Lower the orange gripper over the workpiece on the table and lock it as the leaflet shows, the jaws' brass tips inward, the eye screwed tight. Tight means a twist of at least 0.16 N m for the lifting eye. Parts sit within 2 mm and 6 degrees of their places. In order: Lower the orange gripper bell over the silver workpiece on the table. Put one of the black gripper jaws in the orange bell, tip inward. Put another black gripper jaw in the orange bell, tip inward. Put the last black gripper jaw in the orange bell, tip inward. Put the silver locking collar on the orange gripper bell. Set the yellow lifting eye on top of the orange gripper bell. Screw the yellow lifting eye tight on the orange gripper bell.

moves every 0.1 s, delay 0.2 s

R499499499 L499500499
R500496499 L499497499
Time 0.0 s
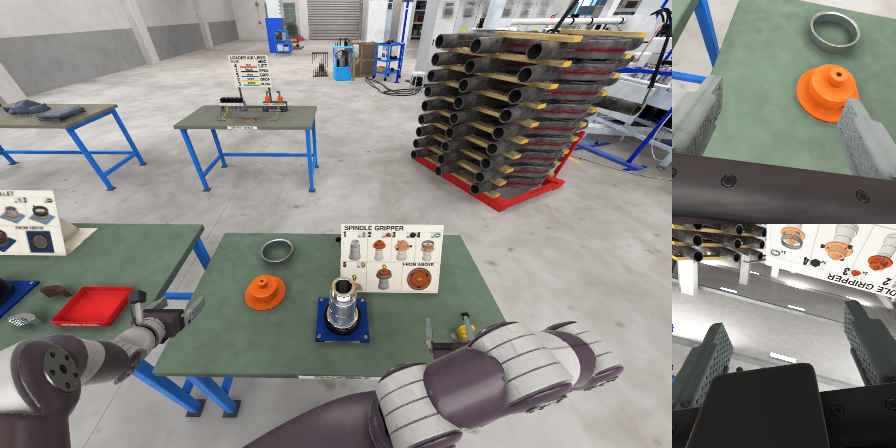C541 R586675343519508598409538515094e603608293 L394656347496550586600504502094e422570267

R500489500e500490500 L499489500e500490500
R500482500e500483501 L499481500e500482500
R499479499e500480500 L500479499e500479500
R499481499e500483500 L500483499e499482501
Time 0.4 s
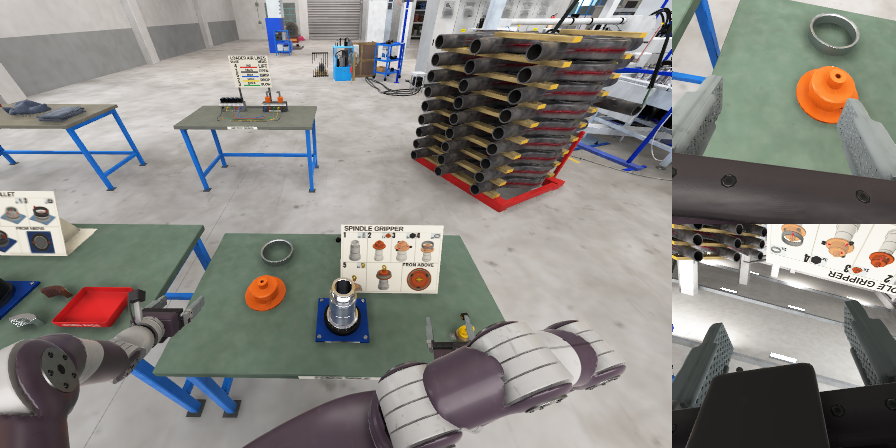C541 R586674343519508598409538515094e603609293 L394655347496550586600504502094e422571266

R499488499 L500489499e499488502
Le498495500
hold
L499500500
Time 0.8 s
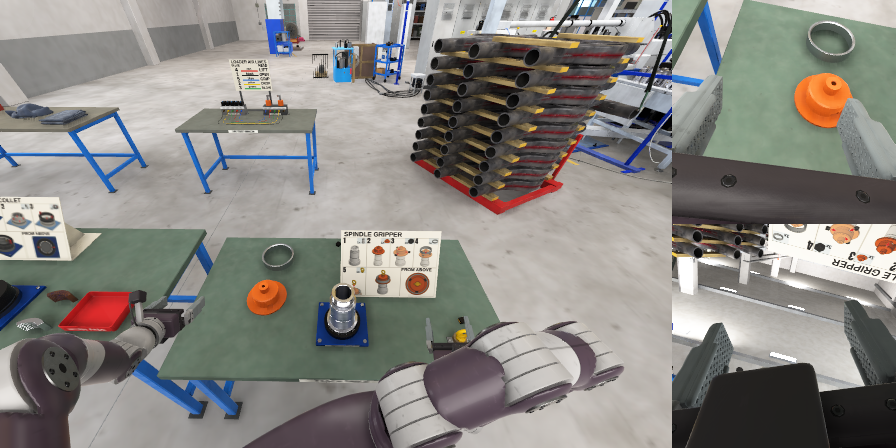C541 R586675343519508598409538515094e603609293 L394657347496550586600504502094e422570267

hold
hold
B501494496
B505481486
B508465475
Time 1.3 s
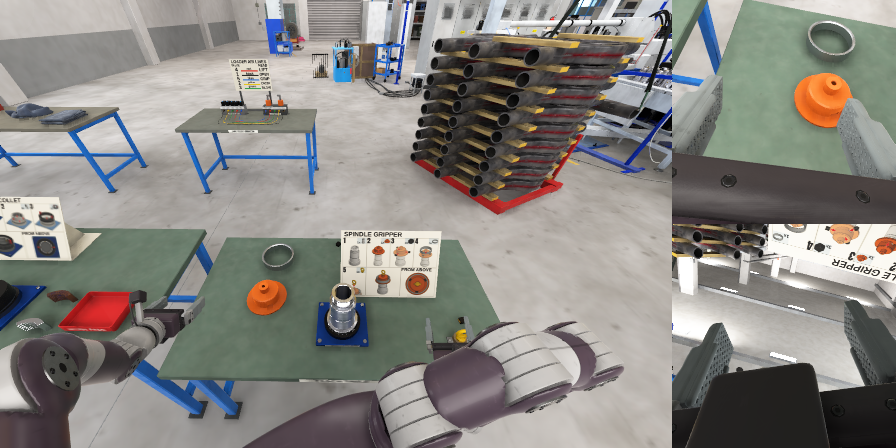C541 R586675343519508598409538515094e603609293 L394657347496550586600504502094e422570267

R505503504 B510454467
B511450464
B511454467
B508467476
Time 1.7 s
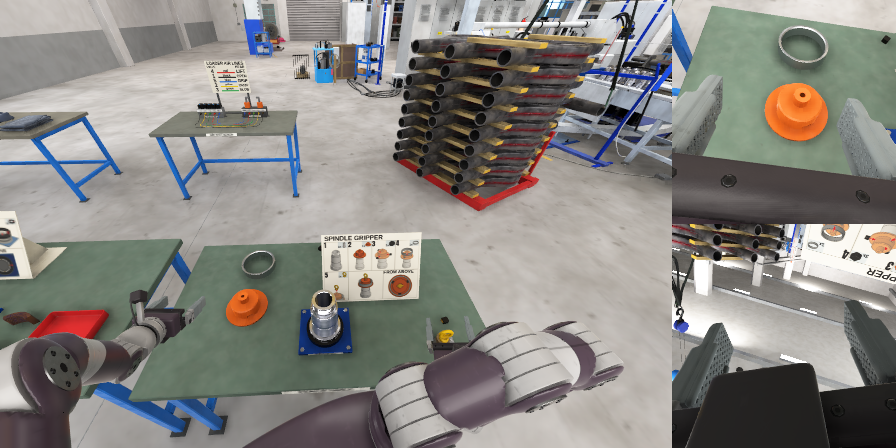C541 R586675343519508598409538515094e601609293 L395657347496550586600504502094e420570264

B503484488
hold
hold
hold
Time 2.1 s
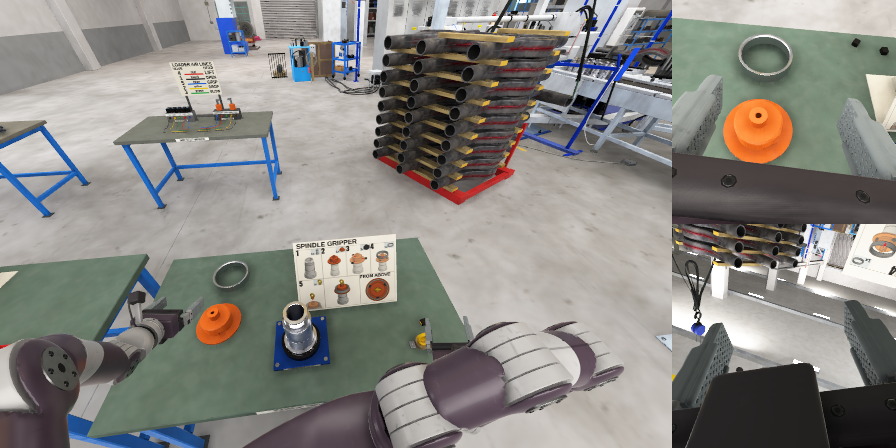C541 R584676342519508598409538515094e601608291 L393657346496551586600505502094e419570265

hold
hold
hold
hold
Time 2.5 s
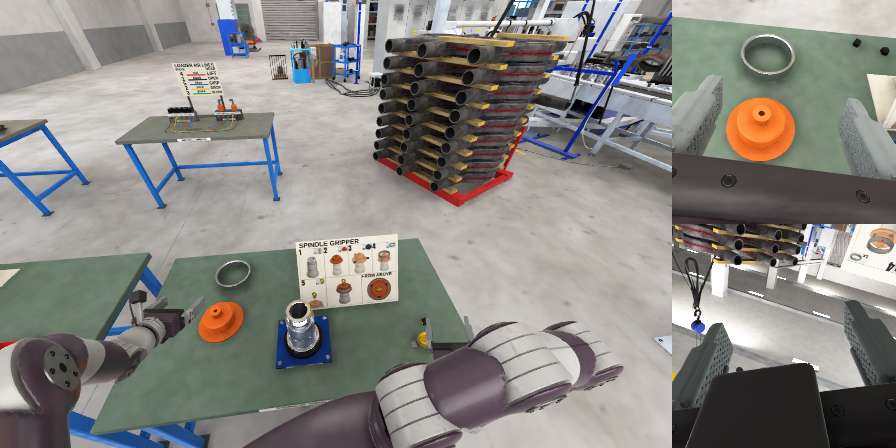C541 R586675343519508598409538515094e604609293 L394657347496550586600504502094e422570267

hold
R500502502495500496460 L497509504495499500476
R502507507489500492460 L497520510488497500500
R503511513481499487460 L495534518481496499500
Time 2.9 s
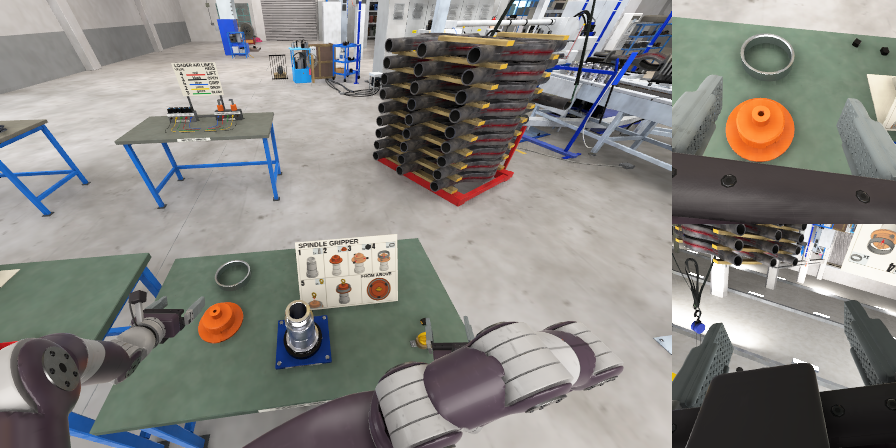C541 R586675343519508598409539515094e604609293 L394657347496551586600504502094e422570267

R504514516474498484481 L492545523477495498500
R504516517470497481500 L490552527479495498500
R504517517469495479500 L489554528484495499500
R504516517469494479500 L487554528491497499500
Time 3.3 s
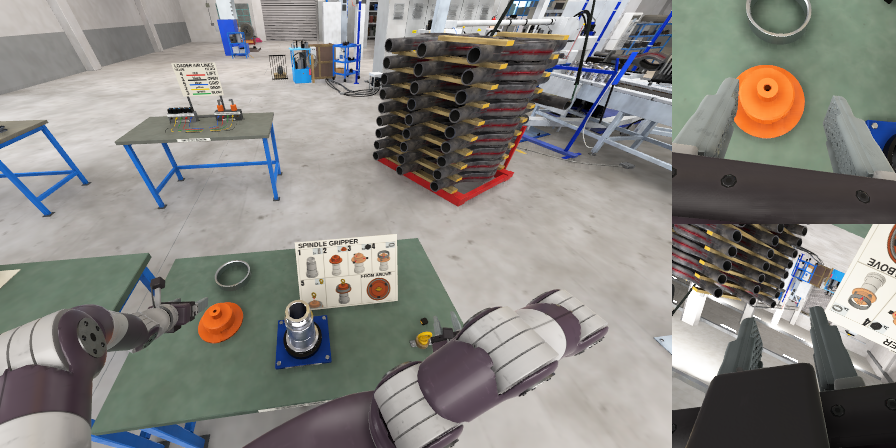C541 R587681348521533592419558498042e599599302 L392672355493572569600503506070e419574278

R505516516468492480500 L485553526496498498500
R505516515468490481500 L486551523498499498500
R505516515468488481500 L489548519499499498500
R505515515469485481500 L493538514
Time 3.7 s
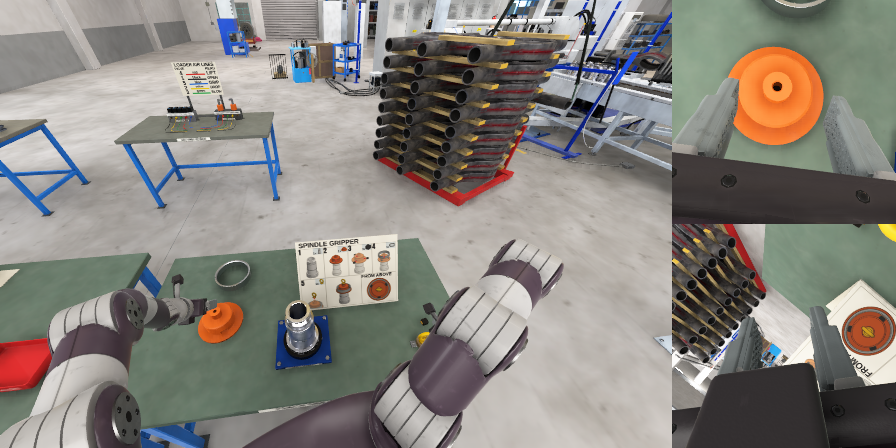C541 R590688355526563573441570461042e586585319 L387695366493581559600501509070e413590295

R504515515471482482500 L496526508
R503520516475478486500 L498512504500500500500
R502526517477474490500
R504534518477473496500
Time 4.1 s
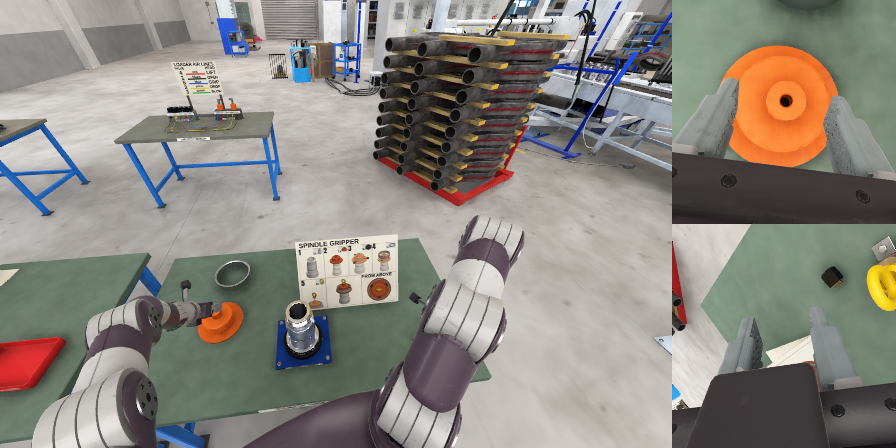C541 R592695361531581550472558423042e573579329 L385710371494581558600500510070e410606301

R505540519477475501500 L500499499
R505538516480480504500
R504534513482484505500
R504531510483486505500
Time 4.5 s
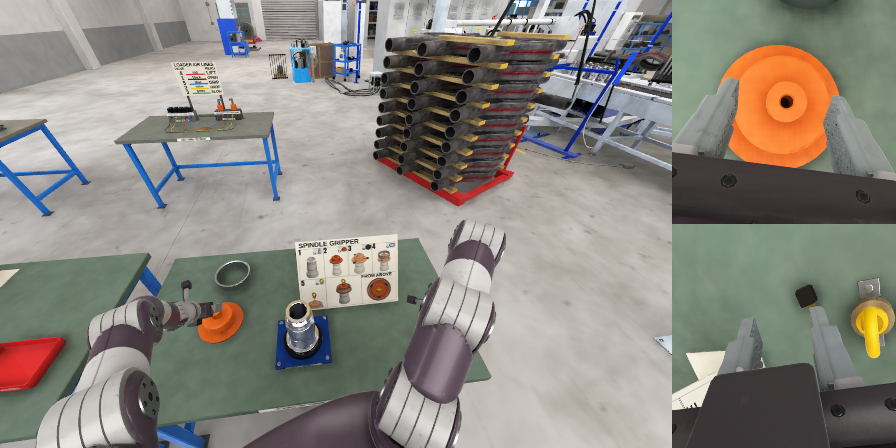C541 R594711370519593531507530405042e573587336 L385710372494582557600500510070e409607302

R503532509483487507500
R502532507484488508500
R501525504488491506500
R500516501493494504500
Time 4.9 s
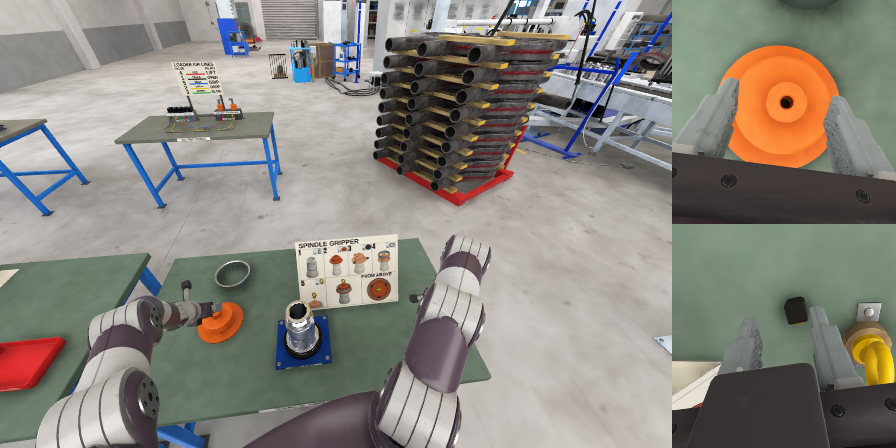C541 R595725375506599509525507403042e575603341 L385710372494582558600500510070e409607302

R500506499
hold
hold
hold
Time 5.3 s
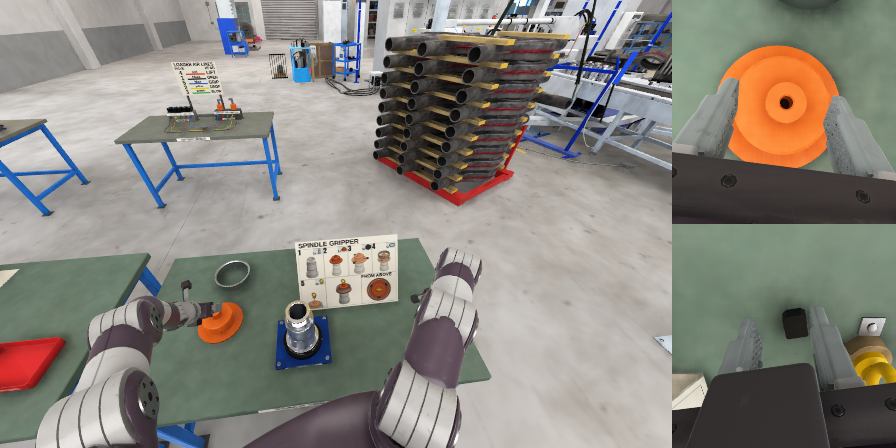C541 R595731375500600500532500405042e575615343 L385710371494582558600500510070e409607301

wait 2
L500499498
L500498497
R500498498
hold
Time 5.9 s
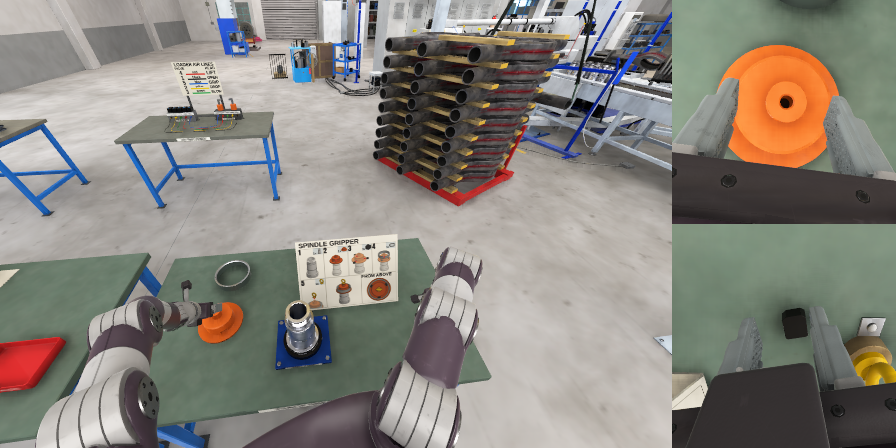C541 R595731375500600500532500405042e575615343 L385710371494582558600500510070e409607301

hold
L501508500501500500500
L503516501
L504522501
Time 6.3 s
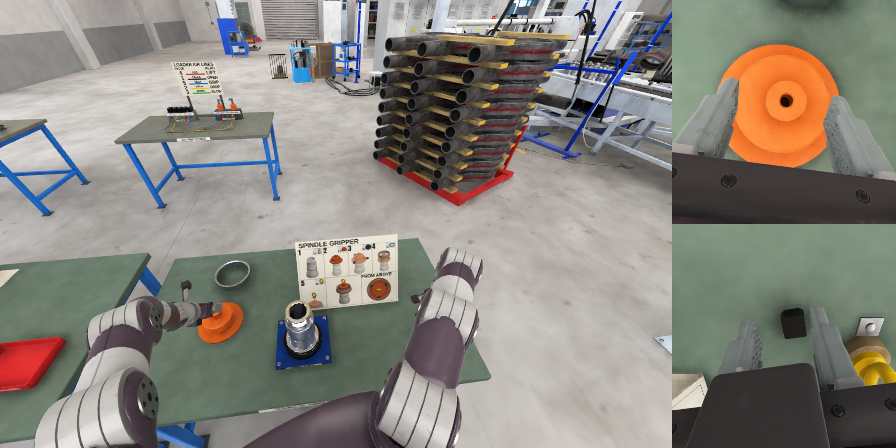C541 R595731375500600500532500405042e576614343 L385710371494582558600500510070e409607301

L502522502
L501520503
L500517504
L500510502
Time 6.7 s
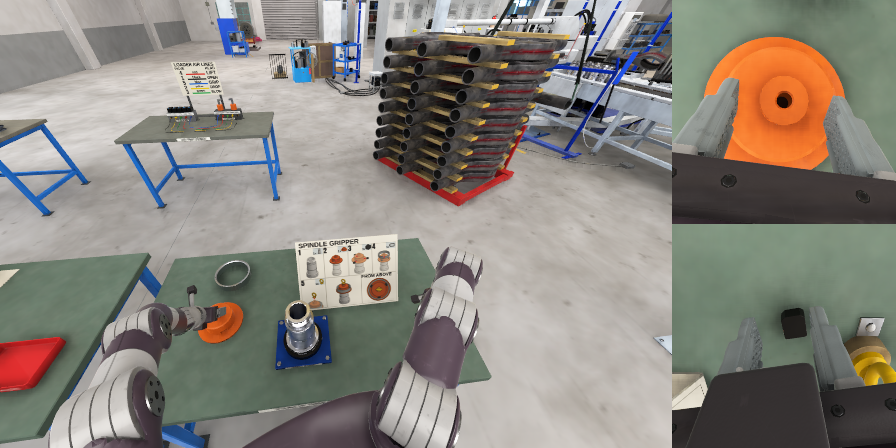C541 R595731375500600500532500405042e575614342 L386719372495581558600500510070e410615302

L500503500
hold
hold
L499499499500500500460
L499499499500500500460
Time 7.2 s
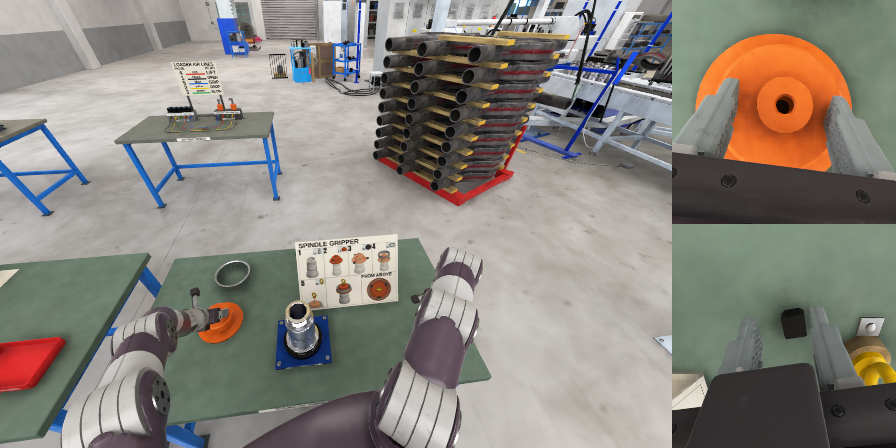C541 R595731375500600500532500405042e576614342 L386723374494581558600500510070e410621303

L500499499500499500460
L500499499500500500490
L500495499501500500490
L500489499501500500490
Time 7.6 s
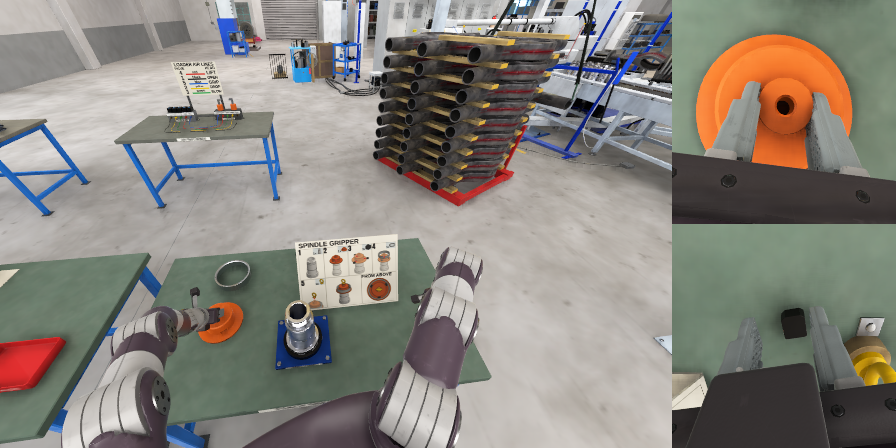C541 R595731375500600500532500405042e576614342 L386723374494581558599500510038e410621303

L502478499
L506468500501501500500
L513460499501502501500
L518459499501503501500
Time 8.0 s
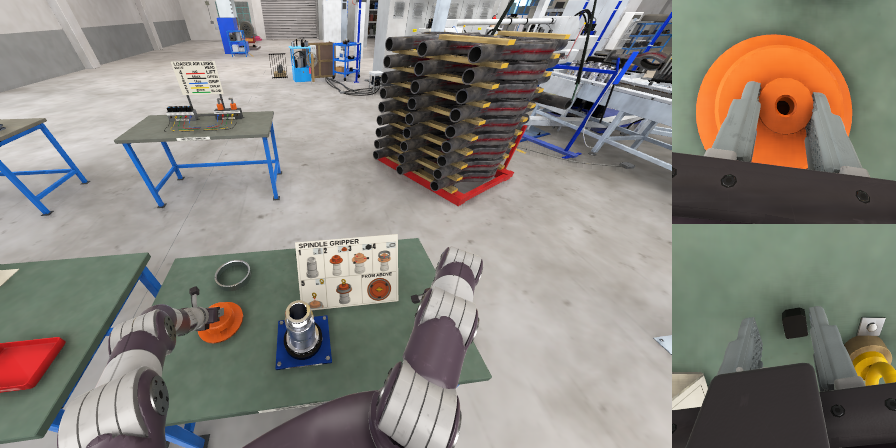C541 R596731375500600500532500405042e576614342 L387720373494582557599500510038e411617302

L521460501502504500500
L524462501502504500500
L525463500501504500500
L526464500501505500500
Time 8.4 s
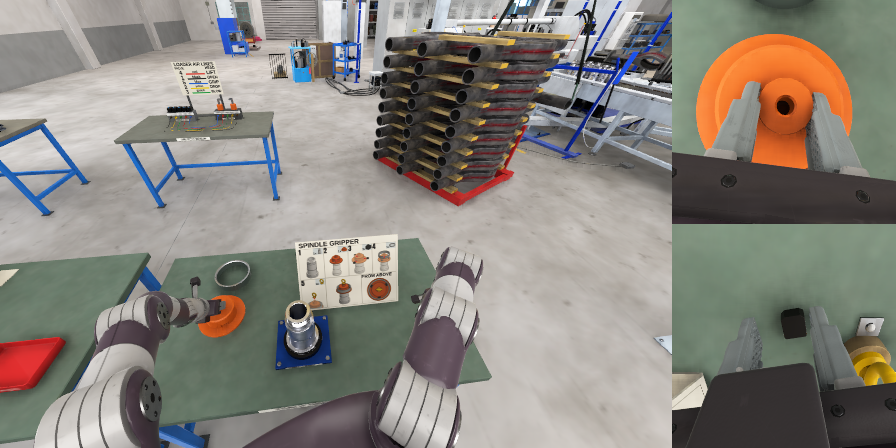C541 R596731375500600500532500405042e576614342 L394706373496582557600500507038e415603302

L526465499502505500500
L527465497502505500500
L528465495502505500500
L528465493501507500500
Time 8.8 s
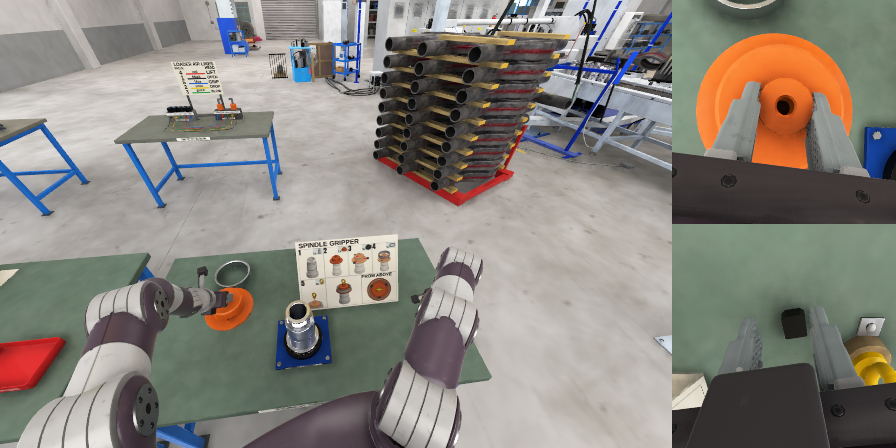C541 R596731375500600500532500405042e576614342 L404693373500582557600500500038e421590300

L526465491501509500500
L526465490502510500500
L525465490502510500500
L526465489501510500490
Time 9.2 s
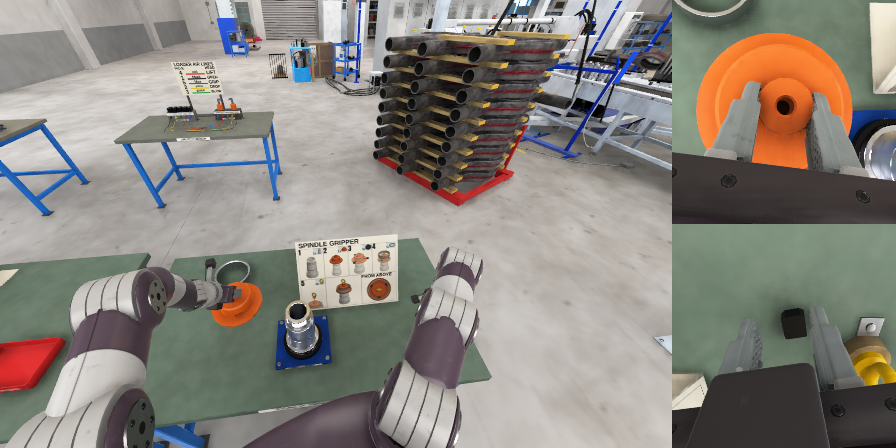C541 R595731375500600500532500405042e576614342 L416681370505582557600500491038e426578296

L527466489501511500490
L529468488501511500490
L530473489502511500500
L529478490502509500500
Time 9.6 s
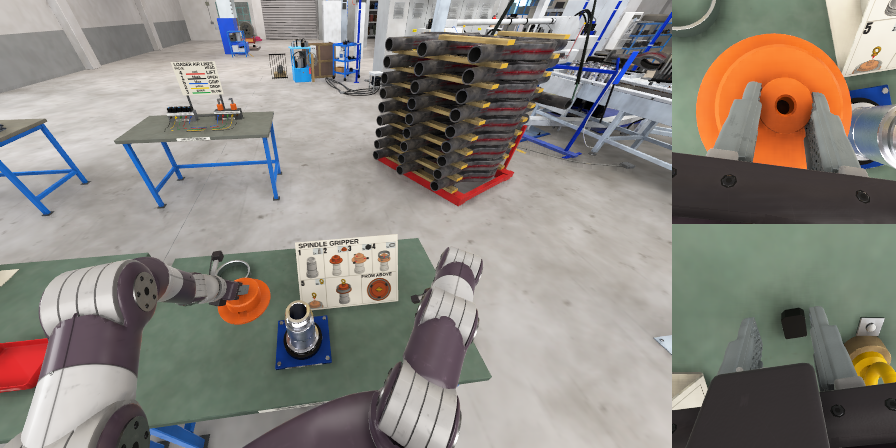C541 R595731375500600500532500405042e576614342 L427669366514582556597500477037e431566291

L525484492501507500500
L519489493501505500500
L512492496501504500500
hold
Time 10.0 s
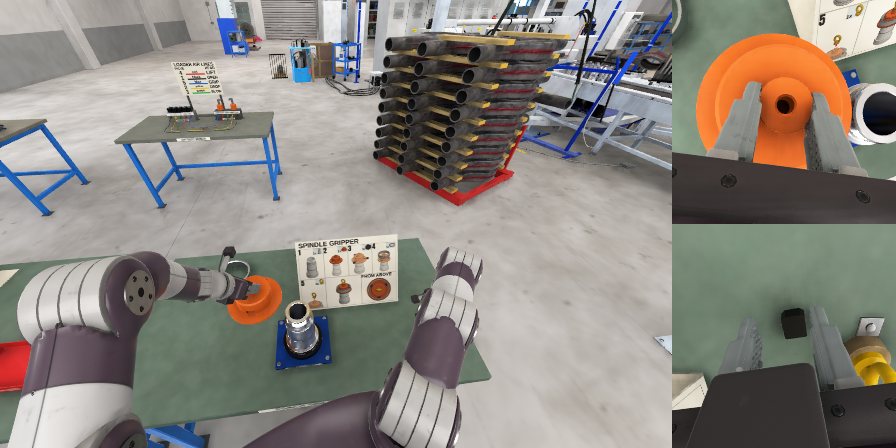C541 R595731375500600500532500405042e575614342 L438661362520582554594500465037e436560287

hold
hold
hold
hold
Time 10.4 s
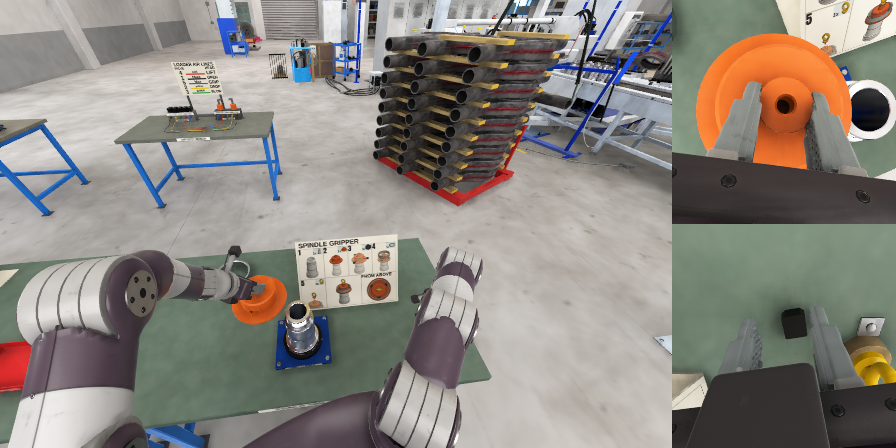C541 R595731375500600500532500405042e575614342 L441660361522582553592500461037e437559287

hold
L500496497502500499500
hold
hold
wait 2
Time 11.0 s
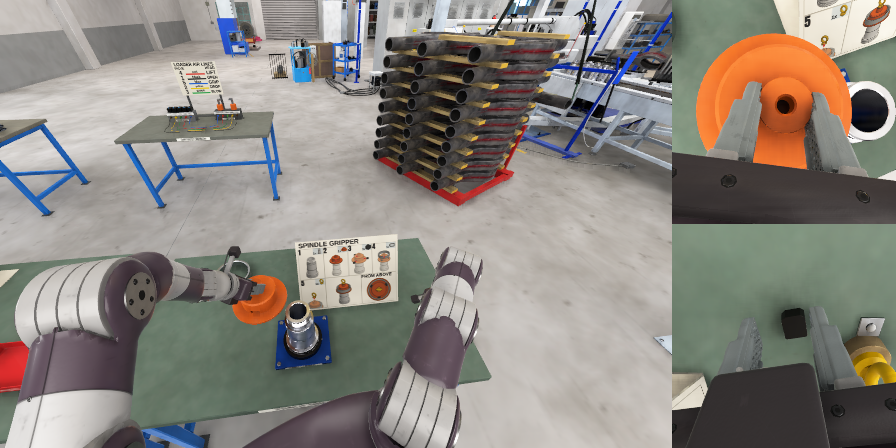C541 R595731375500600500532500405042e575614342 L441660361523581554592500461037e437559286

R500507498 L507496496500499500500
R500514496 L516496494500498500500
R500518495 L528496492500497499500
R501516496 L534496490501497499500
R500509497 L537497488500497499500
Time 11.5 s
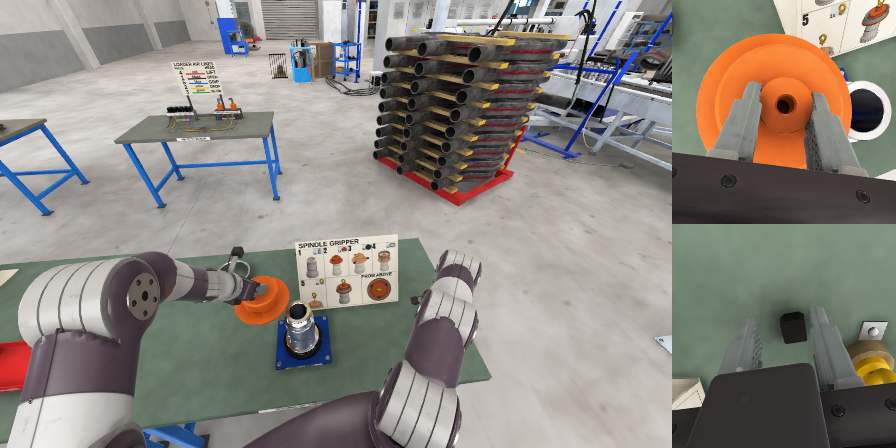C541 R596734374500600500532500405042e576617342 L445660360521582554593500463037e440559285

L538497488500496499500
R499498499500500500500 L538497489500496499500
L534497490500497499500
L527502491500498499500
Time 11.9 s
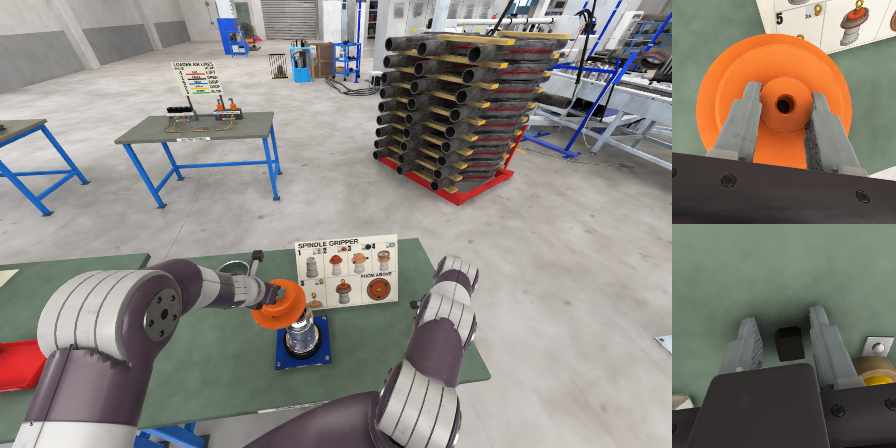C541 R595739374500600500532500405042e575622342 L459661357518582555595500469037e448559281

L518507494
L508512496
L502514497
L499515497
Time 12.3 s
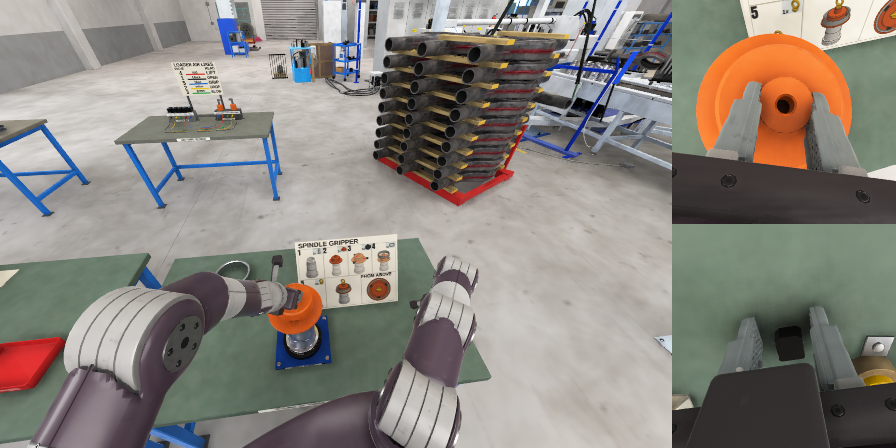C541 R595739374500600500532500405042e575622342 L471663355516582555596499472037e454562278

L499515497
L499515497
L499514497
L499513498501499500500
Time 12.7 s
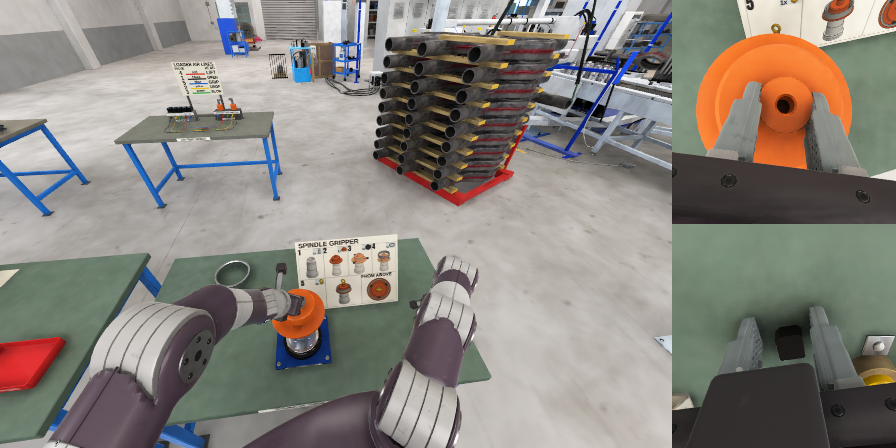C541 R595739374500600500532500405042e575622342 L472671355517582555596499472037e454570278

L498511498
L499506497
L499500497
hold
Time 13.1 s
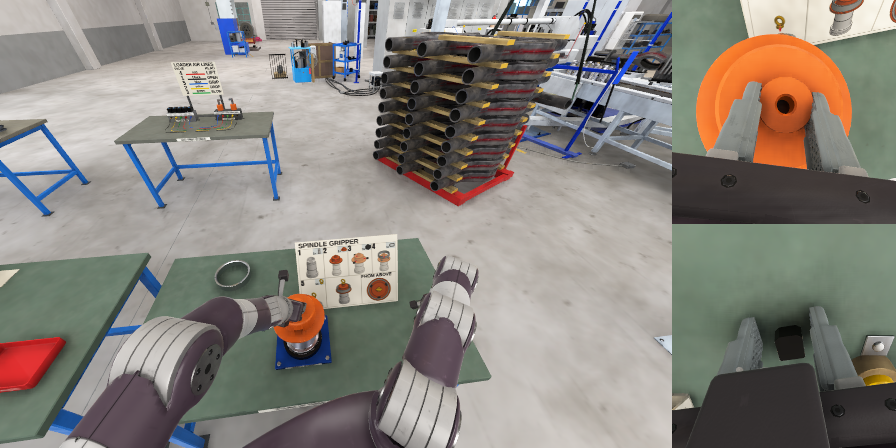C541 R595739374500600500532500405042e575622342 L472678355515582556596500473037e455577277

hold
R500499499500500500460 L500500499499500500523
R500500499500500500460
R500500499500500500467 L499501497
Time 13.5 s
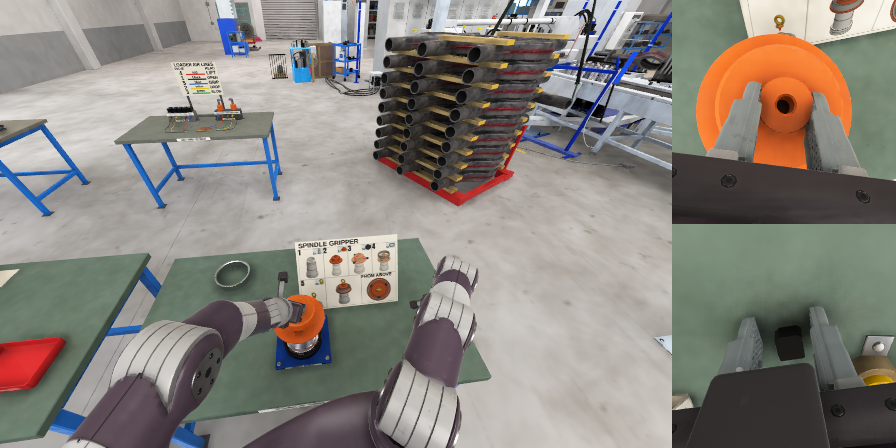C541 R595739374500600500532500405042e575622342 L471678355516581556596500473037e454578277

R499499499 L499498497
R499492499501498500500 L498490495
R498484499501495500500 L498481493
R493476501503486499500 L495473491
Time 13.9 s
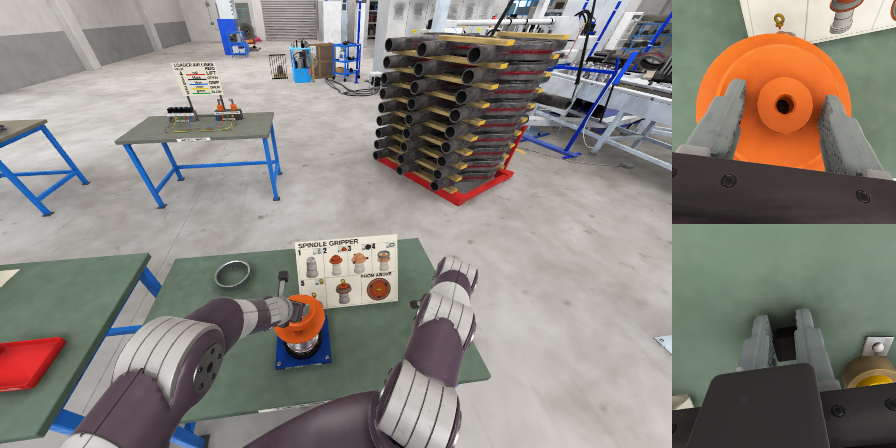C541 R595739374500600499532500405021e575622342 L472678355516582555596500473060e455577278

R485472502504477498500 L491470490
R476467505504469497500 L478478495500499500500
R469463507504465496500 L463490503500498501500
R463462508505463496500 L448501509500498502500
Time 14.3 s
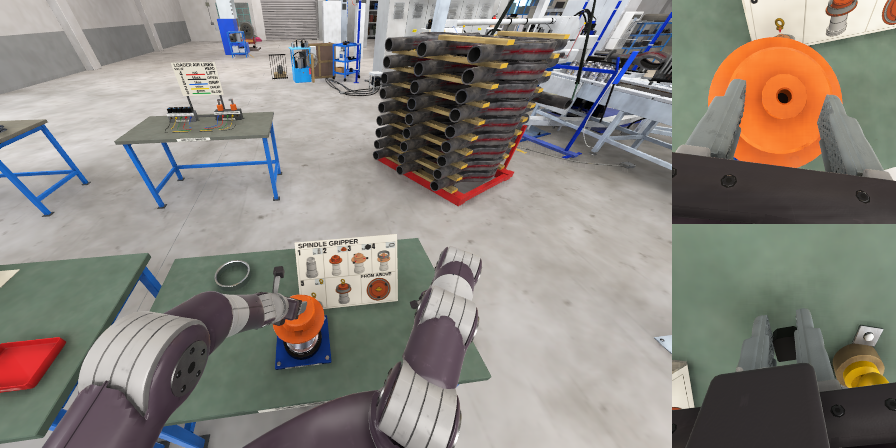C541 R592731375501600504549503413021e574612343 L470668352516582555596500473060e453568275

R460463508504463497500 L441508512499498504500
R459463507504462496500 L445518514499499505500
R459464506504462496500 L456528517498500504500
R459465504504462496500 L468540521497501503500
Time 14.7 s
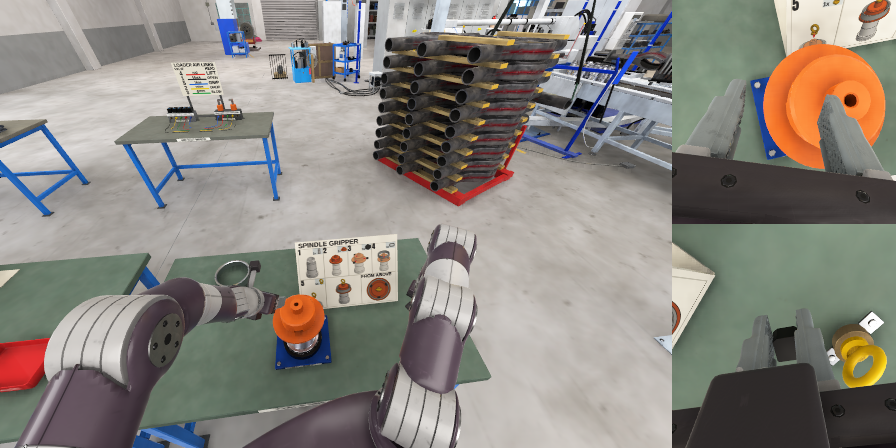C541 R579716378503599512586504449021e565595344 L451667355513582555597502475060e446565280

R458467502503462496500 L477550524497502502500
R459469499503462495500 L483556526497503501500
R460471496503461495500 L487557525497503500500
R462474492502461495500 L490556524498503500500
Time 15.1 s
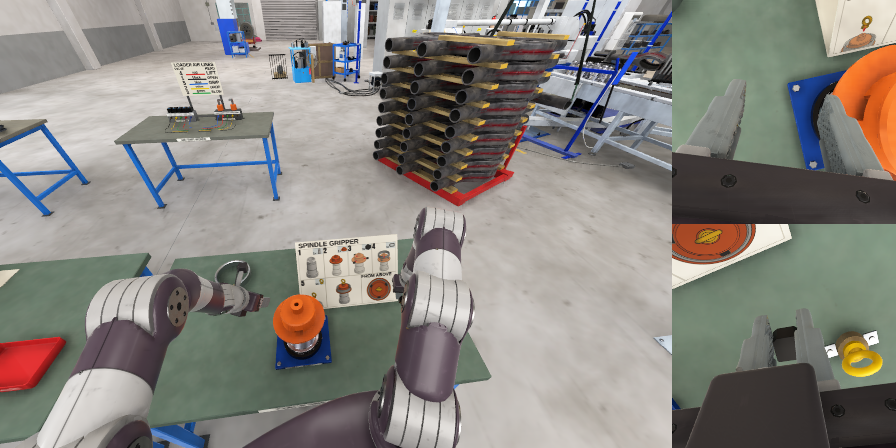C541 R562702380501598519600499501021e553582341 L437683364510585551596504473060e438577295

R463477488502461494500 L491555523498504499500
R464481483501461494500 L493553521498504499500
R465484479501460494500 L494550518499504499500
R467487475500460494500 L496540512499503500500
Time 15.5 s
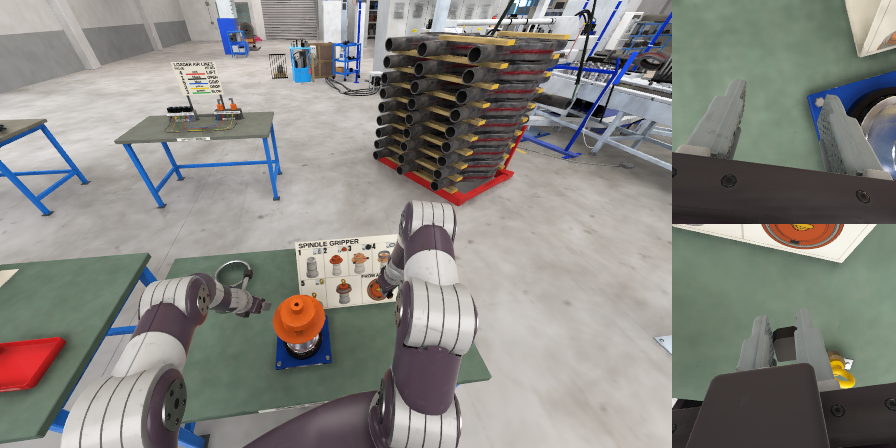C541 R547692378497597522584490553021e543573333 L433707374514588546595502468060e433598309

R468490473500461493500 L498526506500502500500
R467493470500461493500 L499512503
R466495468500460494500
R466497467499461495500e483496483 L500500500
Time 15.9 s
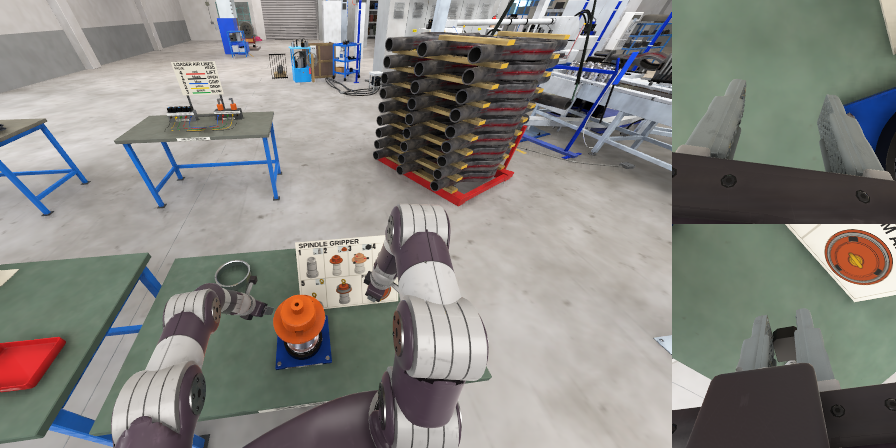C541 R534686369494598521541483589021e536568324 L432724379517589542593499463060e431617314

R464498467498461495500
R462499467498461495500
R460500467498461495500
R459500466498461495500
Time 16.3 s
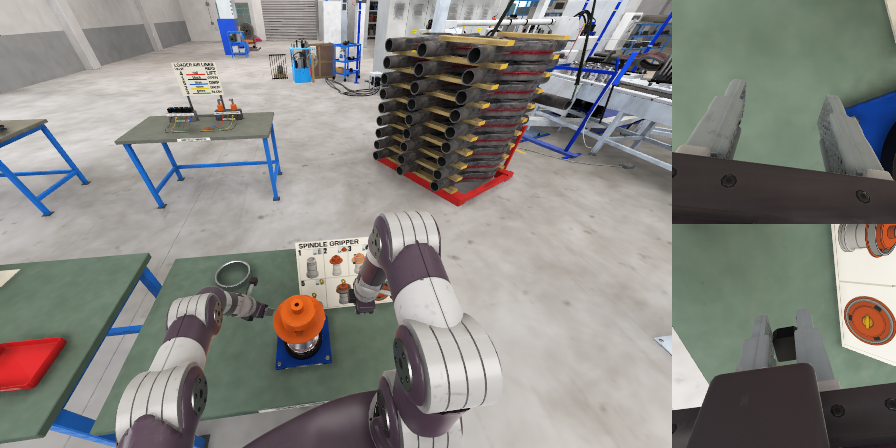C541 R520686356492598516486482597021e528566317 L431726380517589543593500463060e430619314

R458500467498461495500
R457501469498462496500
R456501471498462496500
R456502472498461496500
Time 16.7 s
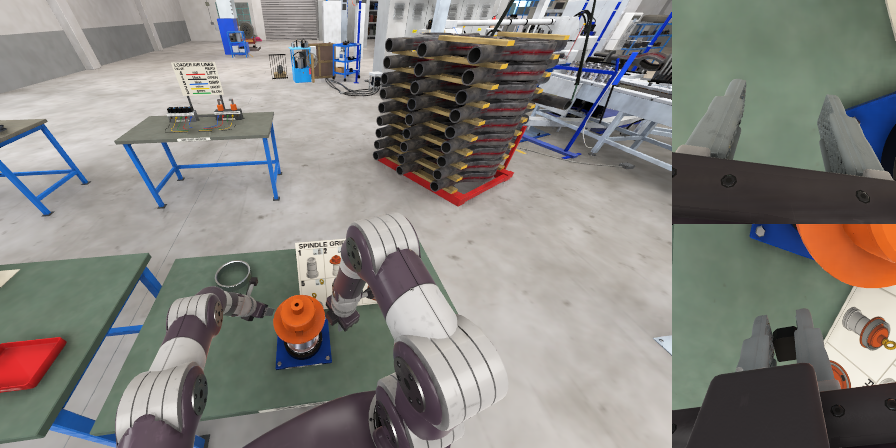C541 R504686342493599510435488575021e518564312 L431726380517589543593500463060e431619314

R456503474498461496500
R460505479498463496500
R466506485498466496500
R476506493498473497500
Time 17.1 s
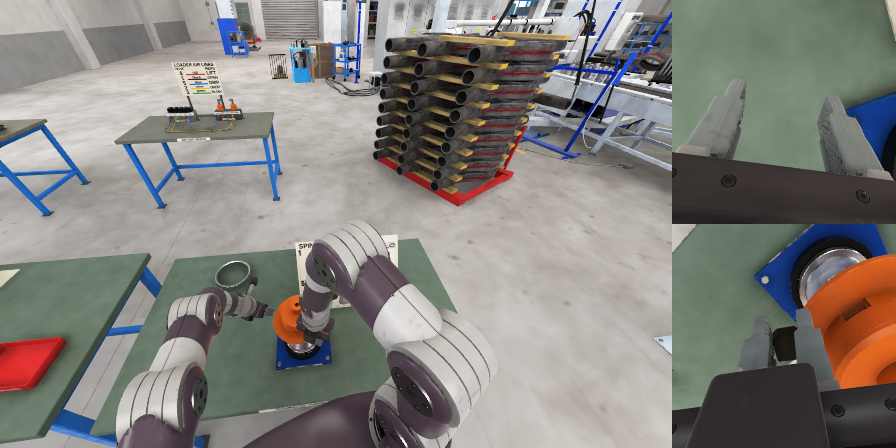C541 R486687332496600504405495529021e506566308 L431726380517589543593500463060e431619314

R486506499498482498500
R495504501499491499500
R499501501
hold
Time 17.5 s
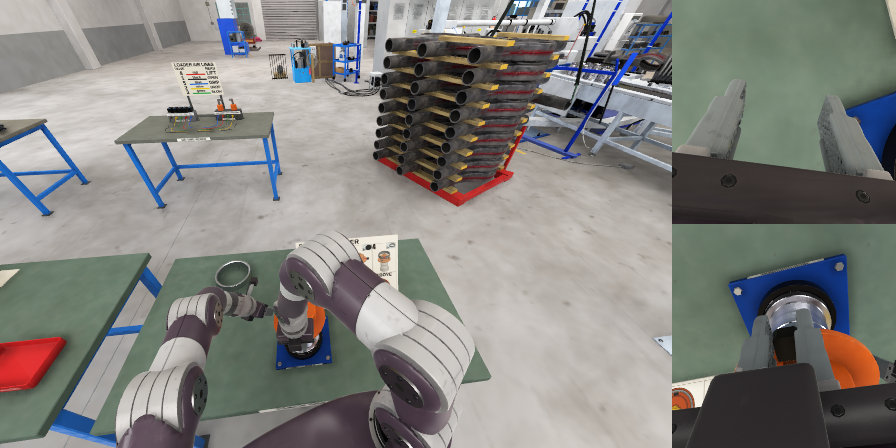C541 R476690328500600500400500491021e499570307 L432726380517589543593500463060e431619314

hold
hold
hold
hold
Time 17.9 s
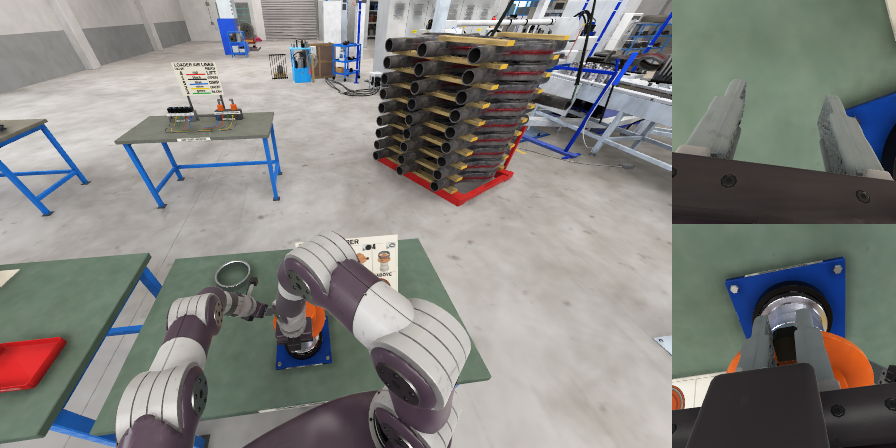C541 R476691329500600500401500488021e498570308 L431726380517589543593500463060e431619314

L501499500
hold
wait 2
R501502502
R501504506
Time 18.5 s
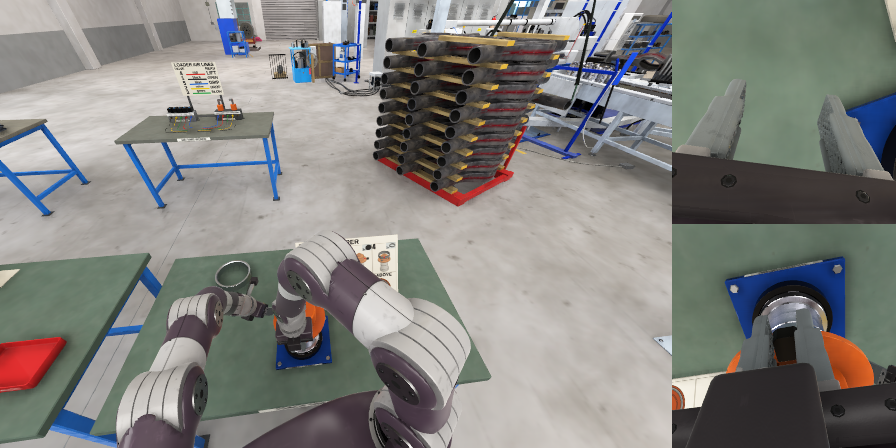C541 R476691329500600500401500488021e498570308 L432726380517589543593500463060e431619314

R501504509
R501503509500499500500
R500502510
R500500510500500500500
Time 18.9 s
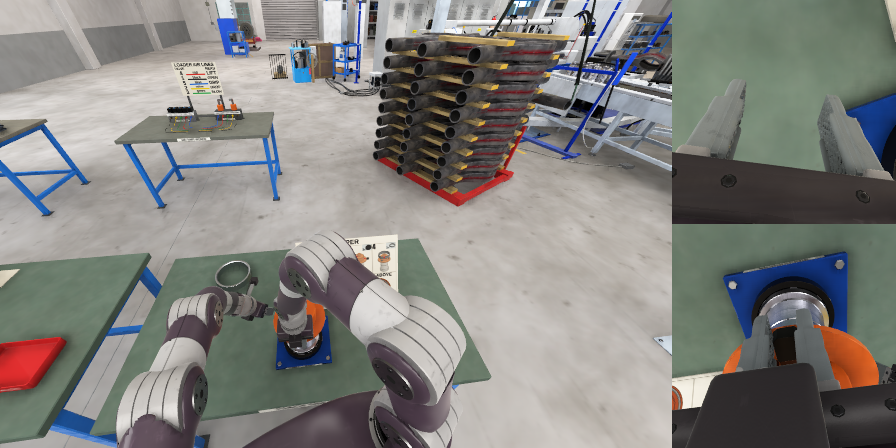C541 R476692332500600500401500488021e498572310 L432726380517589543593500463060e431619314

R499500510
R499500509
R500500506
hold
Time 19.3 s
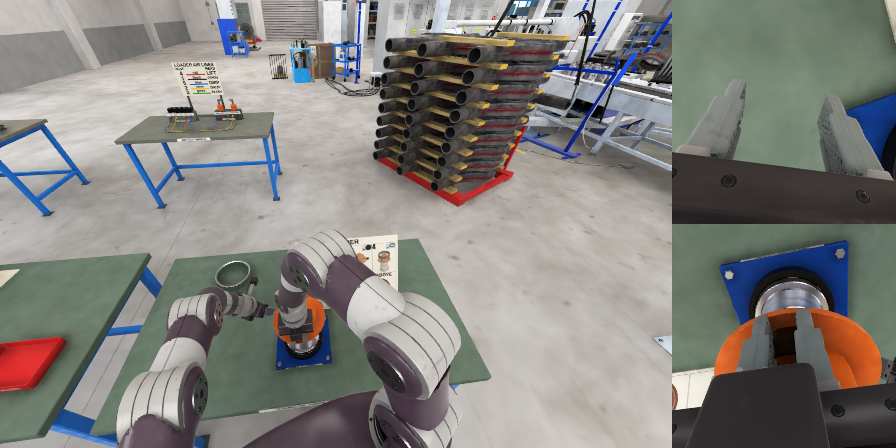C541 R475693336501600499401500488021e498573312 L432726380517589543593500463060e431619314

hold
R500500500500500500521
R500499500
hold
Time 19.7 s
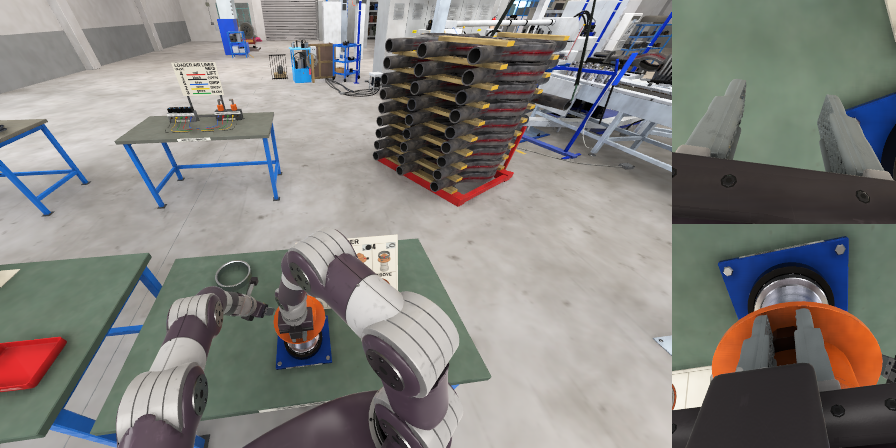C541 R475693337500600499401500487024e498573314 L432726380517589543593500463060e431619314

R501497497
R502491491
R502481486502500501500
R499470489507500504500
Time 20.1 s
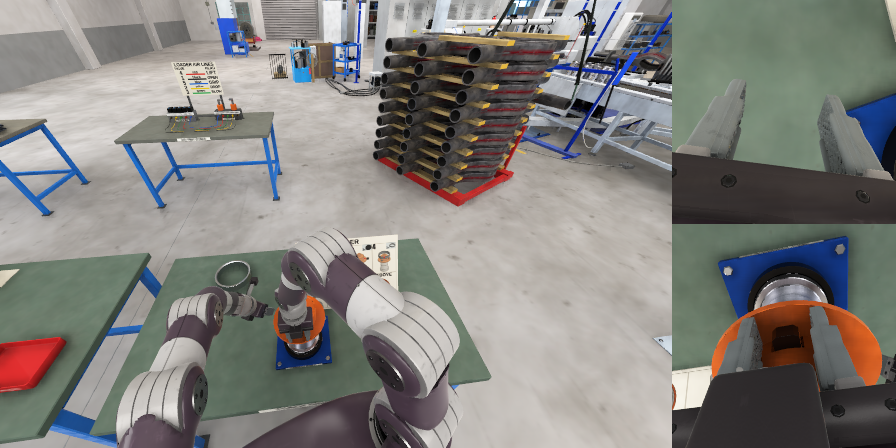C541 R475692336501600499401500487042e498573313 L432727380517589543593500463060e431619314

R496461498513500507500
R498455518518500509500
R501455538520500510500
R506463554518501508500
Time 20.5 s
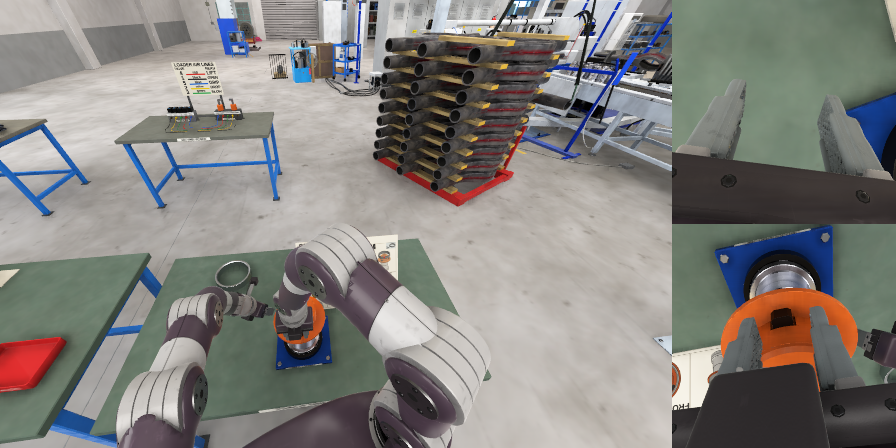C541 R475679335493599513401495487042e503564304 L432726380517589543593500463060e431619314

R509472562515503503500
R502480563512504497500
R494486560509504493500
R493491547506504493500
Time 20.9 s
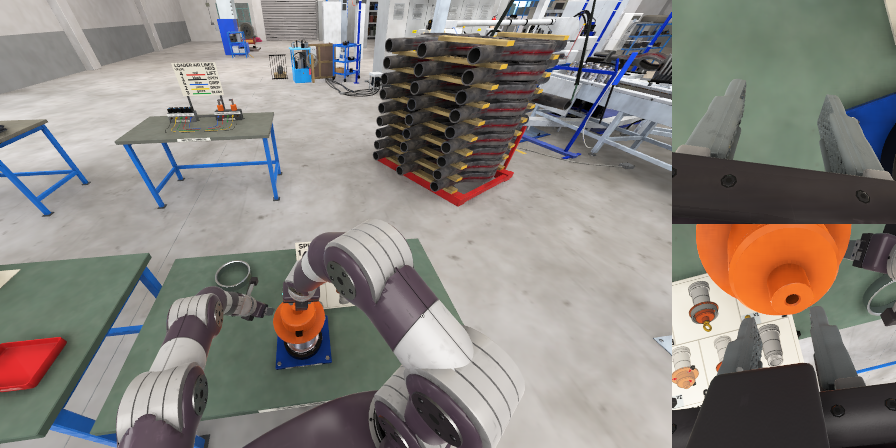C541 R476666357486593535401490487042e513558301 L431726380517589543593500463060e430619314

R495493532504504494500
R498495516
hold
hold
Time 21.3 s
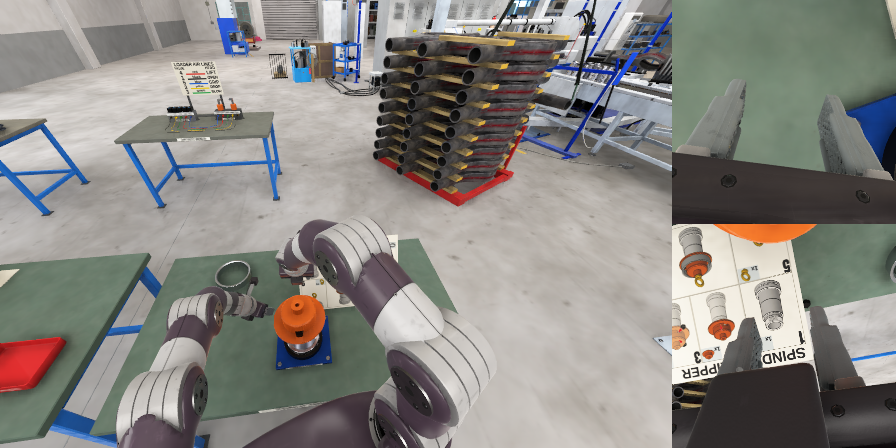C541 R474663374496591542400499492042e509563308 L432727380517589543593500463060e431619314

R500499500
L500499499
B505498498
B515495495
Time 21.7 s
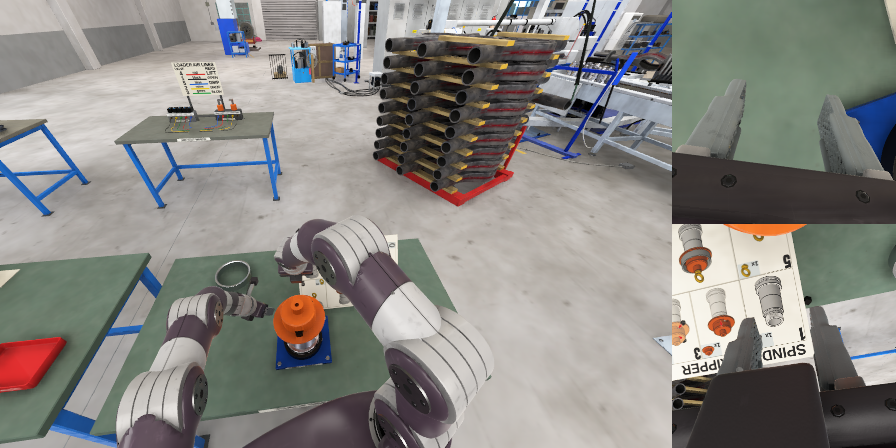C541 R474662375496591542400500492042e508563309 L432726380517589543593500463060e431619314

B526492492
B535489490
B544485487
B552482484
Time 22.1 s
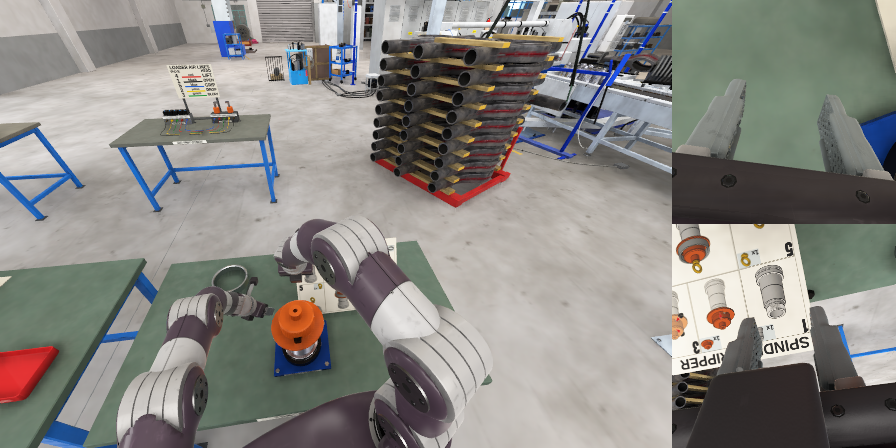C541 R474662376496590543400500492042e508564309 L431726381517588543593500463060e430620314

B557481482
B560480482
B562479481
B562479481
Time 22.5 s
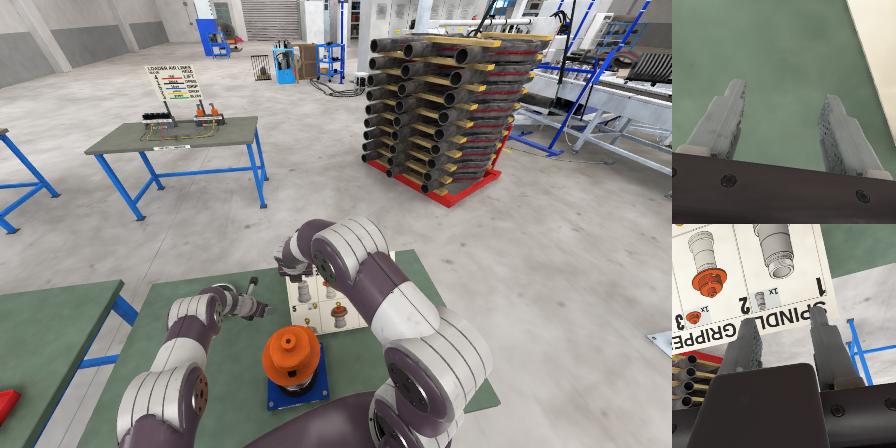C541 R474663375496591542400500492042e508564306 L431727380517589543593500463060e431619310

B558480482
B555482484
B548484486
B539487488
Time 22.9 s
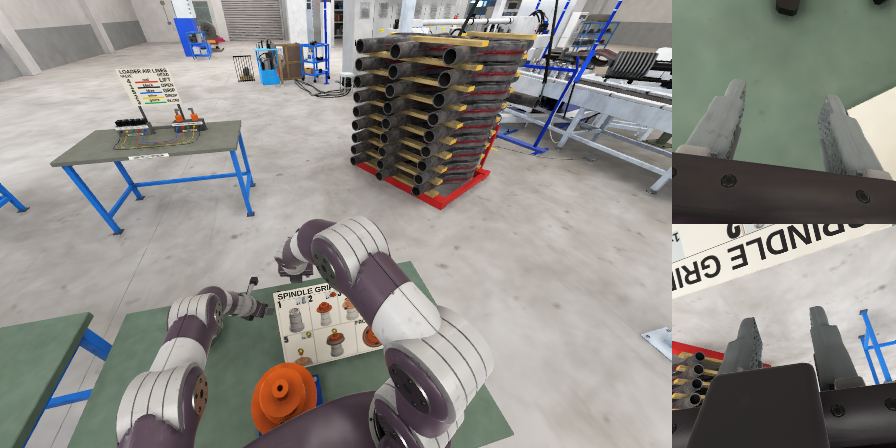C541 R474663375496591542400500492042e508564305 L432727380517589543593500463060e431619310

B530490490
B520494494
B509497497
hold
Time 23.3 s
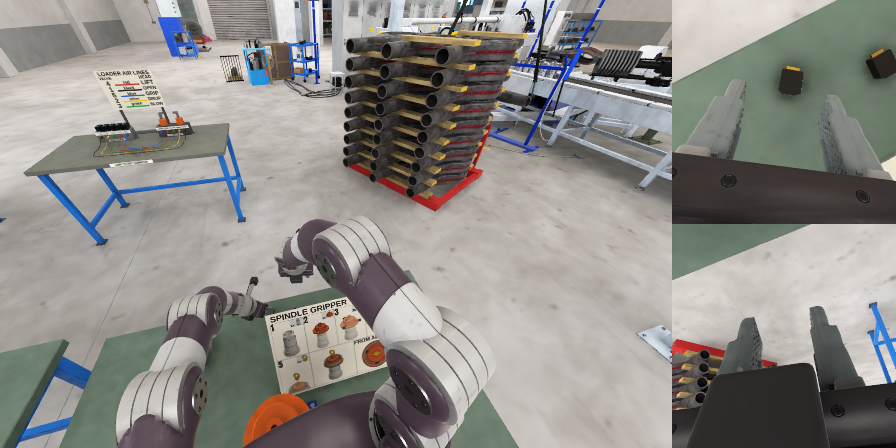C541 R474663374496591542400500492042e508563306 L432727379517589543593500463060e431619311

hold
hold
hold
hold
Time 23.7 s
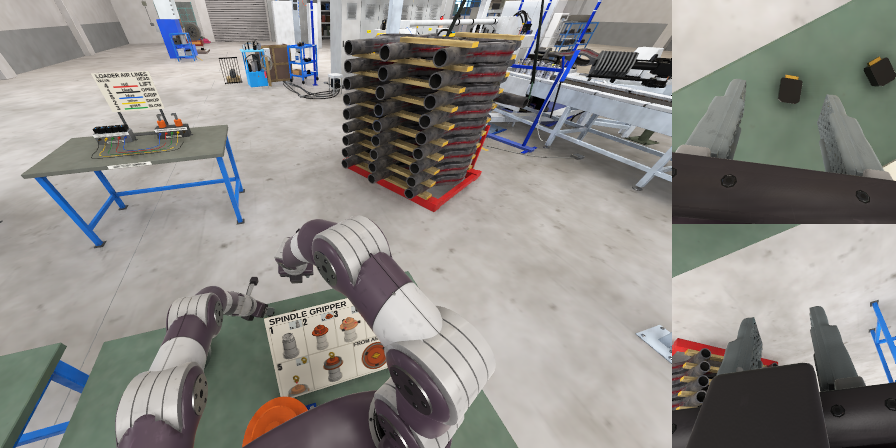C541 R474662375496590542400500492042e508563309 L432726380517589543593500463060e431619315

hold
hold
hold
L502506497500500500482
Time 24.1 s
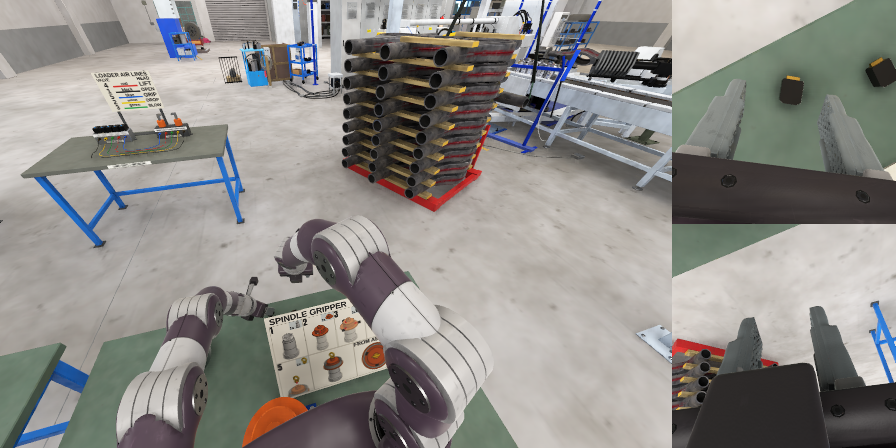C541 R474663375496591542400500492042e508564308 L432727380517589543593500463060e431619314

L504513496
L505518495501500500500
L504518496
L503519496
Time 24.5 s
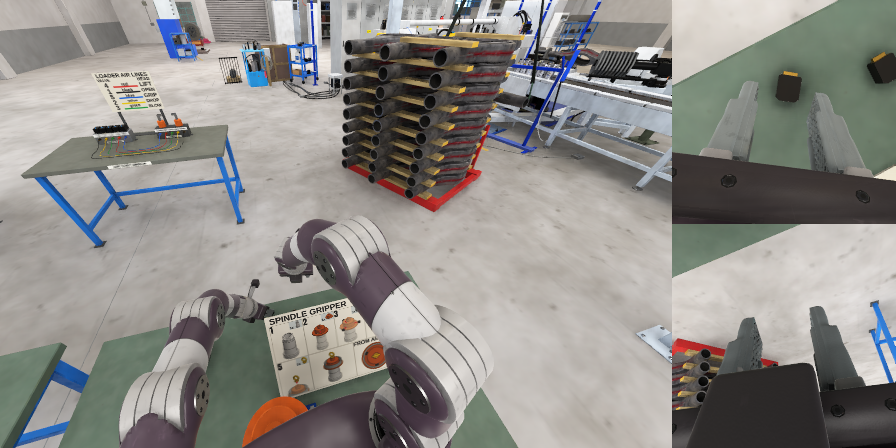C541 R474662375496591542400500492042e508564309 L433730380517589543593500463042e431622314

L502515498
L501509498
hold
hold
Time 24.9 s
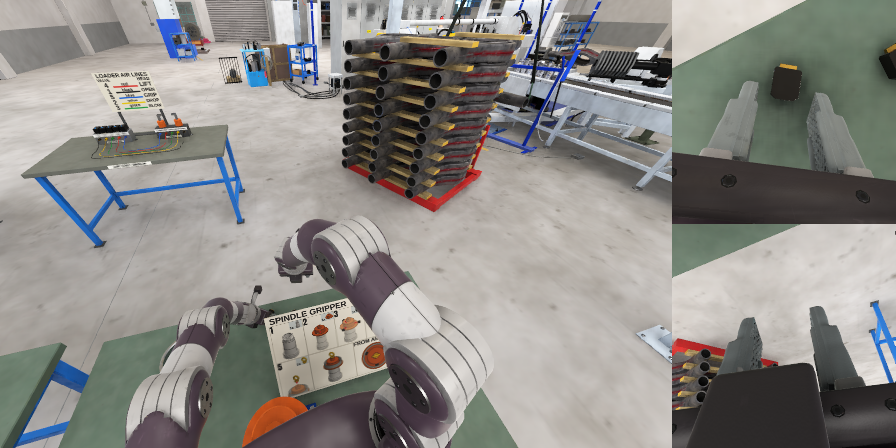C541 R474662375496591542400500492042e508564309 L434737379517588544593500463042e432629313

hold
L501500500
L501501501
hold
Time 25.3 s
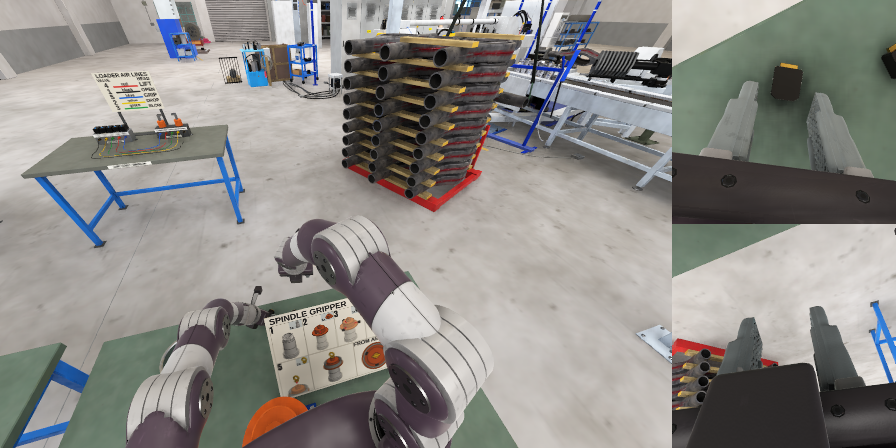C541 R474662375496591542400500492042e508564309 L433738378517588544593500463042e432630313

hold
hold
L500499499500500500460
L500500499500500500460
L500500499500500500470
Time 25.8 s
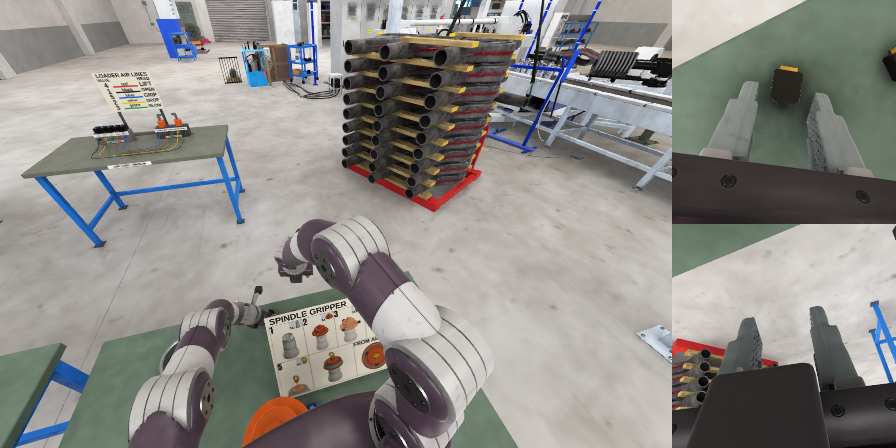C541 R474662375496591542400500492042e508564309 L434738379517588544593500463042e432631313

R500501500 L500498498
R498510503499499503500 L500490498500501500500
R495522507498497506500 L500479497500503500500
R490536511498495508500 L499466489500509500500
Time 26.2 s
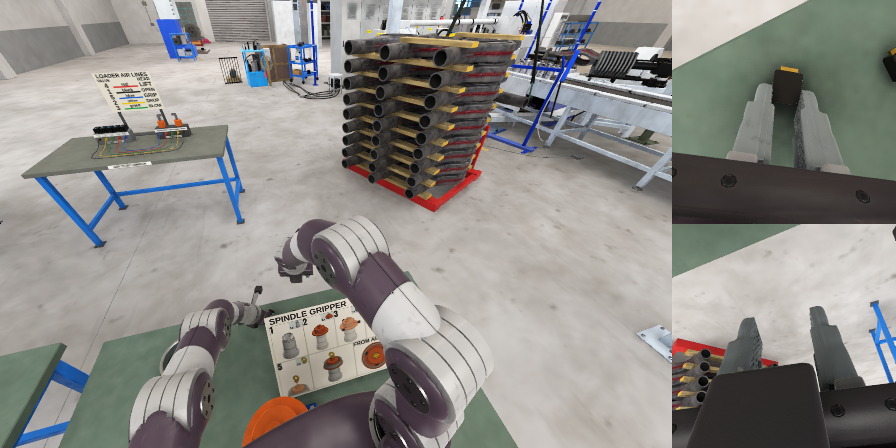C541 R474663375496591542400500492042e508564309 L434738379517588544593500463021e432631313

R486547514498495507500 L497457478500515500500
R482552515499494505500 L496452468499518501500
R479553514499494503500 L496452461499520502500
R482555506496494500500 L496454457500520502500
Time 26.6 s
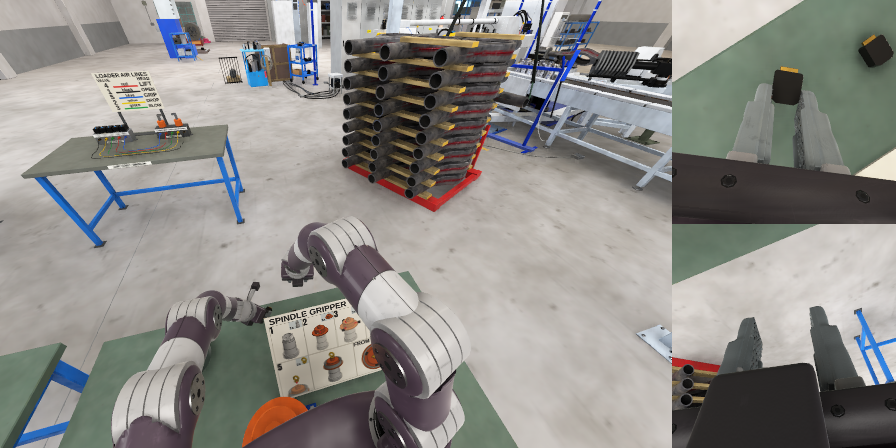C541 R470677379486591539401491487042e504572318 L433726375522588542588501453021e429618312

R487557499492494496500 L496455455501521501500
R493558494489494493500 L496457454501522500500
R496559491487494491500 L496458453501524500500
R498558489486494491500 L496461451500526500500
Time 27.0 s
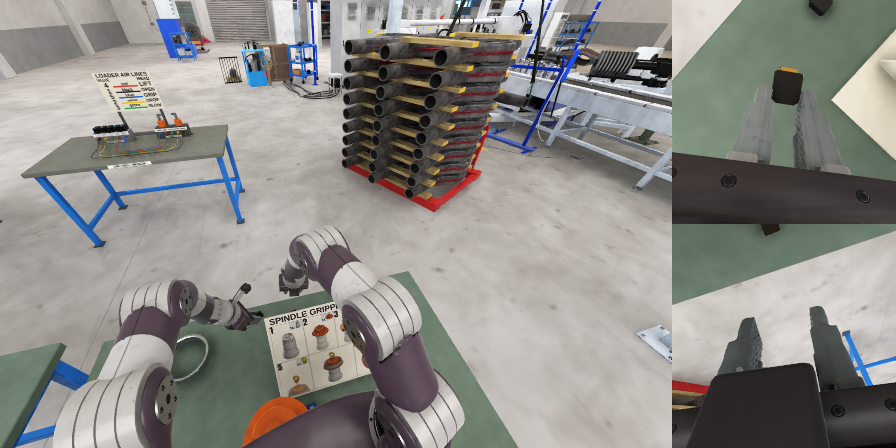C541 R463700383484594530403490479042e495589331 L431707359530588536572504430021e425595305

R500556489486495492500 L496463448498527500500
R501543492490496494500 L495467450497526500500
R501530496493497496500 L495471454496524500500
R500514498497498498500 L497478464495518499500
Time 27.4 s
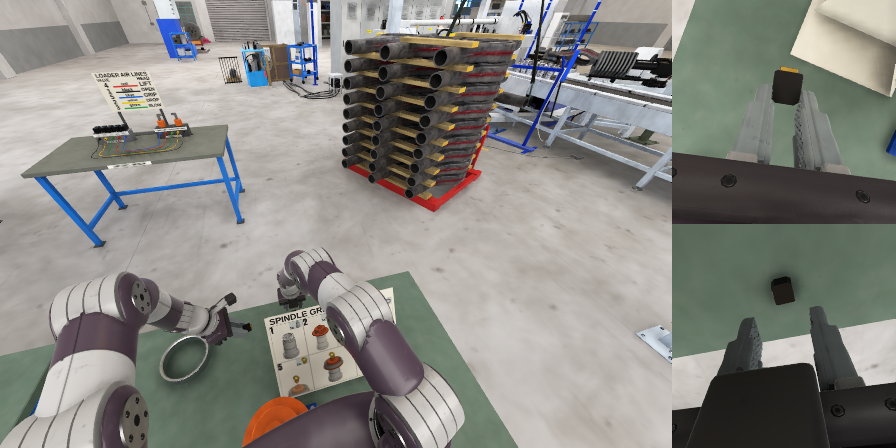C541 R462724379495599510404498473042e490612337 L429691340540588525544506410021e420578295

R501505499 L498485474495512499500
L499492486497506499500
hold
hold
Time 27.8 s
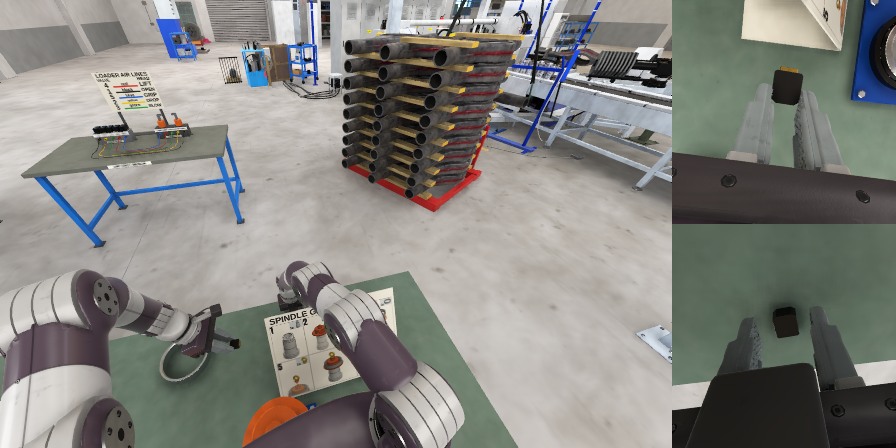C541 R462732378499600503405500470042e490623338 L427682325546588510519501402021e418570289

hold
R501506499
R501514498500499500500
R501518498
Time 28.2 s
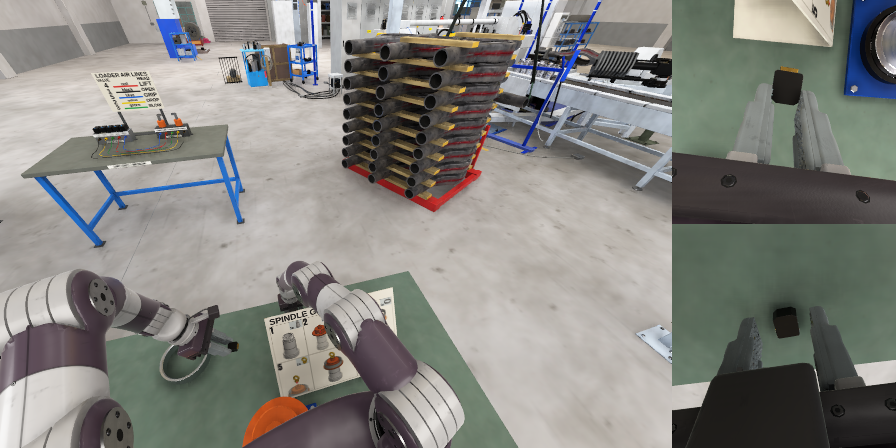C541 R462732378499600503405500470042e490623338 L427681324546588508517500402021e418569289

R501516499
R501509499
hold
hold
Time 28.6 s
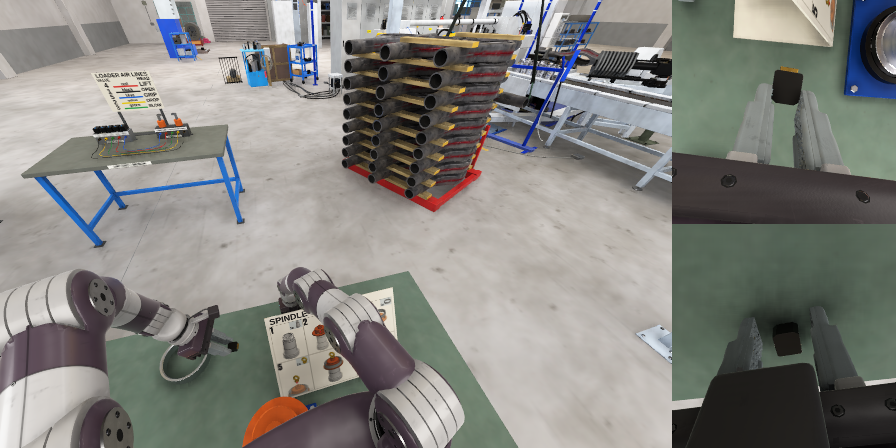C541 R462739378499600503405500469042e490630337 L427681324546588508517500402021e418569289

hold
R501500500500500500460
R501501500500500500460
R501500499500500501470
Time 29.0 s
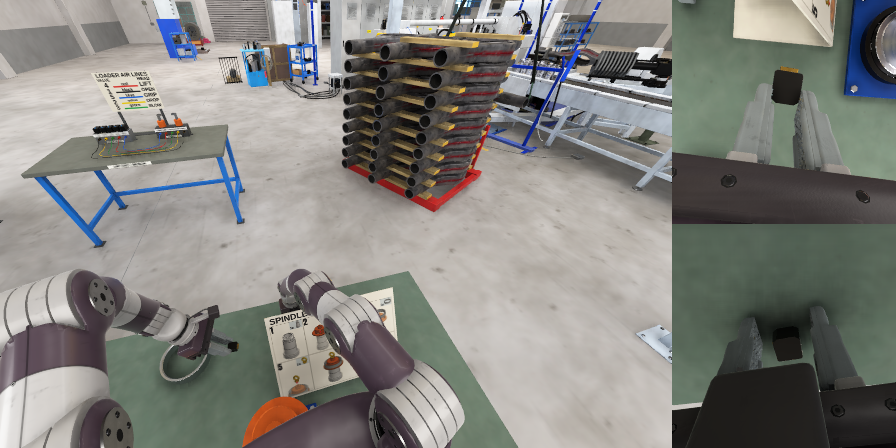C541 R462740378499600503405500469042e490631337 L427681324546588508517500402021e418569289

R501498499
R501491499501501500500
R501482500502505501500
R502471501503514503500
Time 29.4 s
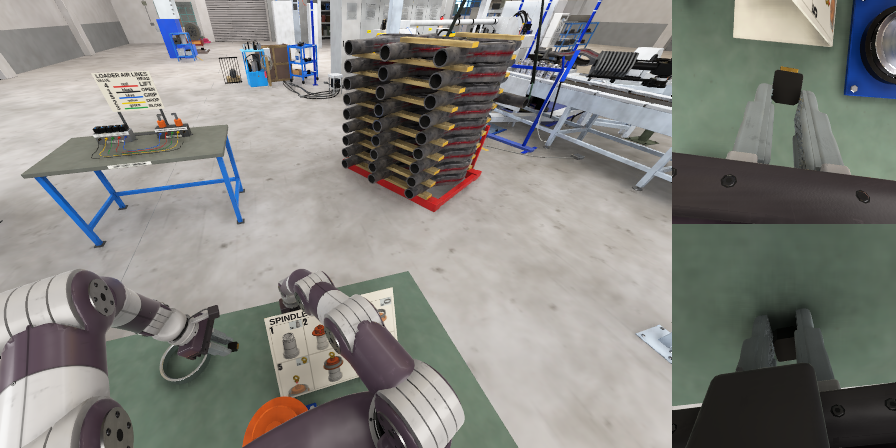C541 R462740378498600503405499469021e490631337 L427681324546588508517500402021e418569289

R505463501504523505500
R508455503506530508500
R510450504506534509500e511449494 Le500501500
R510448504505536510500
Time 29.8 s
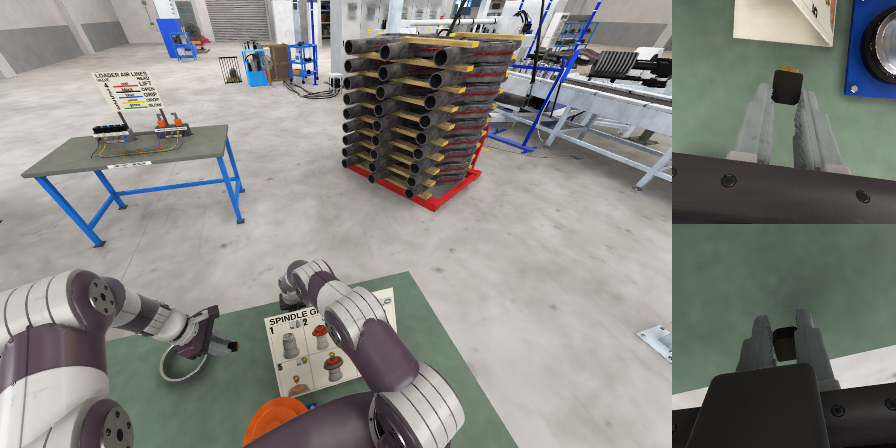C541 R463730379496600508401497487021e490617338 L427681324546588508517500402021e418569289

R510449503504536511500
R509450503503536512500
R509452502501536512500
R508454500500537513500
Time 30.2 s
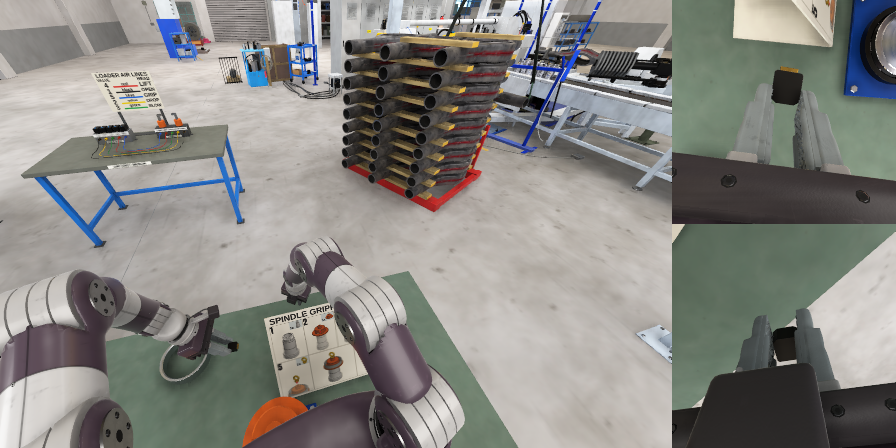C541 R466709381489597521408482535021e495596334 L427681324546588508517500402021e418570289

R507457498500537514500
R505462495498537515500
R503467493496536515500
R501473490495536515500
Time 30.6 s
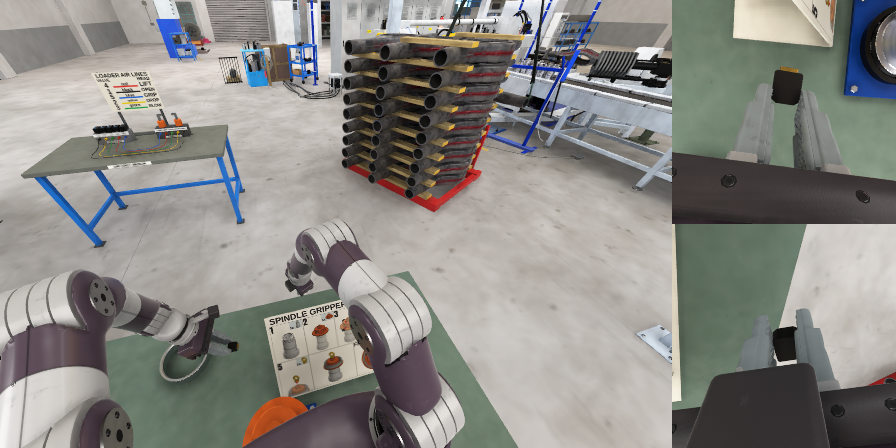C541 R469691381484594530443466575021e501580328 L427681324546588508517500402021e418570289

R500477488494536515500
R500481486492536515500
R500483485491536515500
R501485485491536515500
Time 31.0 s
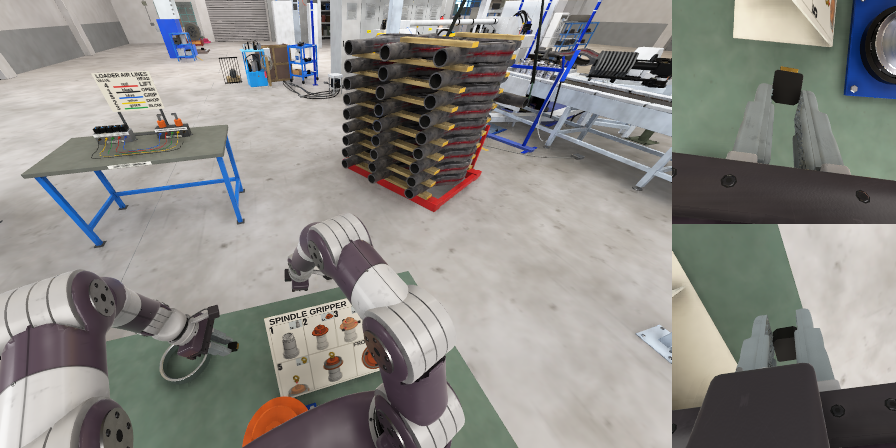C541 R470679378481592534495464593021e505571321 L427681324546588508517500402021e417570289

R503485485491536515500
R504486485491536514500
R504485485491537514500
R505484486491536513500
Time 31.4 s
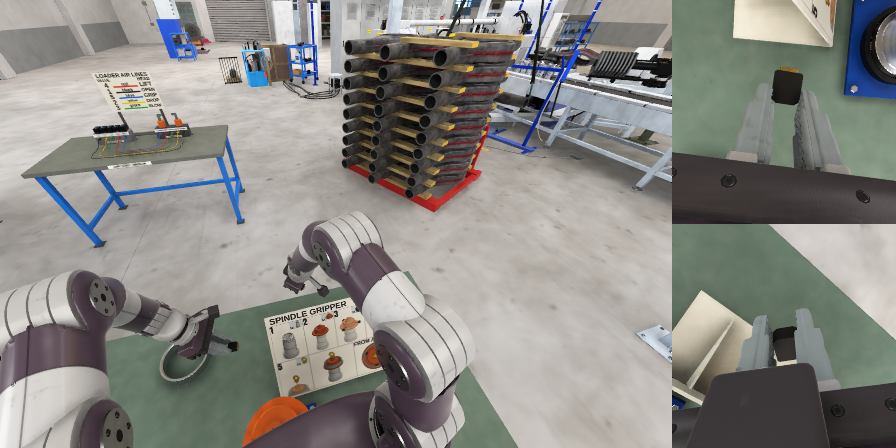C541 R471673372479592533549480585021e508566315 L427681324546588508517500402021e417570289

R507484486490536513500
R507483487491534513500
R507483489491531512500
R506484491493524509500
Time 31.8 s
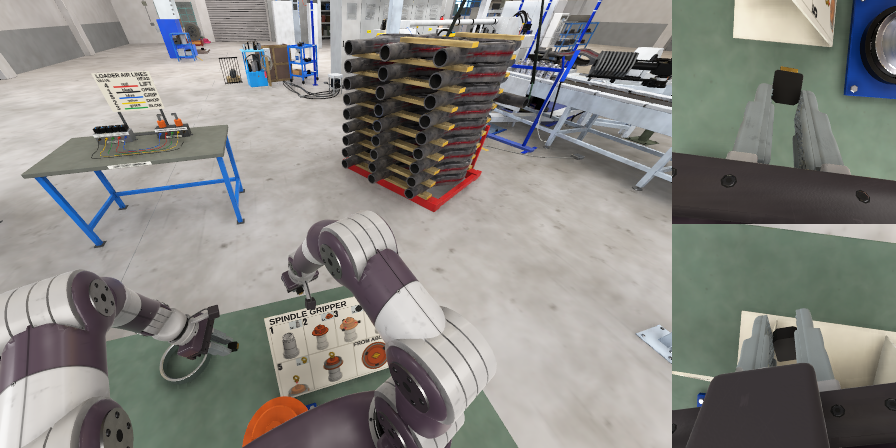C541 R473667366480592533587502549021e511561309 L427681324546588508517500402021e417570289

R504488494494516505500
R502493496497508502500
R501497498499503501500
hold
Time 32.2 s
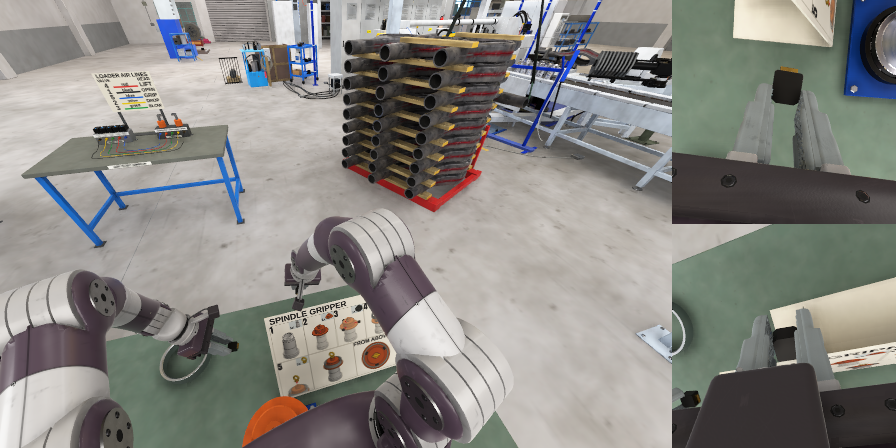C541 R475660363479593531597517514021e514557305 L426681324546588508517500402021e417570289

hold
hold
B495504494
B486511484
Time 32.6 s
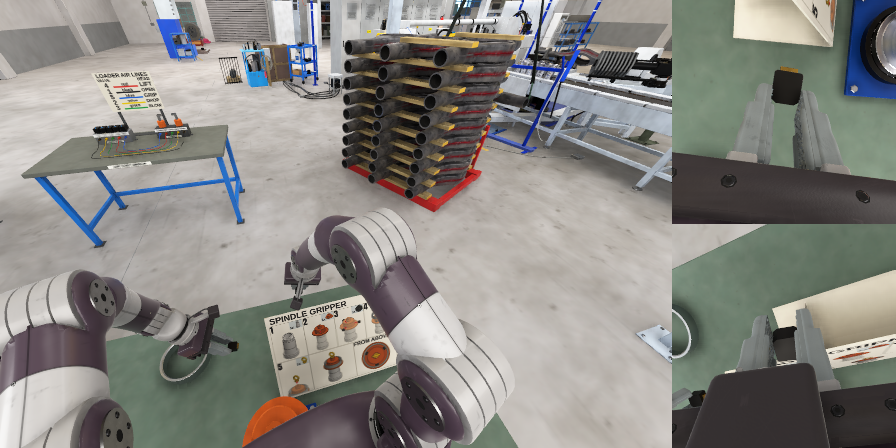C541 R475660362479593530598518511021e515556304 L427681324546588508517500402021e417570289

B476520472
B468528462
B461534454
B455539447
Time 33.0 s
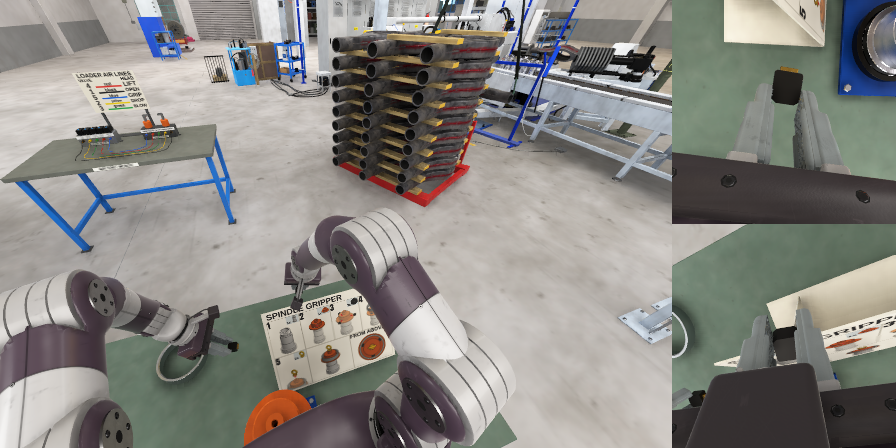C541 R475660361479593530598518511021e514556304 L426681323546588508517500402021e417569288

B452543442
B450545439
B450545440
B452542443
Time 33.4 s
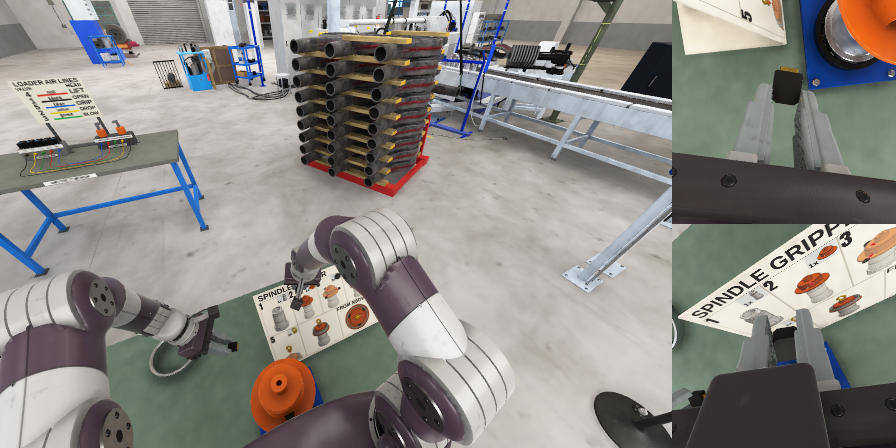C541 R475660362479593530598518512021e514556308 L426681324546588508517500402021e417569290

B457538448
B464532456
B471526465
B480517476
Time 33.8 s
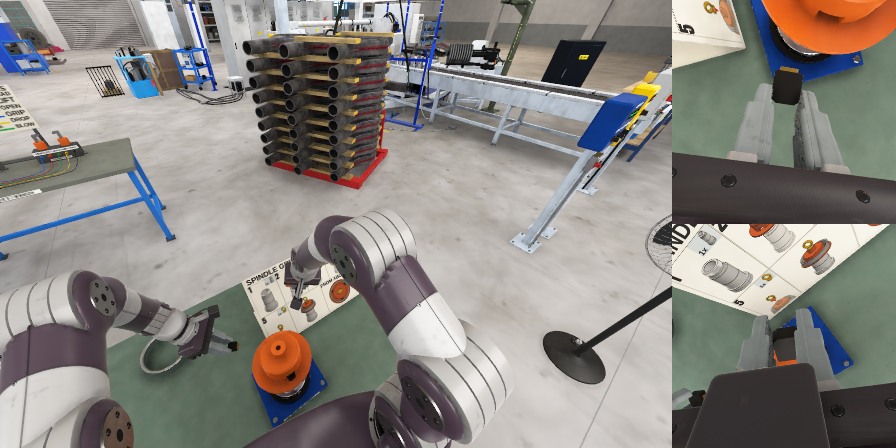C541 R475660363479593531598518512021e514556309 L426681325546588509517500402021e417570292

B490508488
hold
hold
hold
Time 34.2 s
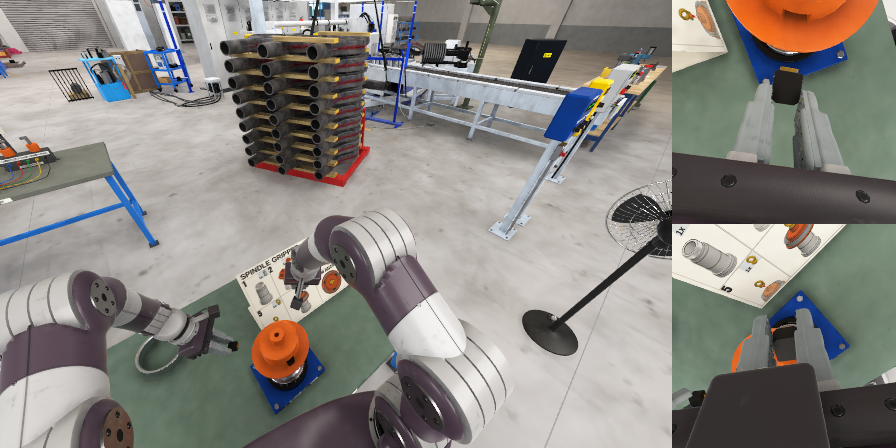C541 R475660363479593531598518512021e515556306 L427681325546588509517500402021e418570291

hold
hold
hold
hold
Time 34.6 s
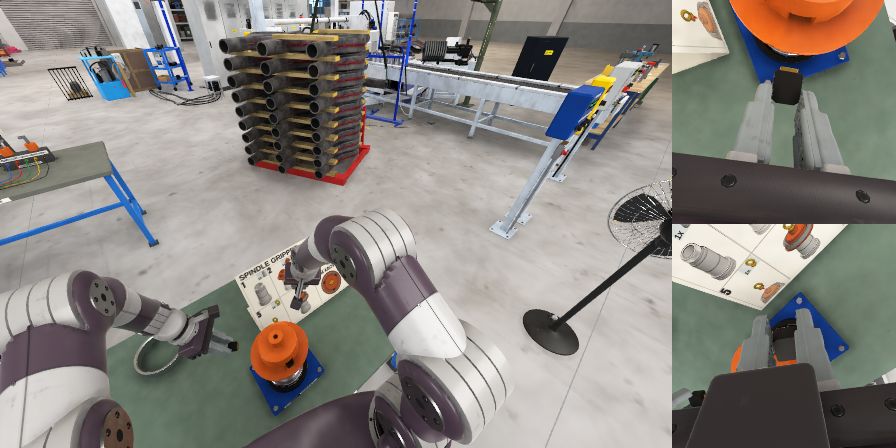C541 R475660362479593530598518511021e515556304 L427681324546588508517500402021e417570289

hold
L510508500
L519516499
L524519499
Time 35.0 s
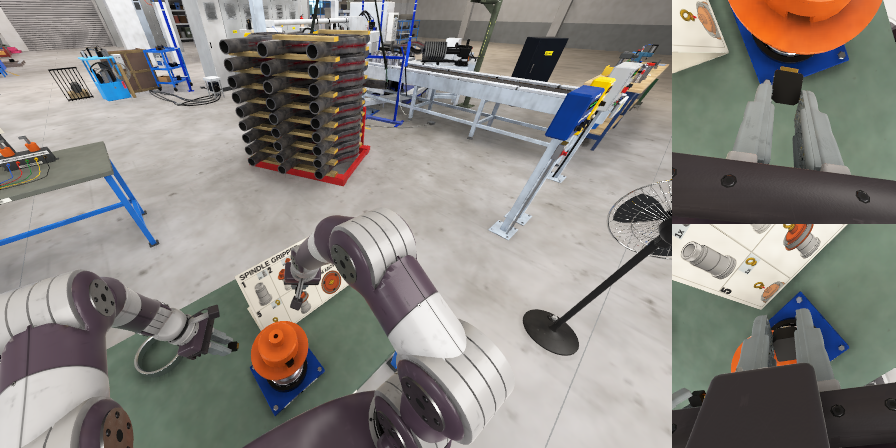C541 R475660362479593530598518512021e515556304 L427681324546588508517500402021e417570289

L522516500
L514510500
hold
hold
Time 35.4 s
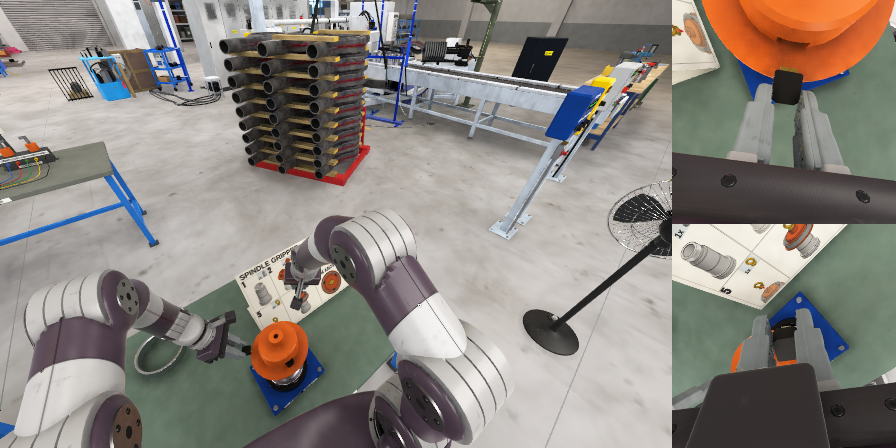C541 R475660362479593531598518511021e514556304 L435689325546588508517500401021e421574293

hold
hold
L504501500
L508504501
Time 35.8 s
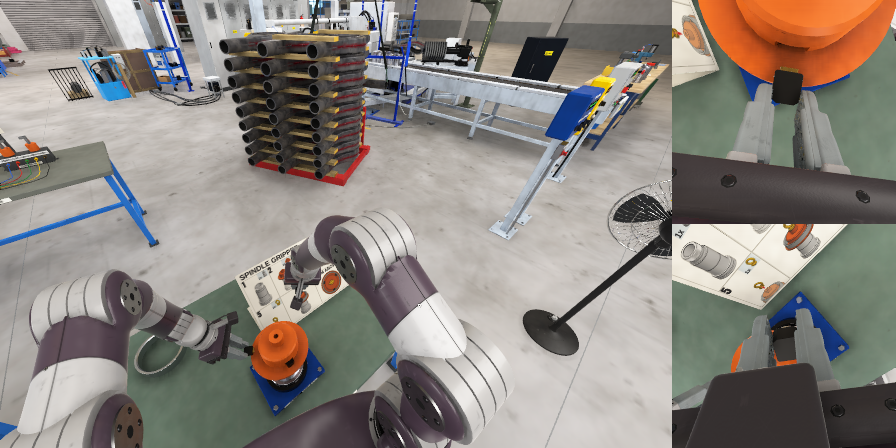C541 R475660362479593531598518512021e515556304 L436689325546588508517500402021e421575294

L510505501
L510504501500499500500
L511501501
L512500501
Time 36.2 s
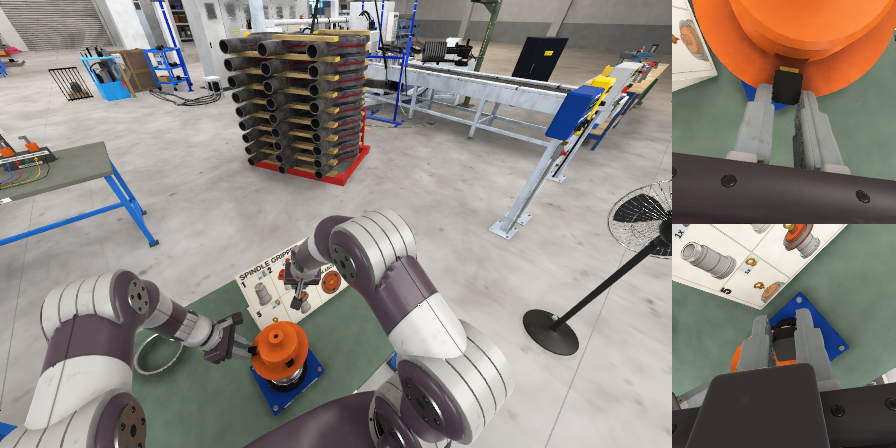C541 R475660362479593530598518511021e515556304 L439691325546588508517500402021e423576295

L512500501
L511500500
L507500500
hold
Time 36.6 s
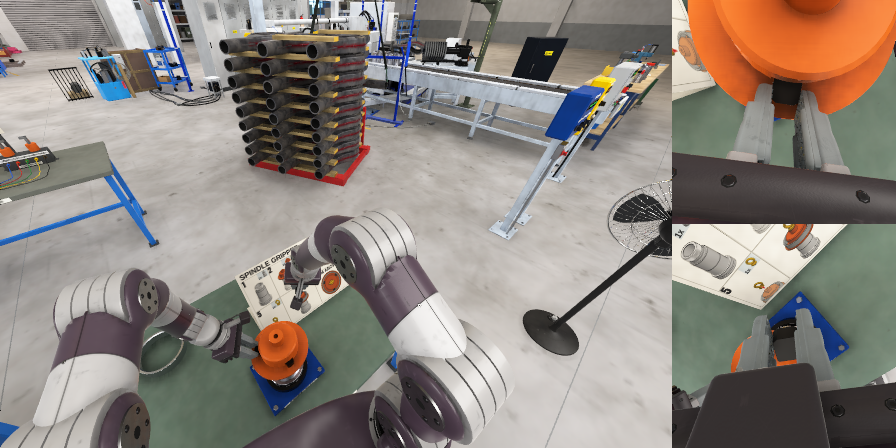C541 R475660362479593531598518512021e514556304 L443691326546588508518500402021e425576296

hold
hold
L502499500500500500515
hold
hold
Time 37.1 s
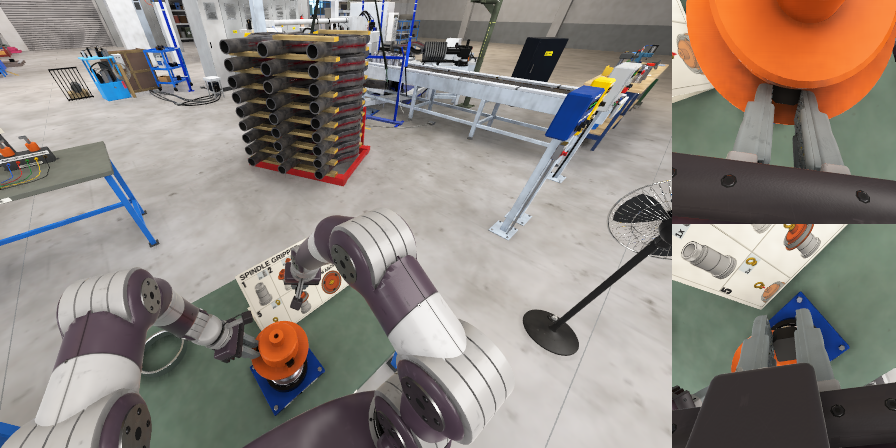C541 R475660362479593531598518512021e515556304 L444691326546588508518500402021e427576296

R501500499500501500500 L499497499
R500509497497504501500 L494490497
R498521496493509501500 L486484497501499500500
R496537494489515501500 L475485499502490499500
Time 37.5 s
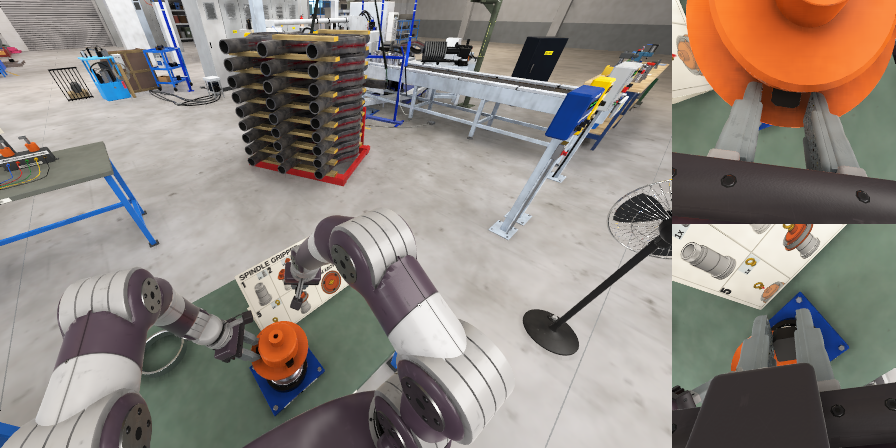C541 R475660362479593531598518511021e514556304 L444691326546588508518500402036e426576296

R493549492485520499500 L464490503503481499500
R492551488481521495500 L453500507504473499500
R492546485479519491500 L443508511505469499500
R493534483484514492500 L438515513505468499500
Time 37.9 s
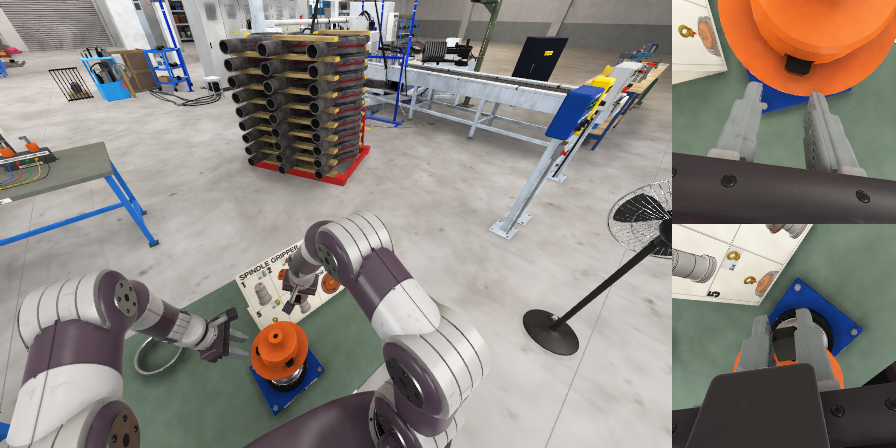C541 R473674361484597520598518489021e508564313 L434686326545588517531502405036e421572291

R494522484490508494500 L437517513504468500500
R497509490495503497500 L438518511504468501500
R500502495 L437518511503467502500
L436518509503467503500
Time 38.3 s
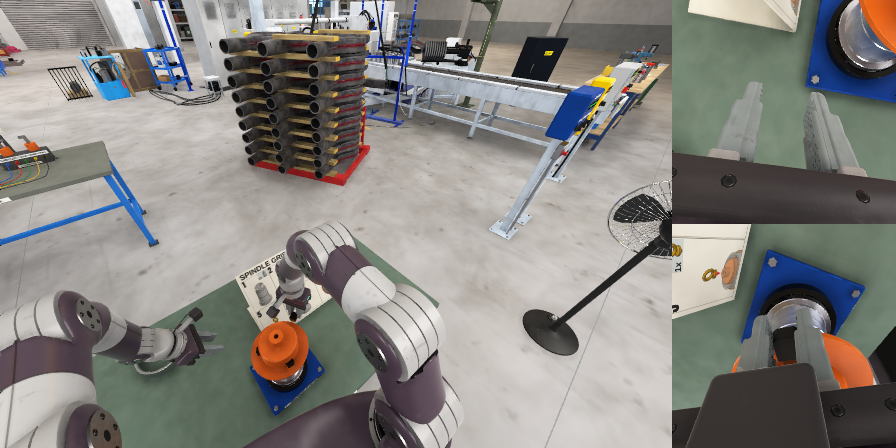C541 R471690354498600499594502466021e499576321 L411691331534585540569506428036e409578285

L435517507502466503500
L435517504502467503500
L434517502502468502500
L434517499503469501500
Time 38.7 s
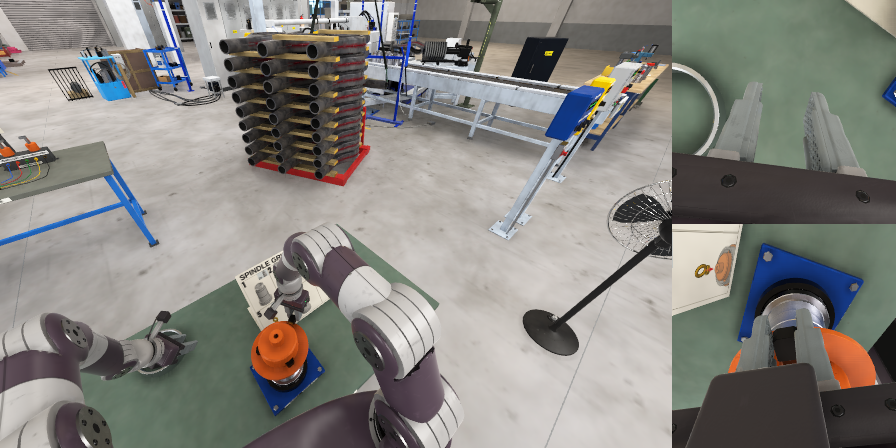C541 R470690353499600497594500465021e498577321 L384699336510584553594510467036e400588283

L433517498504470500500
L435518497505471499500
L437521496505471498500
L443525496505472498500
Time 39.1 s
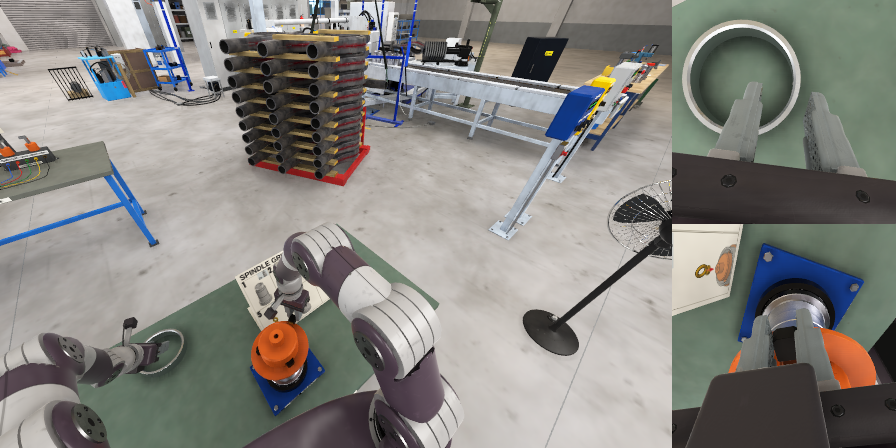C541 R470690353499600497594500465021e498577321 L356707336486582555599510510036e393600281

L451528497506475497500
L468526498505482498500
L484522499503488499500
L495511500502494500500
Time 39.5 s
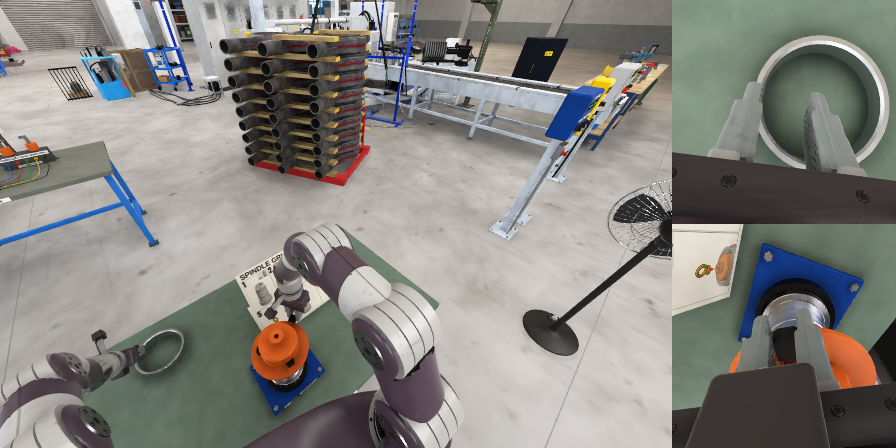C541 R470690353499600497594500465021e498577321 L333718334470580552588503547036e386616280

L500503501
L501499500500499501500
hold
hold
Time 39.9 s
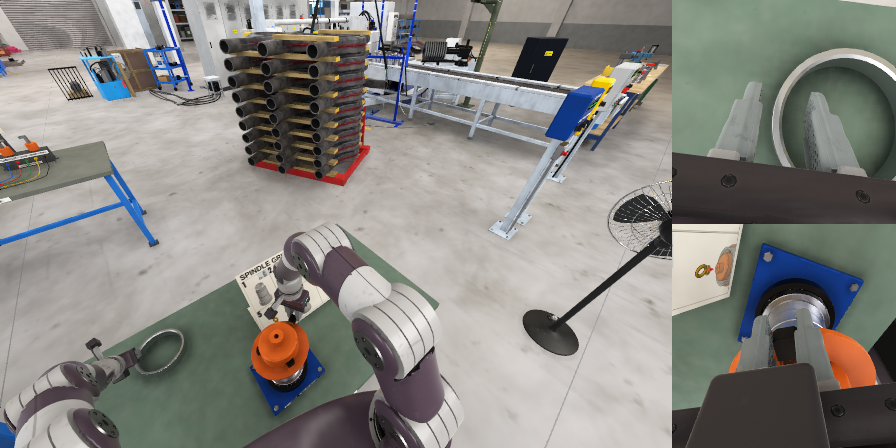C541 R470690353499600497594500465021e498577321 L328724334466579551583499556036e385624280

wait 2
R502499500 L502498500
hold
L502498500
hold
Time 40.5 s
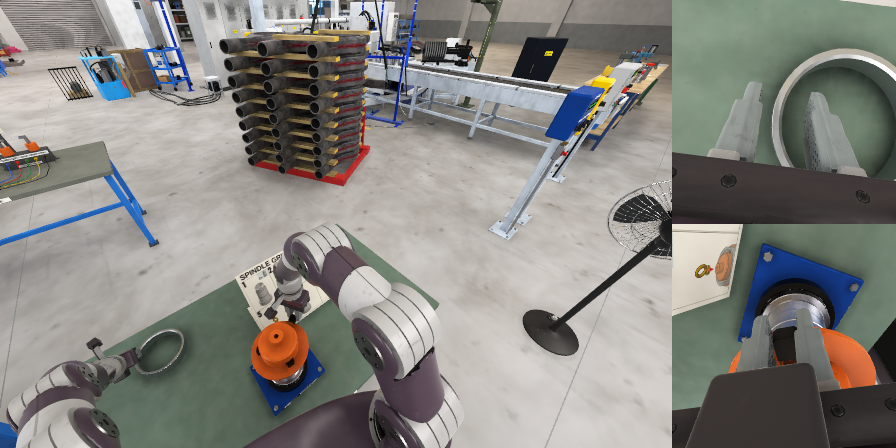C541 R470690353499600497594500465021e498577321 L328724334465579551582500557036e385624280

hold
R502499499
R501501498 L502502499
R499504495 L501508499
R498506492 L501513499
R497506491499500501500 L500516499
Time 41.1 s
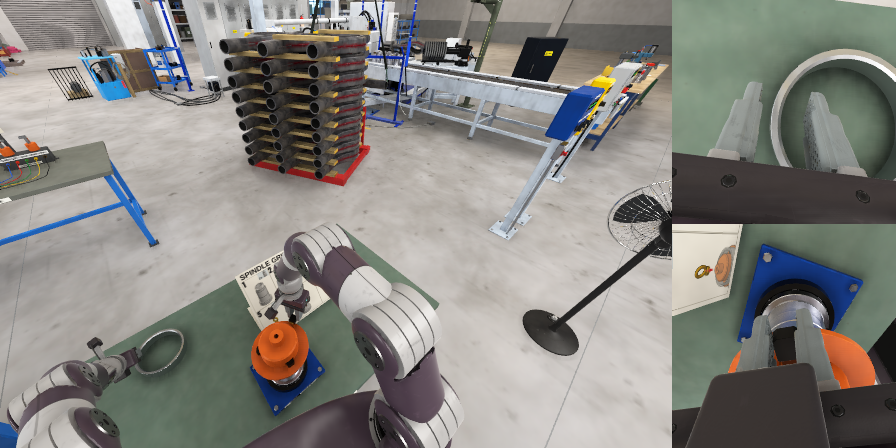C541 R470691353499600497594500465021e498577321 L329724334465579551582500557036e385625280

R497504489 L501516499
R497501489 L501514498
R498500488 L501509498
R498500488
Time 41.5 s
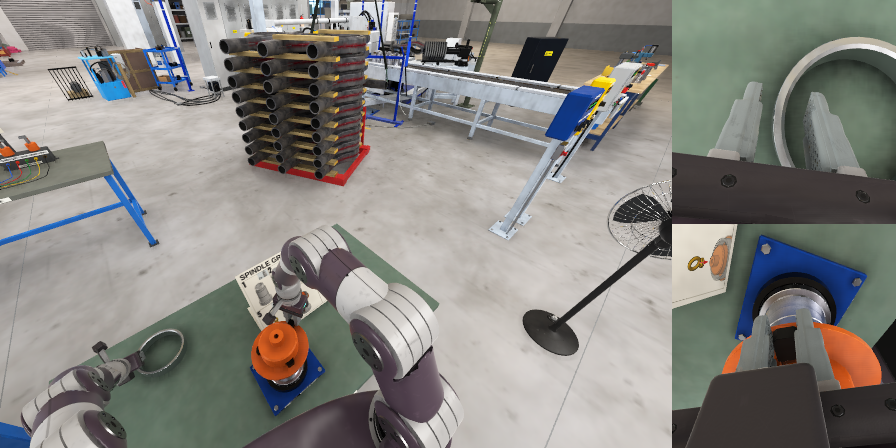C541 R469693350498600496594500466021e497579321 L329731334465579551582500557036e386632280

R498500491
hold
hold
R501500499500500500515 L501498500500500500464
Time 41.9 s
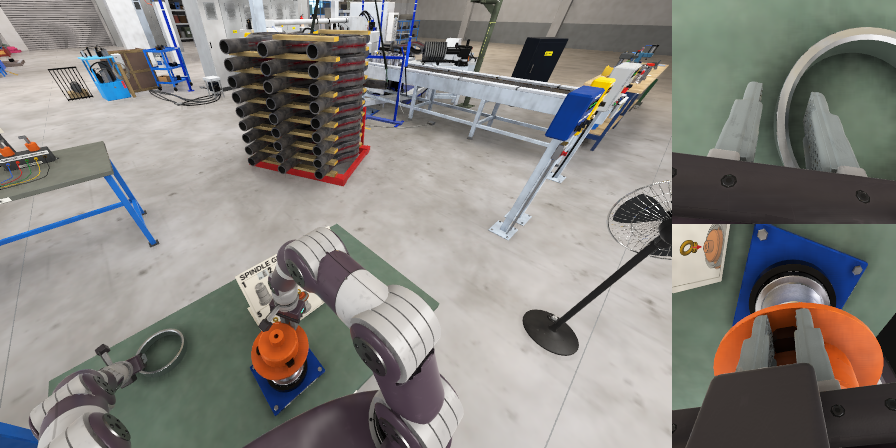C541 R467693346498600496594500466021e495578318 L328734334465579551582500557036e386635279

hold
R501499499
R502497500 L502497499
R504492505 L502491500500501500500
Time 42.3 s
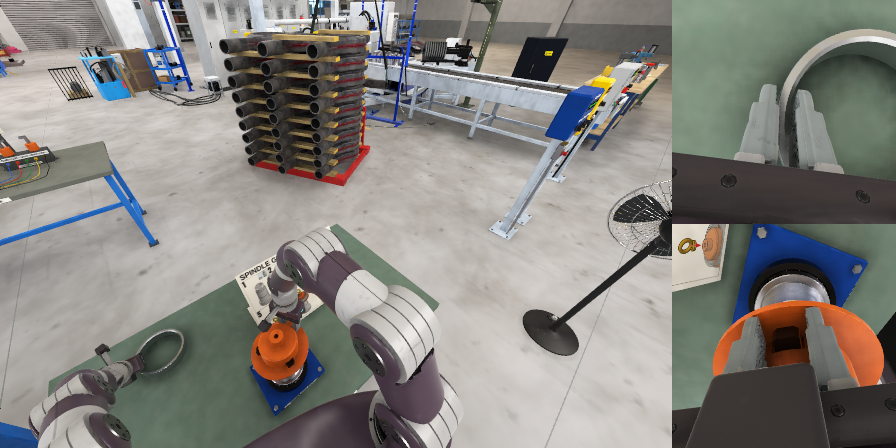C541 R467693346498600496594500466036e495578318 L328734334465579551582500557009e386635279

R506486510501499500500 L503483500500502500500
R511483514503493502500 L510474503500505500500
R516485515506484503500 L519467505501507499500
R526491517508475503500 L528463508501509499500
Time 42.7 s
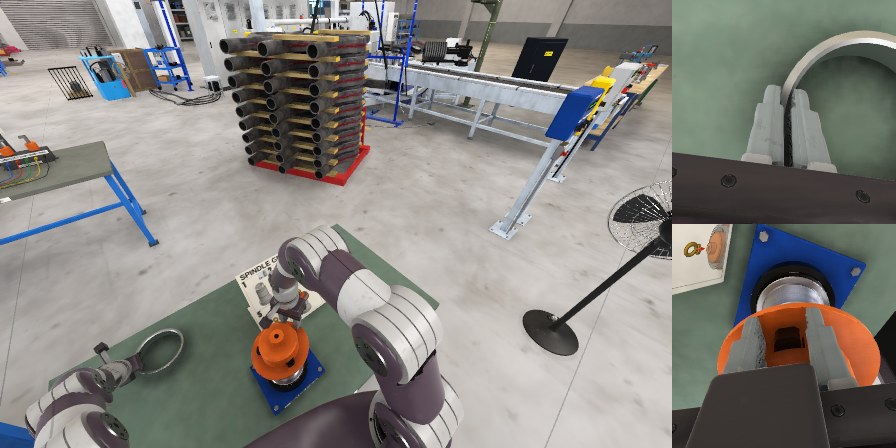C541 R468690348499600497594500466036e497576318 L329731334465579551583501556009e386632279

R535497518510469501500 L535462509501511499500
R541501519511466500500 L540464509501511500500
R544504518511466498500 L542464509501510499500
R546507517510467496500 L543466508500509499500
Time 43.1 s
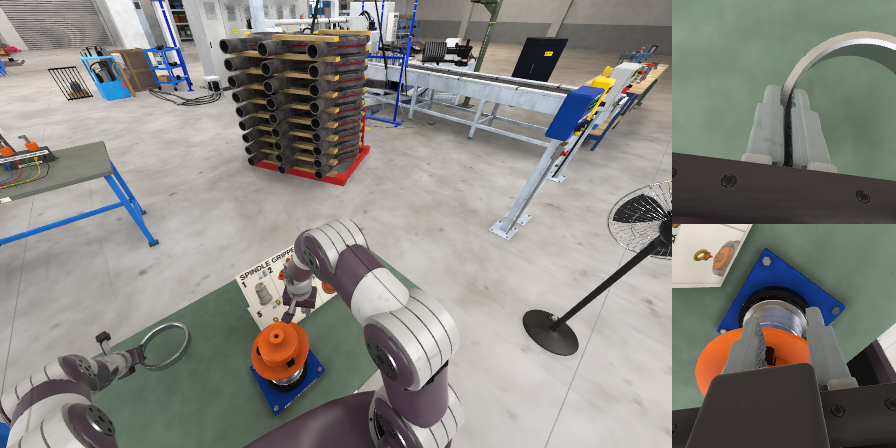C541 R477687355494600505600506498036e505572319 L338718337472579555589501545009e388616281

R547508516509467494500 L542466508500509499500
R548508515508468492500 L542466507501508499500
R548507514507469491500 L542465506501507499500
R547507513505470491500 L542465505500507499500
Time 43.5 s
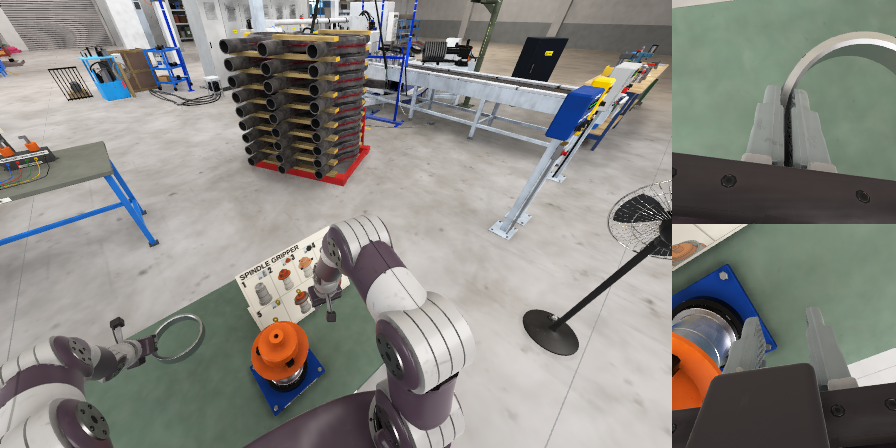C541 R495689362492599515589500545036e514572321 L354705340479579558595501532008e395600282

R548507513503470491500e524509509 L541464504500506499500e520463501
R548508515501470490500 L541463502501505499500e521463499
R547509516500470490500 L540464501501505499500
R547511517498469490500 L541464500500506498500
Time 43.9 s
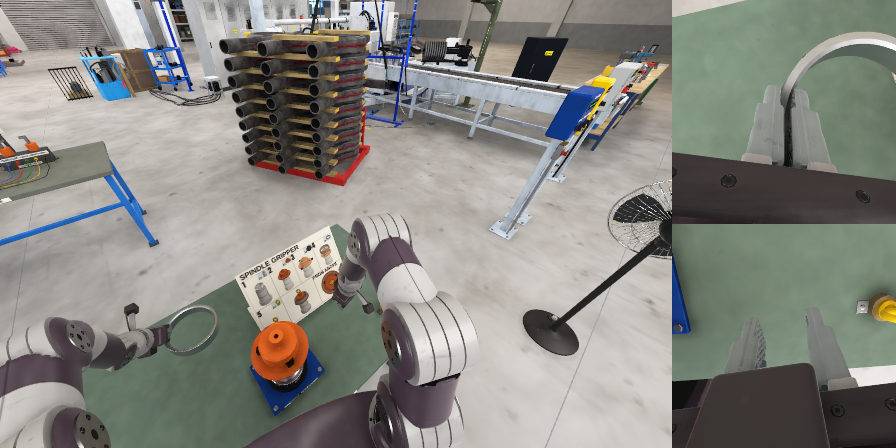C541 R514693368495598519560488579036e524574325 L370691342485579559597501523008e405585282

R546512519497468490500 L542466499500506498500
R544513521496466491500 L543468497501506499500
R543514522496465492500 L544470496501507499500
R541517522495465493500 L546472495500509499500
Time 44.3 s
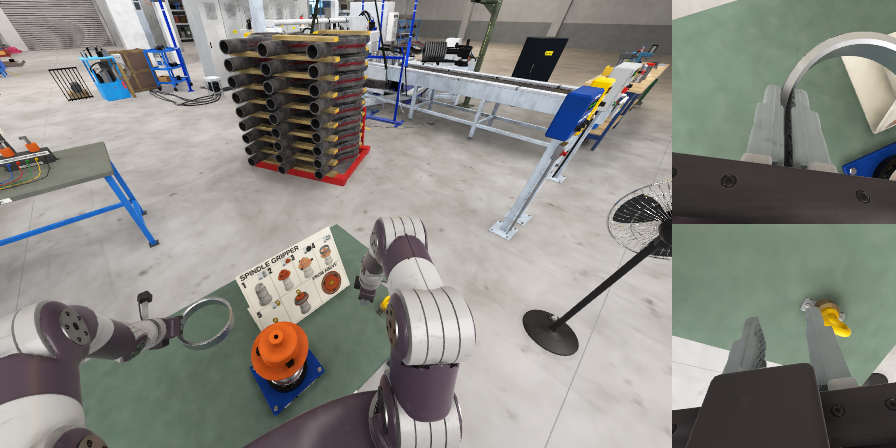C541 R532698375499599515518486597036e533580332 L386677343490579560599501516008e415572279

R538521522494465494500 L548475495500510499500
R532525520494467496500 L550481495500512498500
R526528517495469498500 L552485494500514498500
R517525511496477500500 L552489494501515499500
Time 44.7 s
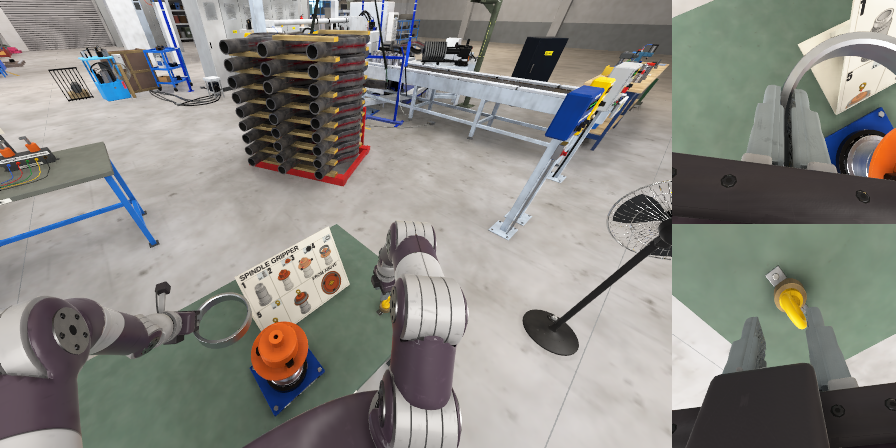C541 R548705384501600507467494594036e542591340 L404666341496579561600501504008e426561274

R508520505497486500500 L552494494501516499500
R502511501499493500500 L552502494500517498500
L548509495500518498500
L539518496500516498500
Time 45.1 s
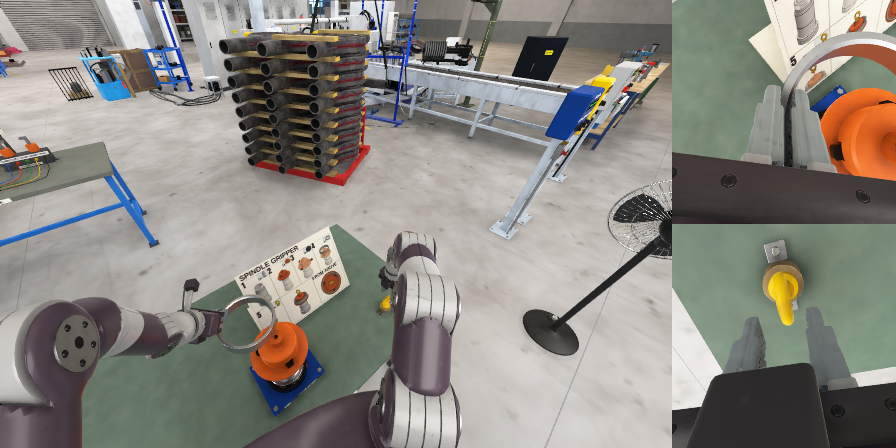C541 R556716389500600500437500578036e547604345 L425662339509579561599502484008e434557270

L529523498500514498500
L517522499500510499500
R500499499 L508516499500506499500
L503509498
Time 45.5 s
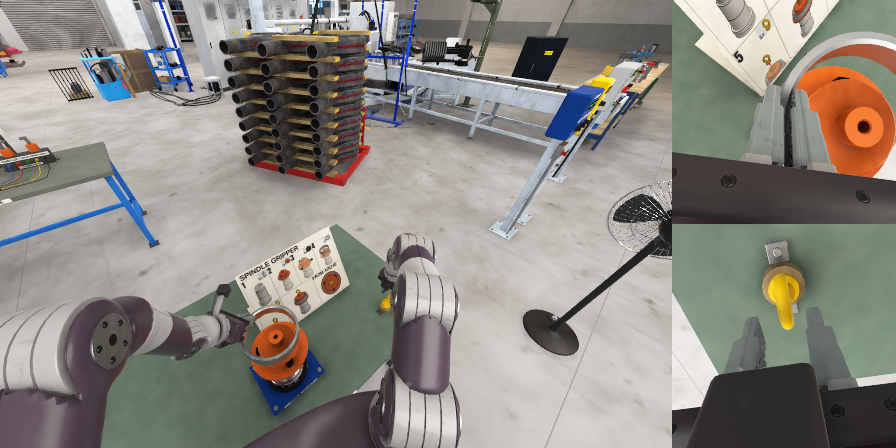C541 R556717390500600500435500576036e547605346 L442669338523579557592501462008e437561275

hold
hold
hold
L500498499500500498500
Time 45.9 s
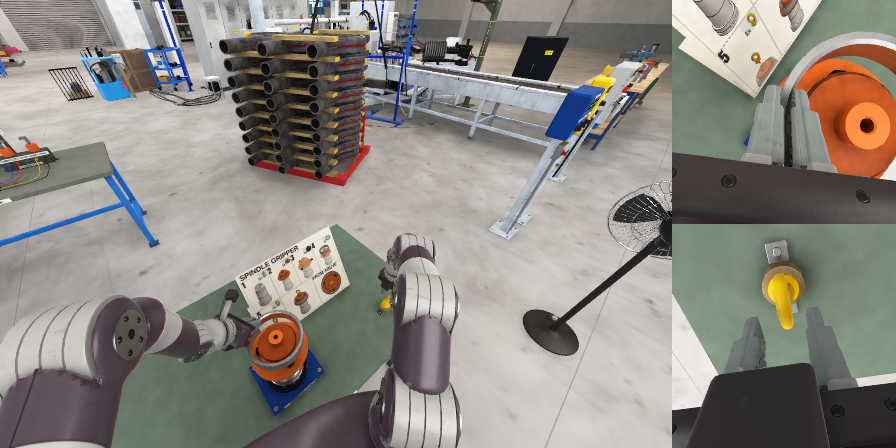C541 R556717389500600500436500576036e547605345 L444674338526579555590501457008e437565277

hold
R498498499
L499499498
hold
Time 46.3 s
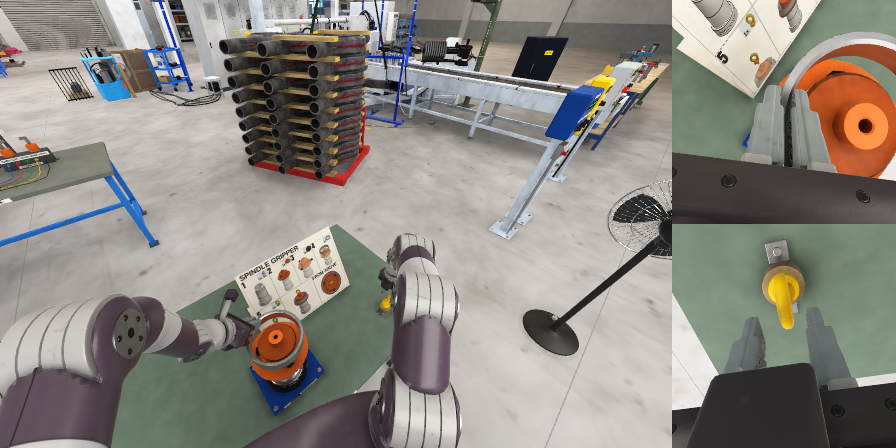C541 R556717389500600500436500577036e547606345 L444674339527579555590500457008e436565278

R499499498
hold
hold
R500508499 L500506498500500498500
R499518498 L500514498499500497500
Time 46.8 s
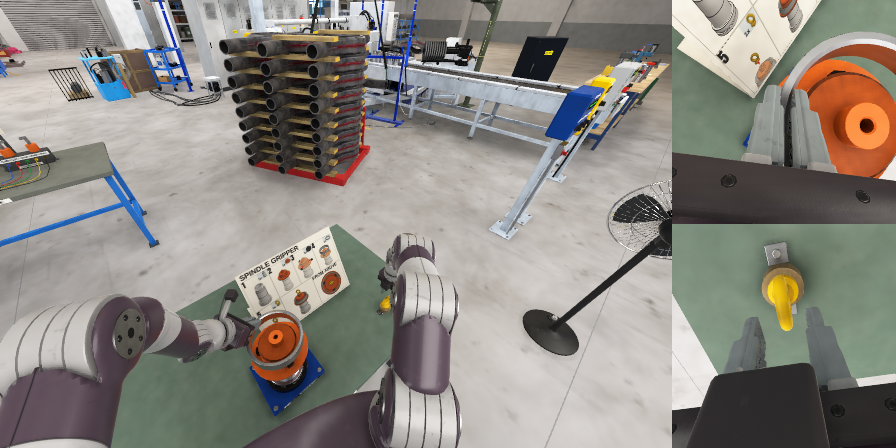C541 R555717389500600500436500577036e547605345 L444674339526579556590500457008e436565278

R499523498 L500520498
R499521499 L500519499
R499512498 L500517497
R500503498501501500500 L500513497
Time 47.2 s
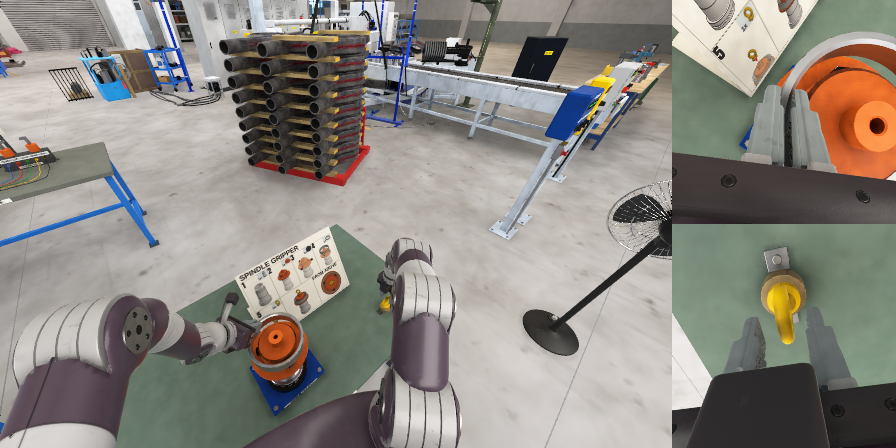C541 R555723389500600500436500577036e547611346 L444679339528579555590498457008e435569281

L500511497
L500509497
L500505498
hold
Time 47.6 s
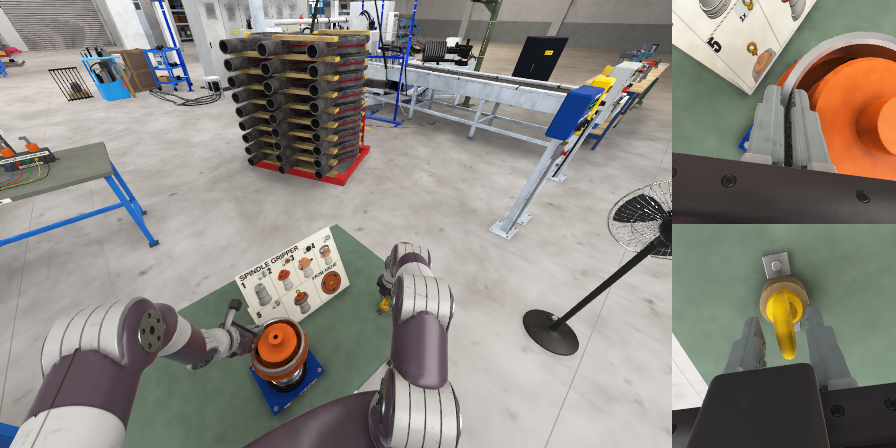C541 R555727389500600500436500577036e547614346 L444686339528579555590498457008e434575283

L500499498500500499500
hold
R499498499500500500464 L500499498500500500514
R499499499
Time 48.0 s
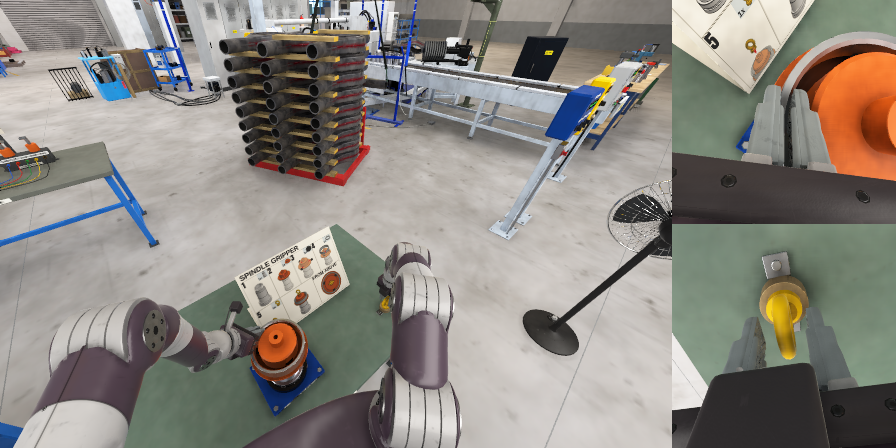C541 R555727389500600500436500577036e547614346 L444688338528579555590498457008e434576284

L502499498500500499493
hold
R501499499 L503497498500500500500
R501491499 L500490498
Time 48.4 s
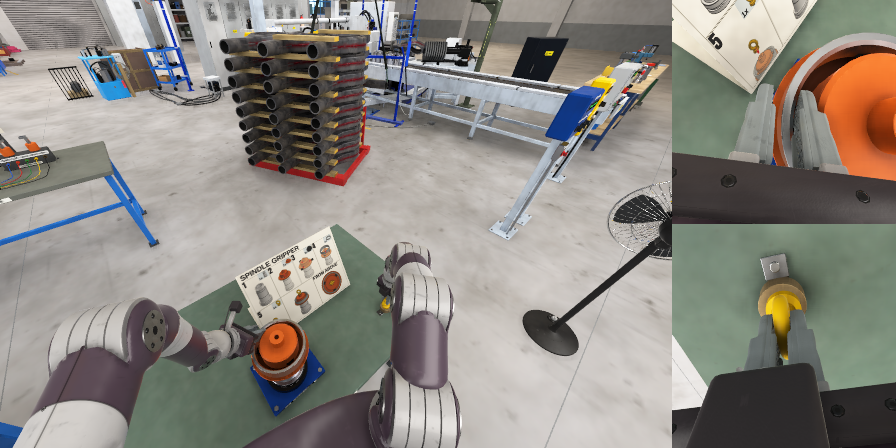C541 R556727389500600500436500577012e548614346 L444687339528578555590497457011e435576284

R499481498 L499481498
R493472496503501500500 L498472496499498500500
R485467491505503500500 L495468491497496501500
R473464484506504501500 L486474479495492502500
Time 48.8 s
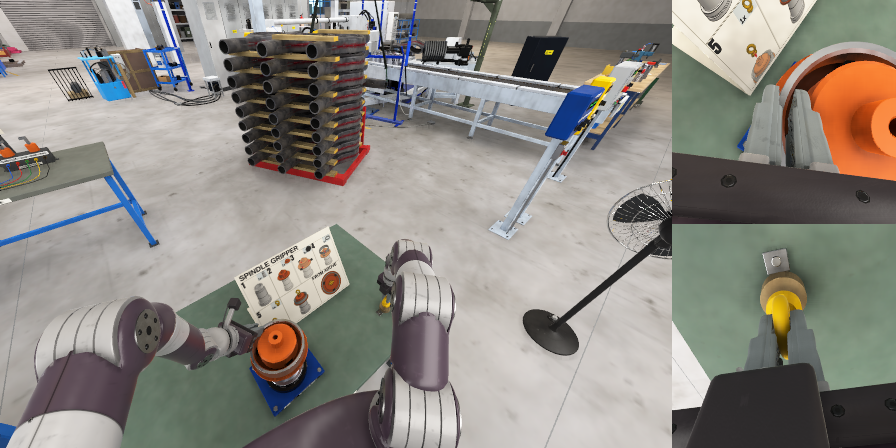C541 R555722389500600500436500577012e547611346 L444682338528579555591498458011e434573282

R462464478506503501500 L476484466492488503500
R454466475506503501500 L466495457491485503500
R452467474506503502500 L459502453491484502500
R452468475505503503500 L455508454492484501500
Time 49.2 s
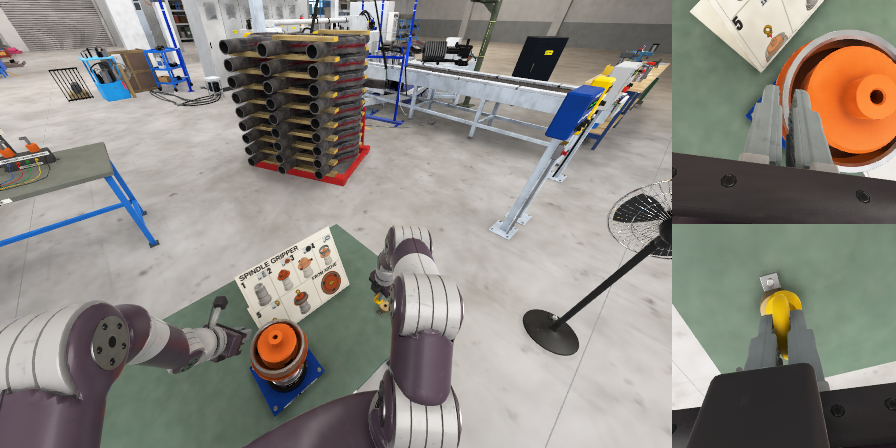C541 R543708383500599510440492580012e541594341 L437673329518584551595498470011e435562273

R452468475505502504500 L453509456493484499500
R452467476504502504500 L453507459494483498500
R453465477503502504500e478471469 L458504463494483499500
R453463477503501504500 L468502470495487500500
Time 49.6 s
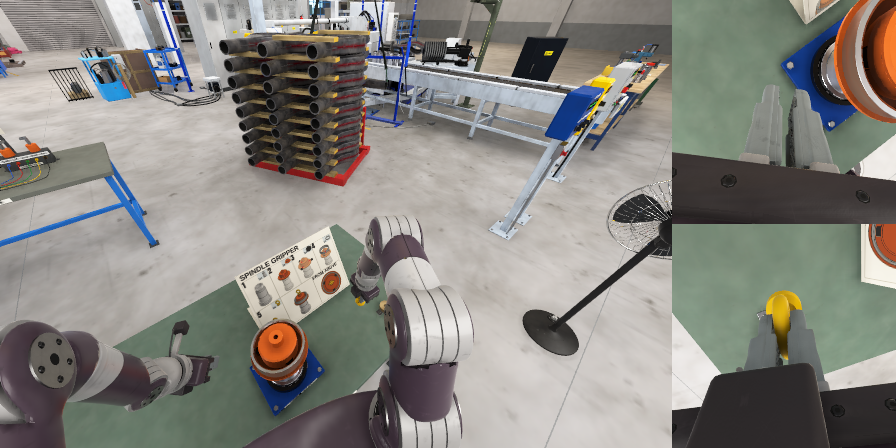C541 R524696373497598519444483581012e530579331 L419676311508589546600495492011e429559266

R455463477502501504500 L479500479497492501500
R455462476501501505500 L490500488
R455462476 L497500495
R456463475498500504500
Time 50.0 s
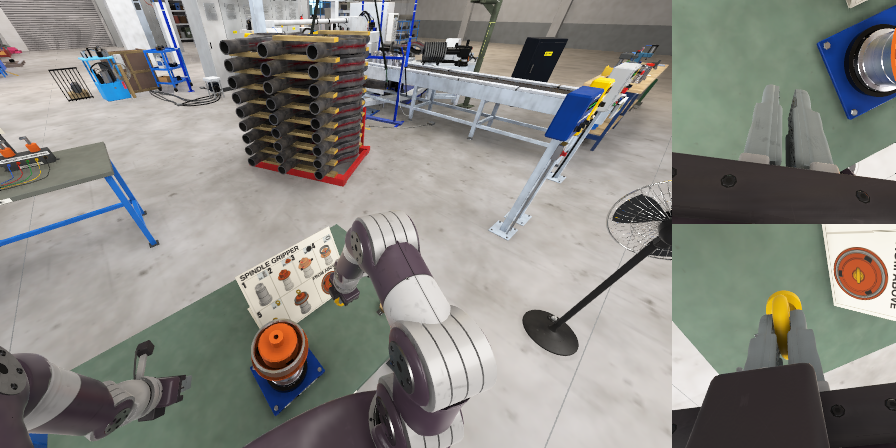C541 R505681364493597523447477581012e522567318 L408676301502591542599494509011e423558262

R456464472496500504500 L500499499
R456466469494500503500
R456469466493500501500
R456473463492501500500
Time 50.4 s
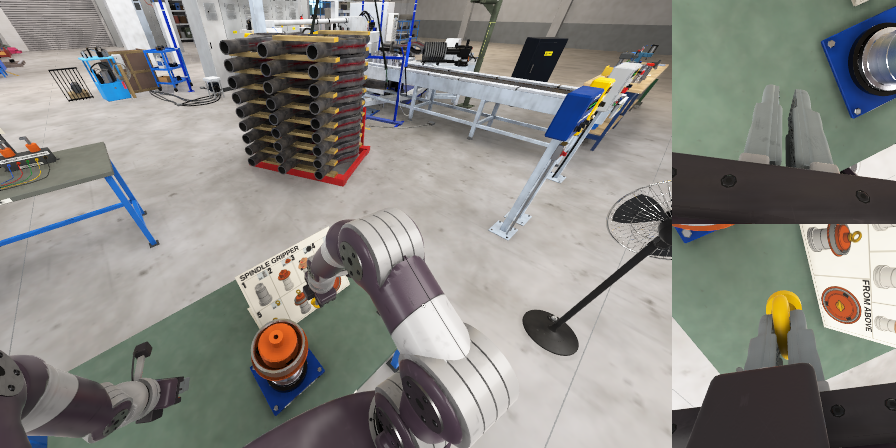C541 R487666354489597521448476582012e517557305 L407677300501591542599495509011e422558261

R457478461490501499500
R460486461489501496500
R464495464490501494500
R475506474492501494500
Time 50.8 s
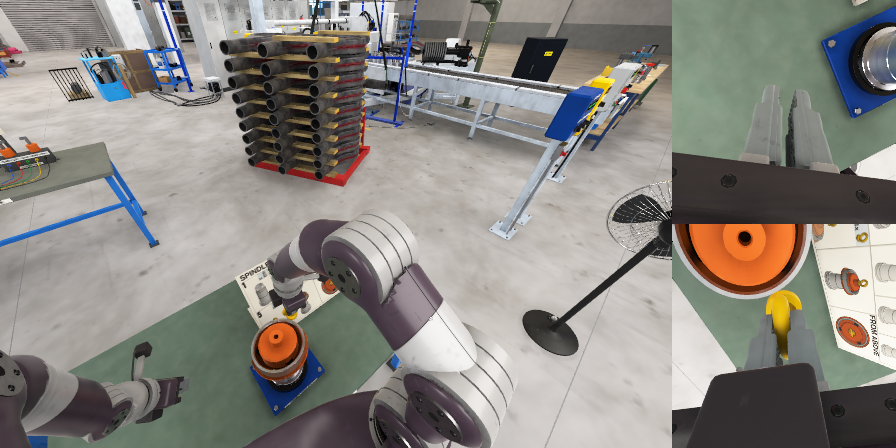C541 R470656339491599510449487585012e513552298 L407677301501591542599495509011e422558262

R487512486494501496500
R495510494
R500503498499500499500
hold
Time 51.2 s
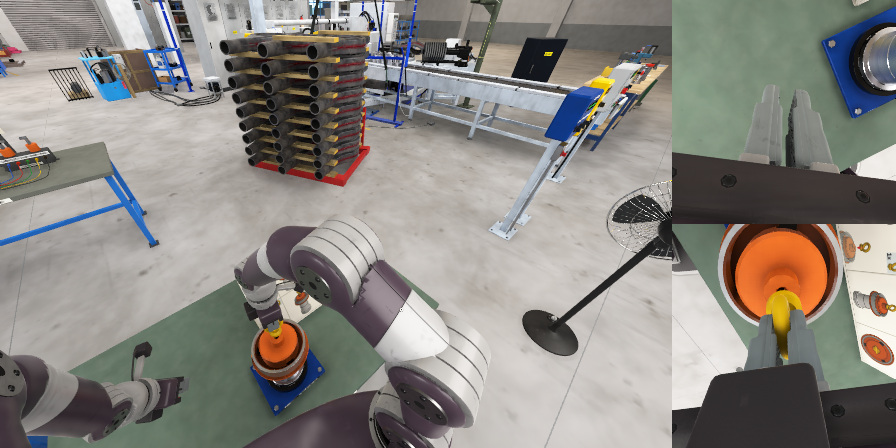C541 R461659330500600500450500586012e504555298 L407677300501591542599495509011e423558261

R501498499
hold
hold
R502499500
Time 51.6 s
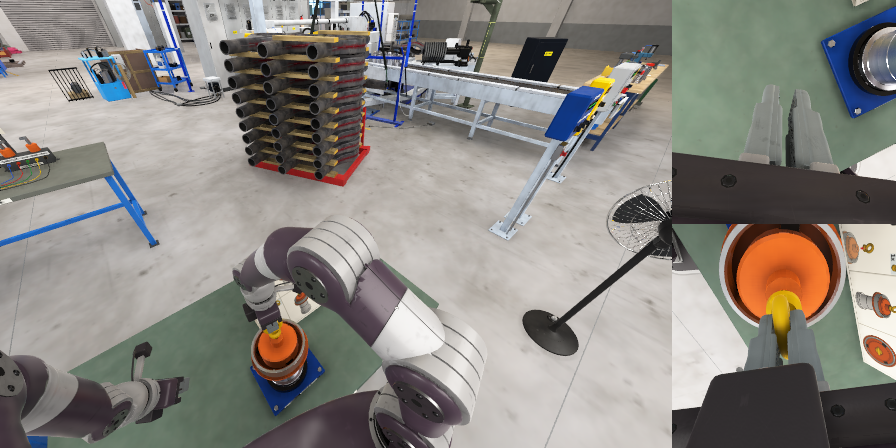C541 R461660330500600500450500586012e503555299 L407677300501591542599495509011e422558261

hold
L501500499
hold
hold
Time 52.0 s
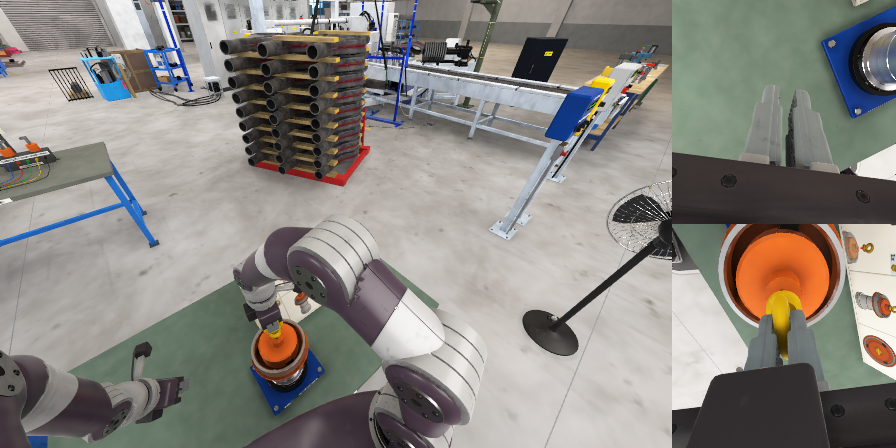C541 R461660330500600500450500586012e503556299 L407677300501591542599495509011e423558261

hold
R500503499
R500508498501500499500
R500510498
R500509499501501500500
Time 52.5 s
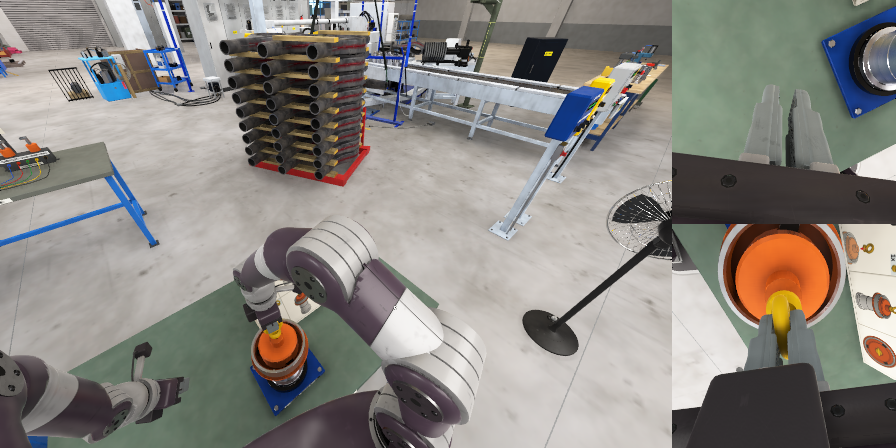C541 R461661330501600500450500586012e502556299 L407677300501591542599495509011e422558262

R501505500501506501500
R501501500500513500500
R501500500500528500500
R501500500500542501500
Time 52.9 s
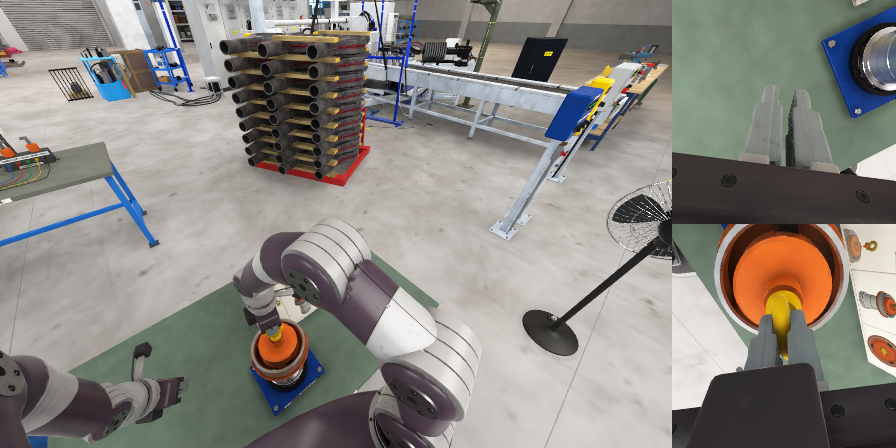C541 R460664330501600501454500589012e500558300 L407677300501591542599495509011e422558262

R501500500499550501500
R502500500499553501500e502504501
R502500500499553501500 Le500499501
R502500500500547501500
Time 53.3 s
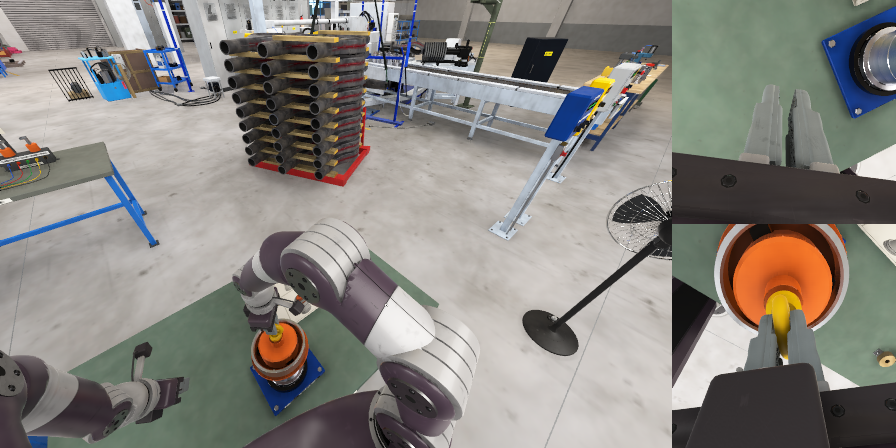C541 R461664330502600500513500599012e500558300 L407677300501591542599495509011e423558261

R502500500500529501500 L501498500
R502500500500511501500
hold
hold
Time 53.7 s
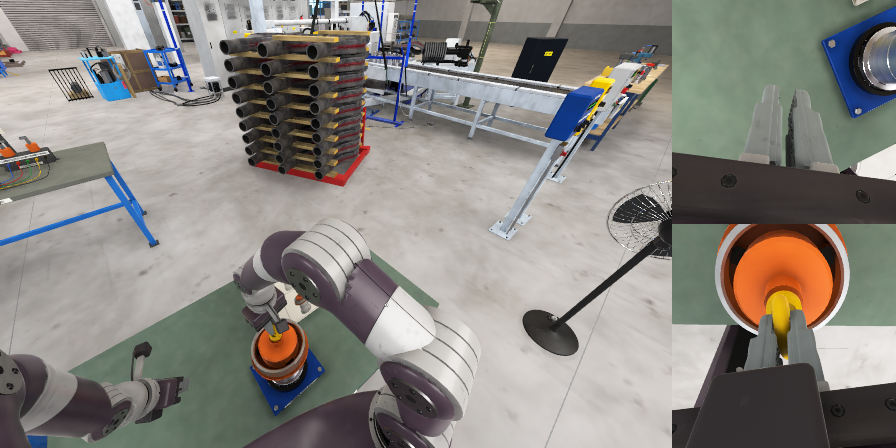C541 R461664330502600499562499578012e501558301 L407676300501591542599495509011e422558262

R502499500500500500500
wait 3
R502499500500500500538
hold
hold
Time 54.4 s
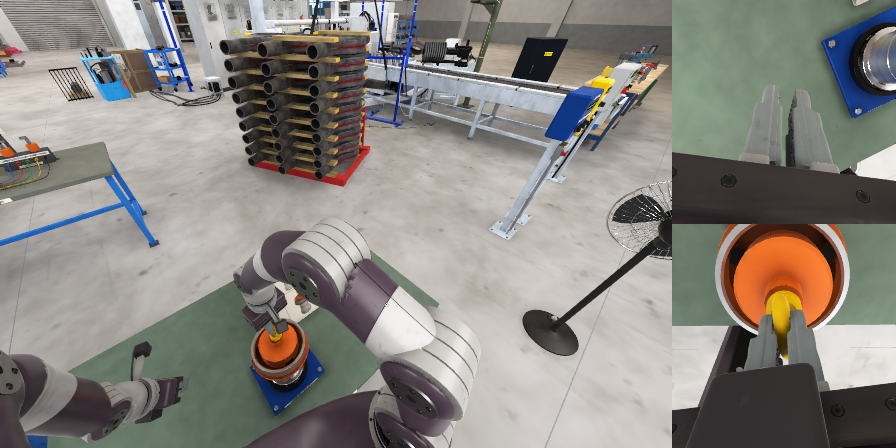C541 R461664330502600499563499578015e501558301 L407676301501591542599495509011e422557262

hold
R501500498
R509502487500496502500
R518504472501492503500
R511503464501490503500
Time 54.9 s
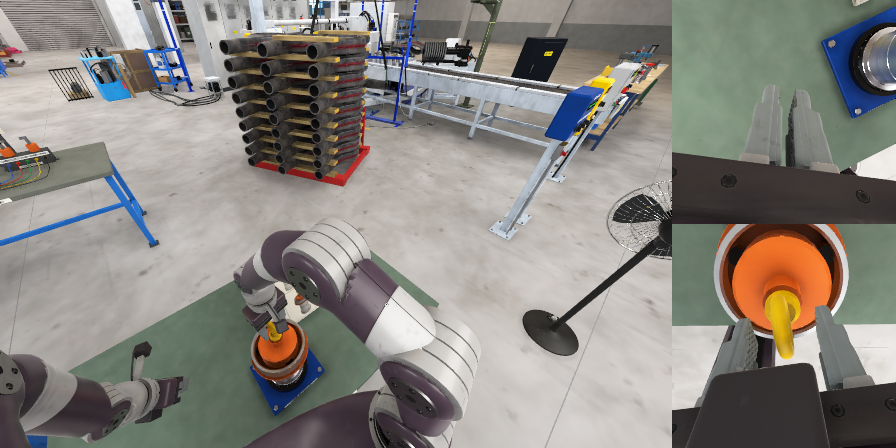C541 R461664330502600499563499578050e500558301 L407676300501591542599495509011e422557262

R495501464500490501500
R479500478499490500500
R470500495499491500500
R467499511500491500500
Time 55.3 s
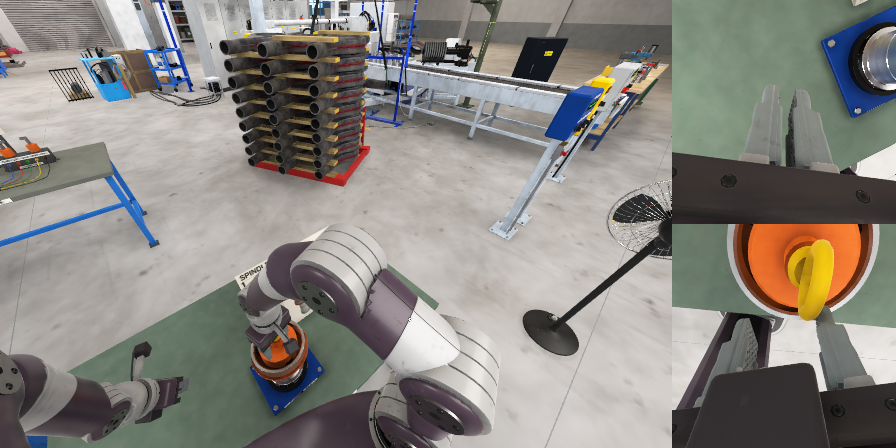C541 R463665318499600500553500585050e503555294 L407676300501591542599495509011e422557262

R471499520500490500500
R487500527500490500500
R506500531500490501500
R524500524501490501500
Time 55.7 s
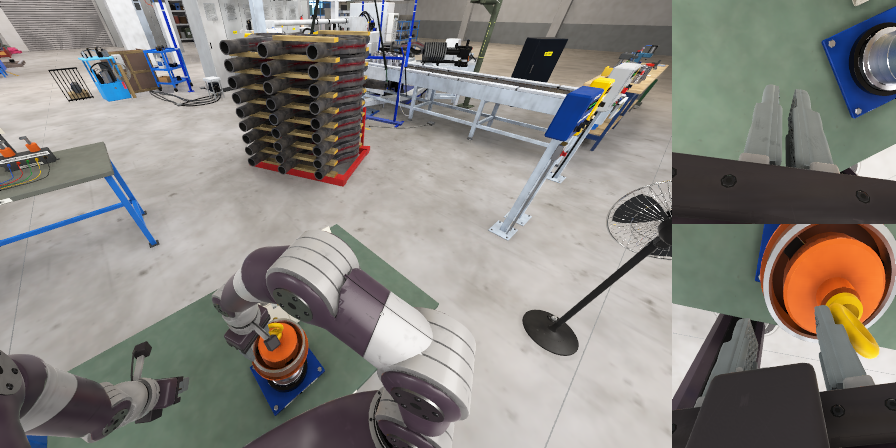C541 R452665320500600500541500591049e496559297 L407676301501591542599495509011e422557262

R536500510501490501500 L502499500
R541500495501490500500
R539499484500490499500
R525499474500491499500
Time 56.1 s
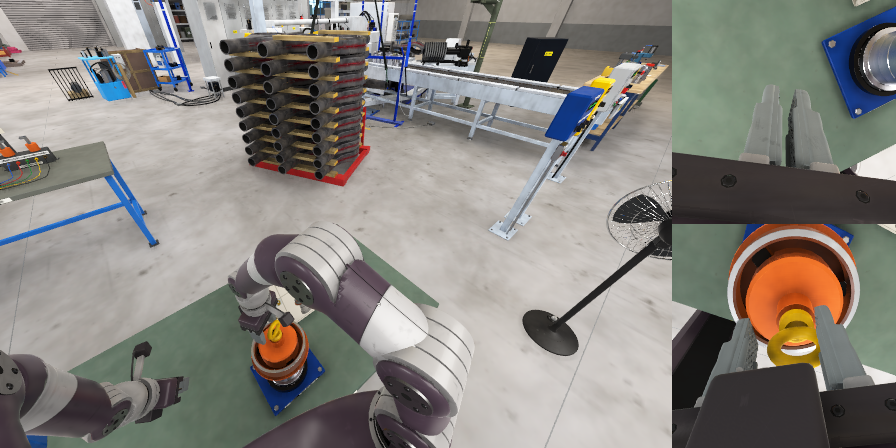C541 R458665329499600499527501596050e500559300 L407676300501591542599495509011e423557261

R509500466500491499500
R489500471500490500500
R475500482500490500500
R466499496499491500500
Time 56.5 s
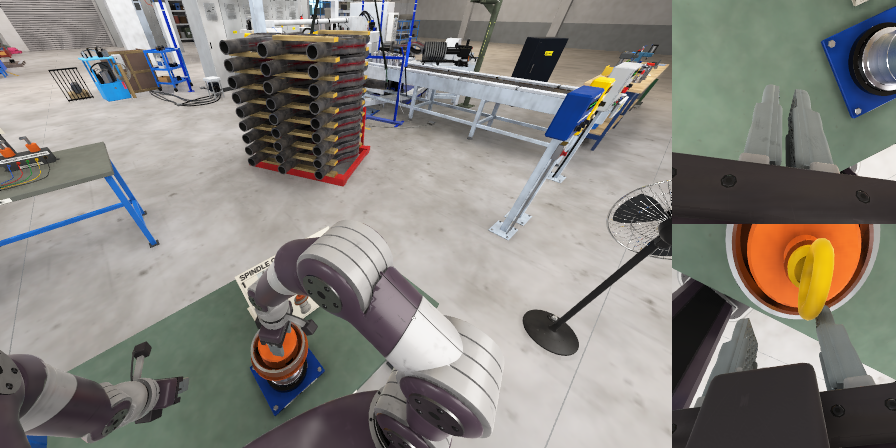C541 R468665320499600500514500599050e506555295 L407676300501591542599495509011e422557262

R465499506499491500500
R476499519500490500500
R492500530500490501500
R512500530500490501500
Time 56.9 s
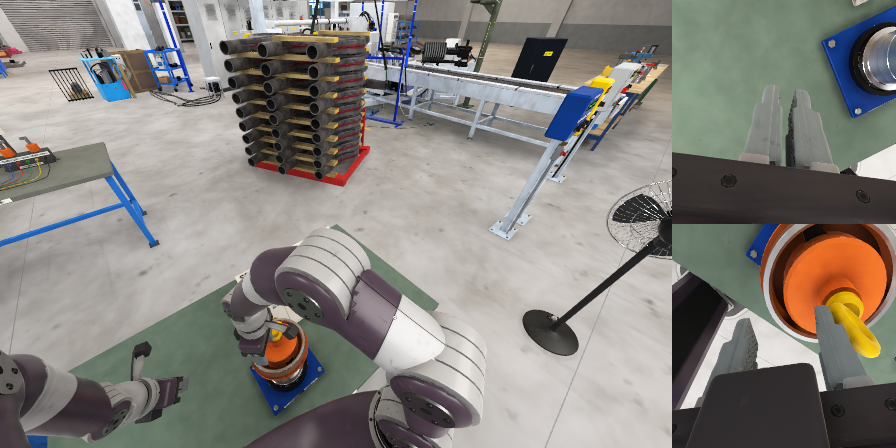C541 R456666317500600499500501600050e499557295 L407676301501591542599495509011e422557262

R529500524501490501500
R539500512501490500500
R542499501501490500500
R534499486501490500500
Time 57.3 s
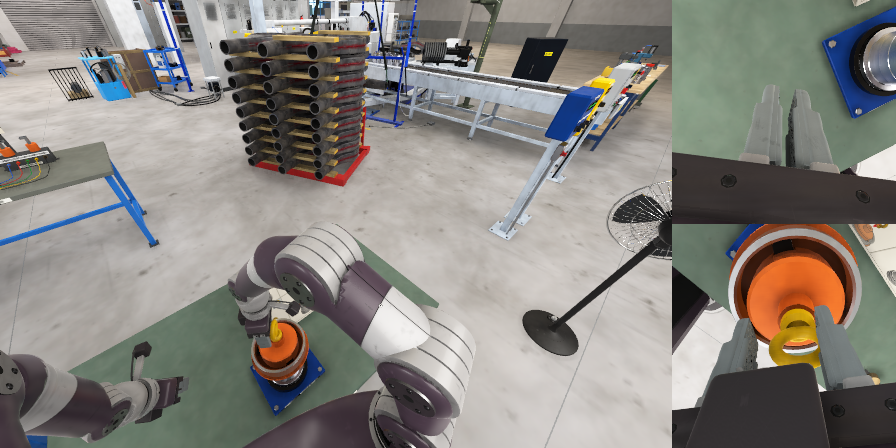C541 R459666328499600499485501599050e500559300 L407676300501591542599495509011e423557262

R522500472500491499500
R502500468500491499500
R485500472500490499500
R472499482500490499500
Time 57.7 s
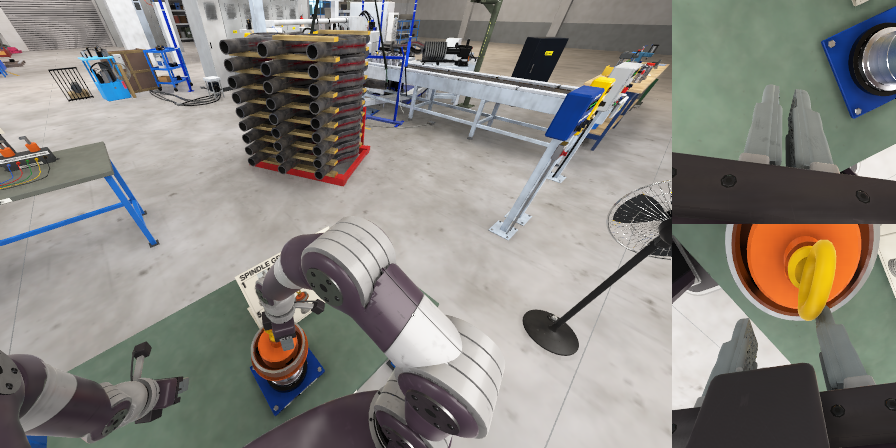C541 R471666324499600499471500596050e507554296 L407676300501591542599495509011e422557261

R466499491499490500500
R470500507499490500500
R479500524500491501500
R498500532500491501500
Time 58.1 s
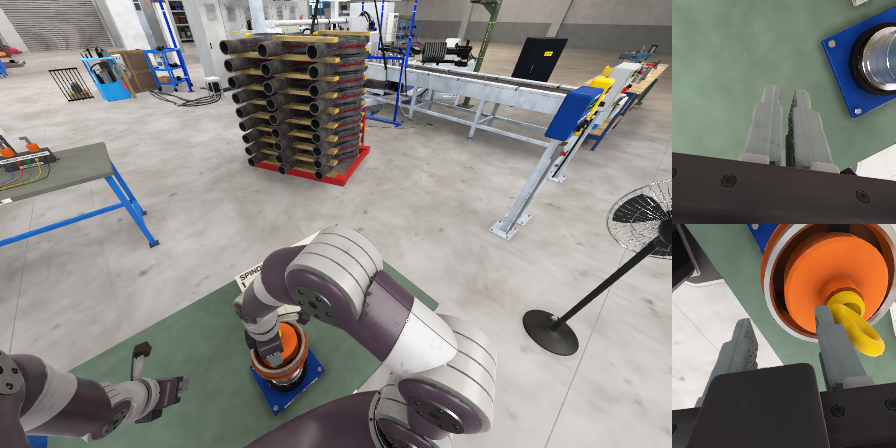C541 R462666316500600500458501591049e502556294 L407676301501591542599495509011e422557262

R516500533500490501500
R531500526501490500500
R538500518501490500500
R537499501501491500500
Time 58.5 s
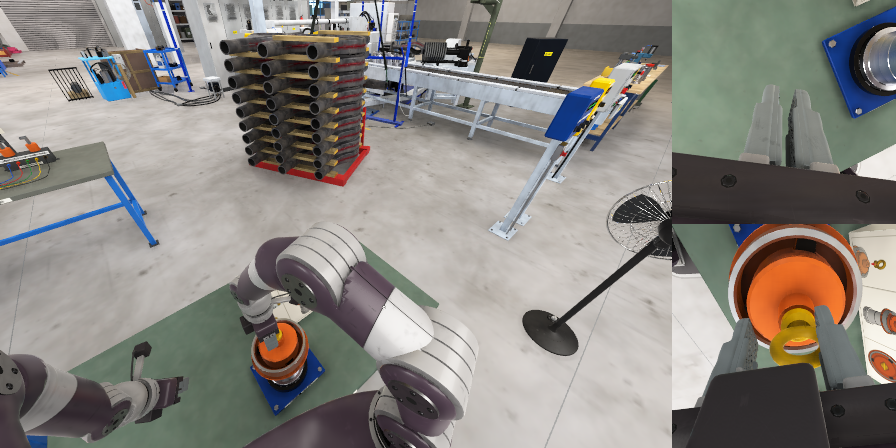C541 R460666327500600499446501584050e500558300 L407676301501591542599495509011e423557262

R532499483501491499500
R515500471501490499500
R497500467500490499500
R481500471499490500500
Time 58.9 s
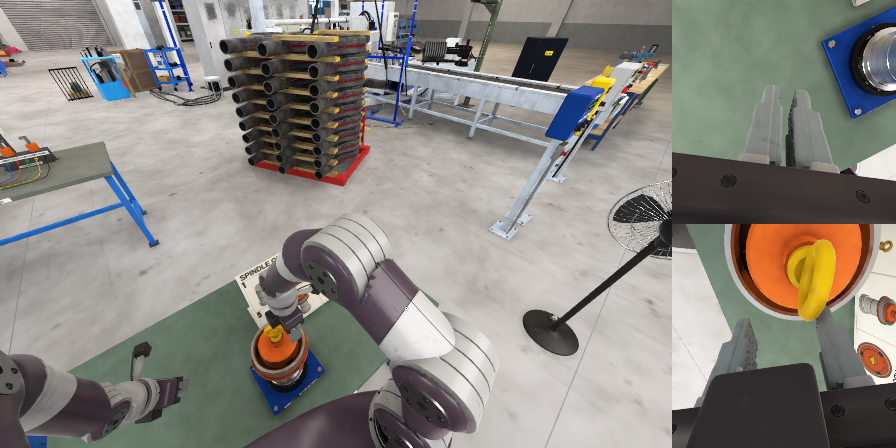C541 R473666328499600499435500576050e507555299 L407676300501591542599495509011e422557261

R473500478499490500500
R470499495500490500500
R471499513500491500500
R484499528500491501500
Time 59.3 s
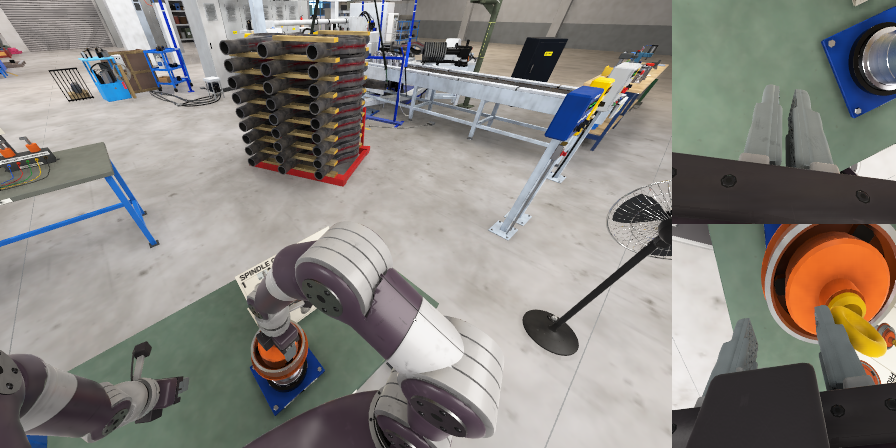C541 R468667318501600500424501565049e505555295 L407676301501591542599495509011e422557262

R500499536500490501500
R506498528500484501500
R503497513501476501500
R501497502501464500500e502502499
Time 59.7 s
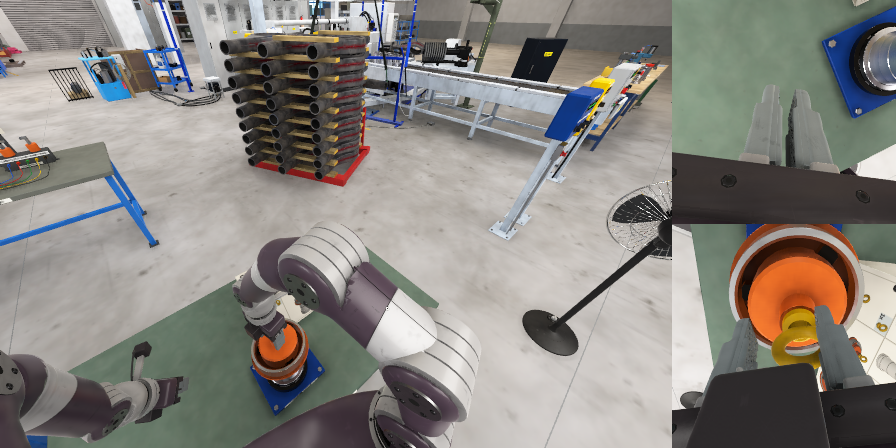C541 R461667326501600499416502554049e500558300 L407676301501591542599495509011e423557262

R500498499501452500500
R501499499501445500500
R501499500501445500500
R501499500501462500500
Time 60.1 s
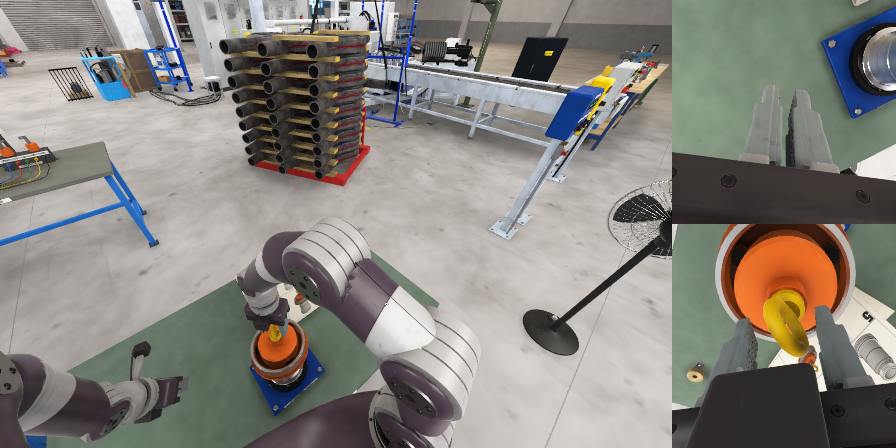C541 R462665330501600499400501507050e501558301 L407676300501591542599495509011e422557261

R501499499500483500500
hold
hold
R501500500500501500460
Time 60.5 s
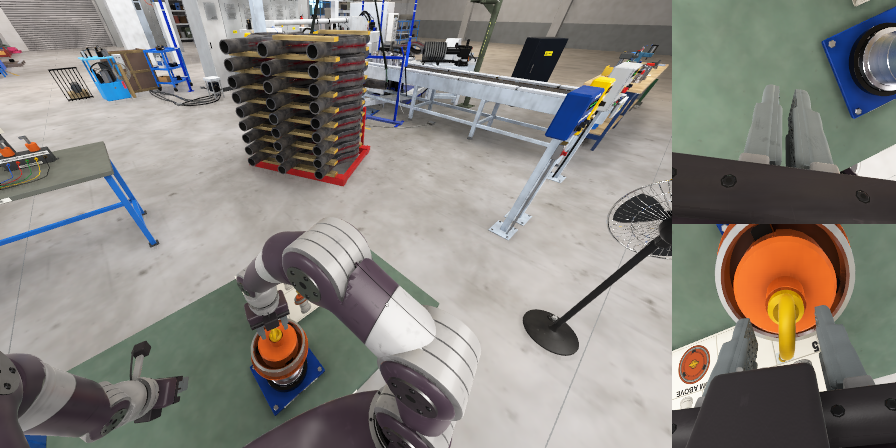C541 R462665330501600500411501454050e501558301 L407676300501591542599495509011e422557261

R501501500500501500460
R501501499500500500471
R502501500500503500500
R502501499500517500500
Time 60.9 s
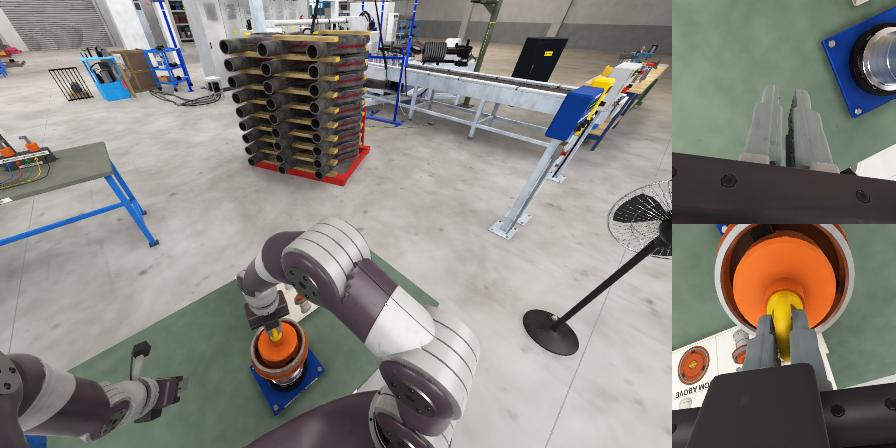C541 R461665330501600499411500455012e500558301 L407676301501591542599495509011e422557262

R502501499500533500500
R502501499500547501500
R502501499500553501500
R502501499499555501500
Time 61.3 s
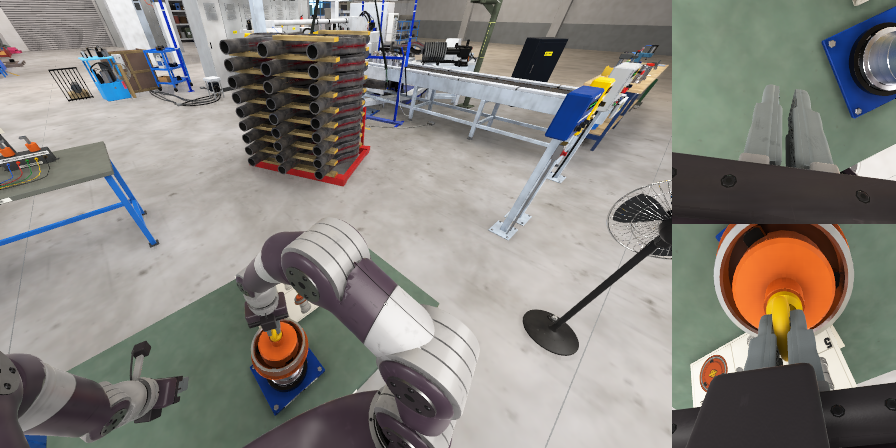C541 R461665330501600500403501476012e500558301 L407676301501591542599495509011e422557262

R503501499499551501500
R503501499499542501500
R503501498499532500500
R503501498499522500500
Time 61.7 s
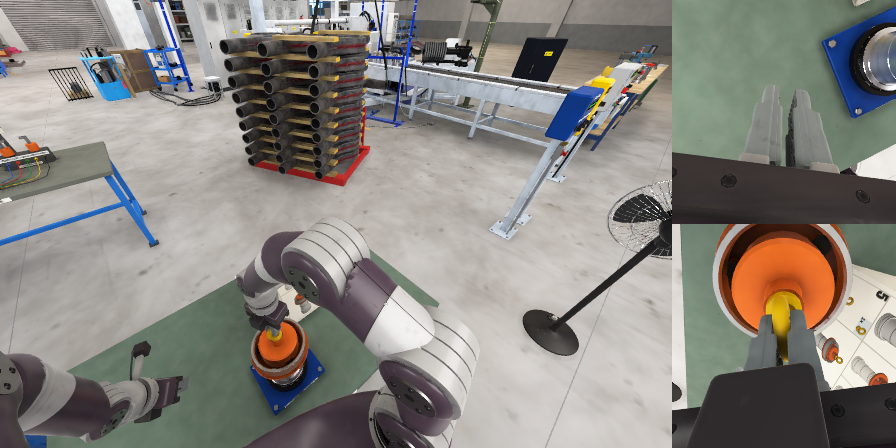C541 R461665330500600500413500549012e501558301 L407676301501591542599495509011e423557262

R503501498499514501500
R503501498499510501500
R503501498499509500500
R502499499500499500500
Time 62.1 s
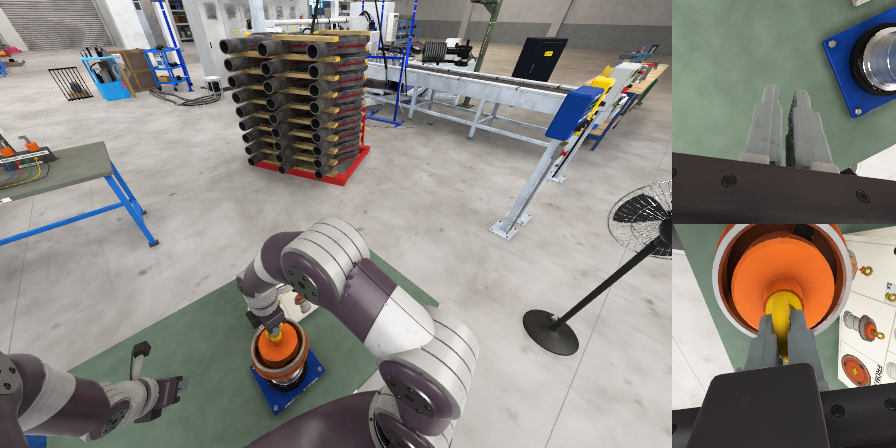C541 R461665330500600500433500575012e500558301 L407676300501591542599495509011e423557261

hold
hold
hold
hold
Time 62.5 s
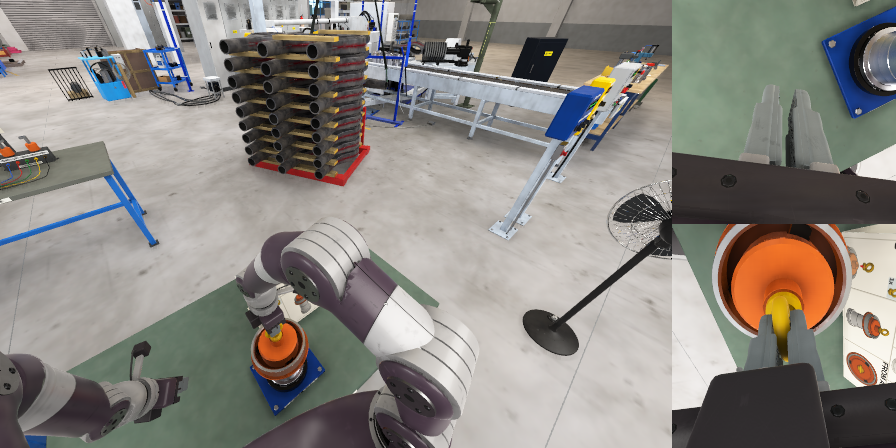C541 R461665330500600500435500576012e500558301 L407676300501591542599495509011e423557261

R502499499500499500540 L501499500500500500540
R502498499500499500540 L501499499500500500540
R501498500500499500540 L502499499500500500528
R501497500500500500519 L501499499
R501490499 L497497497
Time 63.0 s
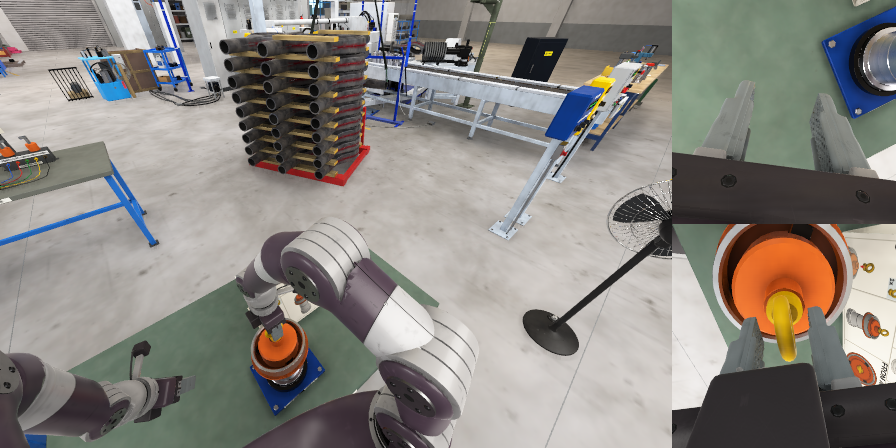C541 R461665330500600500435500576051e500558301 L407676301501591542599495509051e422557262

R502480499501500501500 L493494494
R504471499504501502500 L491493492
R509466498507504503500 L490493492
R522471498511509505500 L491493492
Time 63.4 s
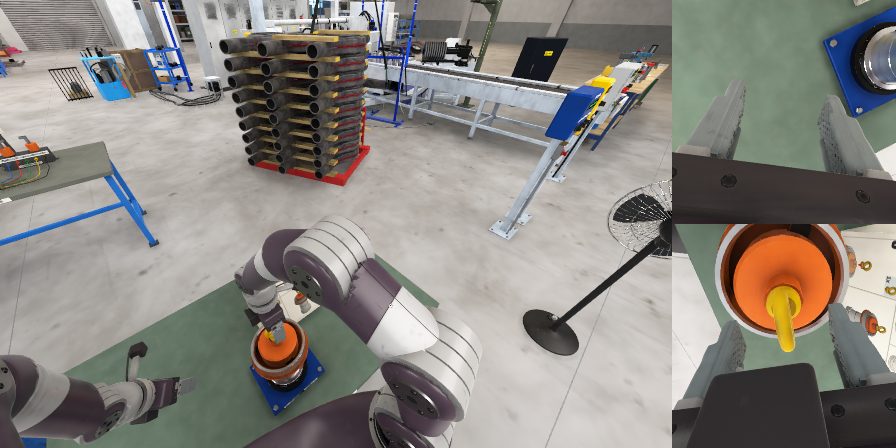C541 R461661330500600500435500576070e502556299 L406675299501591542599495509060e421556261

R536481499514514508500 L492494494
R546494503514517508500 L496496496
R550504509512518506500
R548509515509517502500
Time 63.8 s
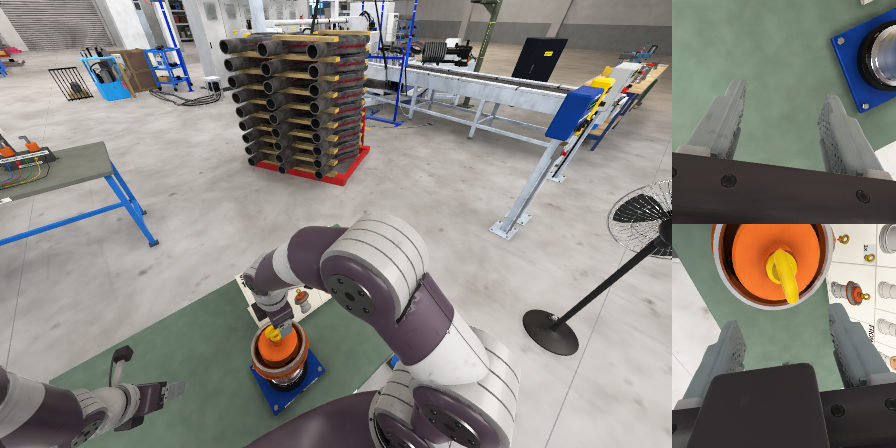C541 R469650330493598516445483582070e516548289 L401672297502591542599494509060e419554259

R543509518508514499500
R541507520508512496500
R540505519508511495500
R534502514507509494500e498496507 Le501500500
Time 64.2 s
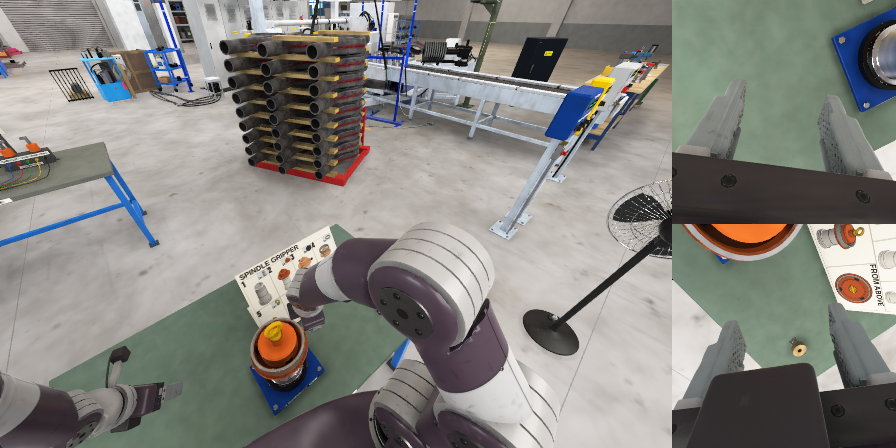C541 R487652335493595532466468588070e524546285 L401672296501591542599495509060e418554259

R526501509505506495500e497497505
R514500505503503497500e498499503
hold
hold
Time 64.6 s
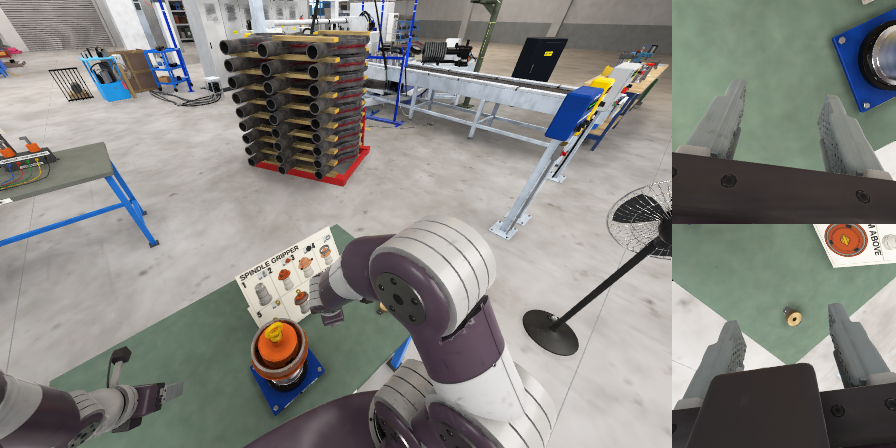C541 R501655341504591540474462589070e525545287 L401673296501591542599495509060e418554259

hold
hold
hold
hold
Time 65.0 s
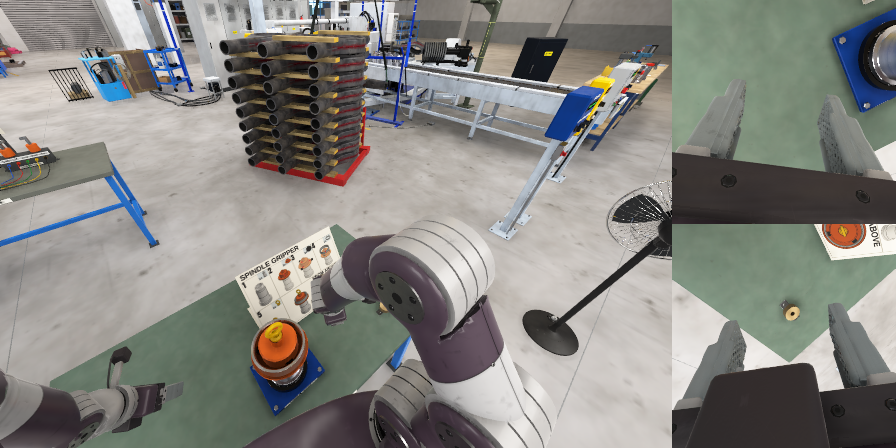C541 R502655342505591541475461589070e525545287 L401673296501591542599495509060e419554259

hold
hold
hold
hold
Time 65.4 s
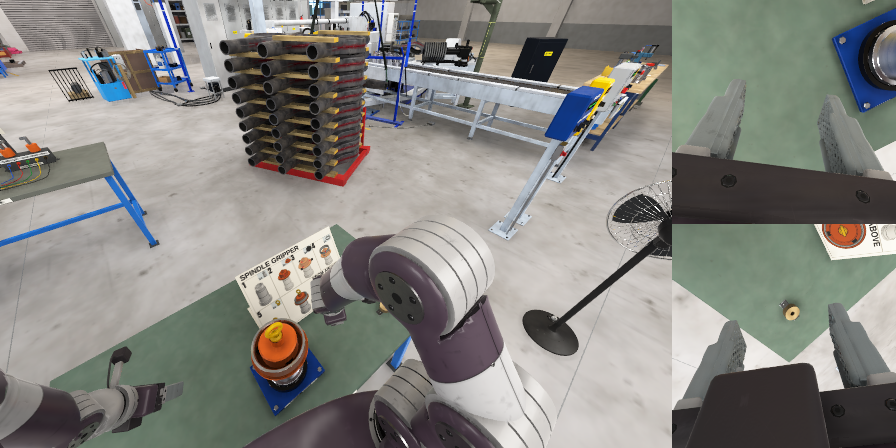C541 R502655342505591541475461589070e525545287 L401673296501591542599495509060e418554259

hold
hold
hold
hold
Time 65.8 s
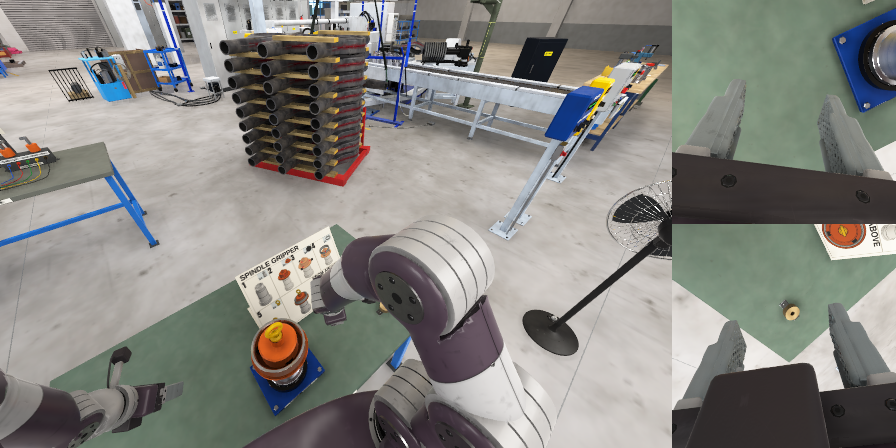C541 R502655342505591541475461589070e525545287 L401673296501591542599495509060e418554259

done
